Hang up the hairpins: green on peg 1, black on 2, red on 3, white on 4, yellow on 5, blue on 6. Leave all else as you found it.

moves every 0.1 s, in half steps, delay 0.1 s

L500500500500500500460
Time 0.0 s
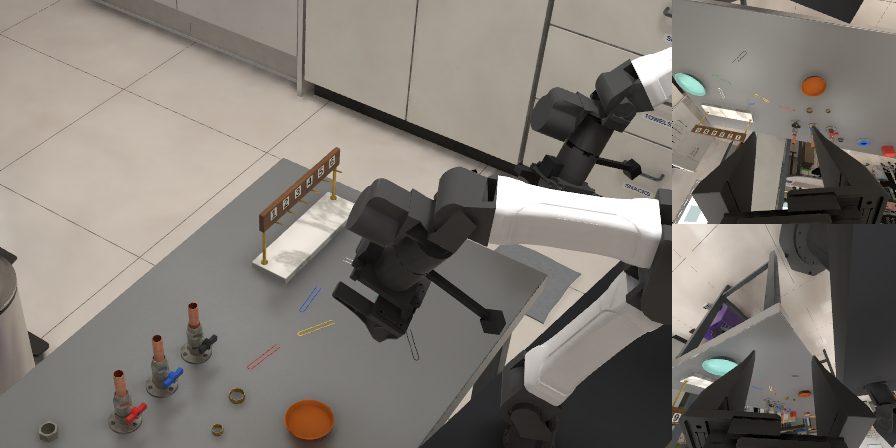C541 R601776568462589476543494410075 L528746491463587532464518409075

L491500514504490496460
L477498537510474490460
L462510567509462480460
L455526592507460472473
L460546612505462468500
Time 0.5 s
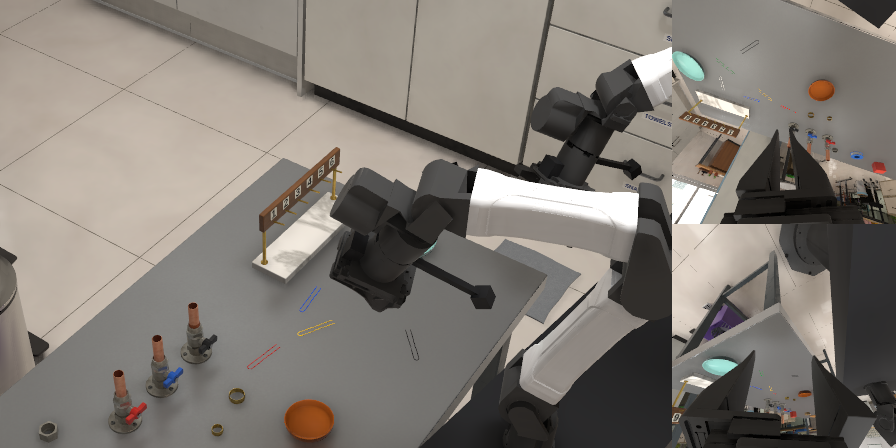C541 R601776568462589476543494410075 L524748499467590530483526405006

L472558617501466468500
L484564621497468472500
L491568622495466476500
L500570618493466480500
L510570616491468482500
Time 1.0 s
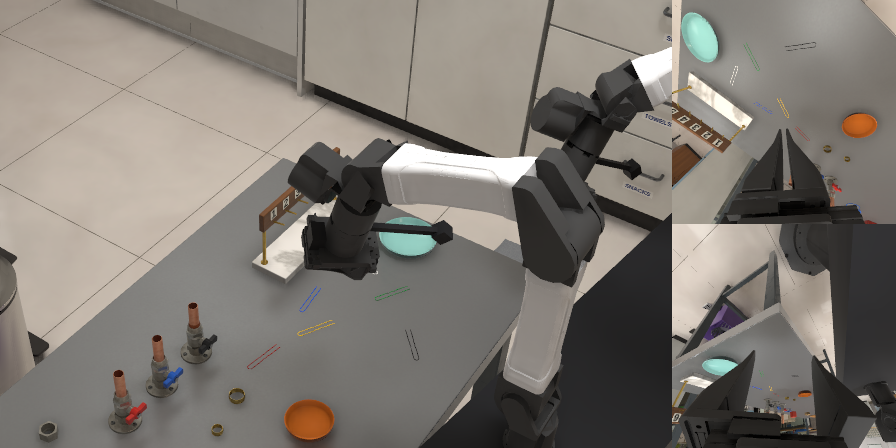C541 R601776568462589476543494410075 L519763527483596522518525405006

L522572611491470486500
L532578609492470488500
L540584597488474490500
L543586582486482491500
L544584564486488493500
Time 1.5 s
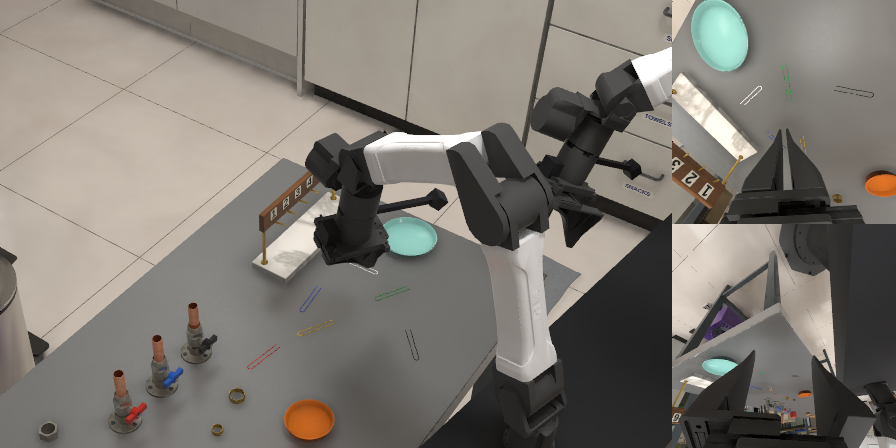C541 R601776568462589476543494410075 L527781552491599511543514411006

L540580543488492494500
L529564523488496496500
L516544511492498496500
L506524506496500498500
hold
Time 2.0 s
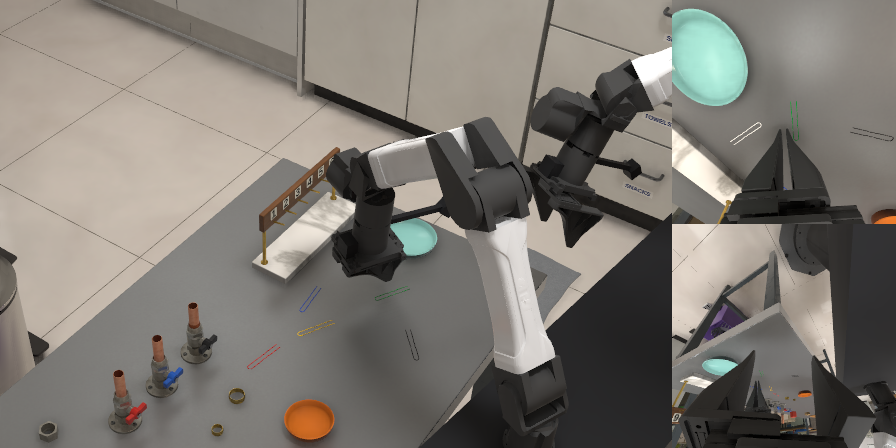C541 R601776568462589476543494410075 L534796559495600502548504412006

hold
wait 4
L510512496496500494500
L518520489494500488500
L518522489494500488500
L514520491494500492500
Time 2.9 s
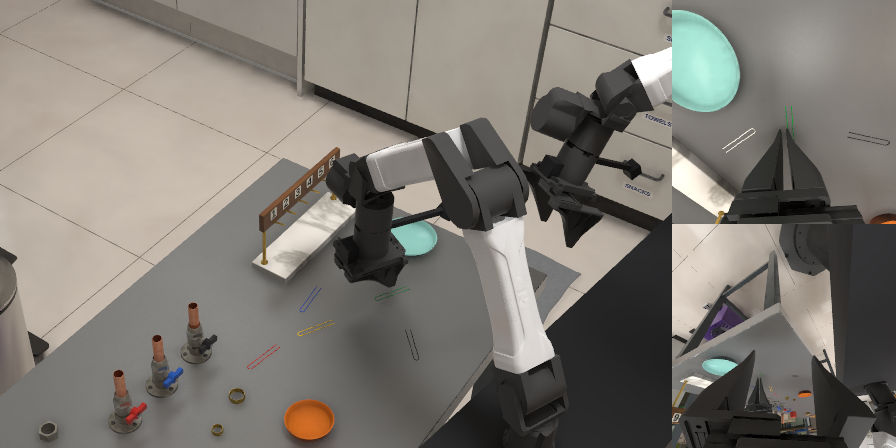C541 R601776568462589476543494410075 L536798557500600499548499412006

L508518492494500496500
L506520492494500496500
L506520492494500496500
L506518494
L504512494496500500500
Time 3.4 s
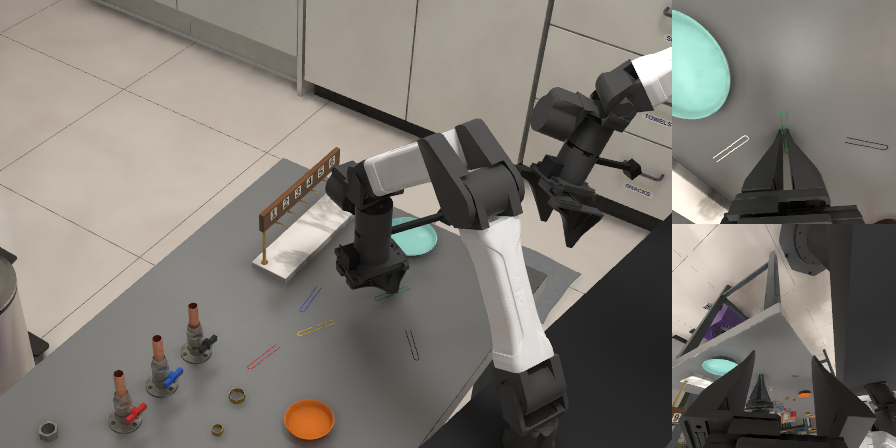C541 R601776568462589476543494410075 L537800556502600497548496412006

L504508494496500504500
L506516490494500502500
L509524486494500500500
L509526484494500498500
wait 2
L504498496500500502500
L498476504506500504500
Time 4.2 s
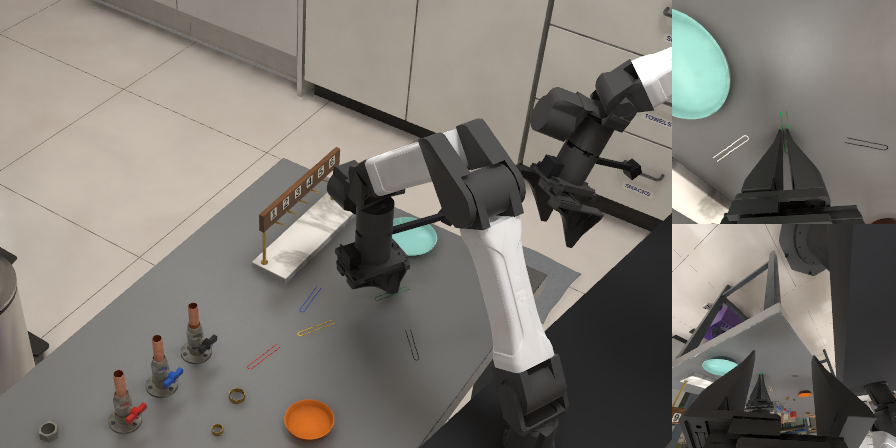C541 R601776568462589476543494410075 L537800556500600497548497412006

L498482504504500502500
L504500498500500500500
L506514496498500498500
L506520494496500498500
L506522496
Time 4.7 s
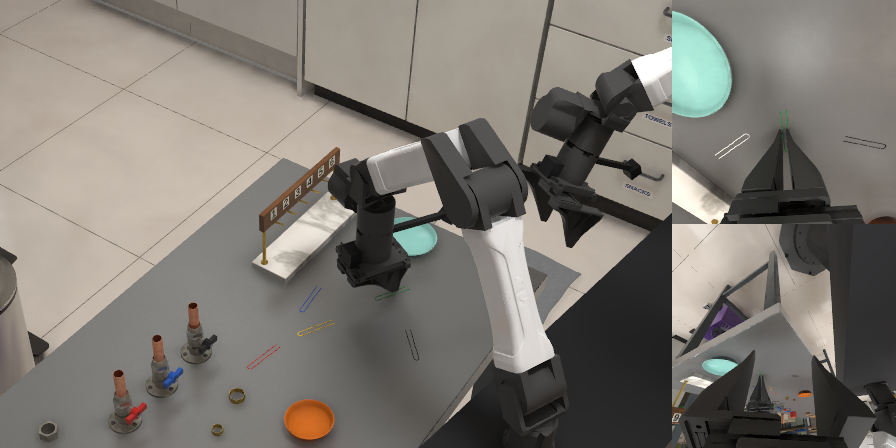C541 R601776567462589476543494410075 L537799556500600497548498412006

L506520494494500496500
L506512494496500498500
L506508496496500502500
L506514492494500500500
L510522490492500498500
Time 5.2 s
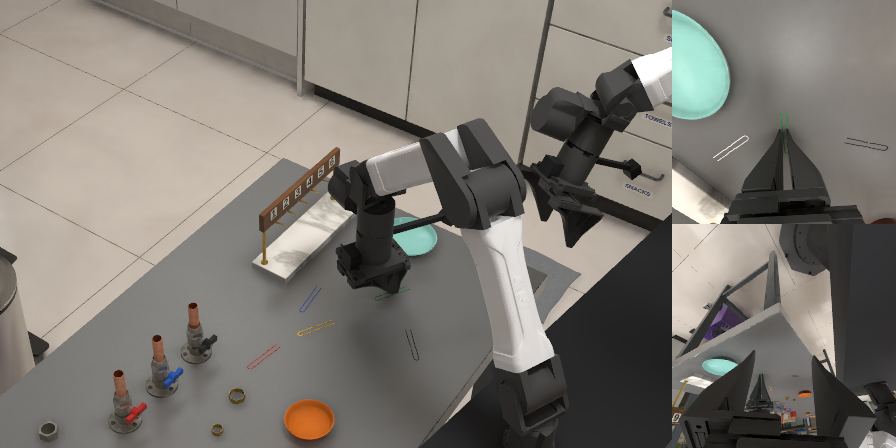C541 R601776568462589476543494410075 L537800556500600497548497412006

L510522490
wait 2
L504496500500500500500
L498474510506500504500
L498482510
L500498506502500502500
L504510500498500500500
L506516496496500498500
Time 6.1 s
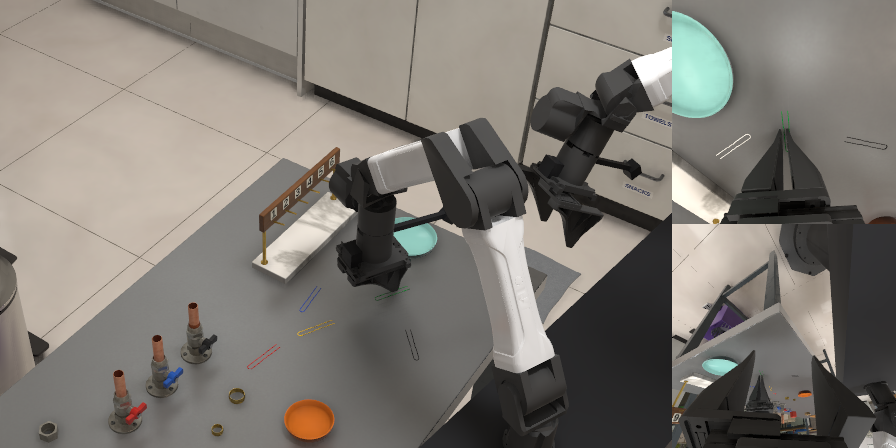C541 R601776568462589476543494410075 L537799557499600497548498412006

L506522494
L506524494494500496500
L506520494
L506520494
hold
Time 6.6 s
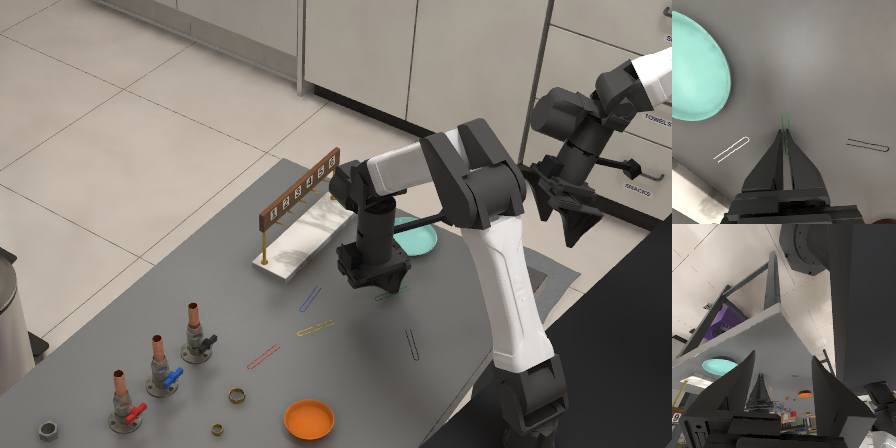C541 R601776568462589476543494410075 L537800557500600496548497412006

hold
L505532480490500498500
L507542468484498501500
L509544468
L507544466484498499500
hold
L509544468484500499500
L509544468484500499497
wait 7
L496500496502510512500
L479456529523524525500
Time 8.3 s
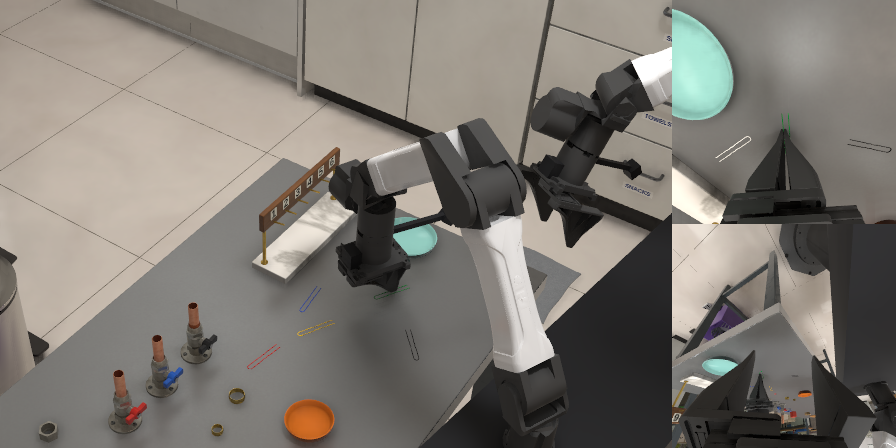C541 R601776568462589476543494410075 L537800557499600497548498412001

L454428546538540547500
L430412557544552564500
L424414553539556573500
L429424541529552573500
L439442524517546571500
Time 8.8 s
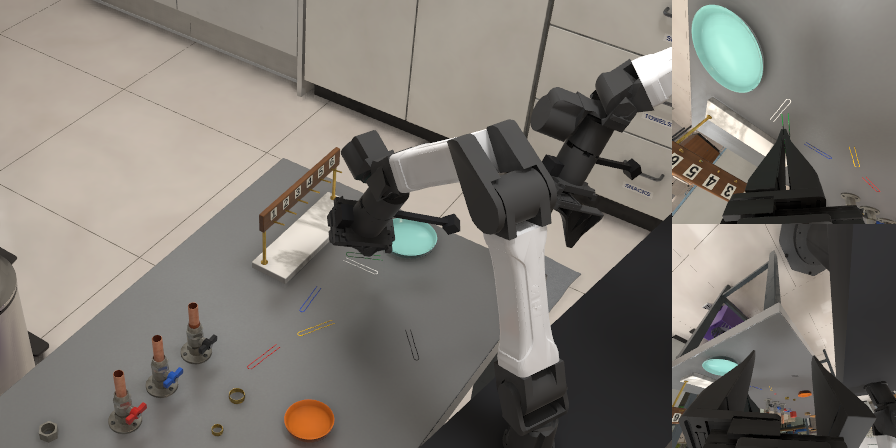C541 R601776568462589476543494410075 L526788566467590527512532406001

L444456512509542572500
L446462502501536572500
L448466492495530570500
L451484478486522565500
L453506468480516557500
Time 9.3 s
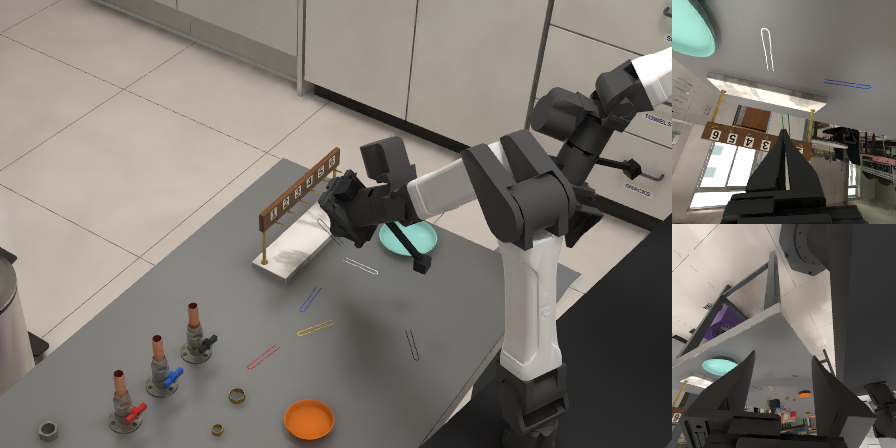C541 R601776568462589476543494410075 L510779568433556549457525413001

L459520468480510541500
L463526477483506527500
L466520491489502514500
L472512503494502508500
L480506507
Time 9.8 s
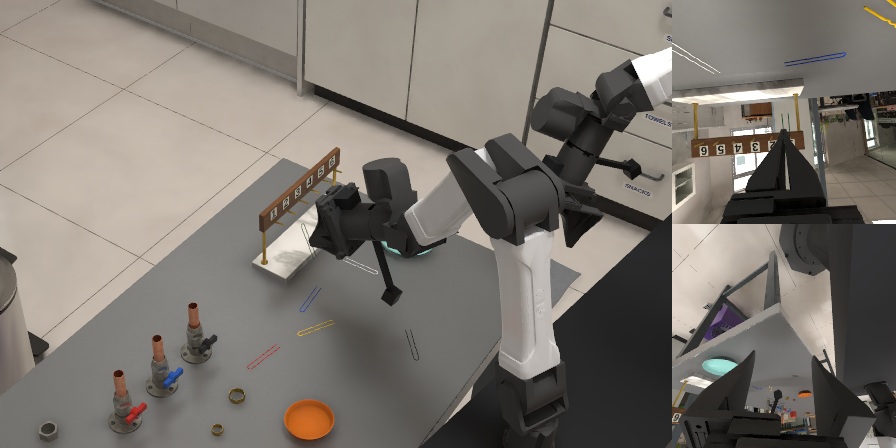C541 R601776568462589476543494410075 L502781564423543548447501415001

L488500506502500502500
hold
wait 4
L487500515504500500500
L479502523506500500500
L473502523506498500500
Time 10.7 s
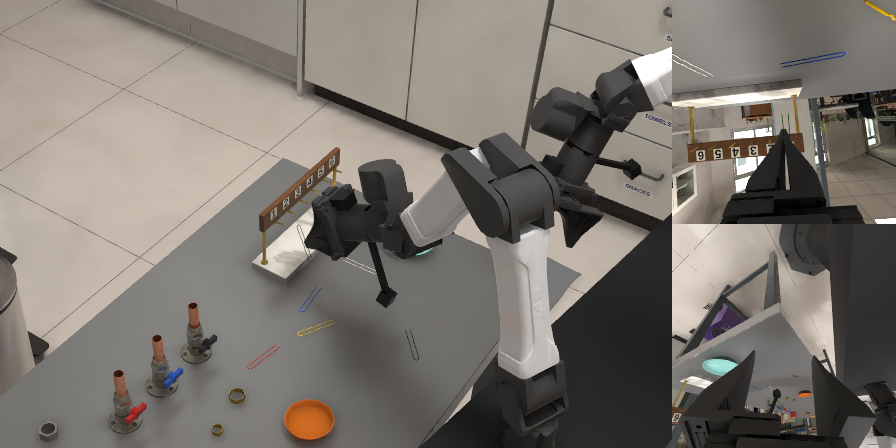C541 R601776568462589476543494410075 L500782564423542548447500415001

L475504515
hold
L490504506
hold
hold
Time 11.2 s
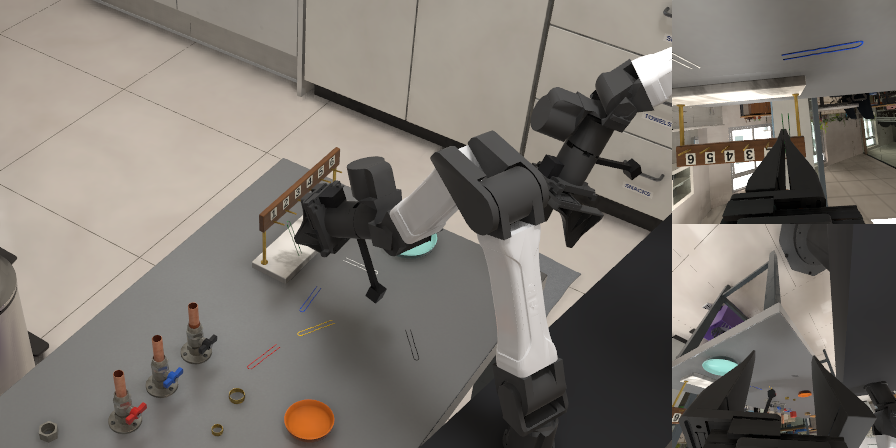C541 R601776568462589476543494410075 L496782567423542548447502415001

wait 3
L488502504
L484504507502498500500
L484504507
L488502508
L486504509
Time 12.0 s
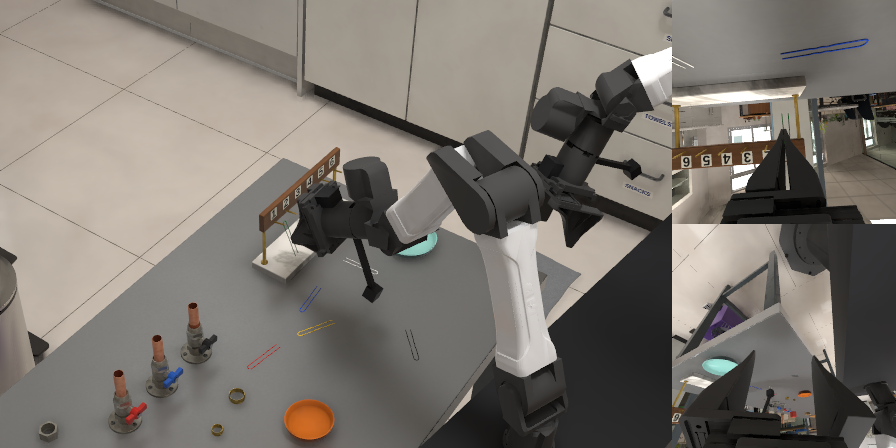C541 R601776568462589476543494410075 L495783568423542548448502415001

L482506511500498500500
L482508511
L486510509500498500500
hold
hold
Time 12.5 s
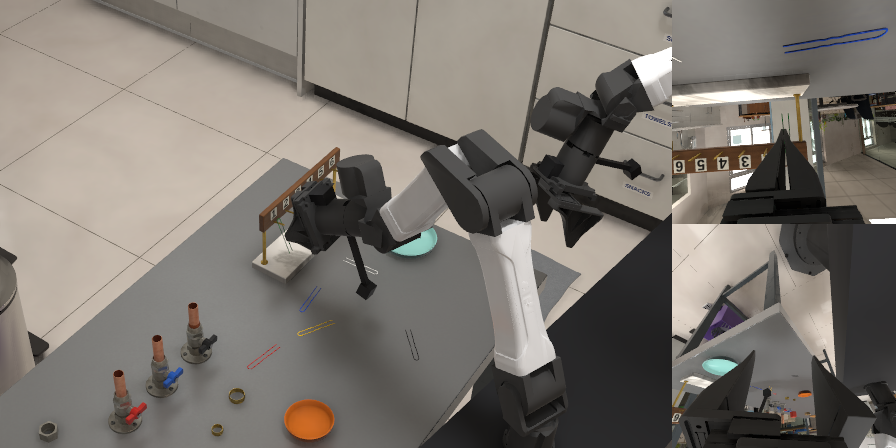C541 R601776568462589476543494410075 L492784570422541548449502414001

hold
L492502500500498500507
hold
L494504500
hold
hold
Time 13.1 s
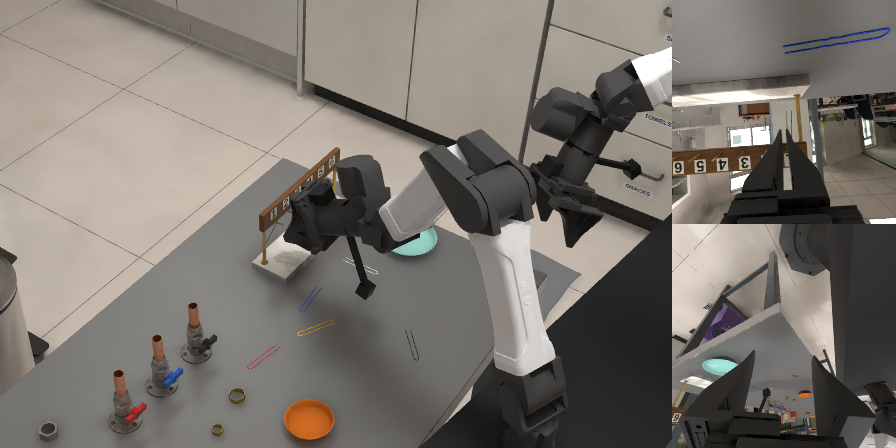C541 R601776568462589476543494410075 L492784570422541548449502414006

hold
hold
hold
hold
hold
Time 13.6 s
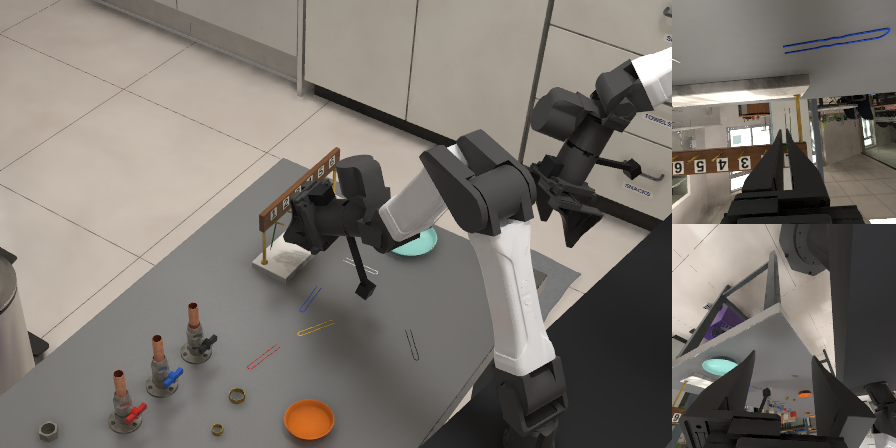C541 R601776568462589476543494410075 L492784570422541548449502414006

hold
hold
hold
hold
hold
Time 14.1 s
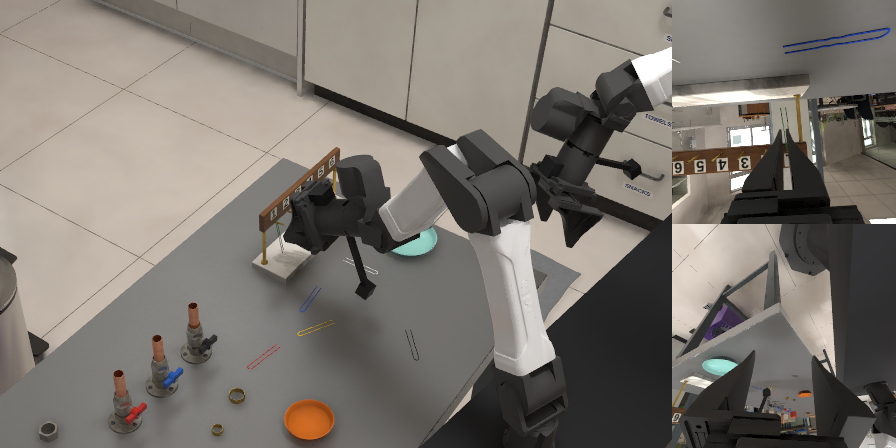C541 R601776568462589476543494410075 L492784570422541548449502414006

hold
hold
L526500487484512505500
L557494476466526507500
L582494457442546510500
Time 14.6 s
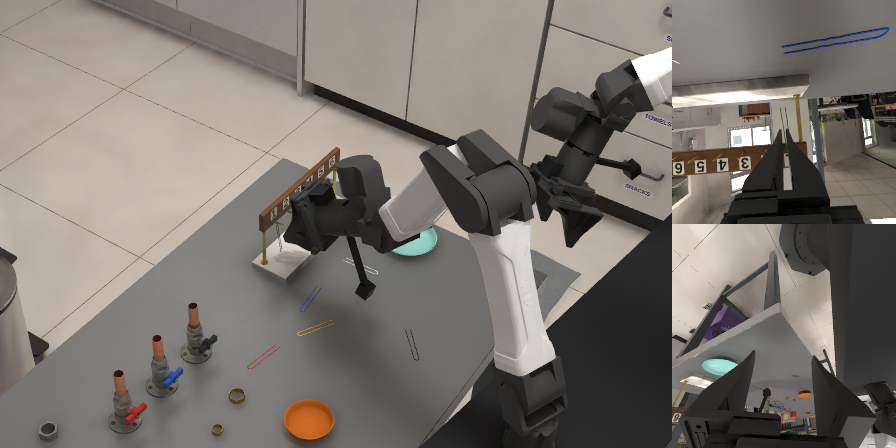C541 R601776568462589476543494410075 L493784570423541549447500416006

L590492453428560513500
L586494453426568513500
L580496455430568513500
L574500455436570510500
L572502455438570508500
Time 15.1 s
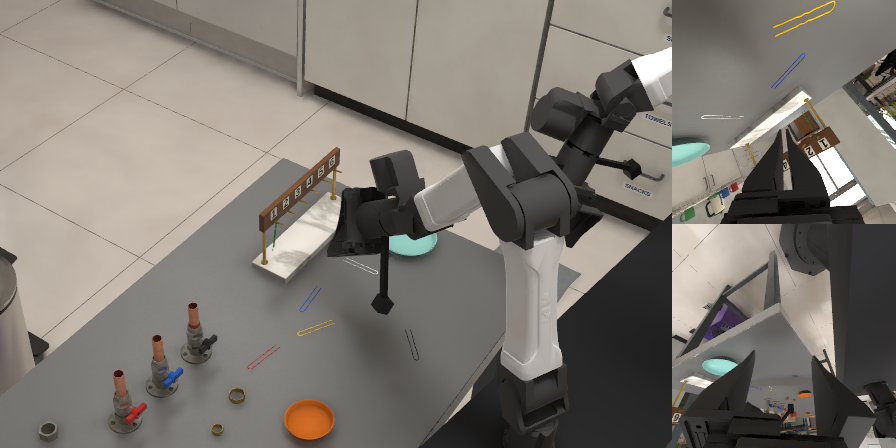C541 R601776568462589476543494410075 L512783560442563552418457462006

L568506455440572508500
L566508455442574506500
L566510453444576502500
L564510454448576500500
L563510460452578496500
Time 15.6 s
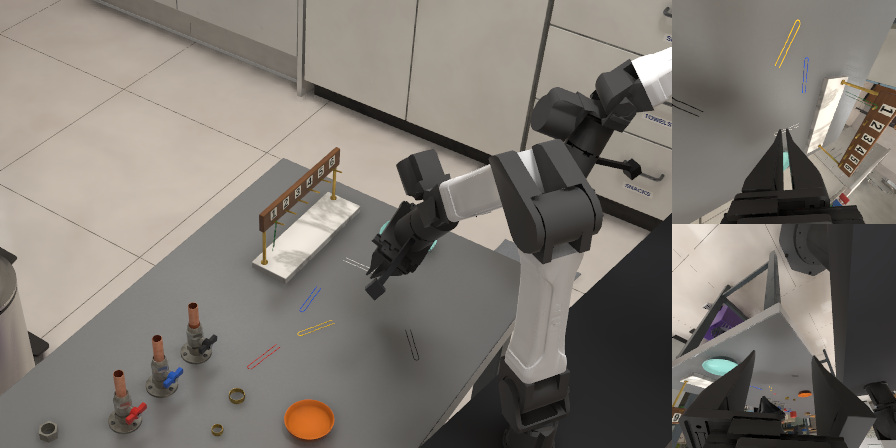C541 R601776568462589476543494410075 L528785550467585542421451538006

L559512464456574494500
L559524462458566490500
L557532460459558486500
L547540464463544485500
L533540469469528487500
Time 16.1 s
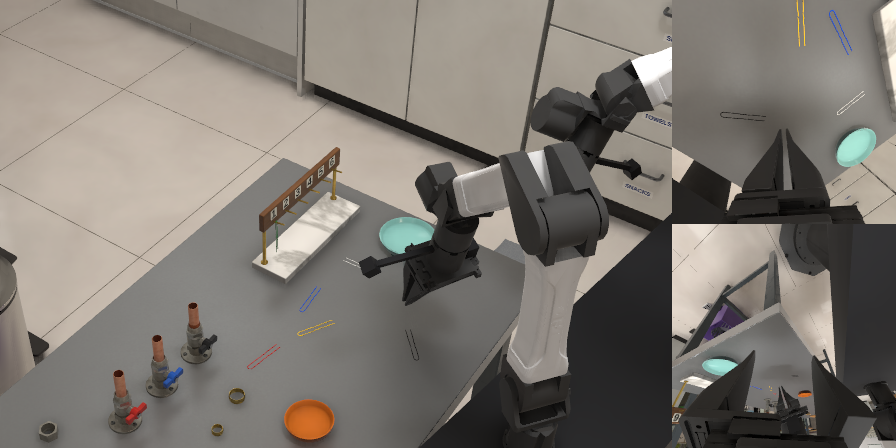C541 R601776568462589476543494410075 L542791539492598518457480588006

L521532479480516491500
L512522490488508494500
L506512498
hold
hold
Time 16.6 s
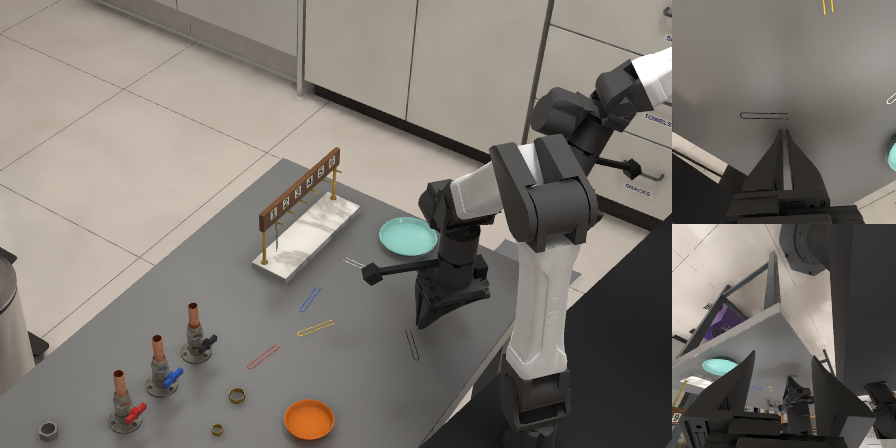C541 R601776568462589476543494410075 L547797534500600503469497595006

hold
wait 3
L496510496496498500500
L492516492494496500500
L494520490492496500500
L492518490492496500500
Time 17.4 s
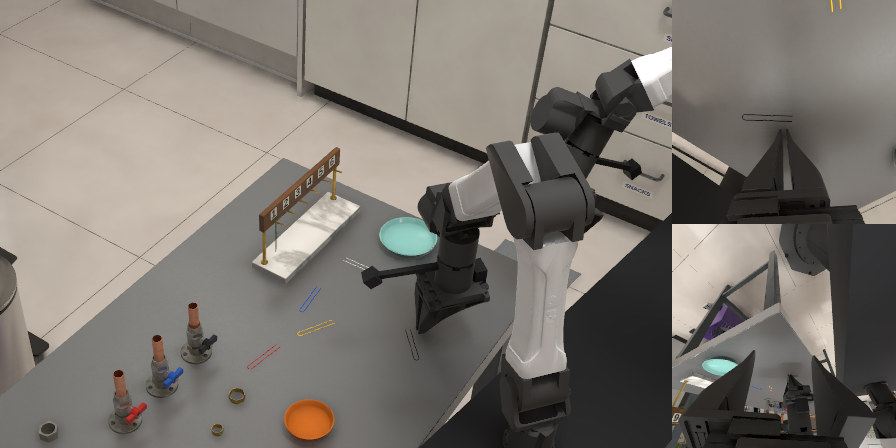C541 R601776568462589476543494410075 L546799533500600500468500595006

L477516487492498504500
L459516482494498508500
L443516484496492510500
L431512487498486512500
L431510473494484512500
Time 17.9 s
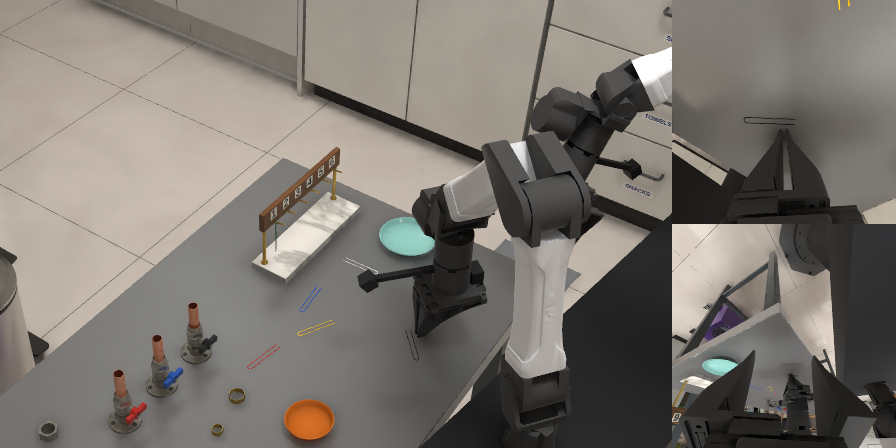C541 R601776568462589476543494410075 L545800532503600499467502594006

L444510458492486508500
L462510453492488504500
L474508459494492500500
L480508457496492500500
L482508451496490500500
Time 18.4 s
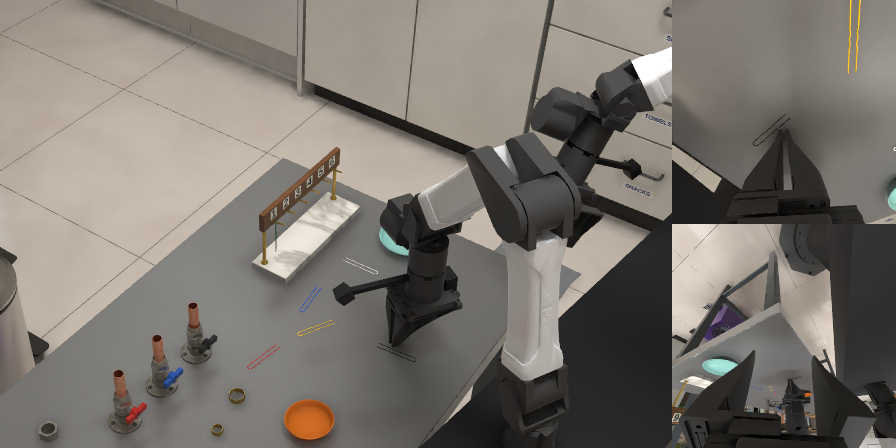C541 R601776568462589476543494410075 L536800526501600499458501591006

L478506437492484504500
L486506438492484504500
L498506446494484502500
L504506450496484500500
L505508466500486500500
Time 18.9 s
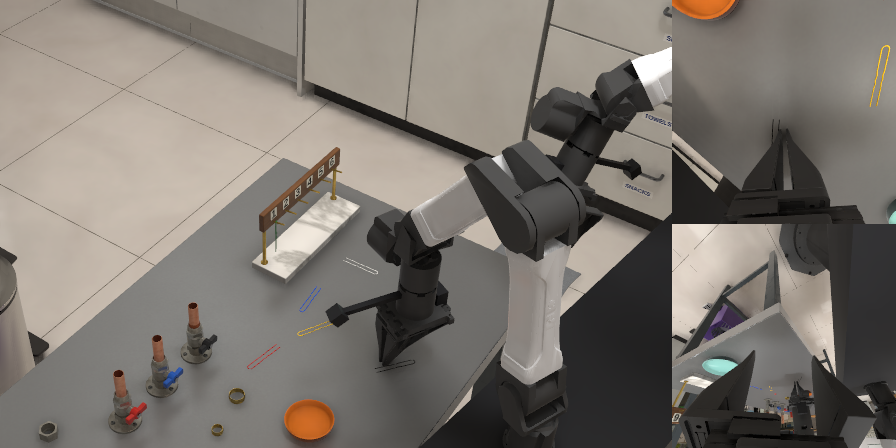C541 R601776568462589476543494410075 L532800516498600497448501585006

L501506484504492502500
L500492496506496504500
L500478508508500504500
L518474509508502504500
L538480503506500500500
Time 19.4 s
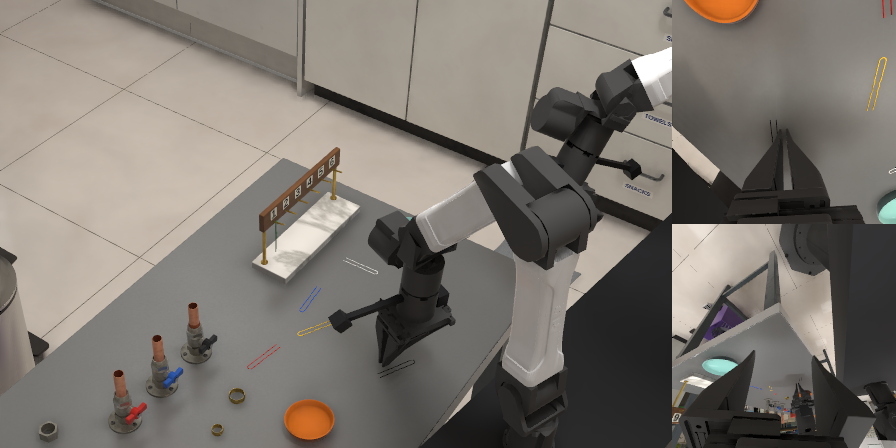C541 R601776568462589476543494410075 L532798516495600502445496584006

L540496497500502496500
L528510491494502494500
L516514489
L512510490
hold
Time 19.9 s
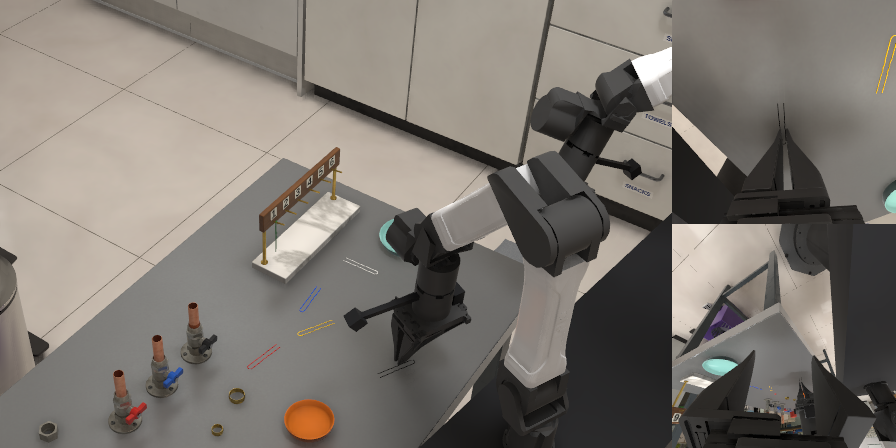C541 R601776568462589476543494410075 L537797515497600502446496584006

hold
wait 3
L496506496494504502500
L488506496492508506500
L488508496492508506500
L494508498496506502500
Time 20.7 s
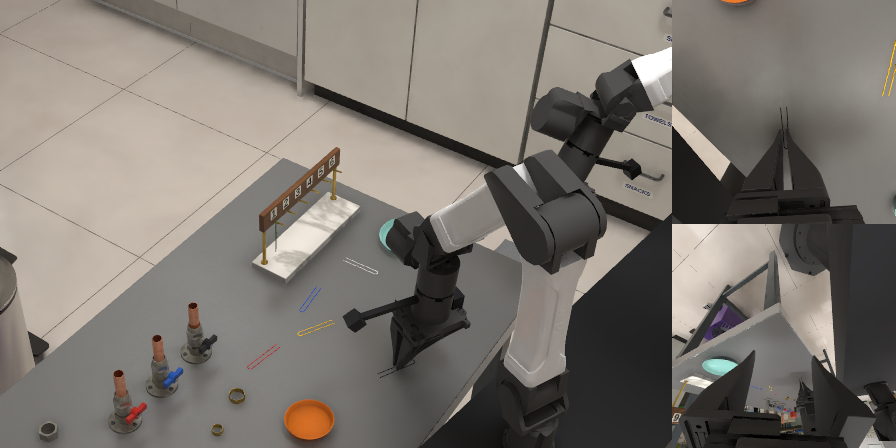C541 R601776568462589476543494410075 L536798514495600499449499586006

L500512498496504498500
L504514494494502496500
L506514494494500496500
L506512496
L506510494498500494500
L508510490502498490500
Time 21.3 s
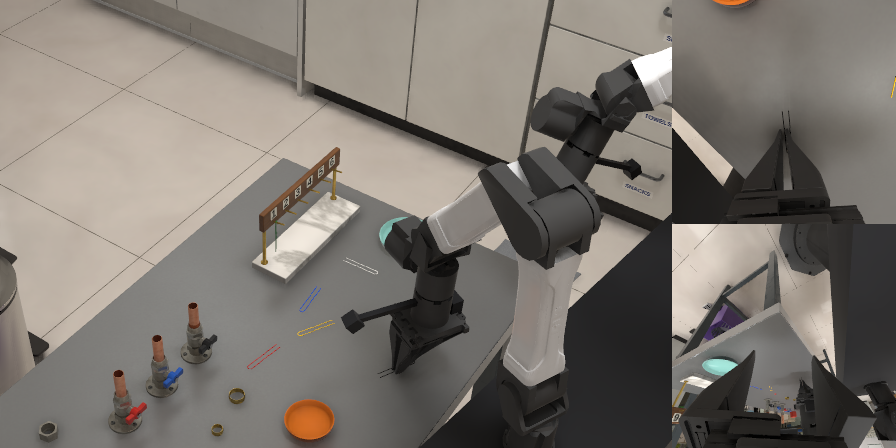C541 R601776568462589476543494410075 L536800513496600496450502586006

L512514490500498490500
L513516485496498490500
L513518485
hold
hold
L519520485496500488500
L527524485495500486500
hold
L527524483
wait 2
L527524483495500486497
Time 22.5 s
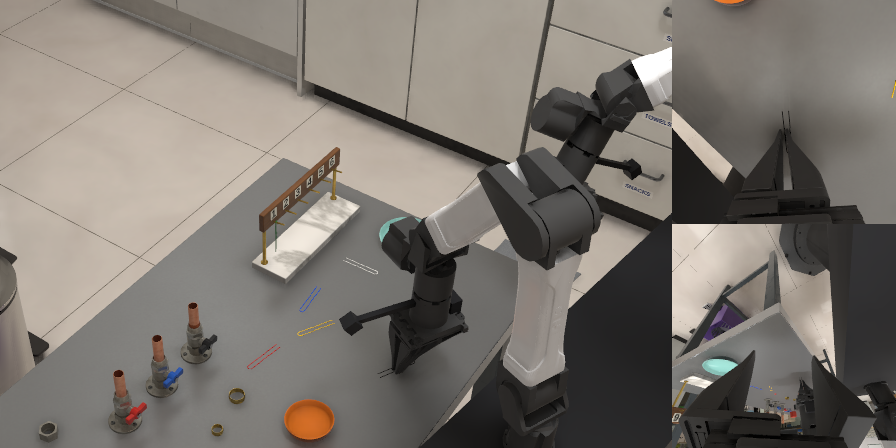C541 R601776568462589476543494410075 L537800513498600497450502586006

hold
hold
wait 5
L495488518512490506500
L464452549529476525500
L437426578550448540500
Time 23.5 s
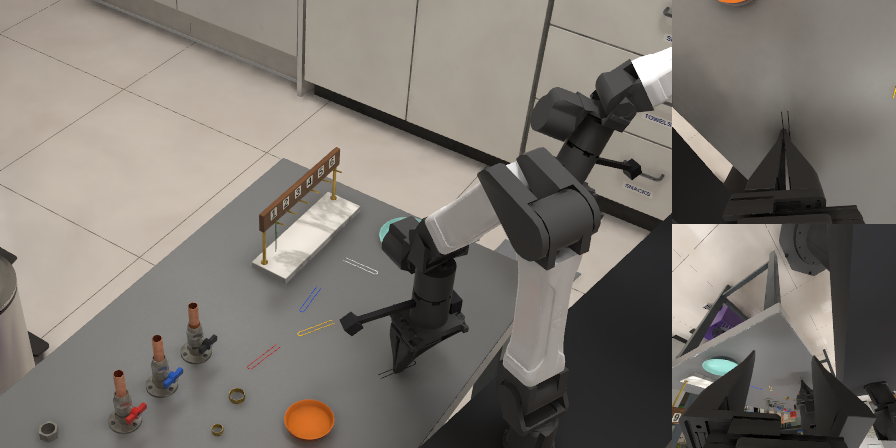C541 R601776568462589476543494410075 L536800513497600498448500585001

L426420597566426546500
L430436597570418539500
L443452588567420528500
L453464586569424519500
L457470590573424513500
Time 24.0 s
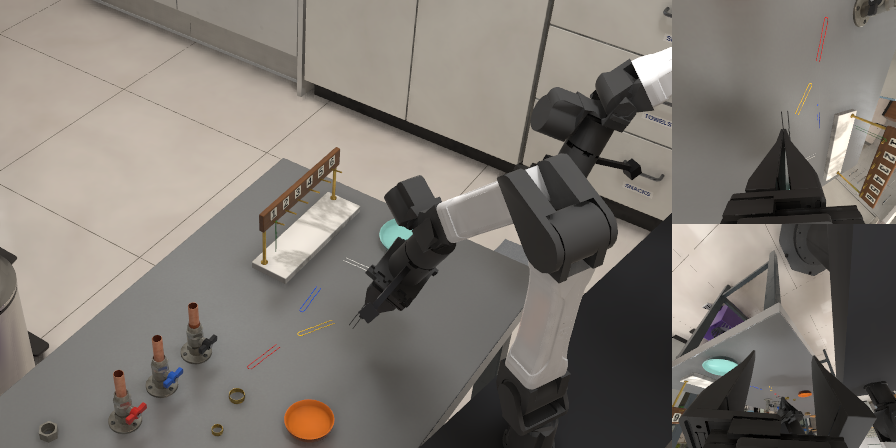C541 R601776568462589476543494410075 L522786531459587529419451533001

L461476592576428507500
L464476595580430501500
L464480599582434499500
L464484601582440495500
L466492595580446493500
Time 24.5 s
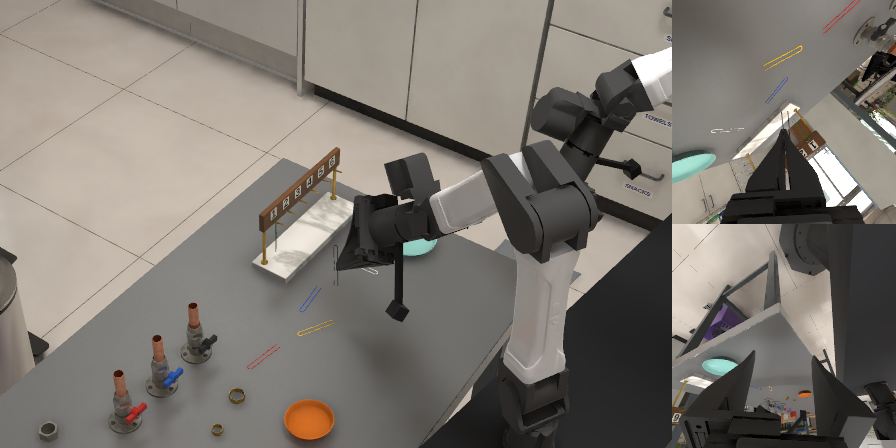C541 R601776568462589476543494410075 L513781550435563542425450457001

L467498585570454491500
L462506567554466494500
L460508554538476497500
L467510539522486497500
L475506529512492498500
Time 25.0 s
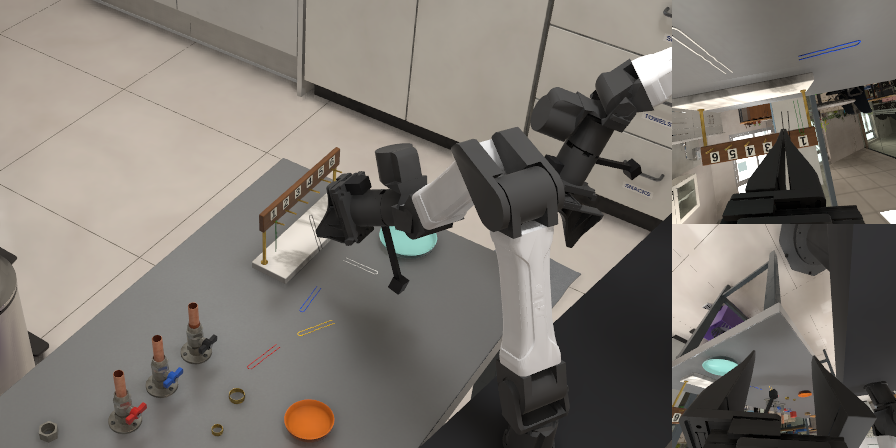C541 R601776568462589476543494410075 L504780570420542543450494414001

hold
L490502506
hold
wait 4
L486504505
L480506509
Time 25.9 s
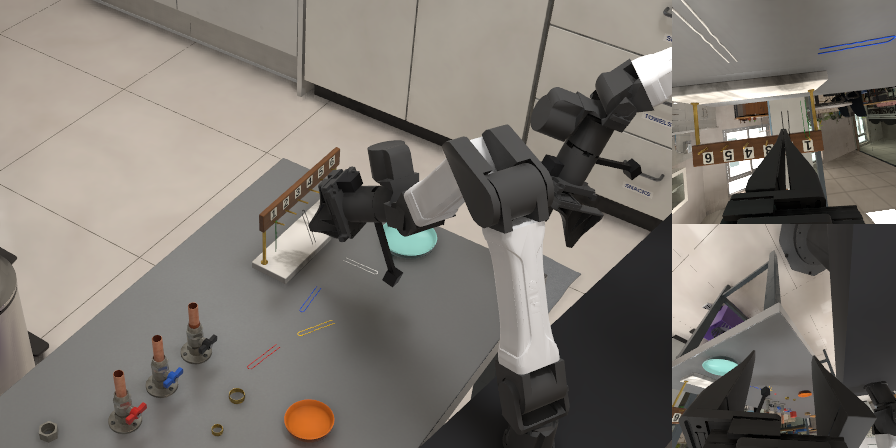C541 R601776568462589476543494410075 L502781574420541543452499412001

L476506513502496502500
L479504515
L481504515
L480506513
L480510511500498500500
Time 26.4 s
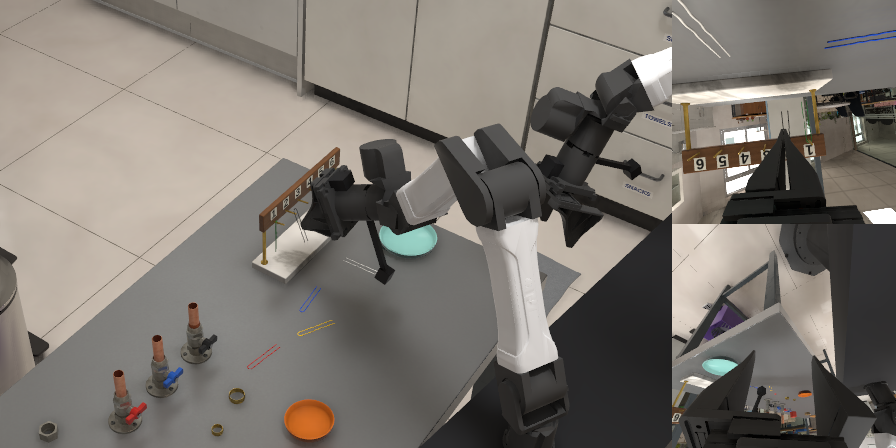C541 R601776568462589476543494410075 L498782576419540542454499411001

L482512509
L488510506500498500500
hold
hold
hold
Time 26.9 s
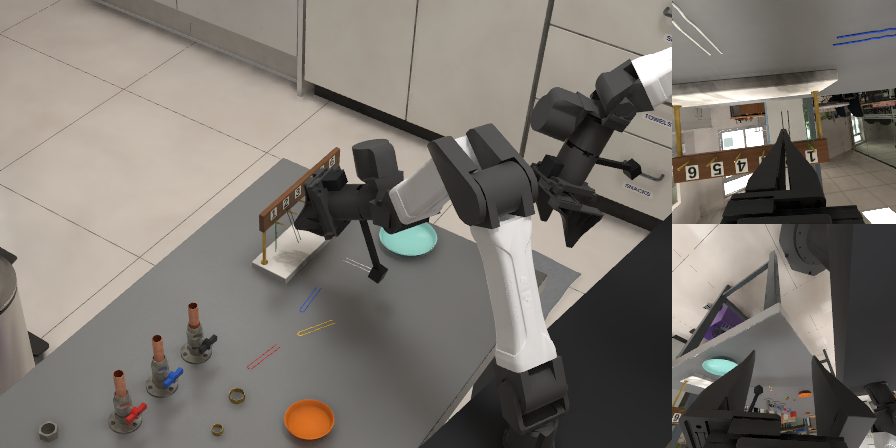C541 R601776568462589476543494410075 L496783577418540541455499411001

L494502500500500500507
hold
L496504502
hold
hold
hold
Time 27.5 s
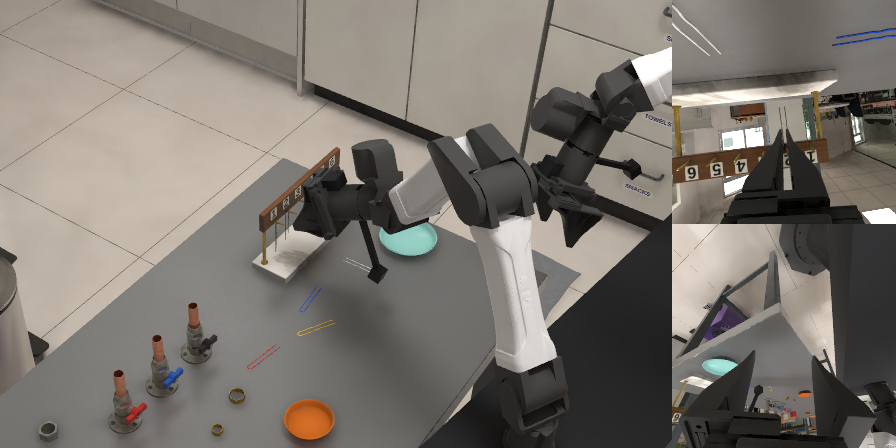C541 R601776568462589476543494410075 L496783577418540541455499411005

hold
hold
hold
hold
hold
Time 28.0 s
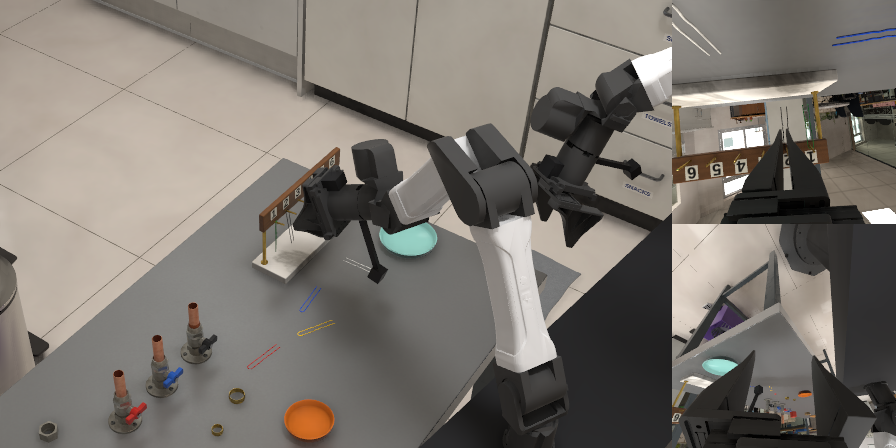C541 R601776568462589476543494410075 L496783577418540541455499411005

hold
hold
hold
hold
hold
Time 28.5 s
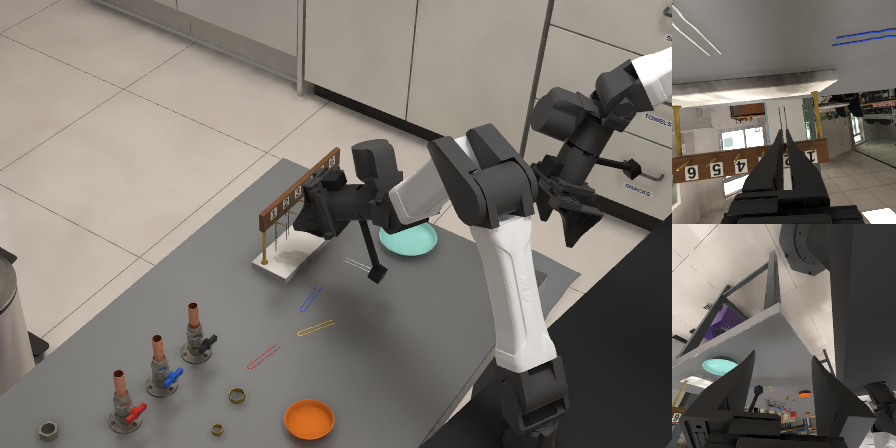C541 R601776568462589476543494410075 L496783577418540541455499411005

hold
L503502474505490484500
L506500446509482468500
L489492426512472452500
L467486421516462441500
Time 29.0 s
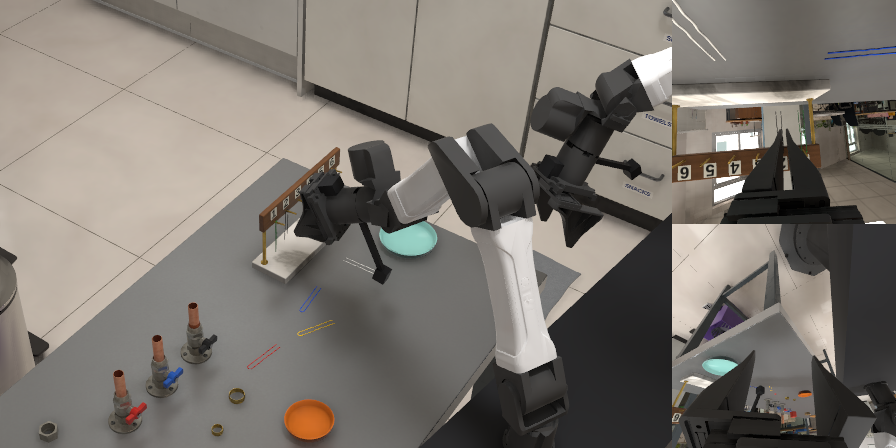C541 R601776568462589476543494410075 L496785573420547538460506409005

L455494416516452437500
L455504408514446435500
L462504403512442440500
L468506403512438440500
L478514403510434438500
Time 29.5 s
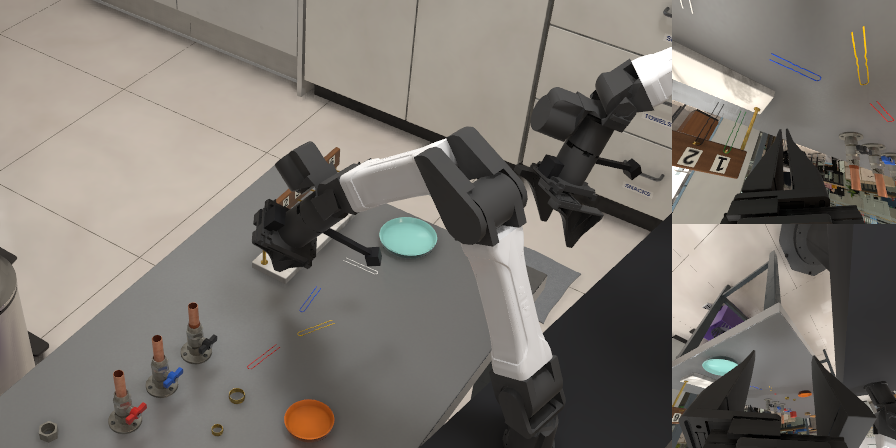C541 R601776568462589476543494410075 L488785551443580517507525404005

L486524400506434438500
L492532404502438442500
L493538410500444448500
L493544428498454456500
L496546448497468468500
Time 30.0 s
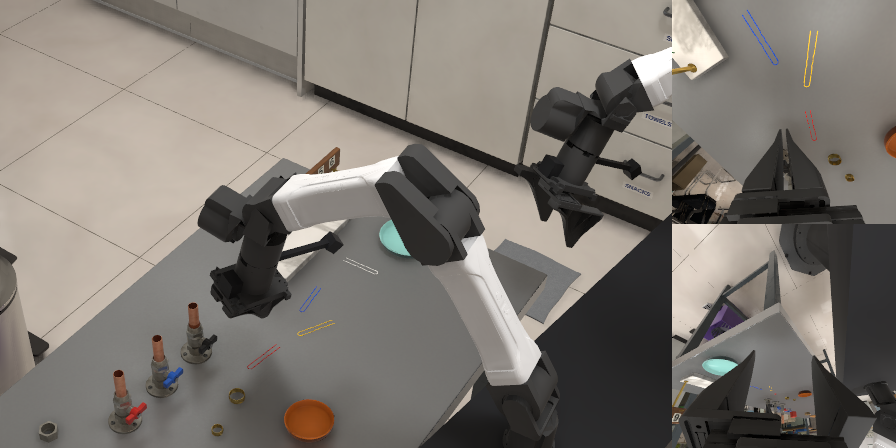C541 R601776568462589476543494410075 L484790528482598501564512424005

L499540466497480478500
L501532482497490486500
hold
hold
hold
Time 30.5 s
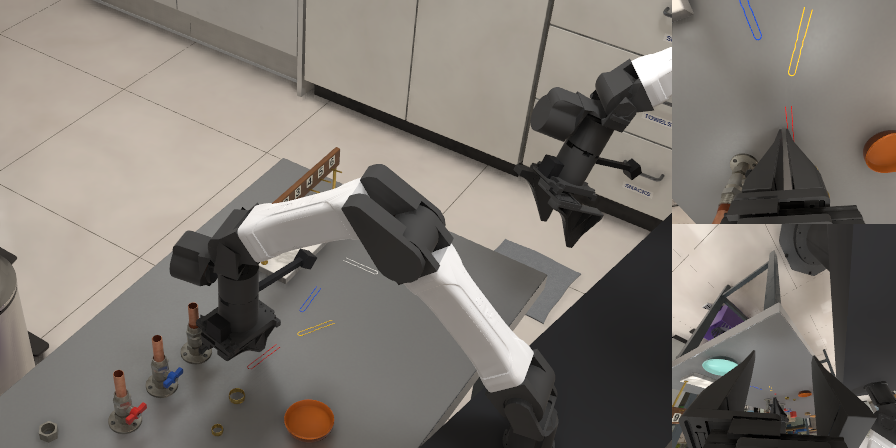C541 R601776568462589476543494410075 L484797521498600497576499435005

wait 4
L504514498498500496500
L506520494496500494500
L506524492496500494500
L506522496496500494500
L506518496496500494500
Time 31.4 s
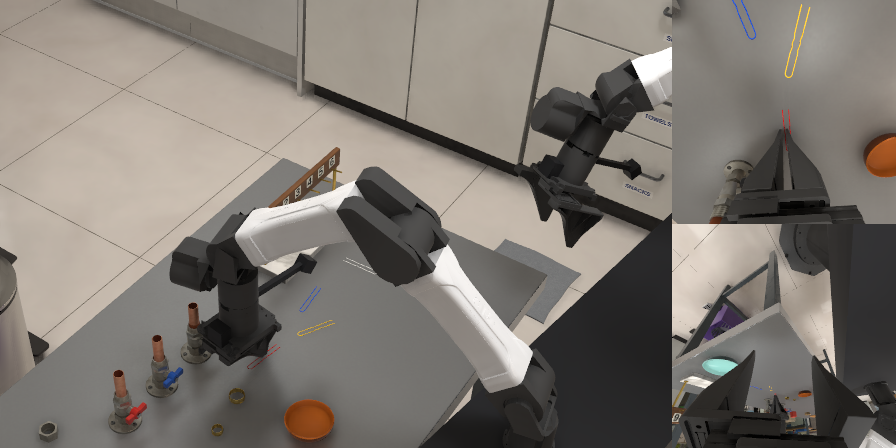C541 R601776568462589476543494410075 L485800520501600495575496434005

L506518494
L506520494
L508524494496500494500
hold
hold
L513540483492500494500
L517552477488498492500
L519554477
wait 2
L519554479488500490497
hold
L519554475
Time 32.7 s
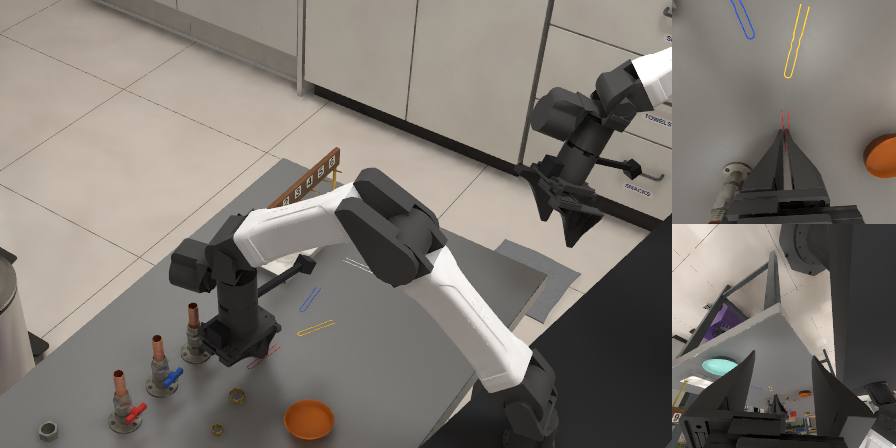C541 R601776568462589476543494410075 L485801520502600495575495435004

hold
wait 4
L498506504494510510500
L477460533503522532500
L466434559504540552500
L463416583504554566500
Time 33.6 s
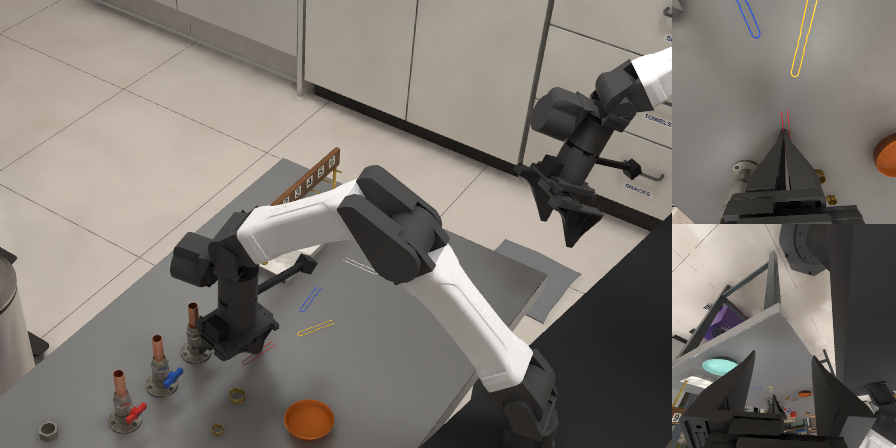C541 R601776568462589476543494410075 L483800523493600496571502430001

L472414601503560572500
L492424604501558568500
L516440599496556562500
L533454593494554556500
L549462592490552554500
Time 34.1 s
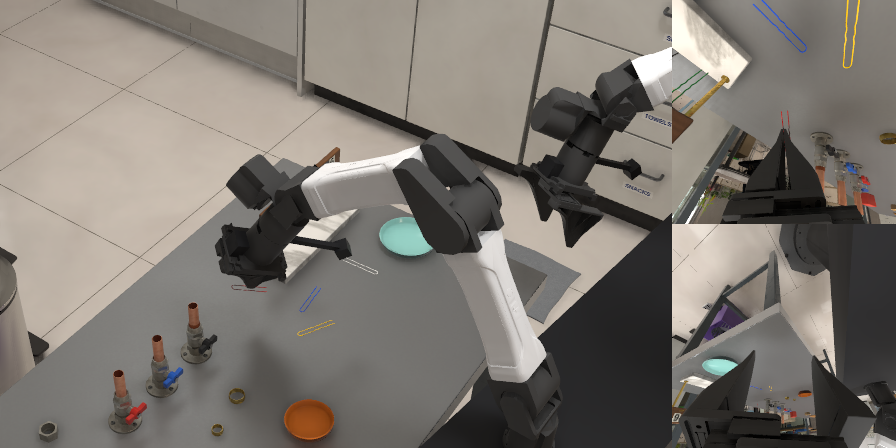C541 R601776568462589476543494410075 L480784545446583511523528407001

L558464594490550554500
L565464590492548554500
L575468581492546554500
L587490569488544548500
L590514561486540541500
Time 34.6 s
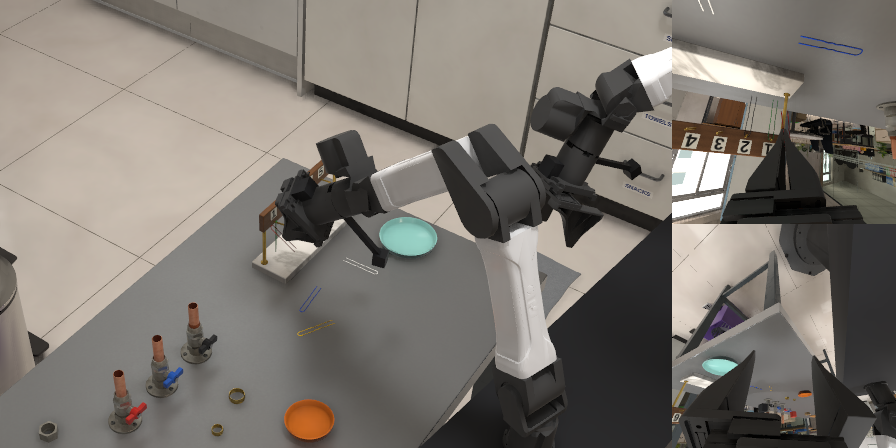C541 R601776568462589476543494410075 L494778567424556534471519406001

L568518555487532531500
L538514551491522522500
L509516536494512512500
L491516520
L486510513
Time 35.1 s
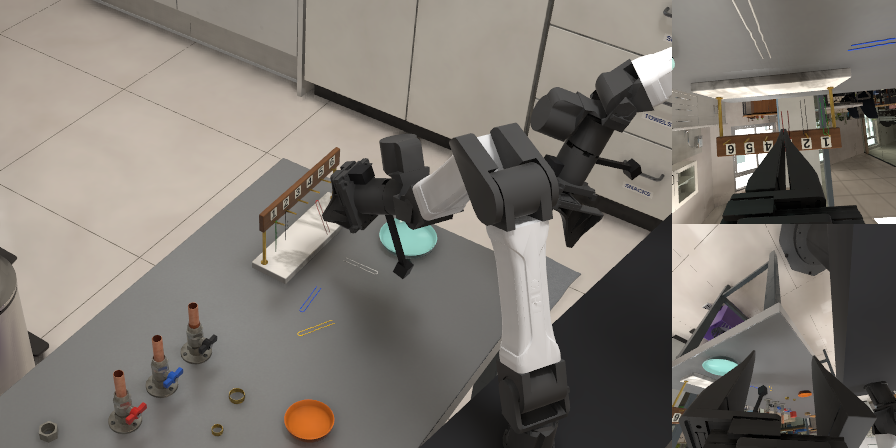C541 R601776568462589476543494410075 L507780580423541549447501415001

hold
hold
hold
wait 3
L484500513502498502500
L475502519502496502500
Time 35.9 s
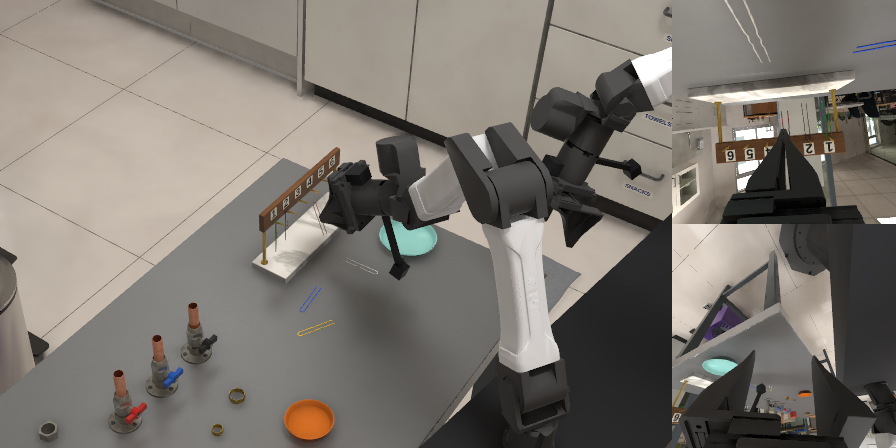C541 R601776568462589476543494410075 L506782581423541548447501415001

L471504519502496502500
L474506513
L480512509500498500500
L486514509500498500500
L490512506
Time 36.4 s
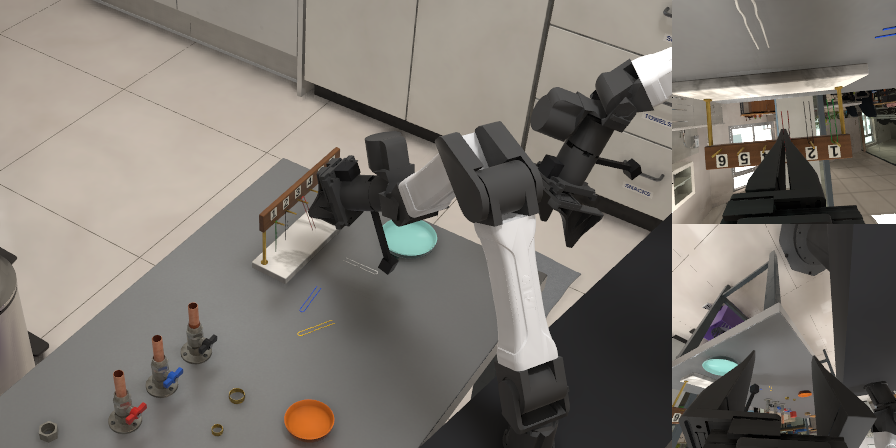C541 R601776568462589476543494410075 L502782584421540547449502414001

hold
hold
hold
L494502502502498500507
hold
hold
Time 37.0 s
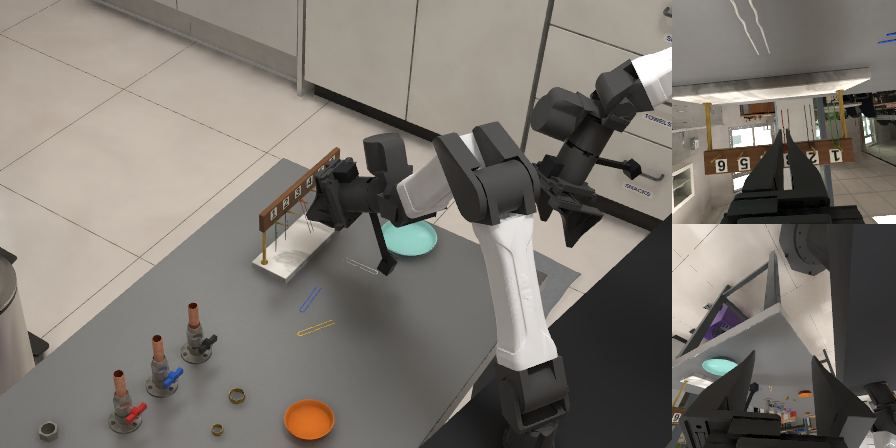C541 R601776568462589476543494410075 L501783584421540547449502414005

hold
hold
hold
hold
hold
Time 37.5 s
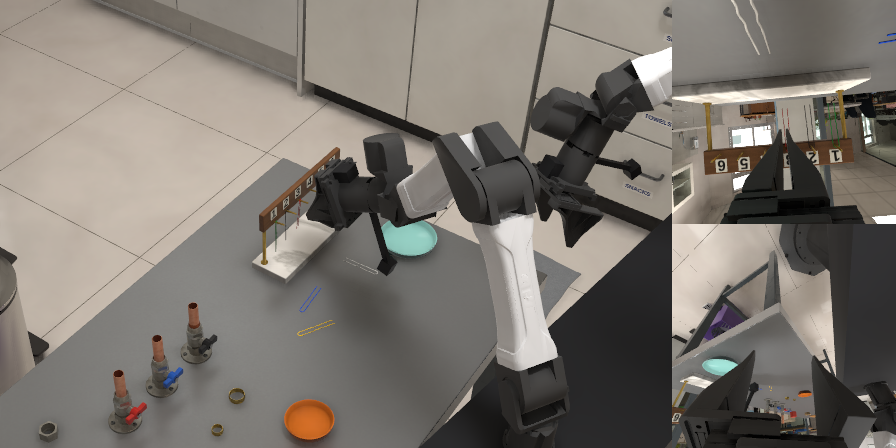C541 R601776568462589476543494410075 L501783584422540547449502414005

hold
hold
hold
hold
hold
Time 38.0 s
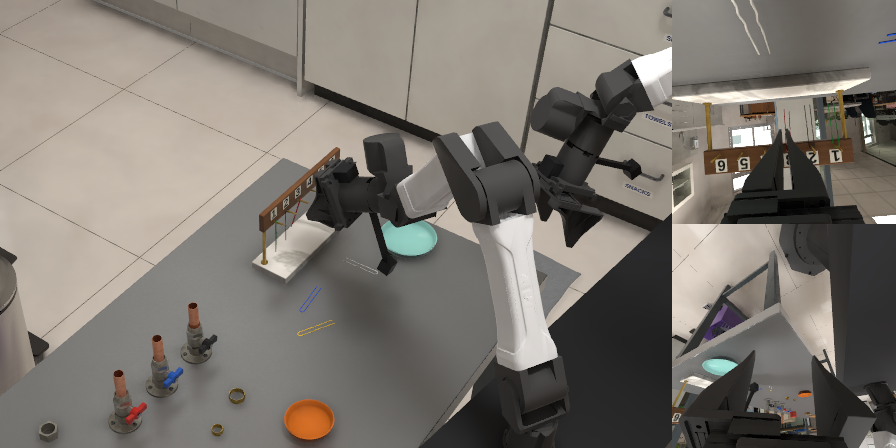C541 R601776568462589476543494410075 L501783584422540547449502414005

hold
hold
hold
hold
L518498491480514505500
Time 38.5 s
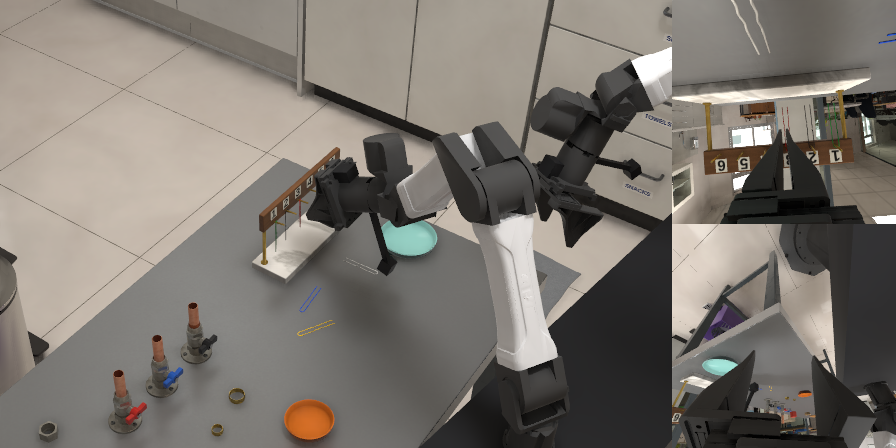C541 R601776568462589476543494410075 L501783584421540547449502414005

L539494481456530510500
L545490478436546512500
L542488488426558513500
L534498497422564511500
L528506501426566509500
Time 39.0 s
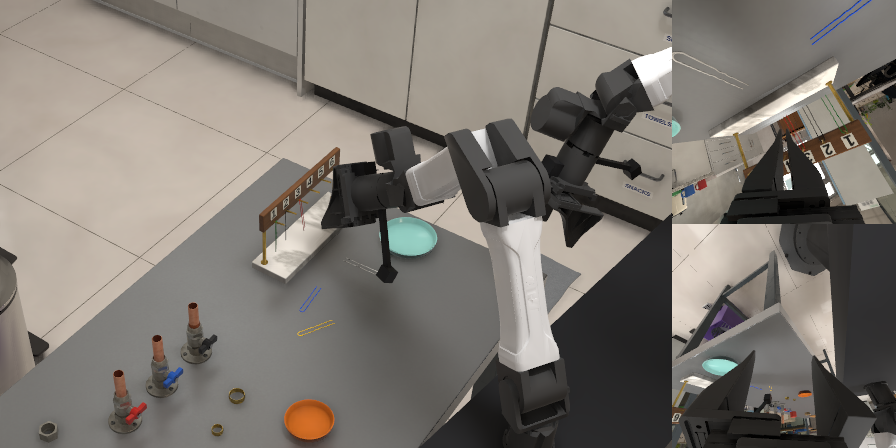C541 R601776568462589476543494410075 L508785580432555549429468437005

L524508503430566509500
L524512501432568507500
L526518497434570500500
L528522495436572496500
L530522495440574494500
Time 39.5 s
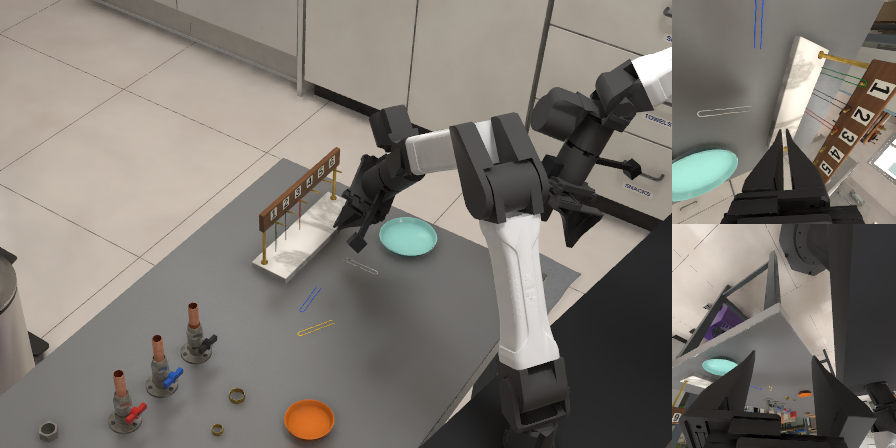C541 R601776568462589476543494410075 L514786580456580540418446518005

L532522495444574492500
L534522497448576488500
L534524497451574484500
L534528497457570482500
L530532499463562481500
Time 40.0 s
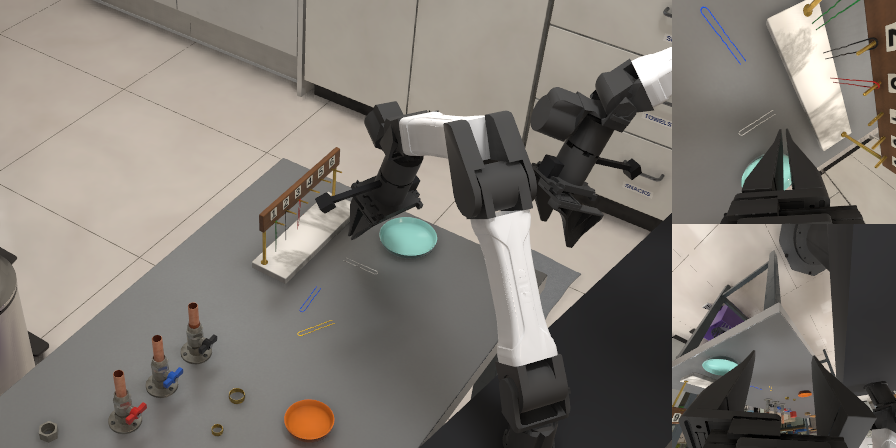C541 R601776568462589476543494410075 L521790578483597519447475581005

L524536501471548481500
L520536501479534485500
L516532499486520489500
L508526498
L504518500496504496500
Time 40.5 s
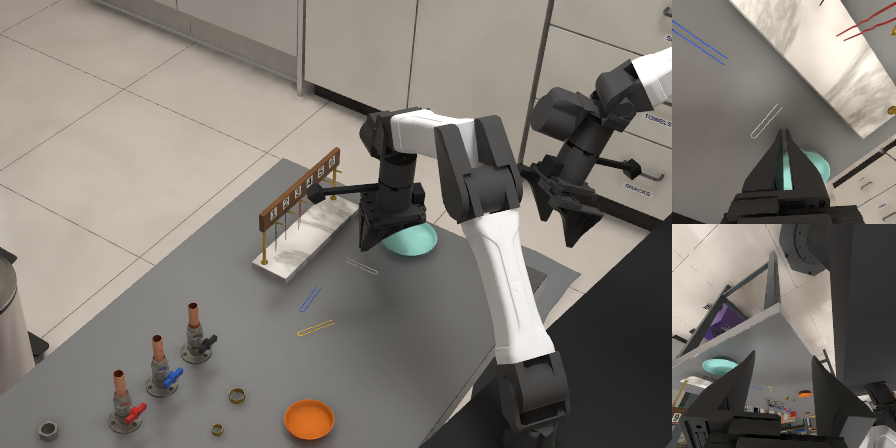C541 R601776568462589476543494410075 L526796578498600504473496596005

hold
hold
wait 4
L500518488494498498500
L497528478492496496500
L499532478490496496500
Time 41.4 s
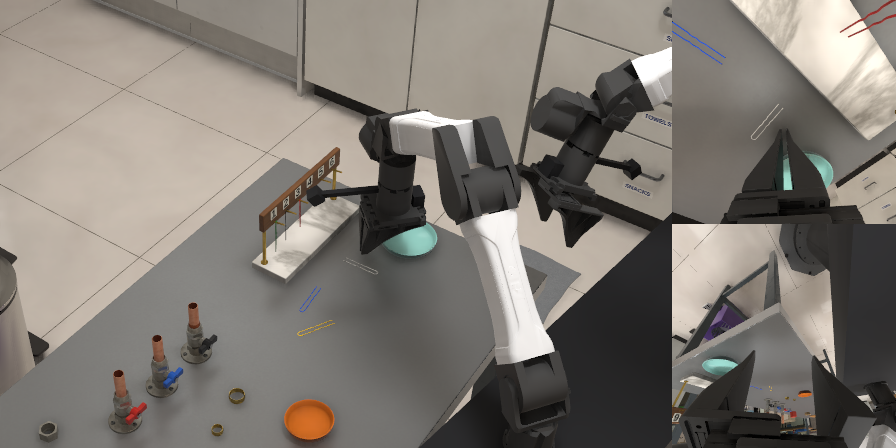C541 R601776568462589476543494410075 L525798577499600502473498596005

L499530480
L489516476
L479504469496496502500
L470502459496494504500
L466502451496492504500
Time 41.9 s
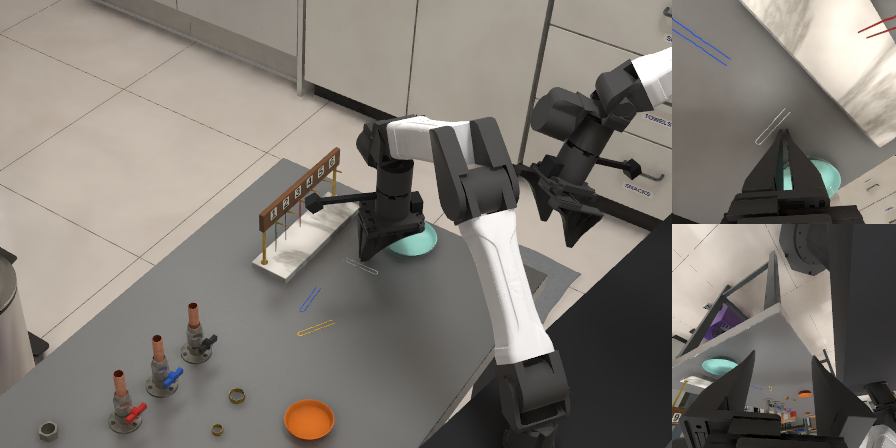C541 R601776568462589476543494410075 L525799574499600501472499596005

L466502445494490502500
L470502443494490502500
L482502449496492502500
L492502452498494500500
L496502454498494500500
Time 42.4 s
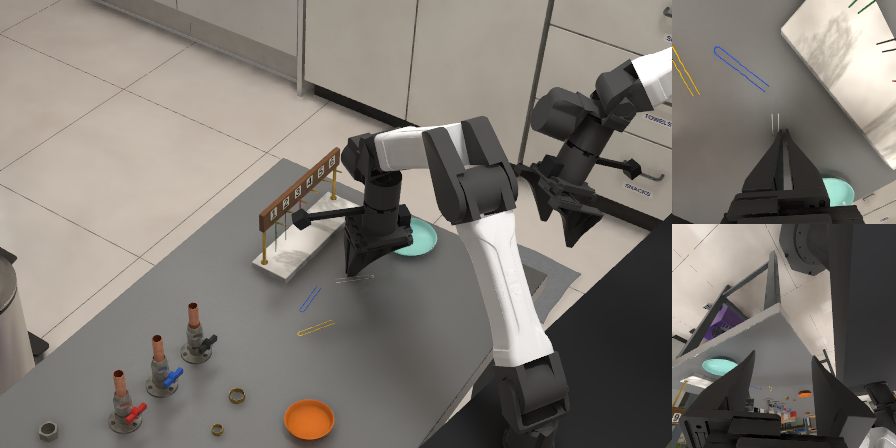C541 R601776568462589476543494410075 L519800565498600500466500594005

L496502450496494500500
L498502450496494500500
L498502450
L499500462500496500500
L499498478
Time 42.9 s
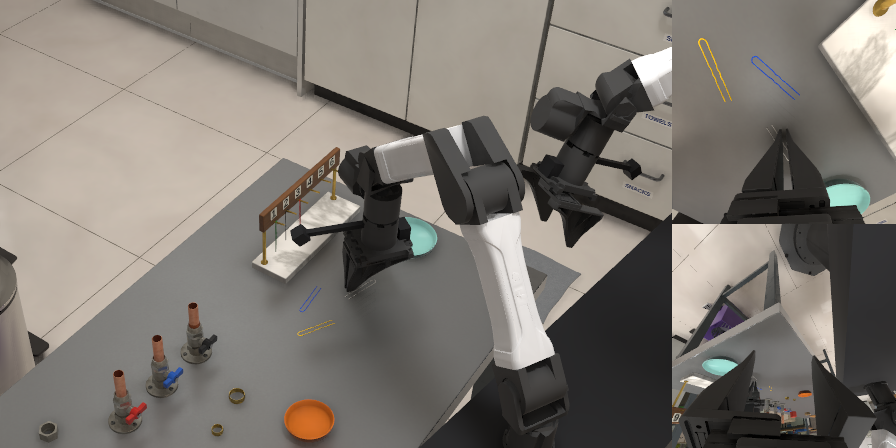C541 R601776568462589476543494410075 L519800556497600499463500593005

L502482500504500502500
L503466514508504504500
L504462504508510506500
L512474492504516504500
L517500483498514500500
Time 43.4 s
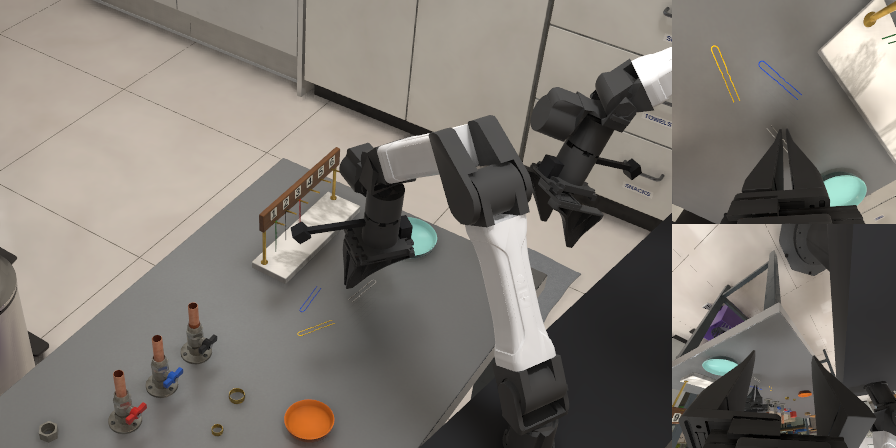C541 R601776568462589476543494410075 L519796555496600503466496594005

L515518485494510496500
L510516490
hold
hold
hold
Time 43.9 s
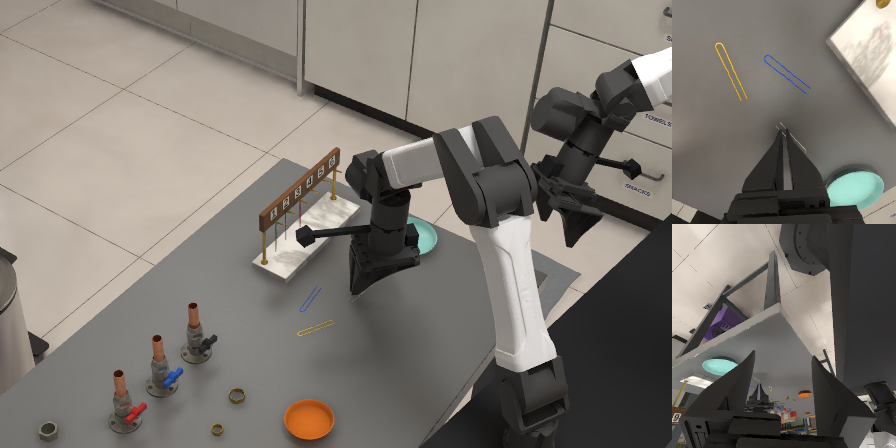C541 R601776568462589476543494410075 L521798553497600501471498596005

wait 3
L506486504504478500500
L508470512508454500500
L513476518508436500500
L517492523504432498500
L519512523500442498500
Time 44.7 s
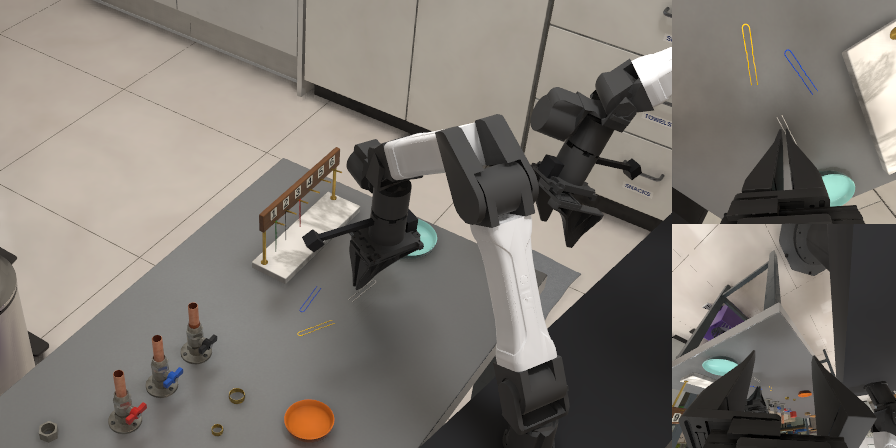C541 R601776568462589476543494410075 L523794554496600503443495582005

L517520517498458496500
L514522507496476496500
L510520502496488496500
hold
hold
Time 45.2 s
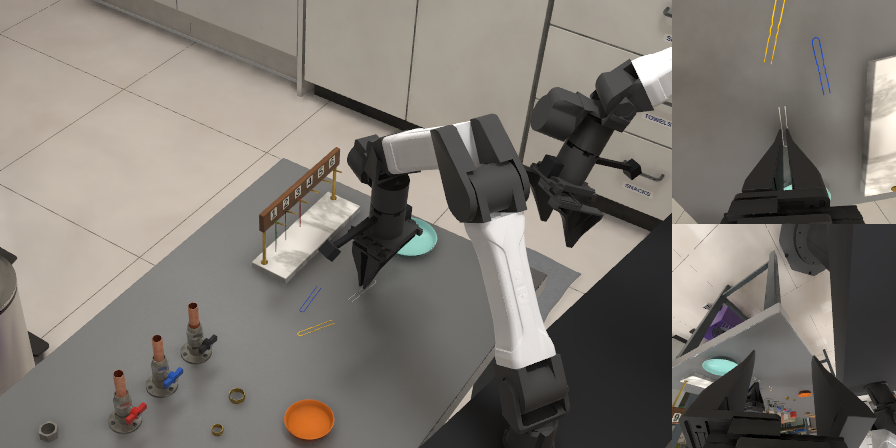C541 R601776568462589476543494410075 L525797556498600501423497564005

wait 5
L502512498496500500500
L500518494494500500500
L502520492494500500500
L504520494494500500500
L504520494494500498500
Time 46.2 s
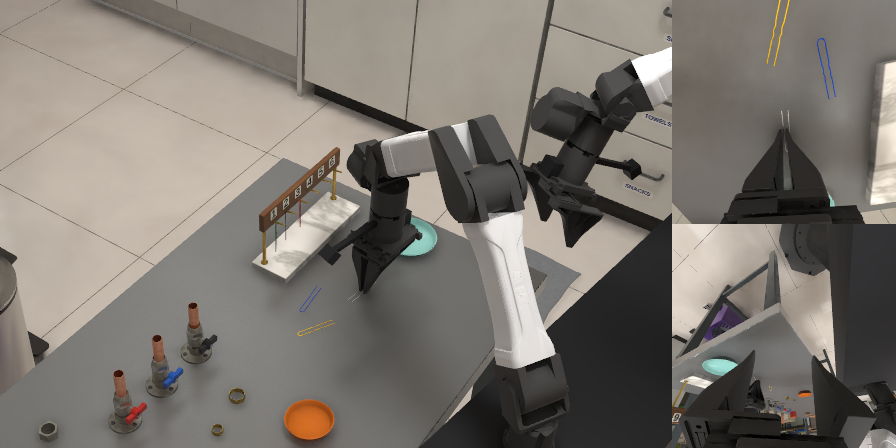C541 R601776568462589476543494410075 L525799555498600499423499564005

L504522492
L506522492
L506522492494500498500
hold
L506524492
hold
hold
L516538487494500492500
L525550485493500486500
L525552485
L525552485
hold
hold
L525552483491500486497
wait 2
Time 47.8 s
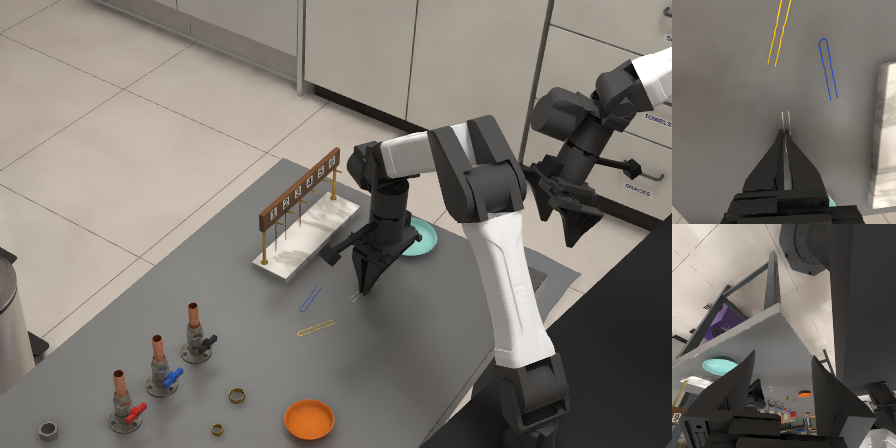C541 R601776568462589476543494410075 L526800555498600498423500564005

hold
hold
hold
hold
hold
L501500518512488504500
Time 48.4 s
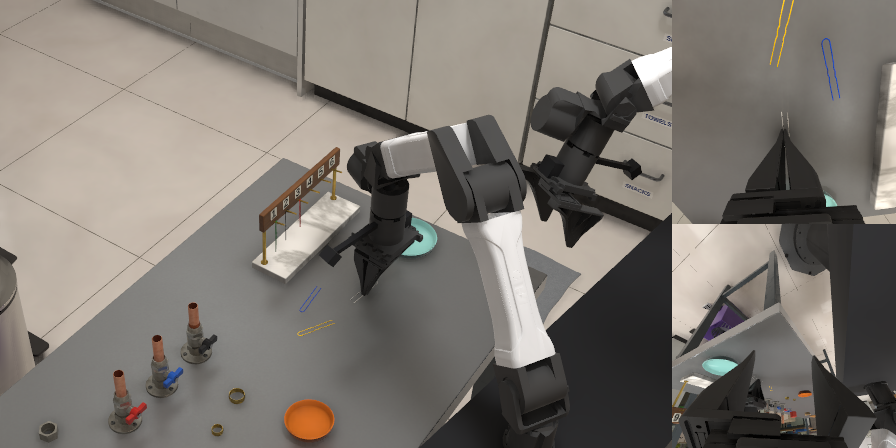C541 R601776568462589476543494410075 L526800555499600498423501564001

L482452549533474517500
L469422577559454526500
L465408589577438527500
L465414585585432519500
L467426573582434511500
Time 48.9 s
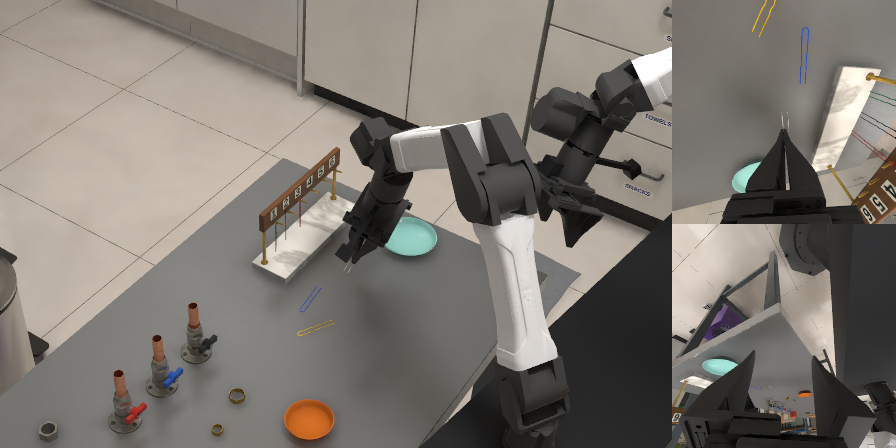C541 R601776568462589476543494410075 L520789568479593530409471528001

L478442559578438501500
L482454549576440493500
L484462543575442485500
L485468537575446481500
L489488528567452475500
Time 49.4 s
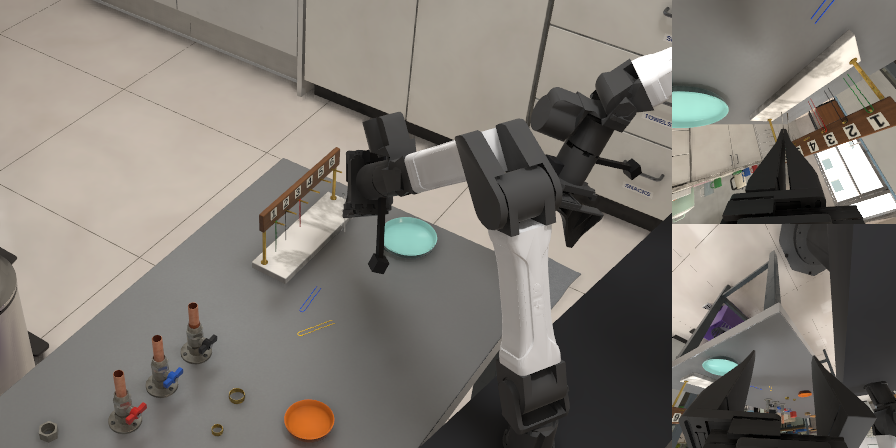C541 R601776568462589476543494410075 L516779582457563565410479461001

L491508520557460474500
L487520517543470476500
L482532511529480481500
L480530509516488487500
L480520511506494494500
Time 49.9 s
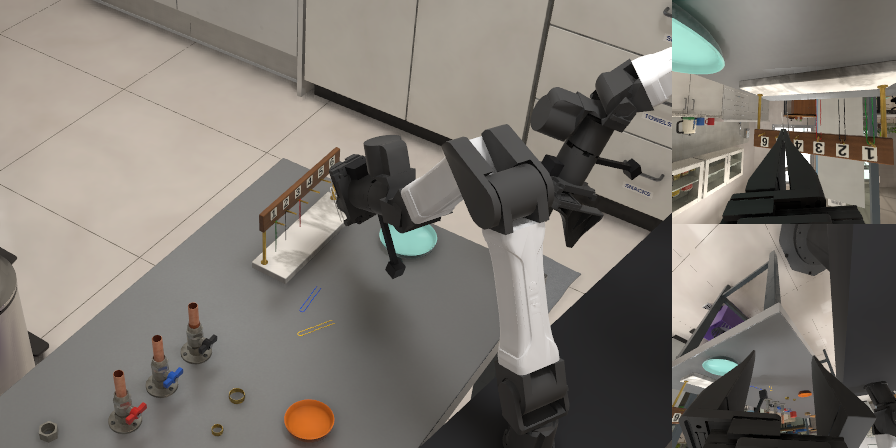C541 R601776568462589476543494410075 L513780587448543574423515437001

L486512511502498498500
hold
hold
L494498504
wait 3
L488500506502498500500
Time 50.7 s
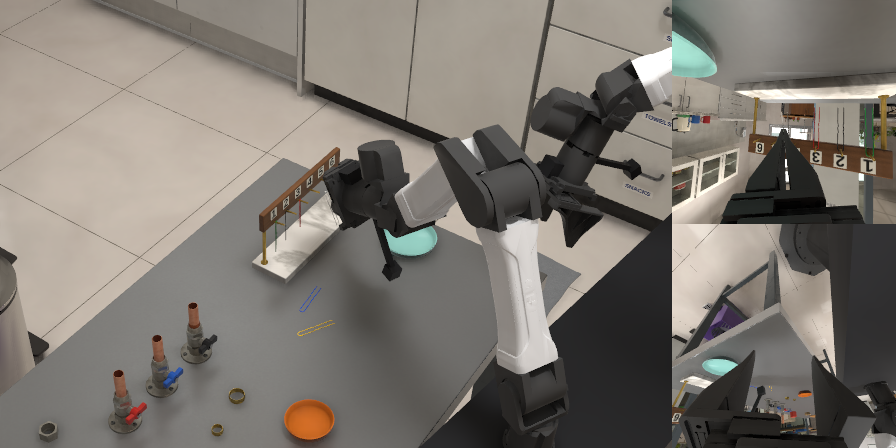C541 R601776568462589476543494410075 L512782588448544573425517437001

L480502511502498502500
L478502513502498502500
L480504513502498502500
L480506513502498500500
L480508513502498500500
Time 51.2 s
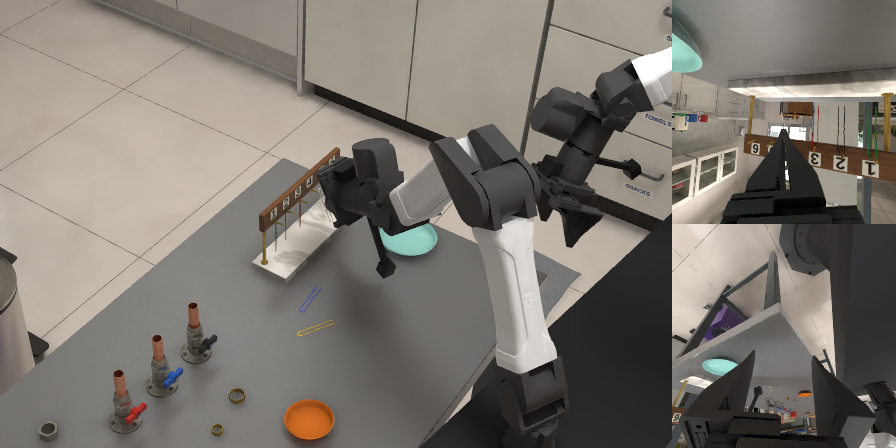C541 R601776568462589476543494410075 L509782590447543573425517436001

L482508511
L486510509
hold
L492504506
hold
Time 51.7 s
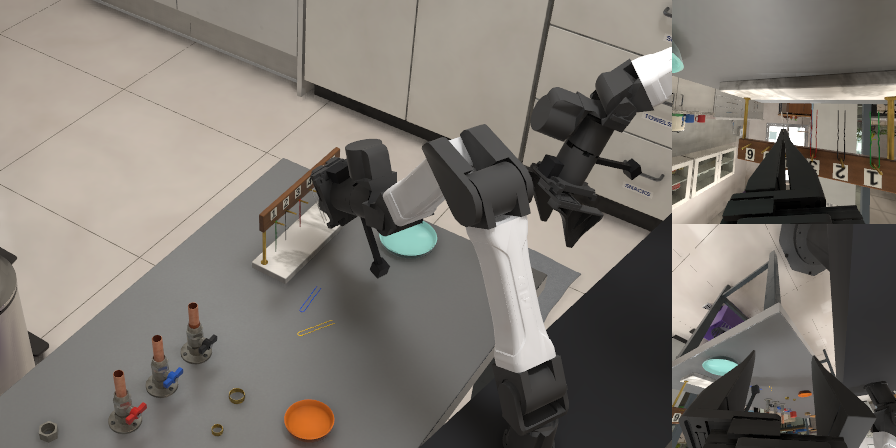C541 R601776568462589476543494410075 L506784591446543573426517435001

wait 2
L510494498
L526484491
L531478479500502500500
L535474477500506500500
L525476485502506500500
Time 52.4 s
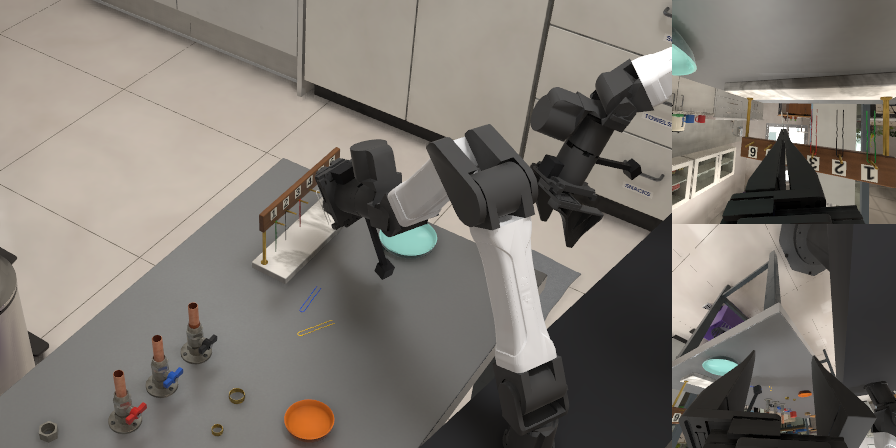C541 R601776568462589476543494410075 L509783590447543573426517435001

hold
hold
hold
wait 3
L494500506500498502500
L484504513500494504500
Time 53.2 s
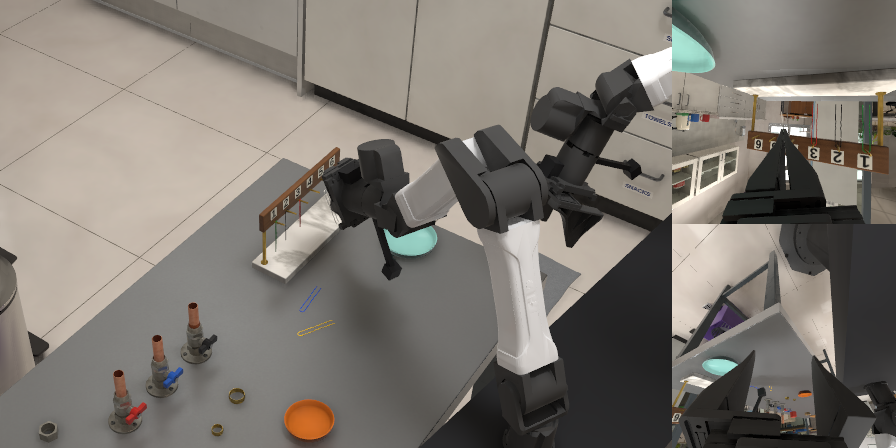C541 R601776568462589476543494410075 L512781588448543574424517437001

L485504515500494504500
L490504510
L490506510500496502500
L488508512500496502500
L488508512500496502500
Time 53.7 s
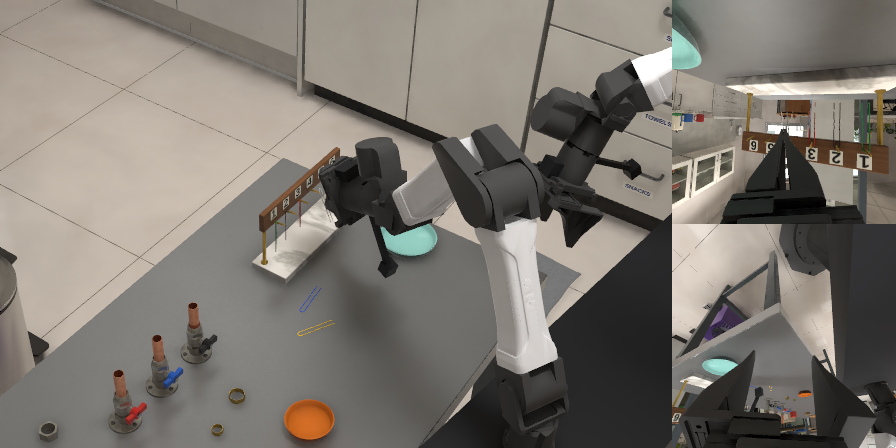C541 R601776568462589476543494410075 L509781589444542572427516434001

L492506510
L492508508
hold
hold
hold
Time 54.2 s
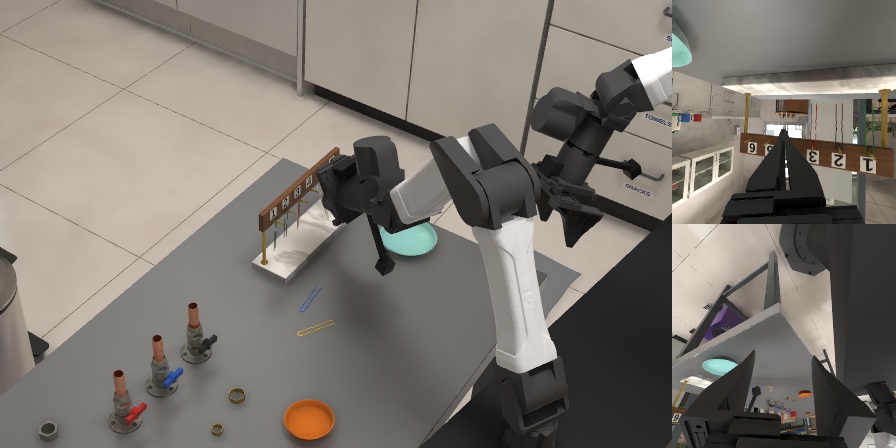C541 R601776568462589476543494410075 L508782590443542571427515433001

hold
hold
hold
L496510502498498500500
L496514502
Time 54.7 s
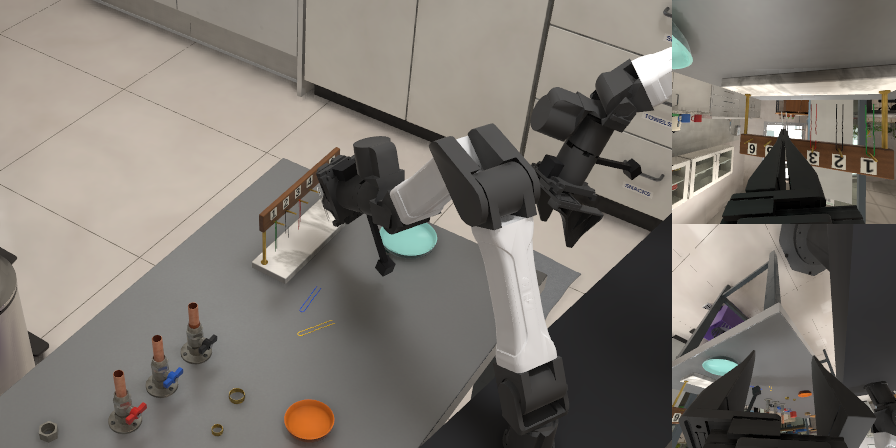C541 R601776568462589476543494410075 L508782590444542571427515433001

hold
hold
hold
L496504502500500500507
hold
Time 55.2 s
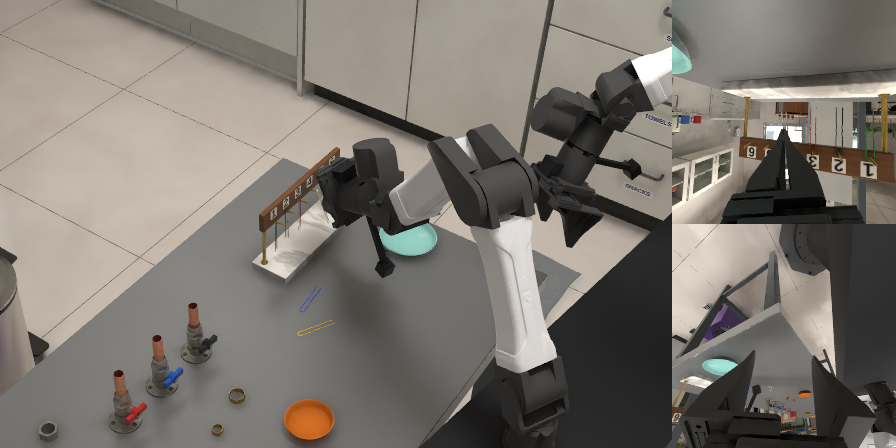C541 R601776568462589476543494410075 L508783590443542571427515433001

hold
hold
hold
hold
hold
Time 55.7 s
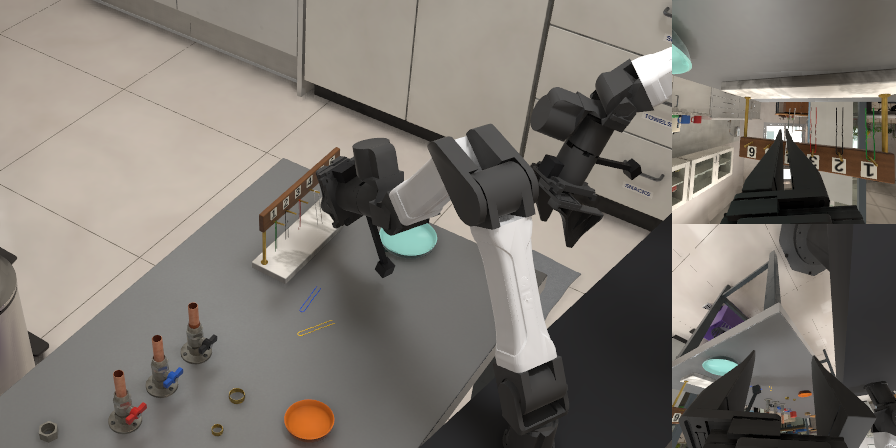C541 R601776568462589476543494410075 L508783590444542571427515433005

hold
hold
hold
hold
hold
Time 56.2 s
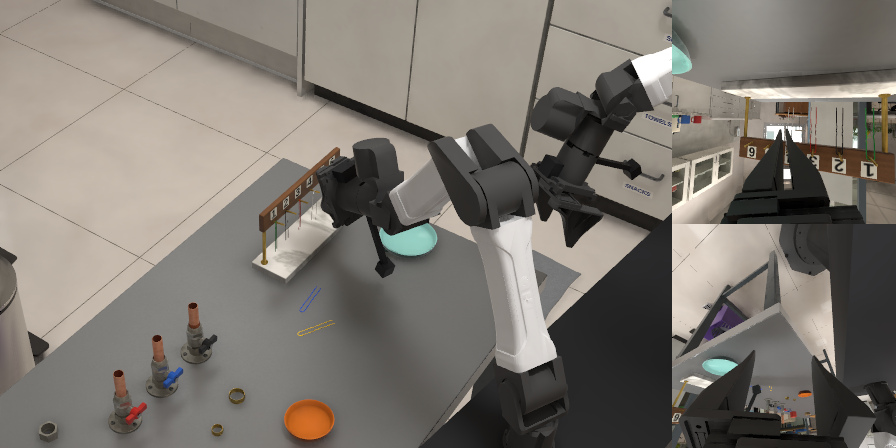C541 R601776568462589476543494410075 L508783590444542571427515433005

hold
hold
hold
hold
L505502472497488484500
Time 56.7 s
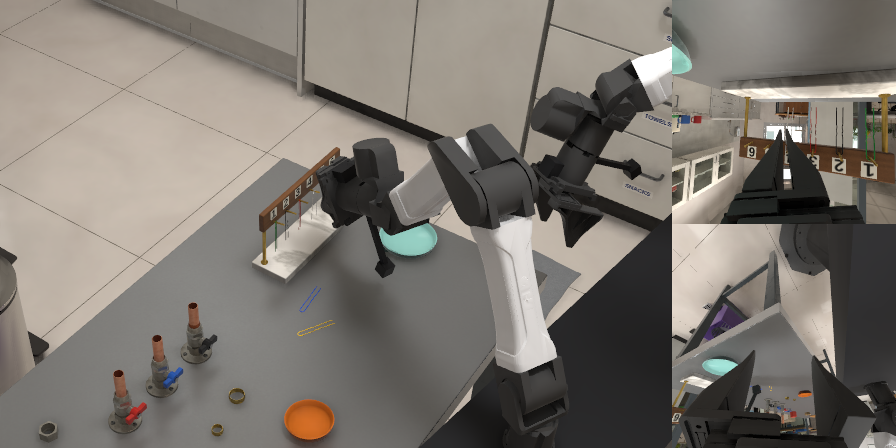C541 R601776568462589476543494410075 L508783590444542571427515433005

L510498442497476466500
L505492420494466450500
L489484414492458442500
L477484411492452438500
L471486413492448442500
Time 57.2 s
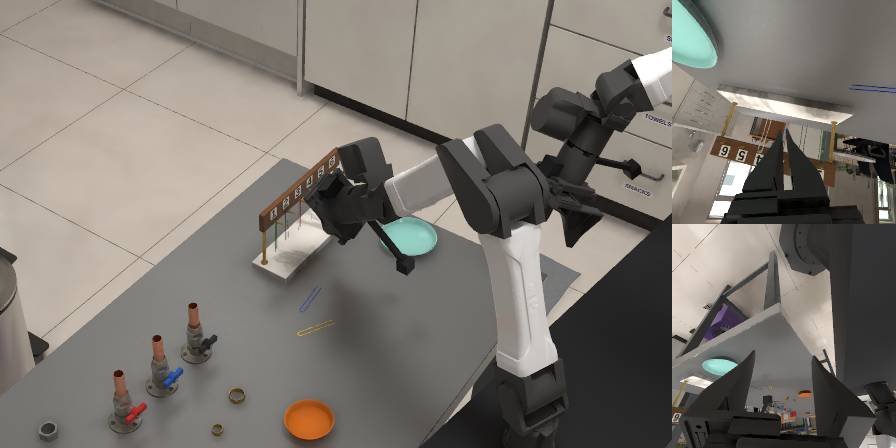C541 R601776568462589476543494410075 L509785577446563557449530419005

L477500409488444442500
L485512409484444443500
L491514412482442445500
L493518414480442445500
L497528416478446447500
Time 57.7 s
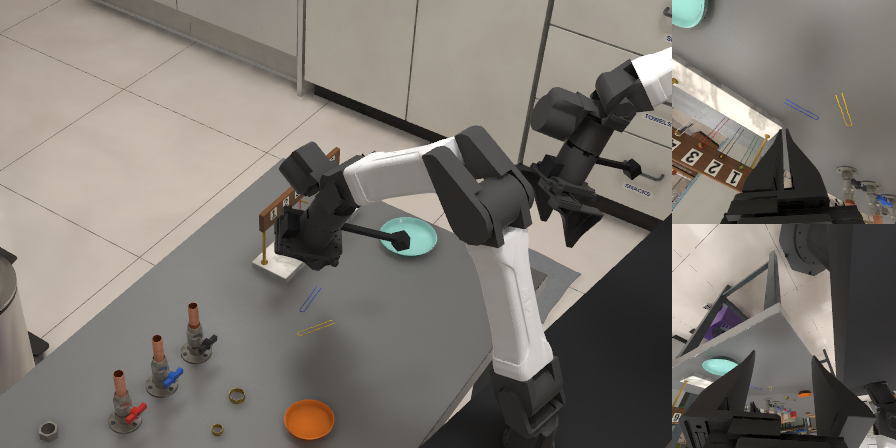C541 R601776568462589476543494410075 L504786555465590526507530405005

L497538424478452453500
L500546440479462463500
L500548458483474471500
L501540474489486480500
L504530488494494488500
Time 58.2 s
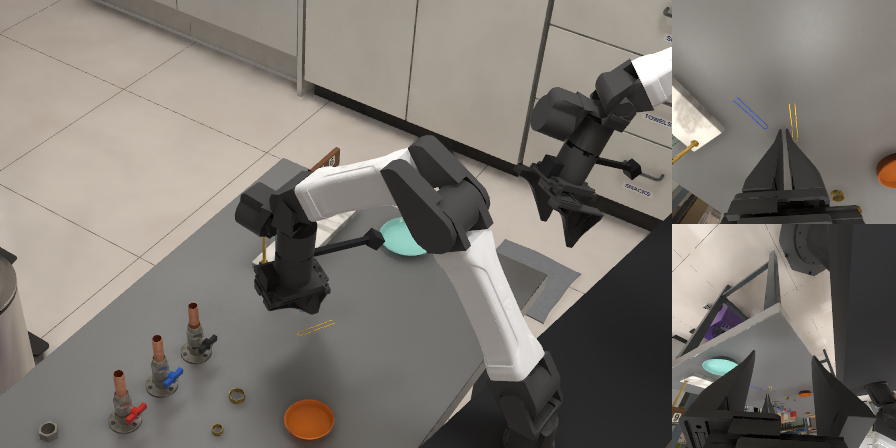C541 R601776568462589476543494410075 L504795538495600500548502412005

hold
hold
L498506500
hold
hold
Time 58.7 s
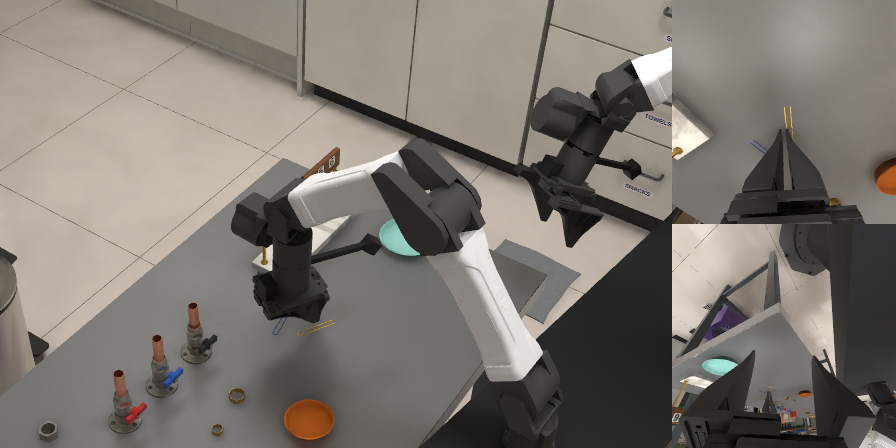C541 R601776568462589476543494410075 L505798537498600498549499413005

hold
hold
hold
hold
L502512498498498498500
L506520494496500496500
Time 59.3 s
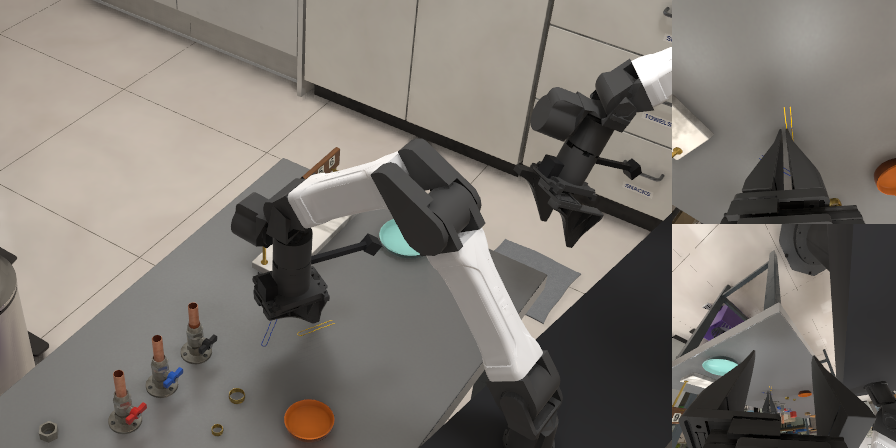C541 R601776568462589476543494410075 L505798537498600498549499413005

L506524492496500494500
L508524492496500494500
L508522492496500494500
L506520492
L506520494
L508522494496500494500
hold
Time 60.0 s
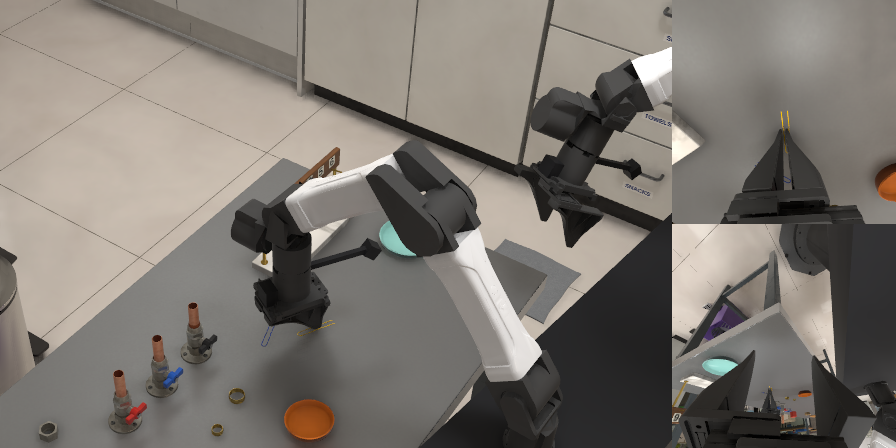C541 R601776568462589476543494410075 L506800536500600496549497413005

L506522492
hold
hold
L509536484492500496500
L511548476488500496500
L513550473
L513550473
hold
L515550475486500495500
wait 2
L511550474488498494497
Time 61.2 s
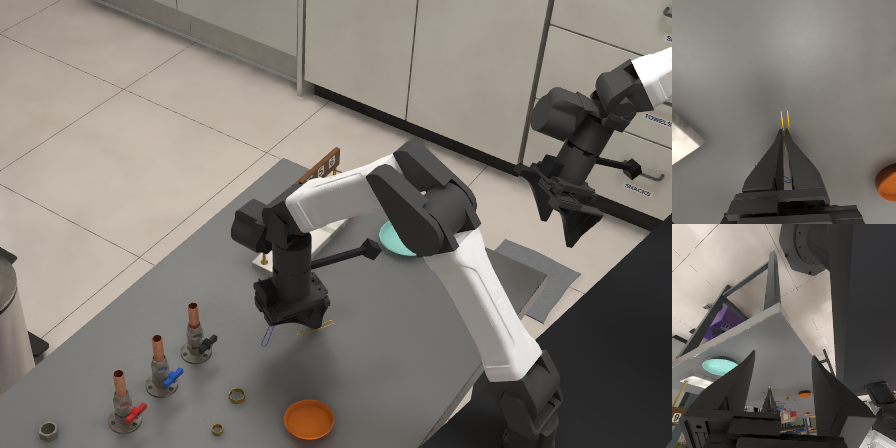C541 R601776568462589476543494410075 L506801536500600496549497413005

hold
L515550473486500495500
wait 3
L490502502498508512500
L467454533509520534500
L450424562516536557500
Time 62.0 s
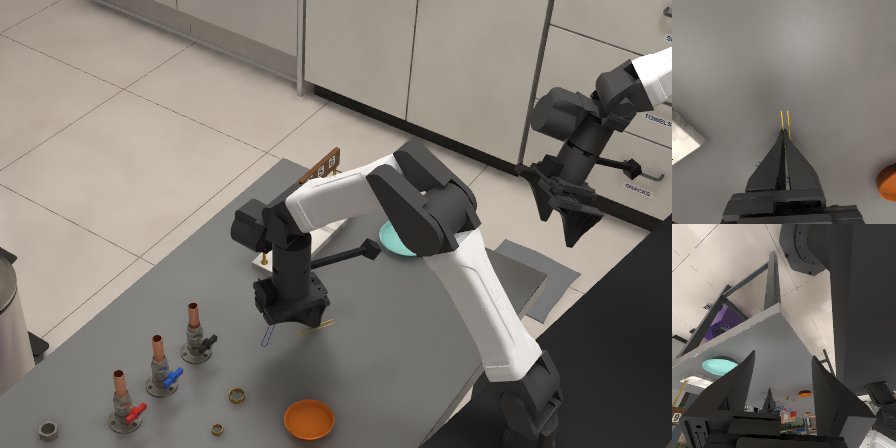C541 R601776568462589476543494410075 L505801536500600496549497413001

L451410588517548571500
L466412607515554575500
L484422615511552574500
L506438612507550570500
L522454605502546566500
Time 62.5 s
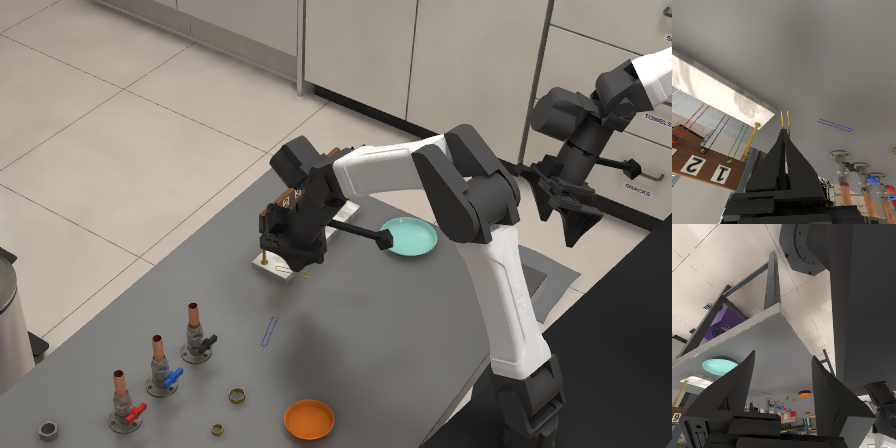C541 R601776568462589476543494410075 L496785557451585517506523403001

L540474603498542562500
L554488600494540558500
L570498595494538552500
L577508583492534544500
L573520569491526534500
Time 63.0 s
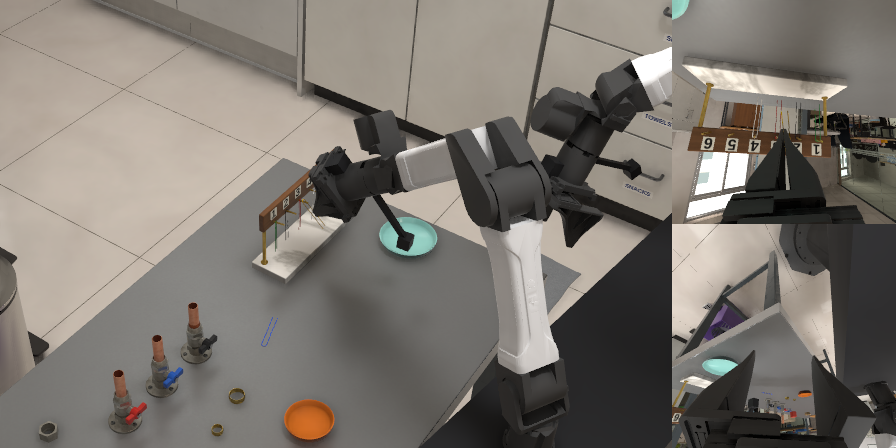C541 R601776568462589476543494410075 L506778582425553540461514409001

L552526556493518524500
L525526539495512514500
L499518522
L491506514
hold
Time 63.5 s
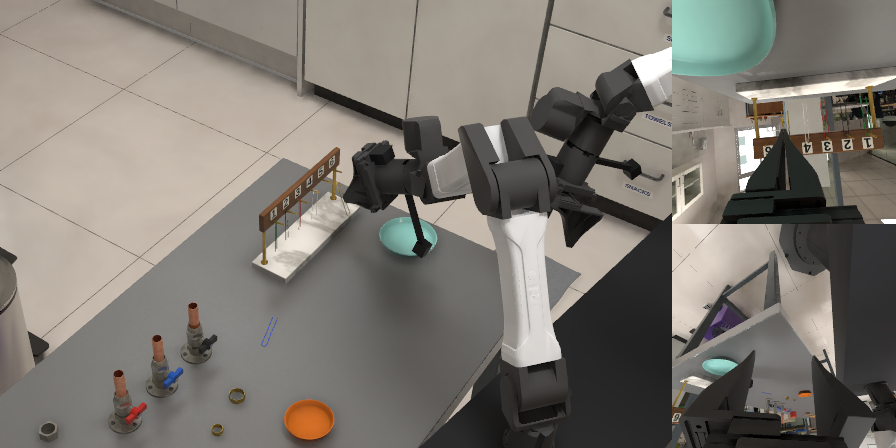C541 R601776568462589476543494410075 L516782594423542548447501415001

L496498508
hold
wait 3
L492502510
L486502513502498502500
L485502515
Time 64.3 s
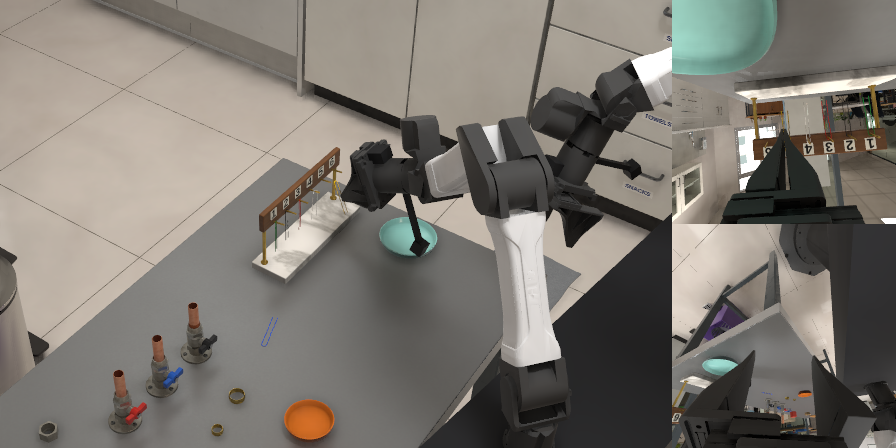C541 R601776568462589476543494410075 L516782595423541549447501415001

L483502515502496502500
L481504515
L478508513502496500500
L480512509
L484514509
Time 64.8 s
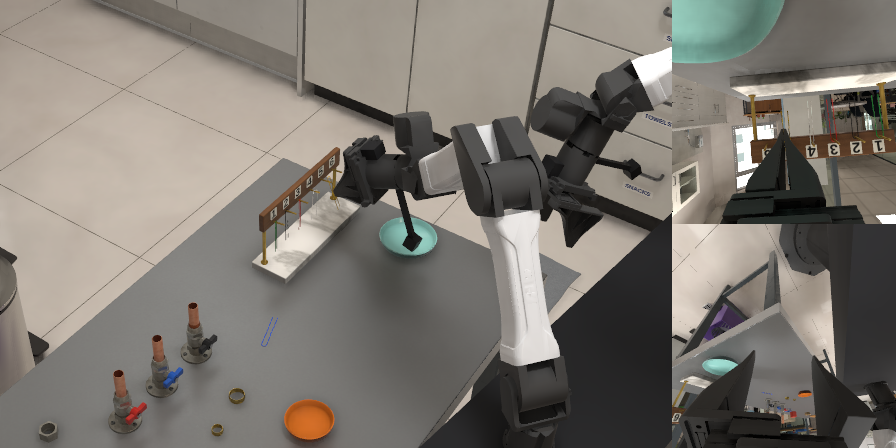C541 R601776568462589476543494410075 L512782598422540548449502414001

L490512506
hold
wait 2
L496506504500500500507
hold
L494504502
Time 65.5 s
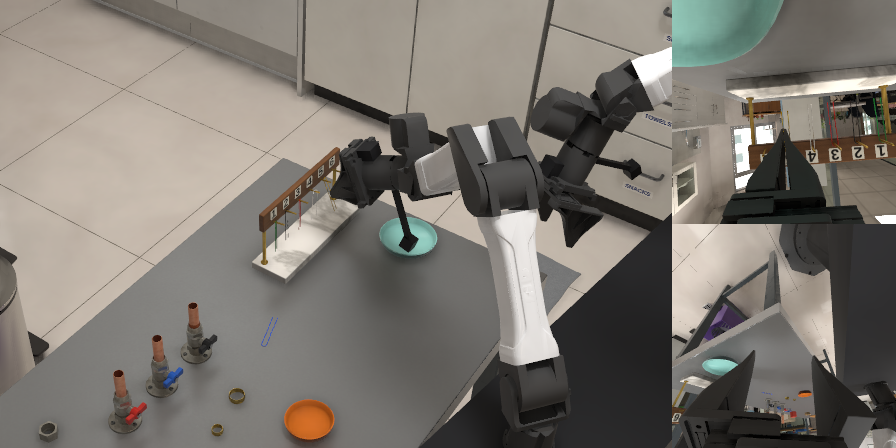C541 R601776568462589476543494410075 L511783598421540547449502414005

hold
hold
hold
hold
hold
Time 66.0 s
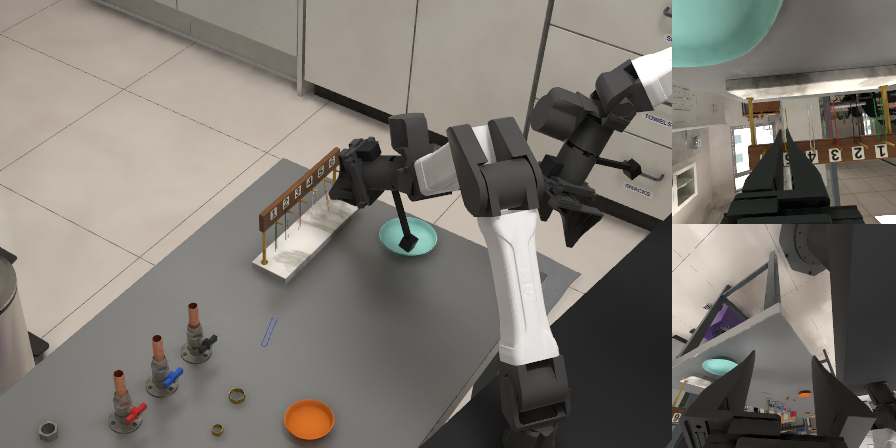C541 R601776568462589476543494410075 L511783598421540547449502414005

hold
hold
hold
hold
hold
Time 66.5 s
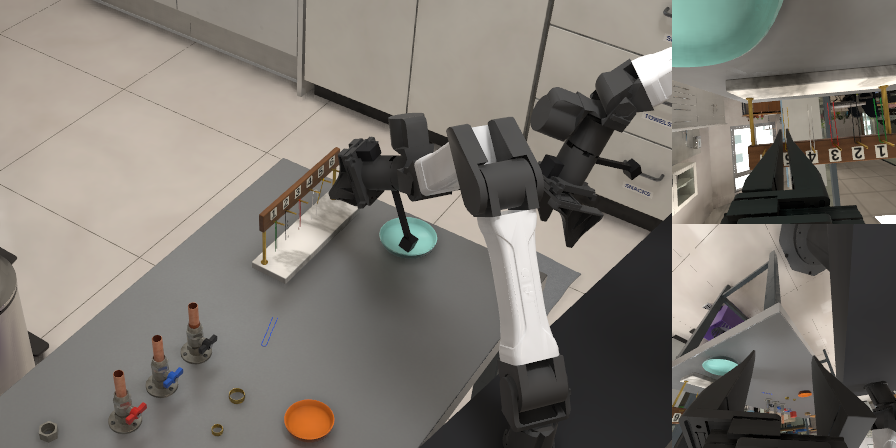C541 R601776568462589476543494410075 L511783598421540547449502414005

hold
hold
hold
hold
hold
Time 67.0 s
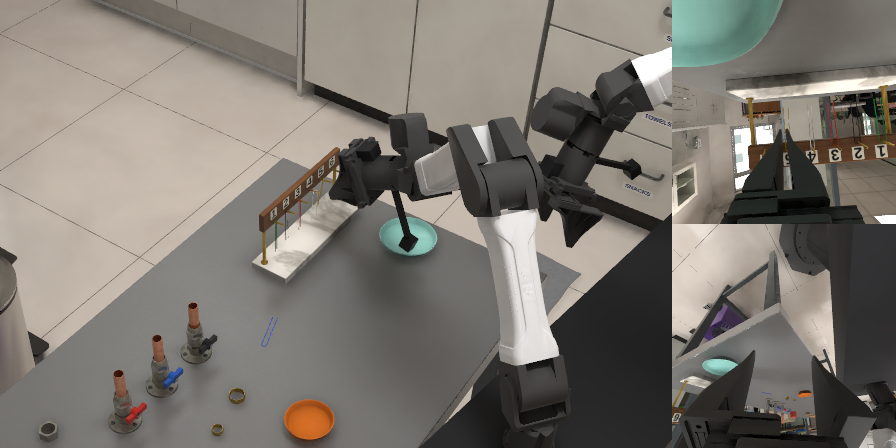C541 R601776568462589476543494410075 L511783598421540547449502414005

hold
hold
hold
hold
hold
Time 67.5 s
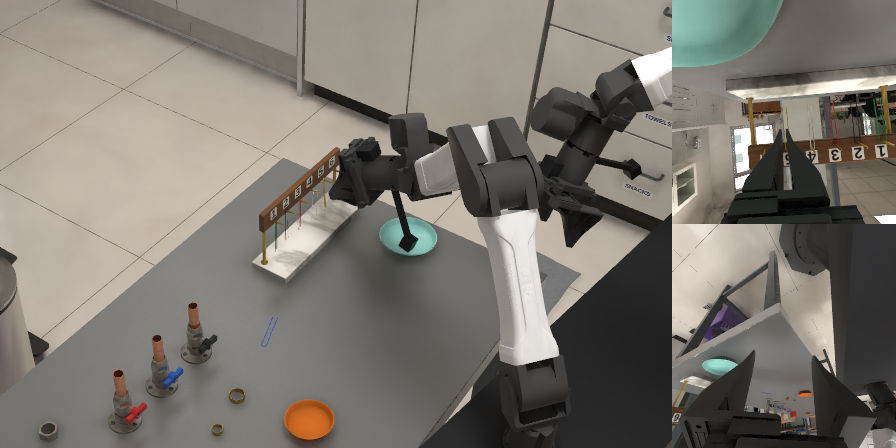C541 R601776568462589476543494410075 L511783598421540547449502414005

hold
hold
hold
hold
hold
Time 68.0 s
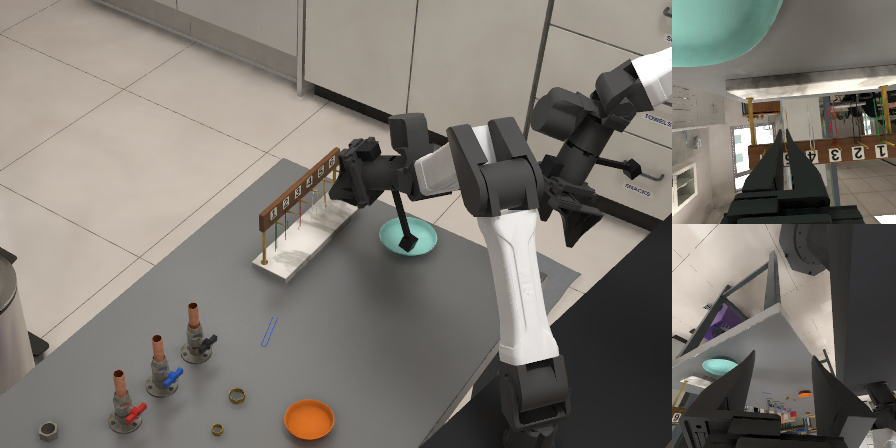C541 R601776568462589476543494410075 L511783598421540547449502414005

hold
hold
hold
hold
hold
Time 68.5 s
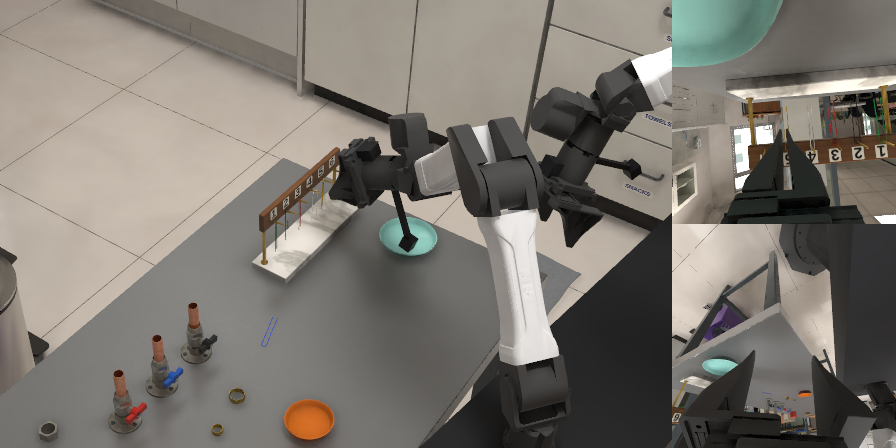C541 R601776568462589476543494410075 L511783598421540547449502414005

hold
hold
hold
hold
hold
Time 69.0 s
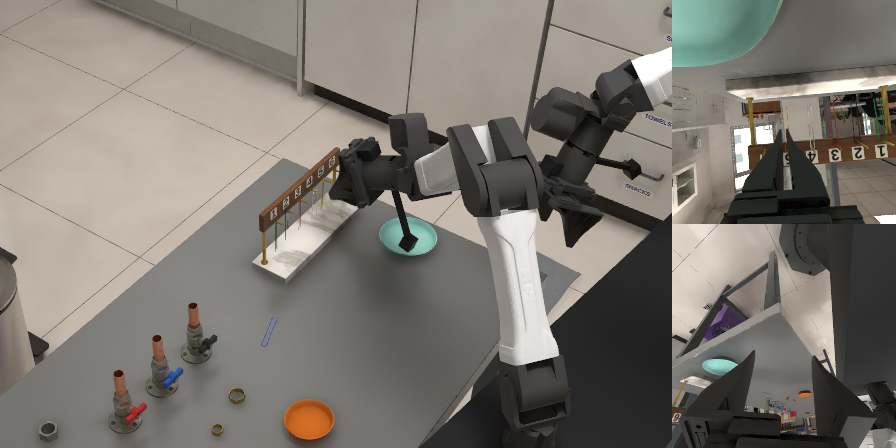C541 R601776568462589476543494410075 L511783598421540547449502414005

hold
L505496478509490486500
L508488452519480467500
L491484428524466449500
L465478421528456437500
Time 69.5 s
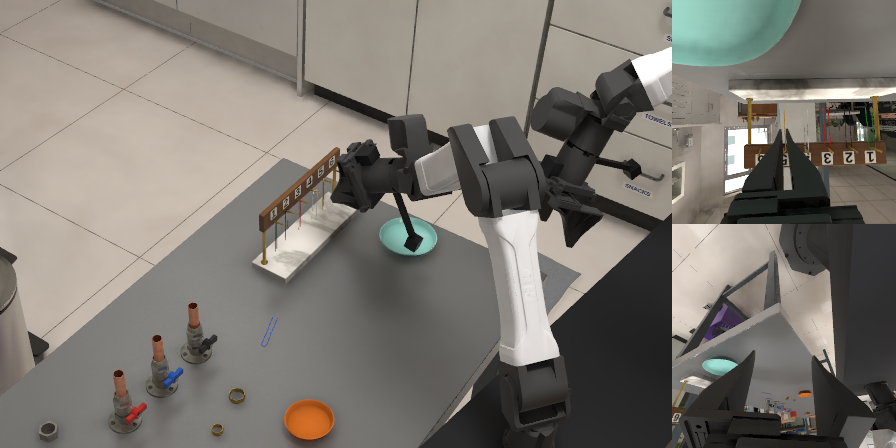C541 R601776568462589476543494410075 L512783596422543546453508412005

L445482416530446435500
L437486412528440435500
L441500410524436439500
L446510404520432441500
L448508402516428441500
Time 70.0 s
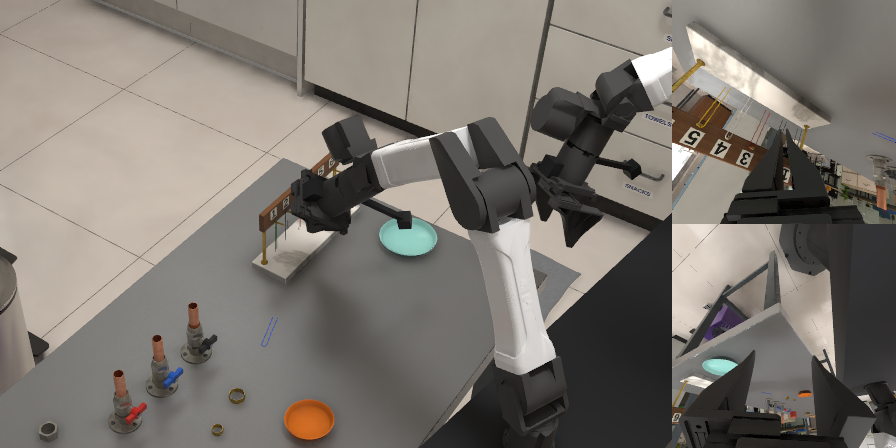C541 R601776568462589476543494410075 L502784576437573527505539408005

L450502406516426443500
L454510406514426445500
L466528401508426446500
L474542403502428448500
L477544411500436454500
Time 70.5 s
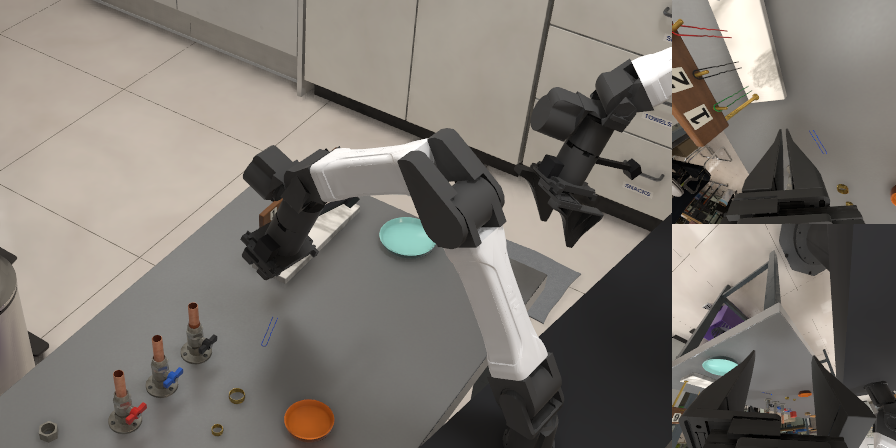C541 R601776568462589476543494410075 L490785552466594509572532438005

L479544427499450462500
L484544447497464472500
L491540468497478482500
L499532482498490488500
L502520494
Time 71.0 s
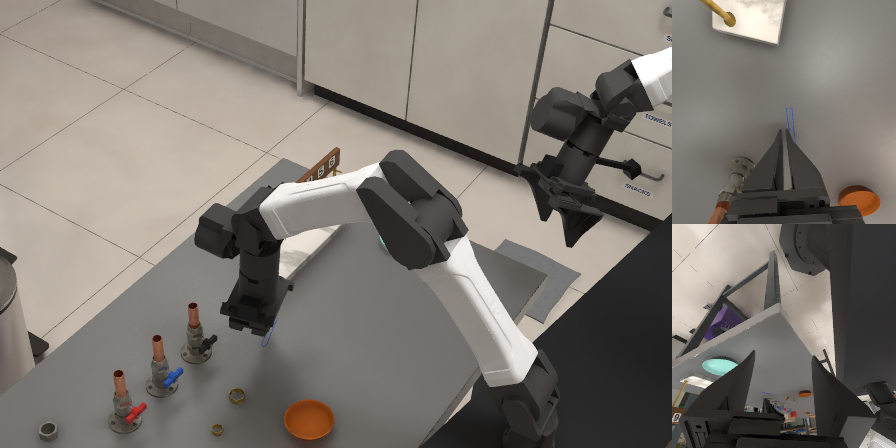C541 R601776568462589476543494410075 L485796534496600499597504476005

hold
hold
L500506500500498498500
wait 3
L502514500
L504522500500500496500
L506526498
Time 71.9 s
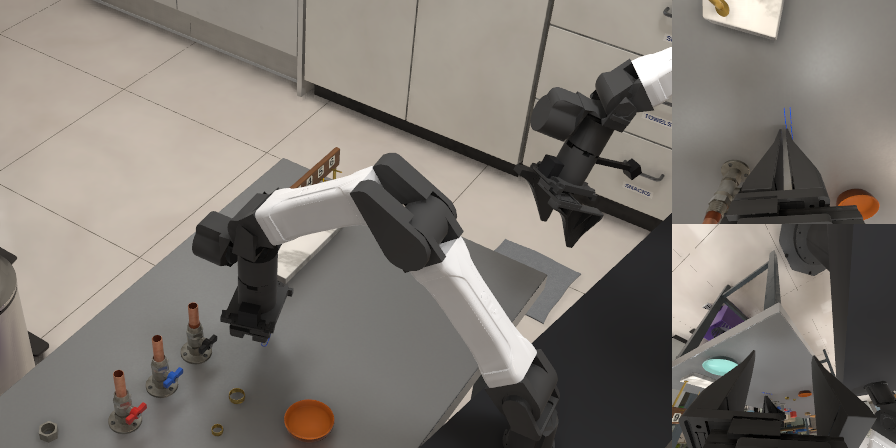C541 R601776568462589476543494410075 L486798533498600498597501477005

L510526498498500494500
L510524498498500494500
L508522496498500494500
L508522498498500494500
L508524496
hold
L510524498
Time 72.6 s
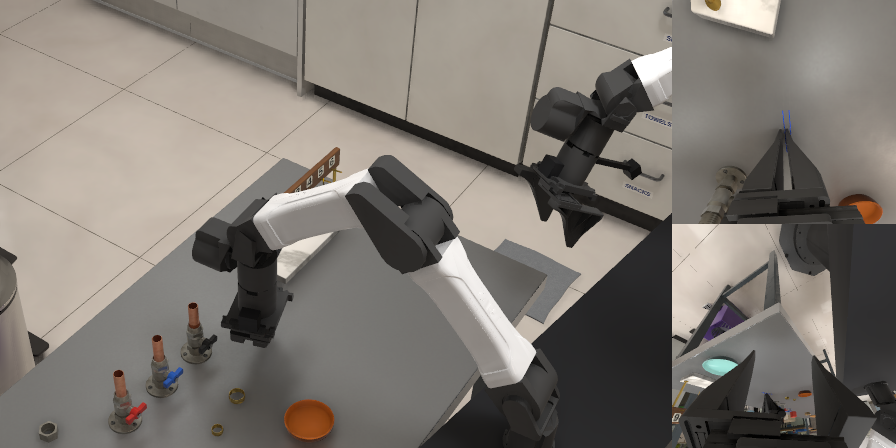C541 R601776568462589476543494410075 L486801533500600497597499477005

hold
hold
L523544481490500488500
L537558471483500485500
L537560467481500485500
L537560467
hold
hold
L539560467483500485497
hold
L537562469
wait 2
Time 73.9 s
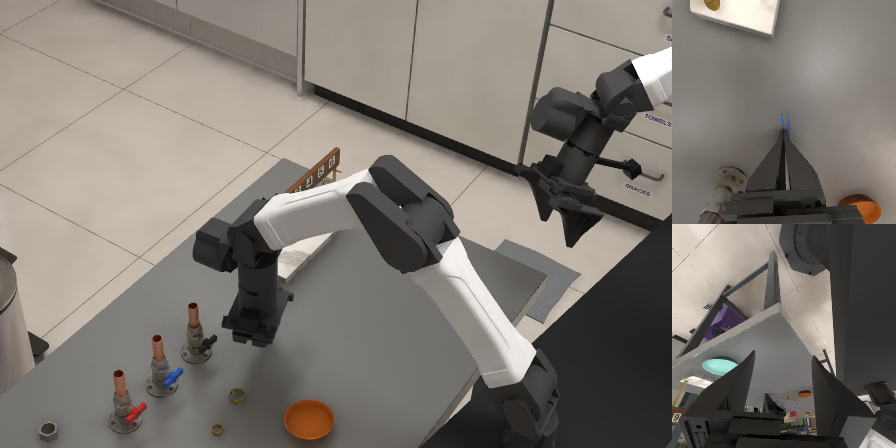C541 R601776568462589476543494410075 L487801533500600498597500477001

hold
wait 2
L512506504496514506500
L490456540507530528500
L487432575512552546500
L490420594514566558500
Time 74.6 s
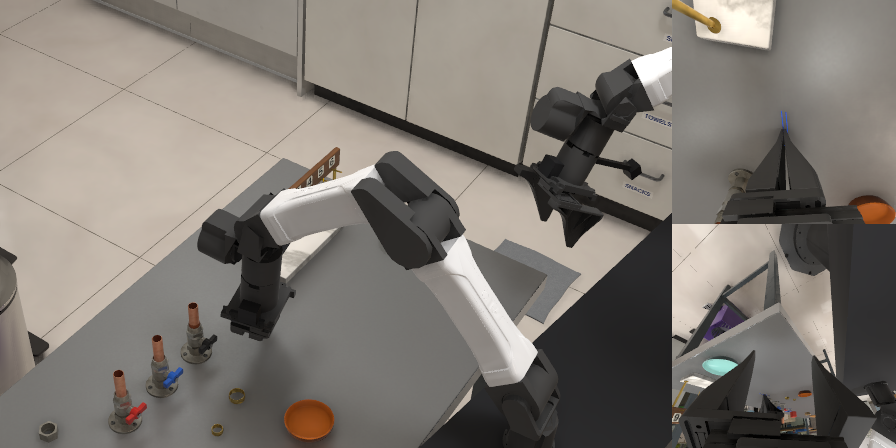C541 R601776568462589476543494410075 L486798538491600501593509465001

L504422606512574562500
L520428605510572560500
L538444597504572556500
L551458586500570552500
L561468584496570554500
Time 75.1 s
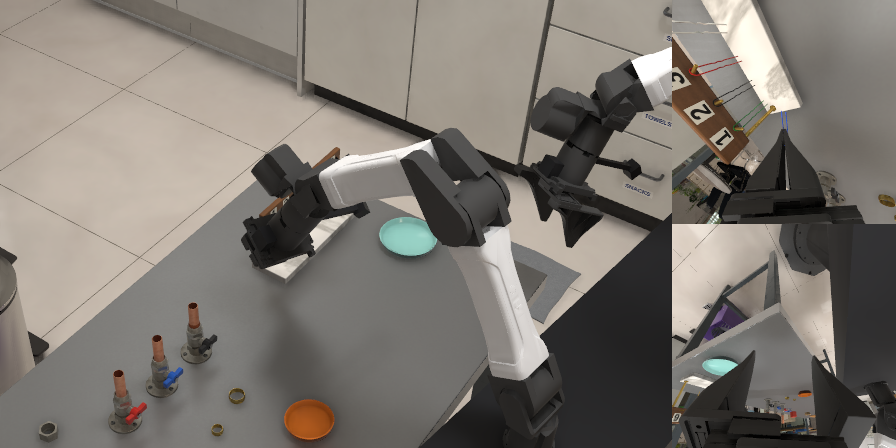C541 R601776568462589476543494410075 L489785560457587523550545426000

L569468585496568556500
L573464587496566558500
L575462585494564558500
L577480577492564558500
L581502569488562558500
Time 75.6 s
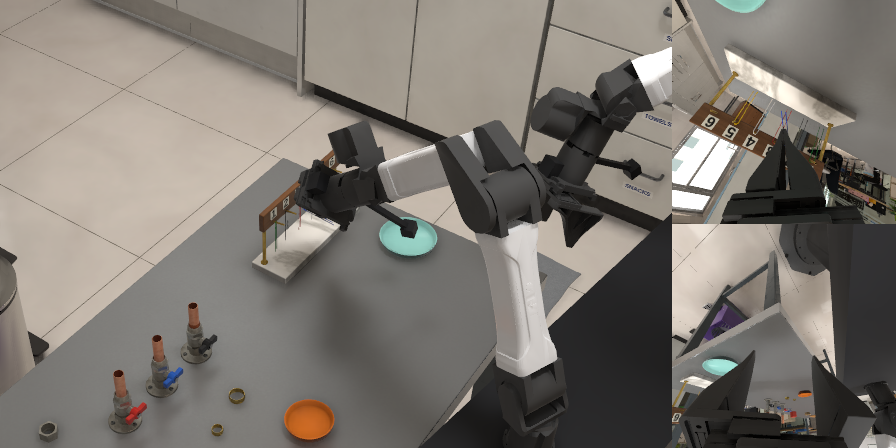C541 R601776568462589476543494410075 L506780580442565549480548414000

L580512563488556554500
L572514563490550548500
L550518562491540536500
L524522557495528524500
L499520540496514512500
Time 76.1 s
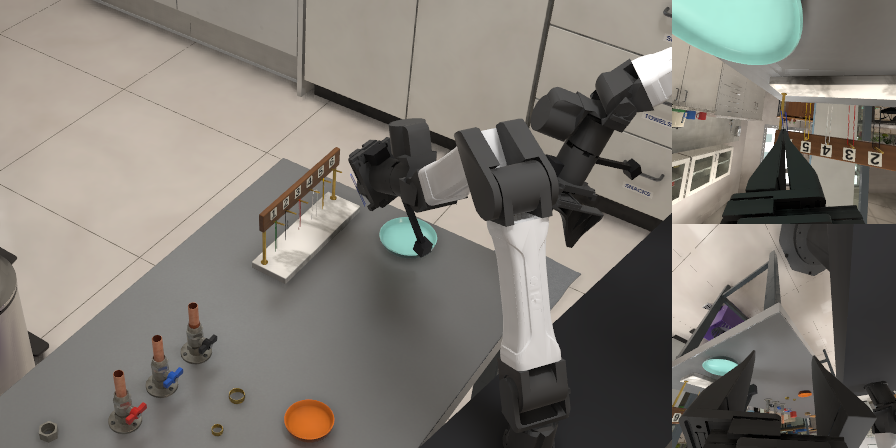C541 R601776568462589476543494410075 L522779597446545571429522433000

L483512523
L482504511
L488500506500500500500
hold
L494504504
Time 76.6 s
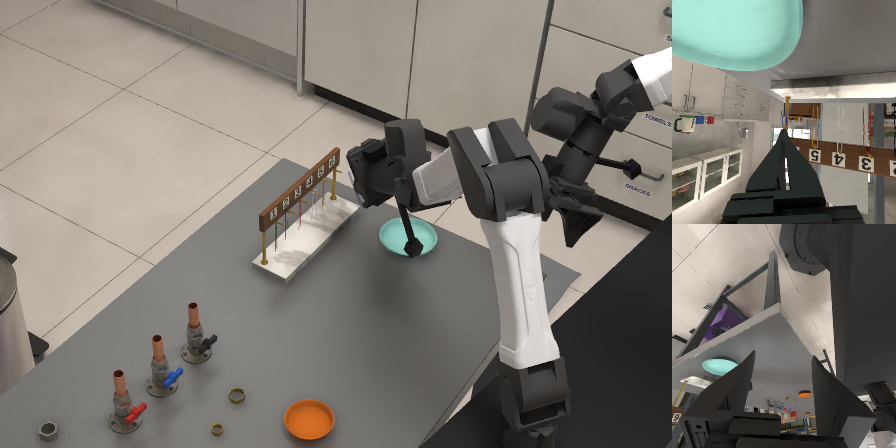C541 R601776568462589476543494410075 L521781602448544573424517437000

hold
L496506502
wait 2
L488506508500498500500
L480506513502498500500
L477508515502498502500
L478508511
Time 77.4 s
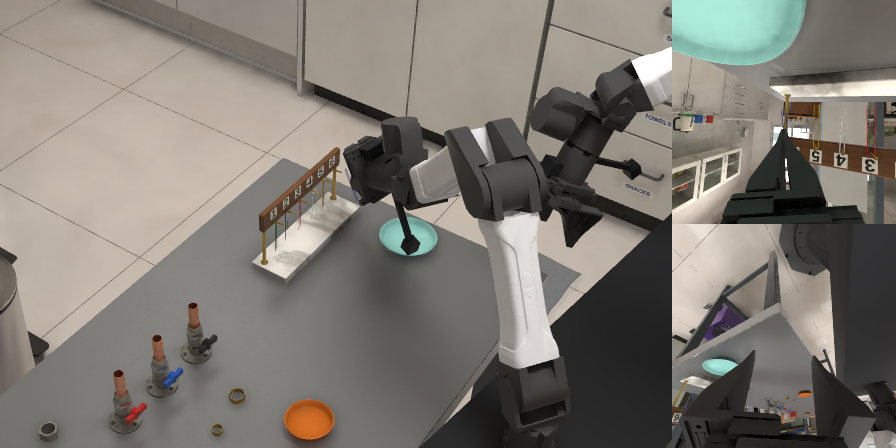C541 R601776568462589476543494410075 L519782603448543573425517436000

L480508513502496500500
L481506515
L483510515
L486512511
hold
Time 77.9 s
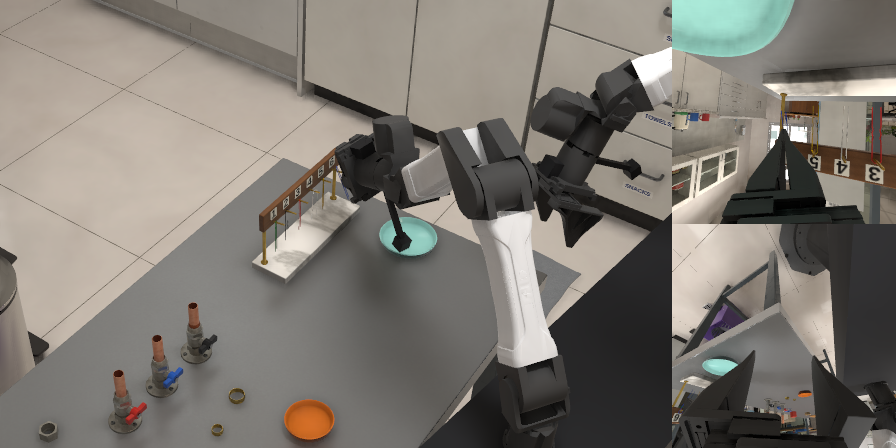C541 R601776568462589476543494410075 L516782606446542573426518435000

L494510502
hold
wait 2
L496508502498500500507
hold
hold
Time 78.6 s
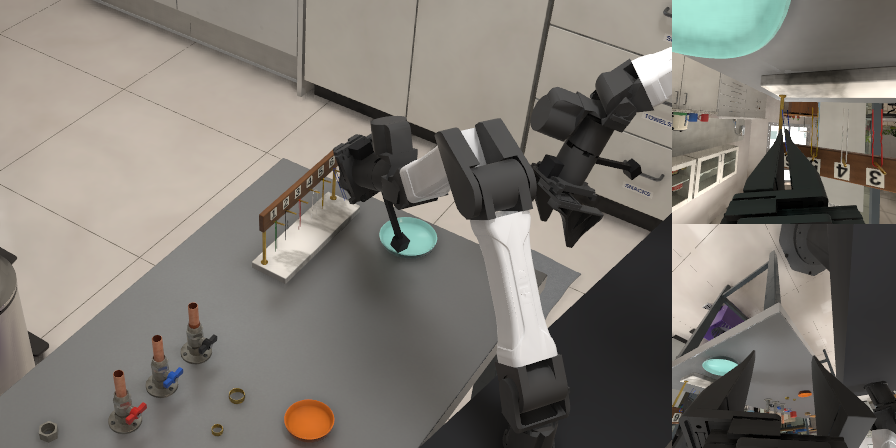C541 R601776568462589476543494410075 L515783606446542573426518435005

hold
hold
hold
hold
hold
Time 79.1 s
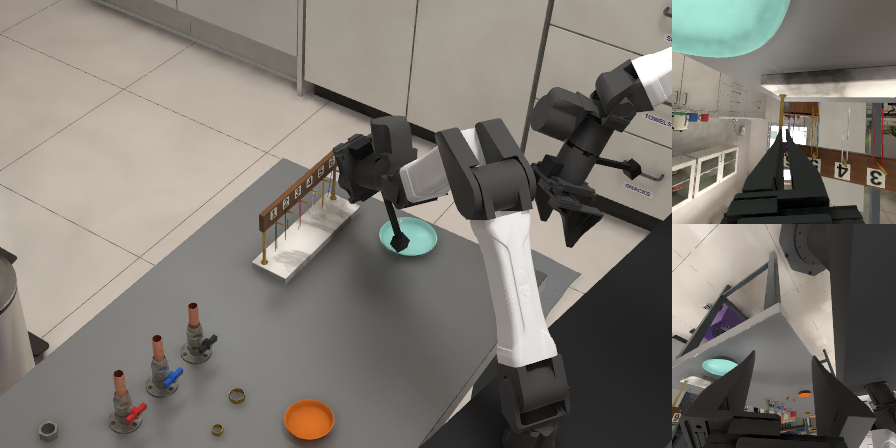C541 R601776568462589476543494410075 L515783606446542573426518435005

hold
hold
hold
hold
L523488483498498498535
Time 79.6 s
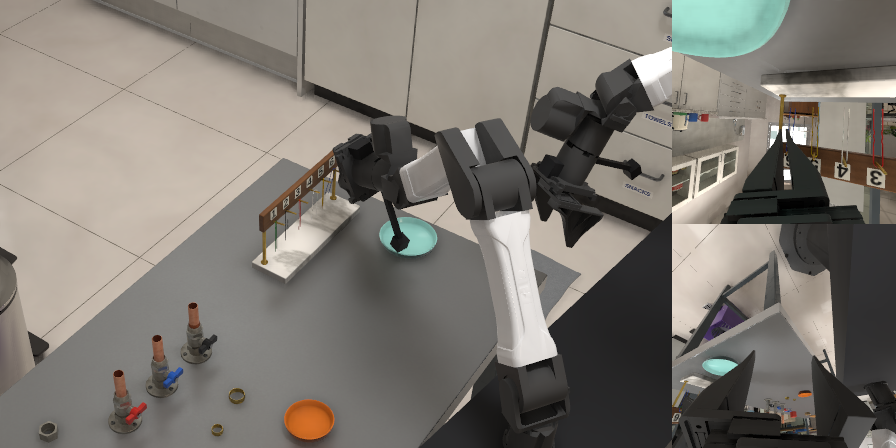C541 R601776568462589476543494410075 L515783606446542573426518435005

L551468460494498498500
L571450425484498495500
L581434411480500493500
L569430417484502495500
L550438436492502496500
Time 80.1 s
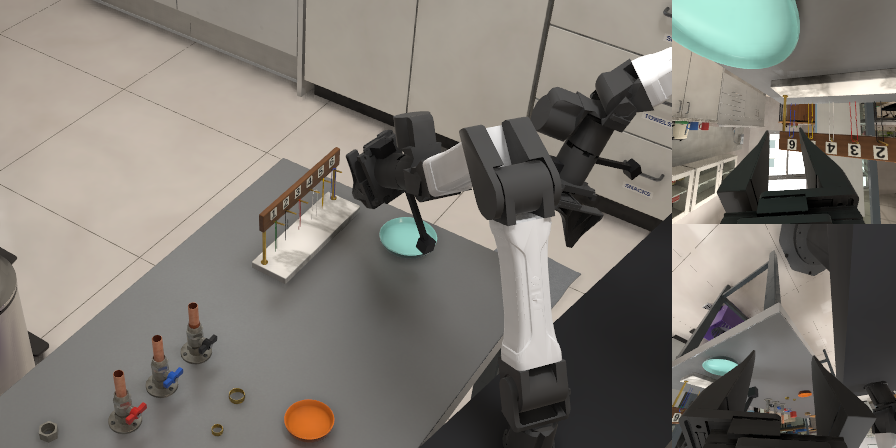C541 R601776568462589476543494410075 L527776595447550568427514433040

L530462455494500498500
L519482469
L511494482
hold
hold
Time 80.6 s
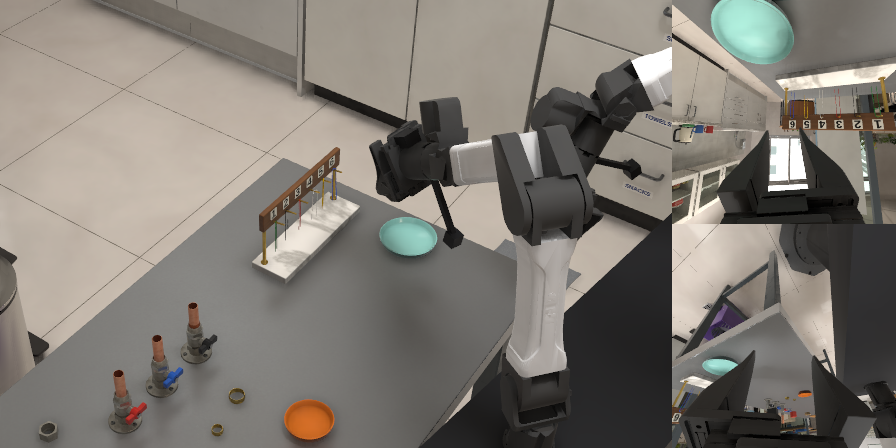C541 R601776568462589476543494410075 L534767586448554567426512433040

hold
hold
hold
hold
hold
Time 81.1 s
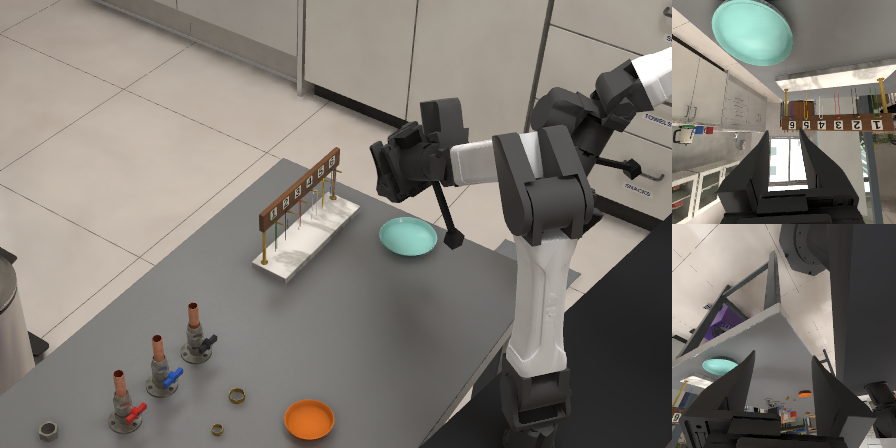C541 R601776568462589476543494410075 L534768586449554567426512433040

hold
hold
hold
hold
hold
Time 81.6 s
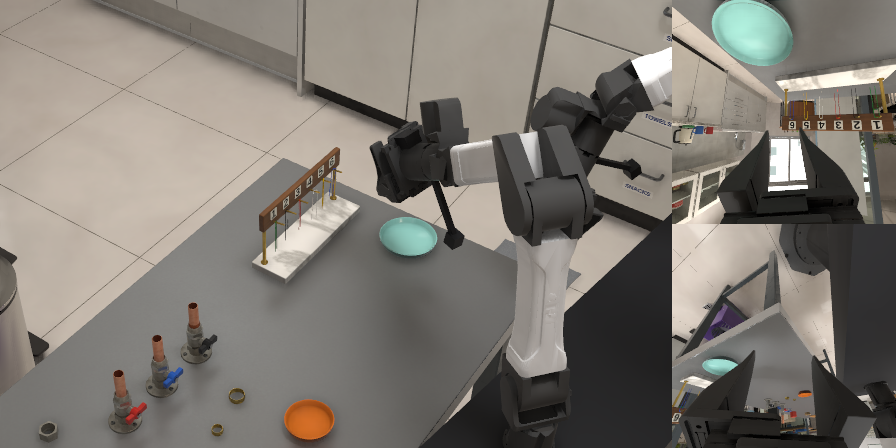C541 R601776568462589476543494410075 L534768586449554567426512433040

hold
hold
hold
hold
hold
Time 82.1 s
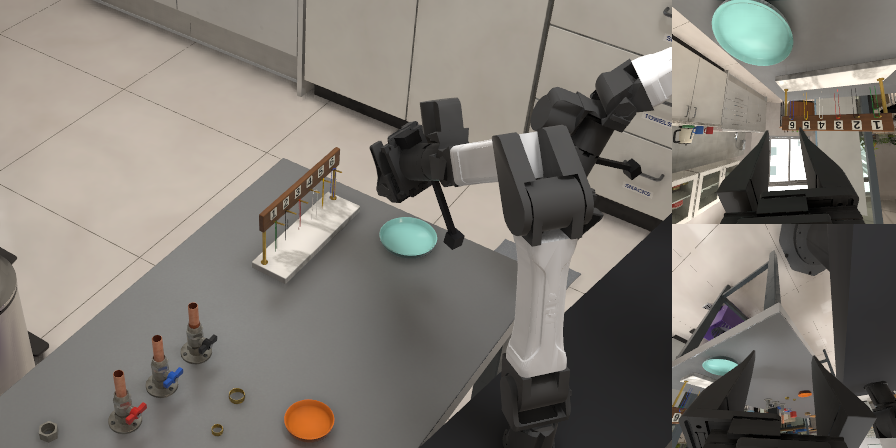C541 R601776568462589476543494410075 L534768586449554567426512433040

hold
hold
hold
hold
hold
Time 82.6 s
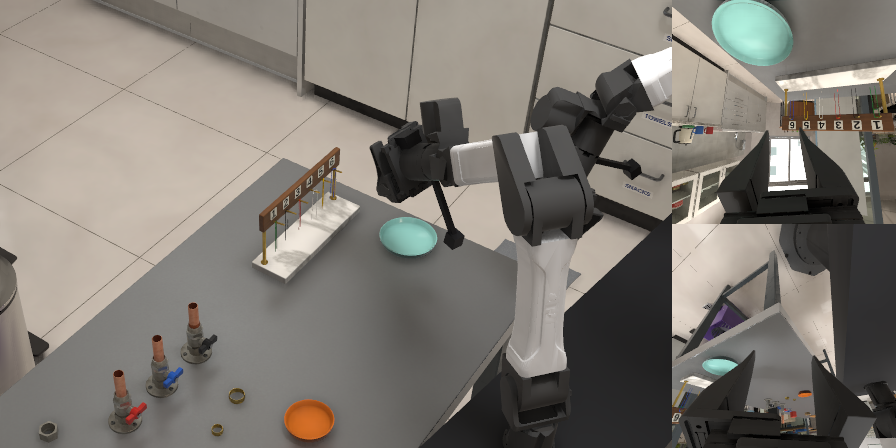C541 R601776568462589476543494410075 L534768586449554567426512433040

done
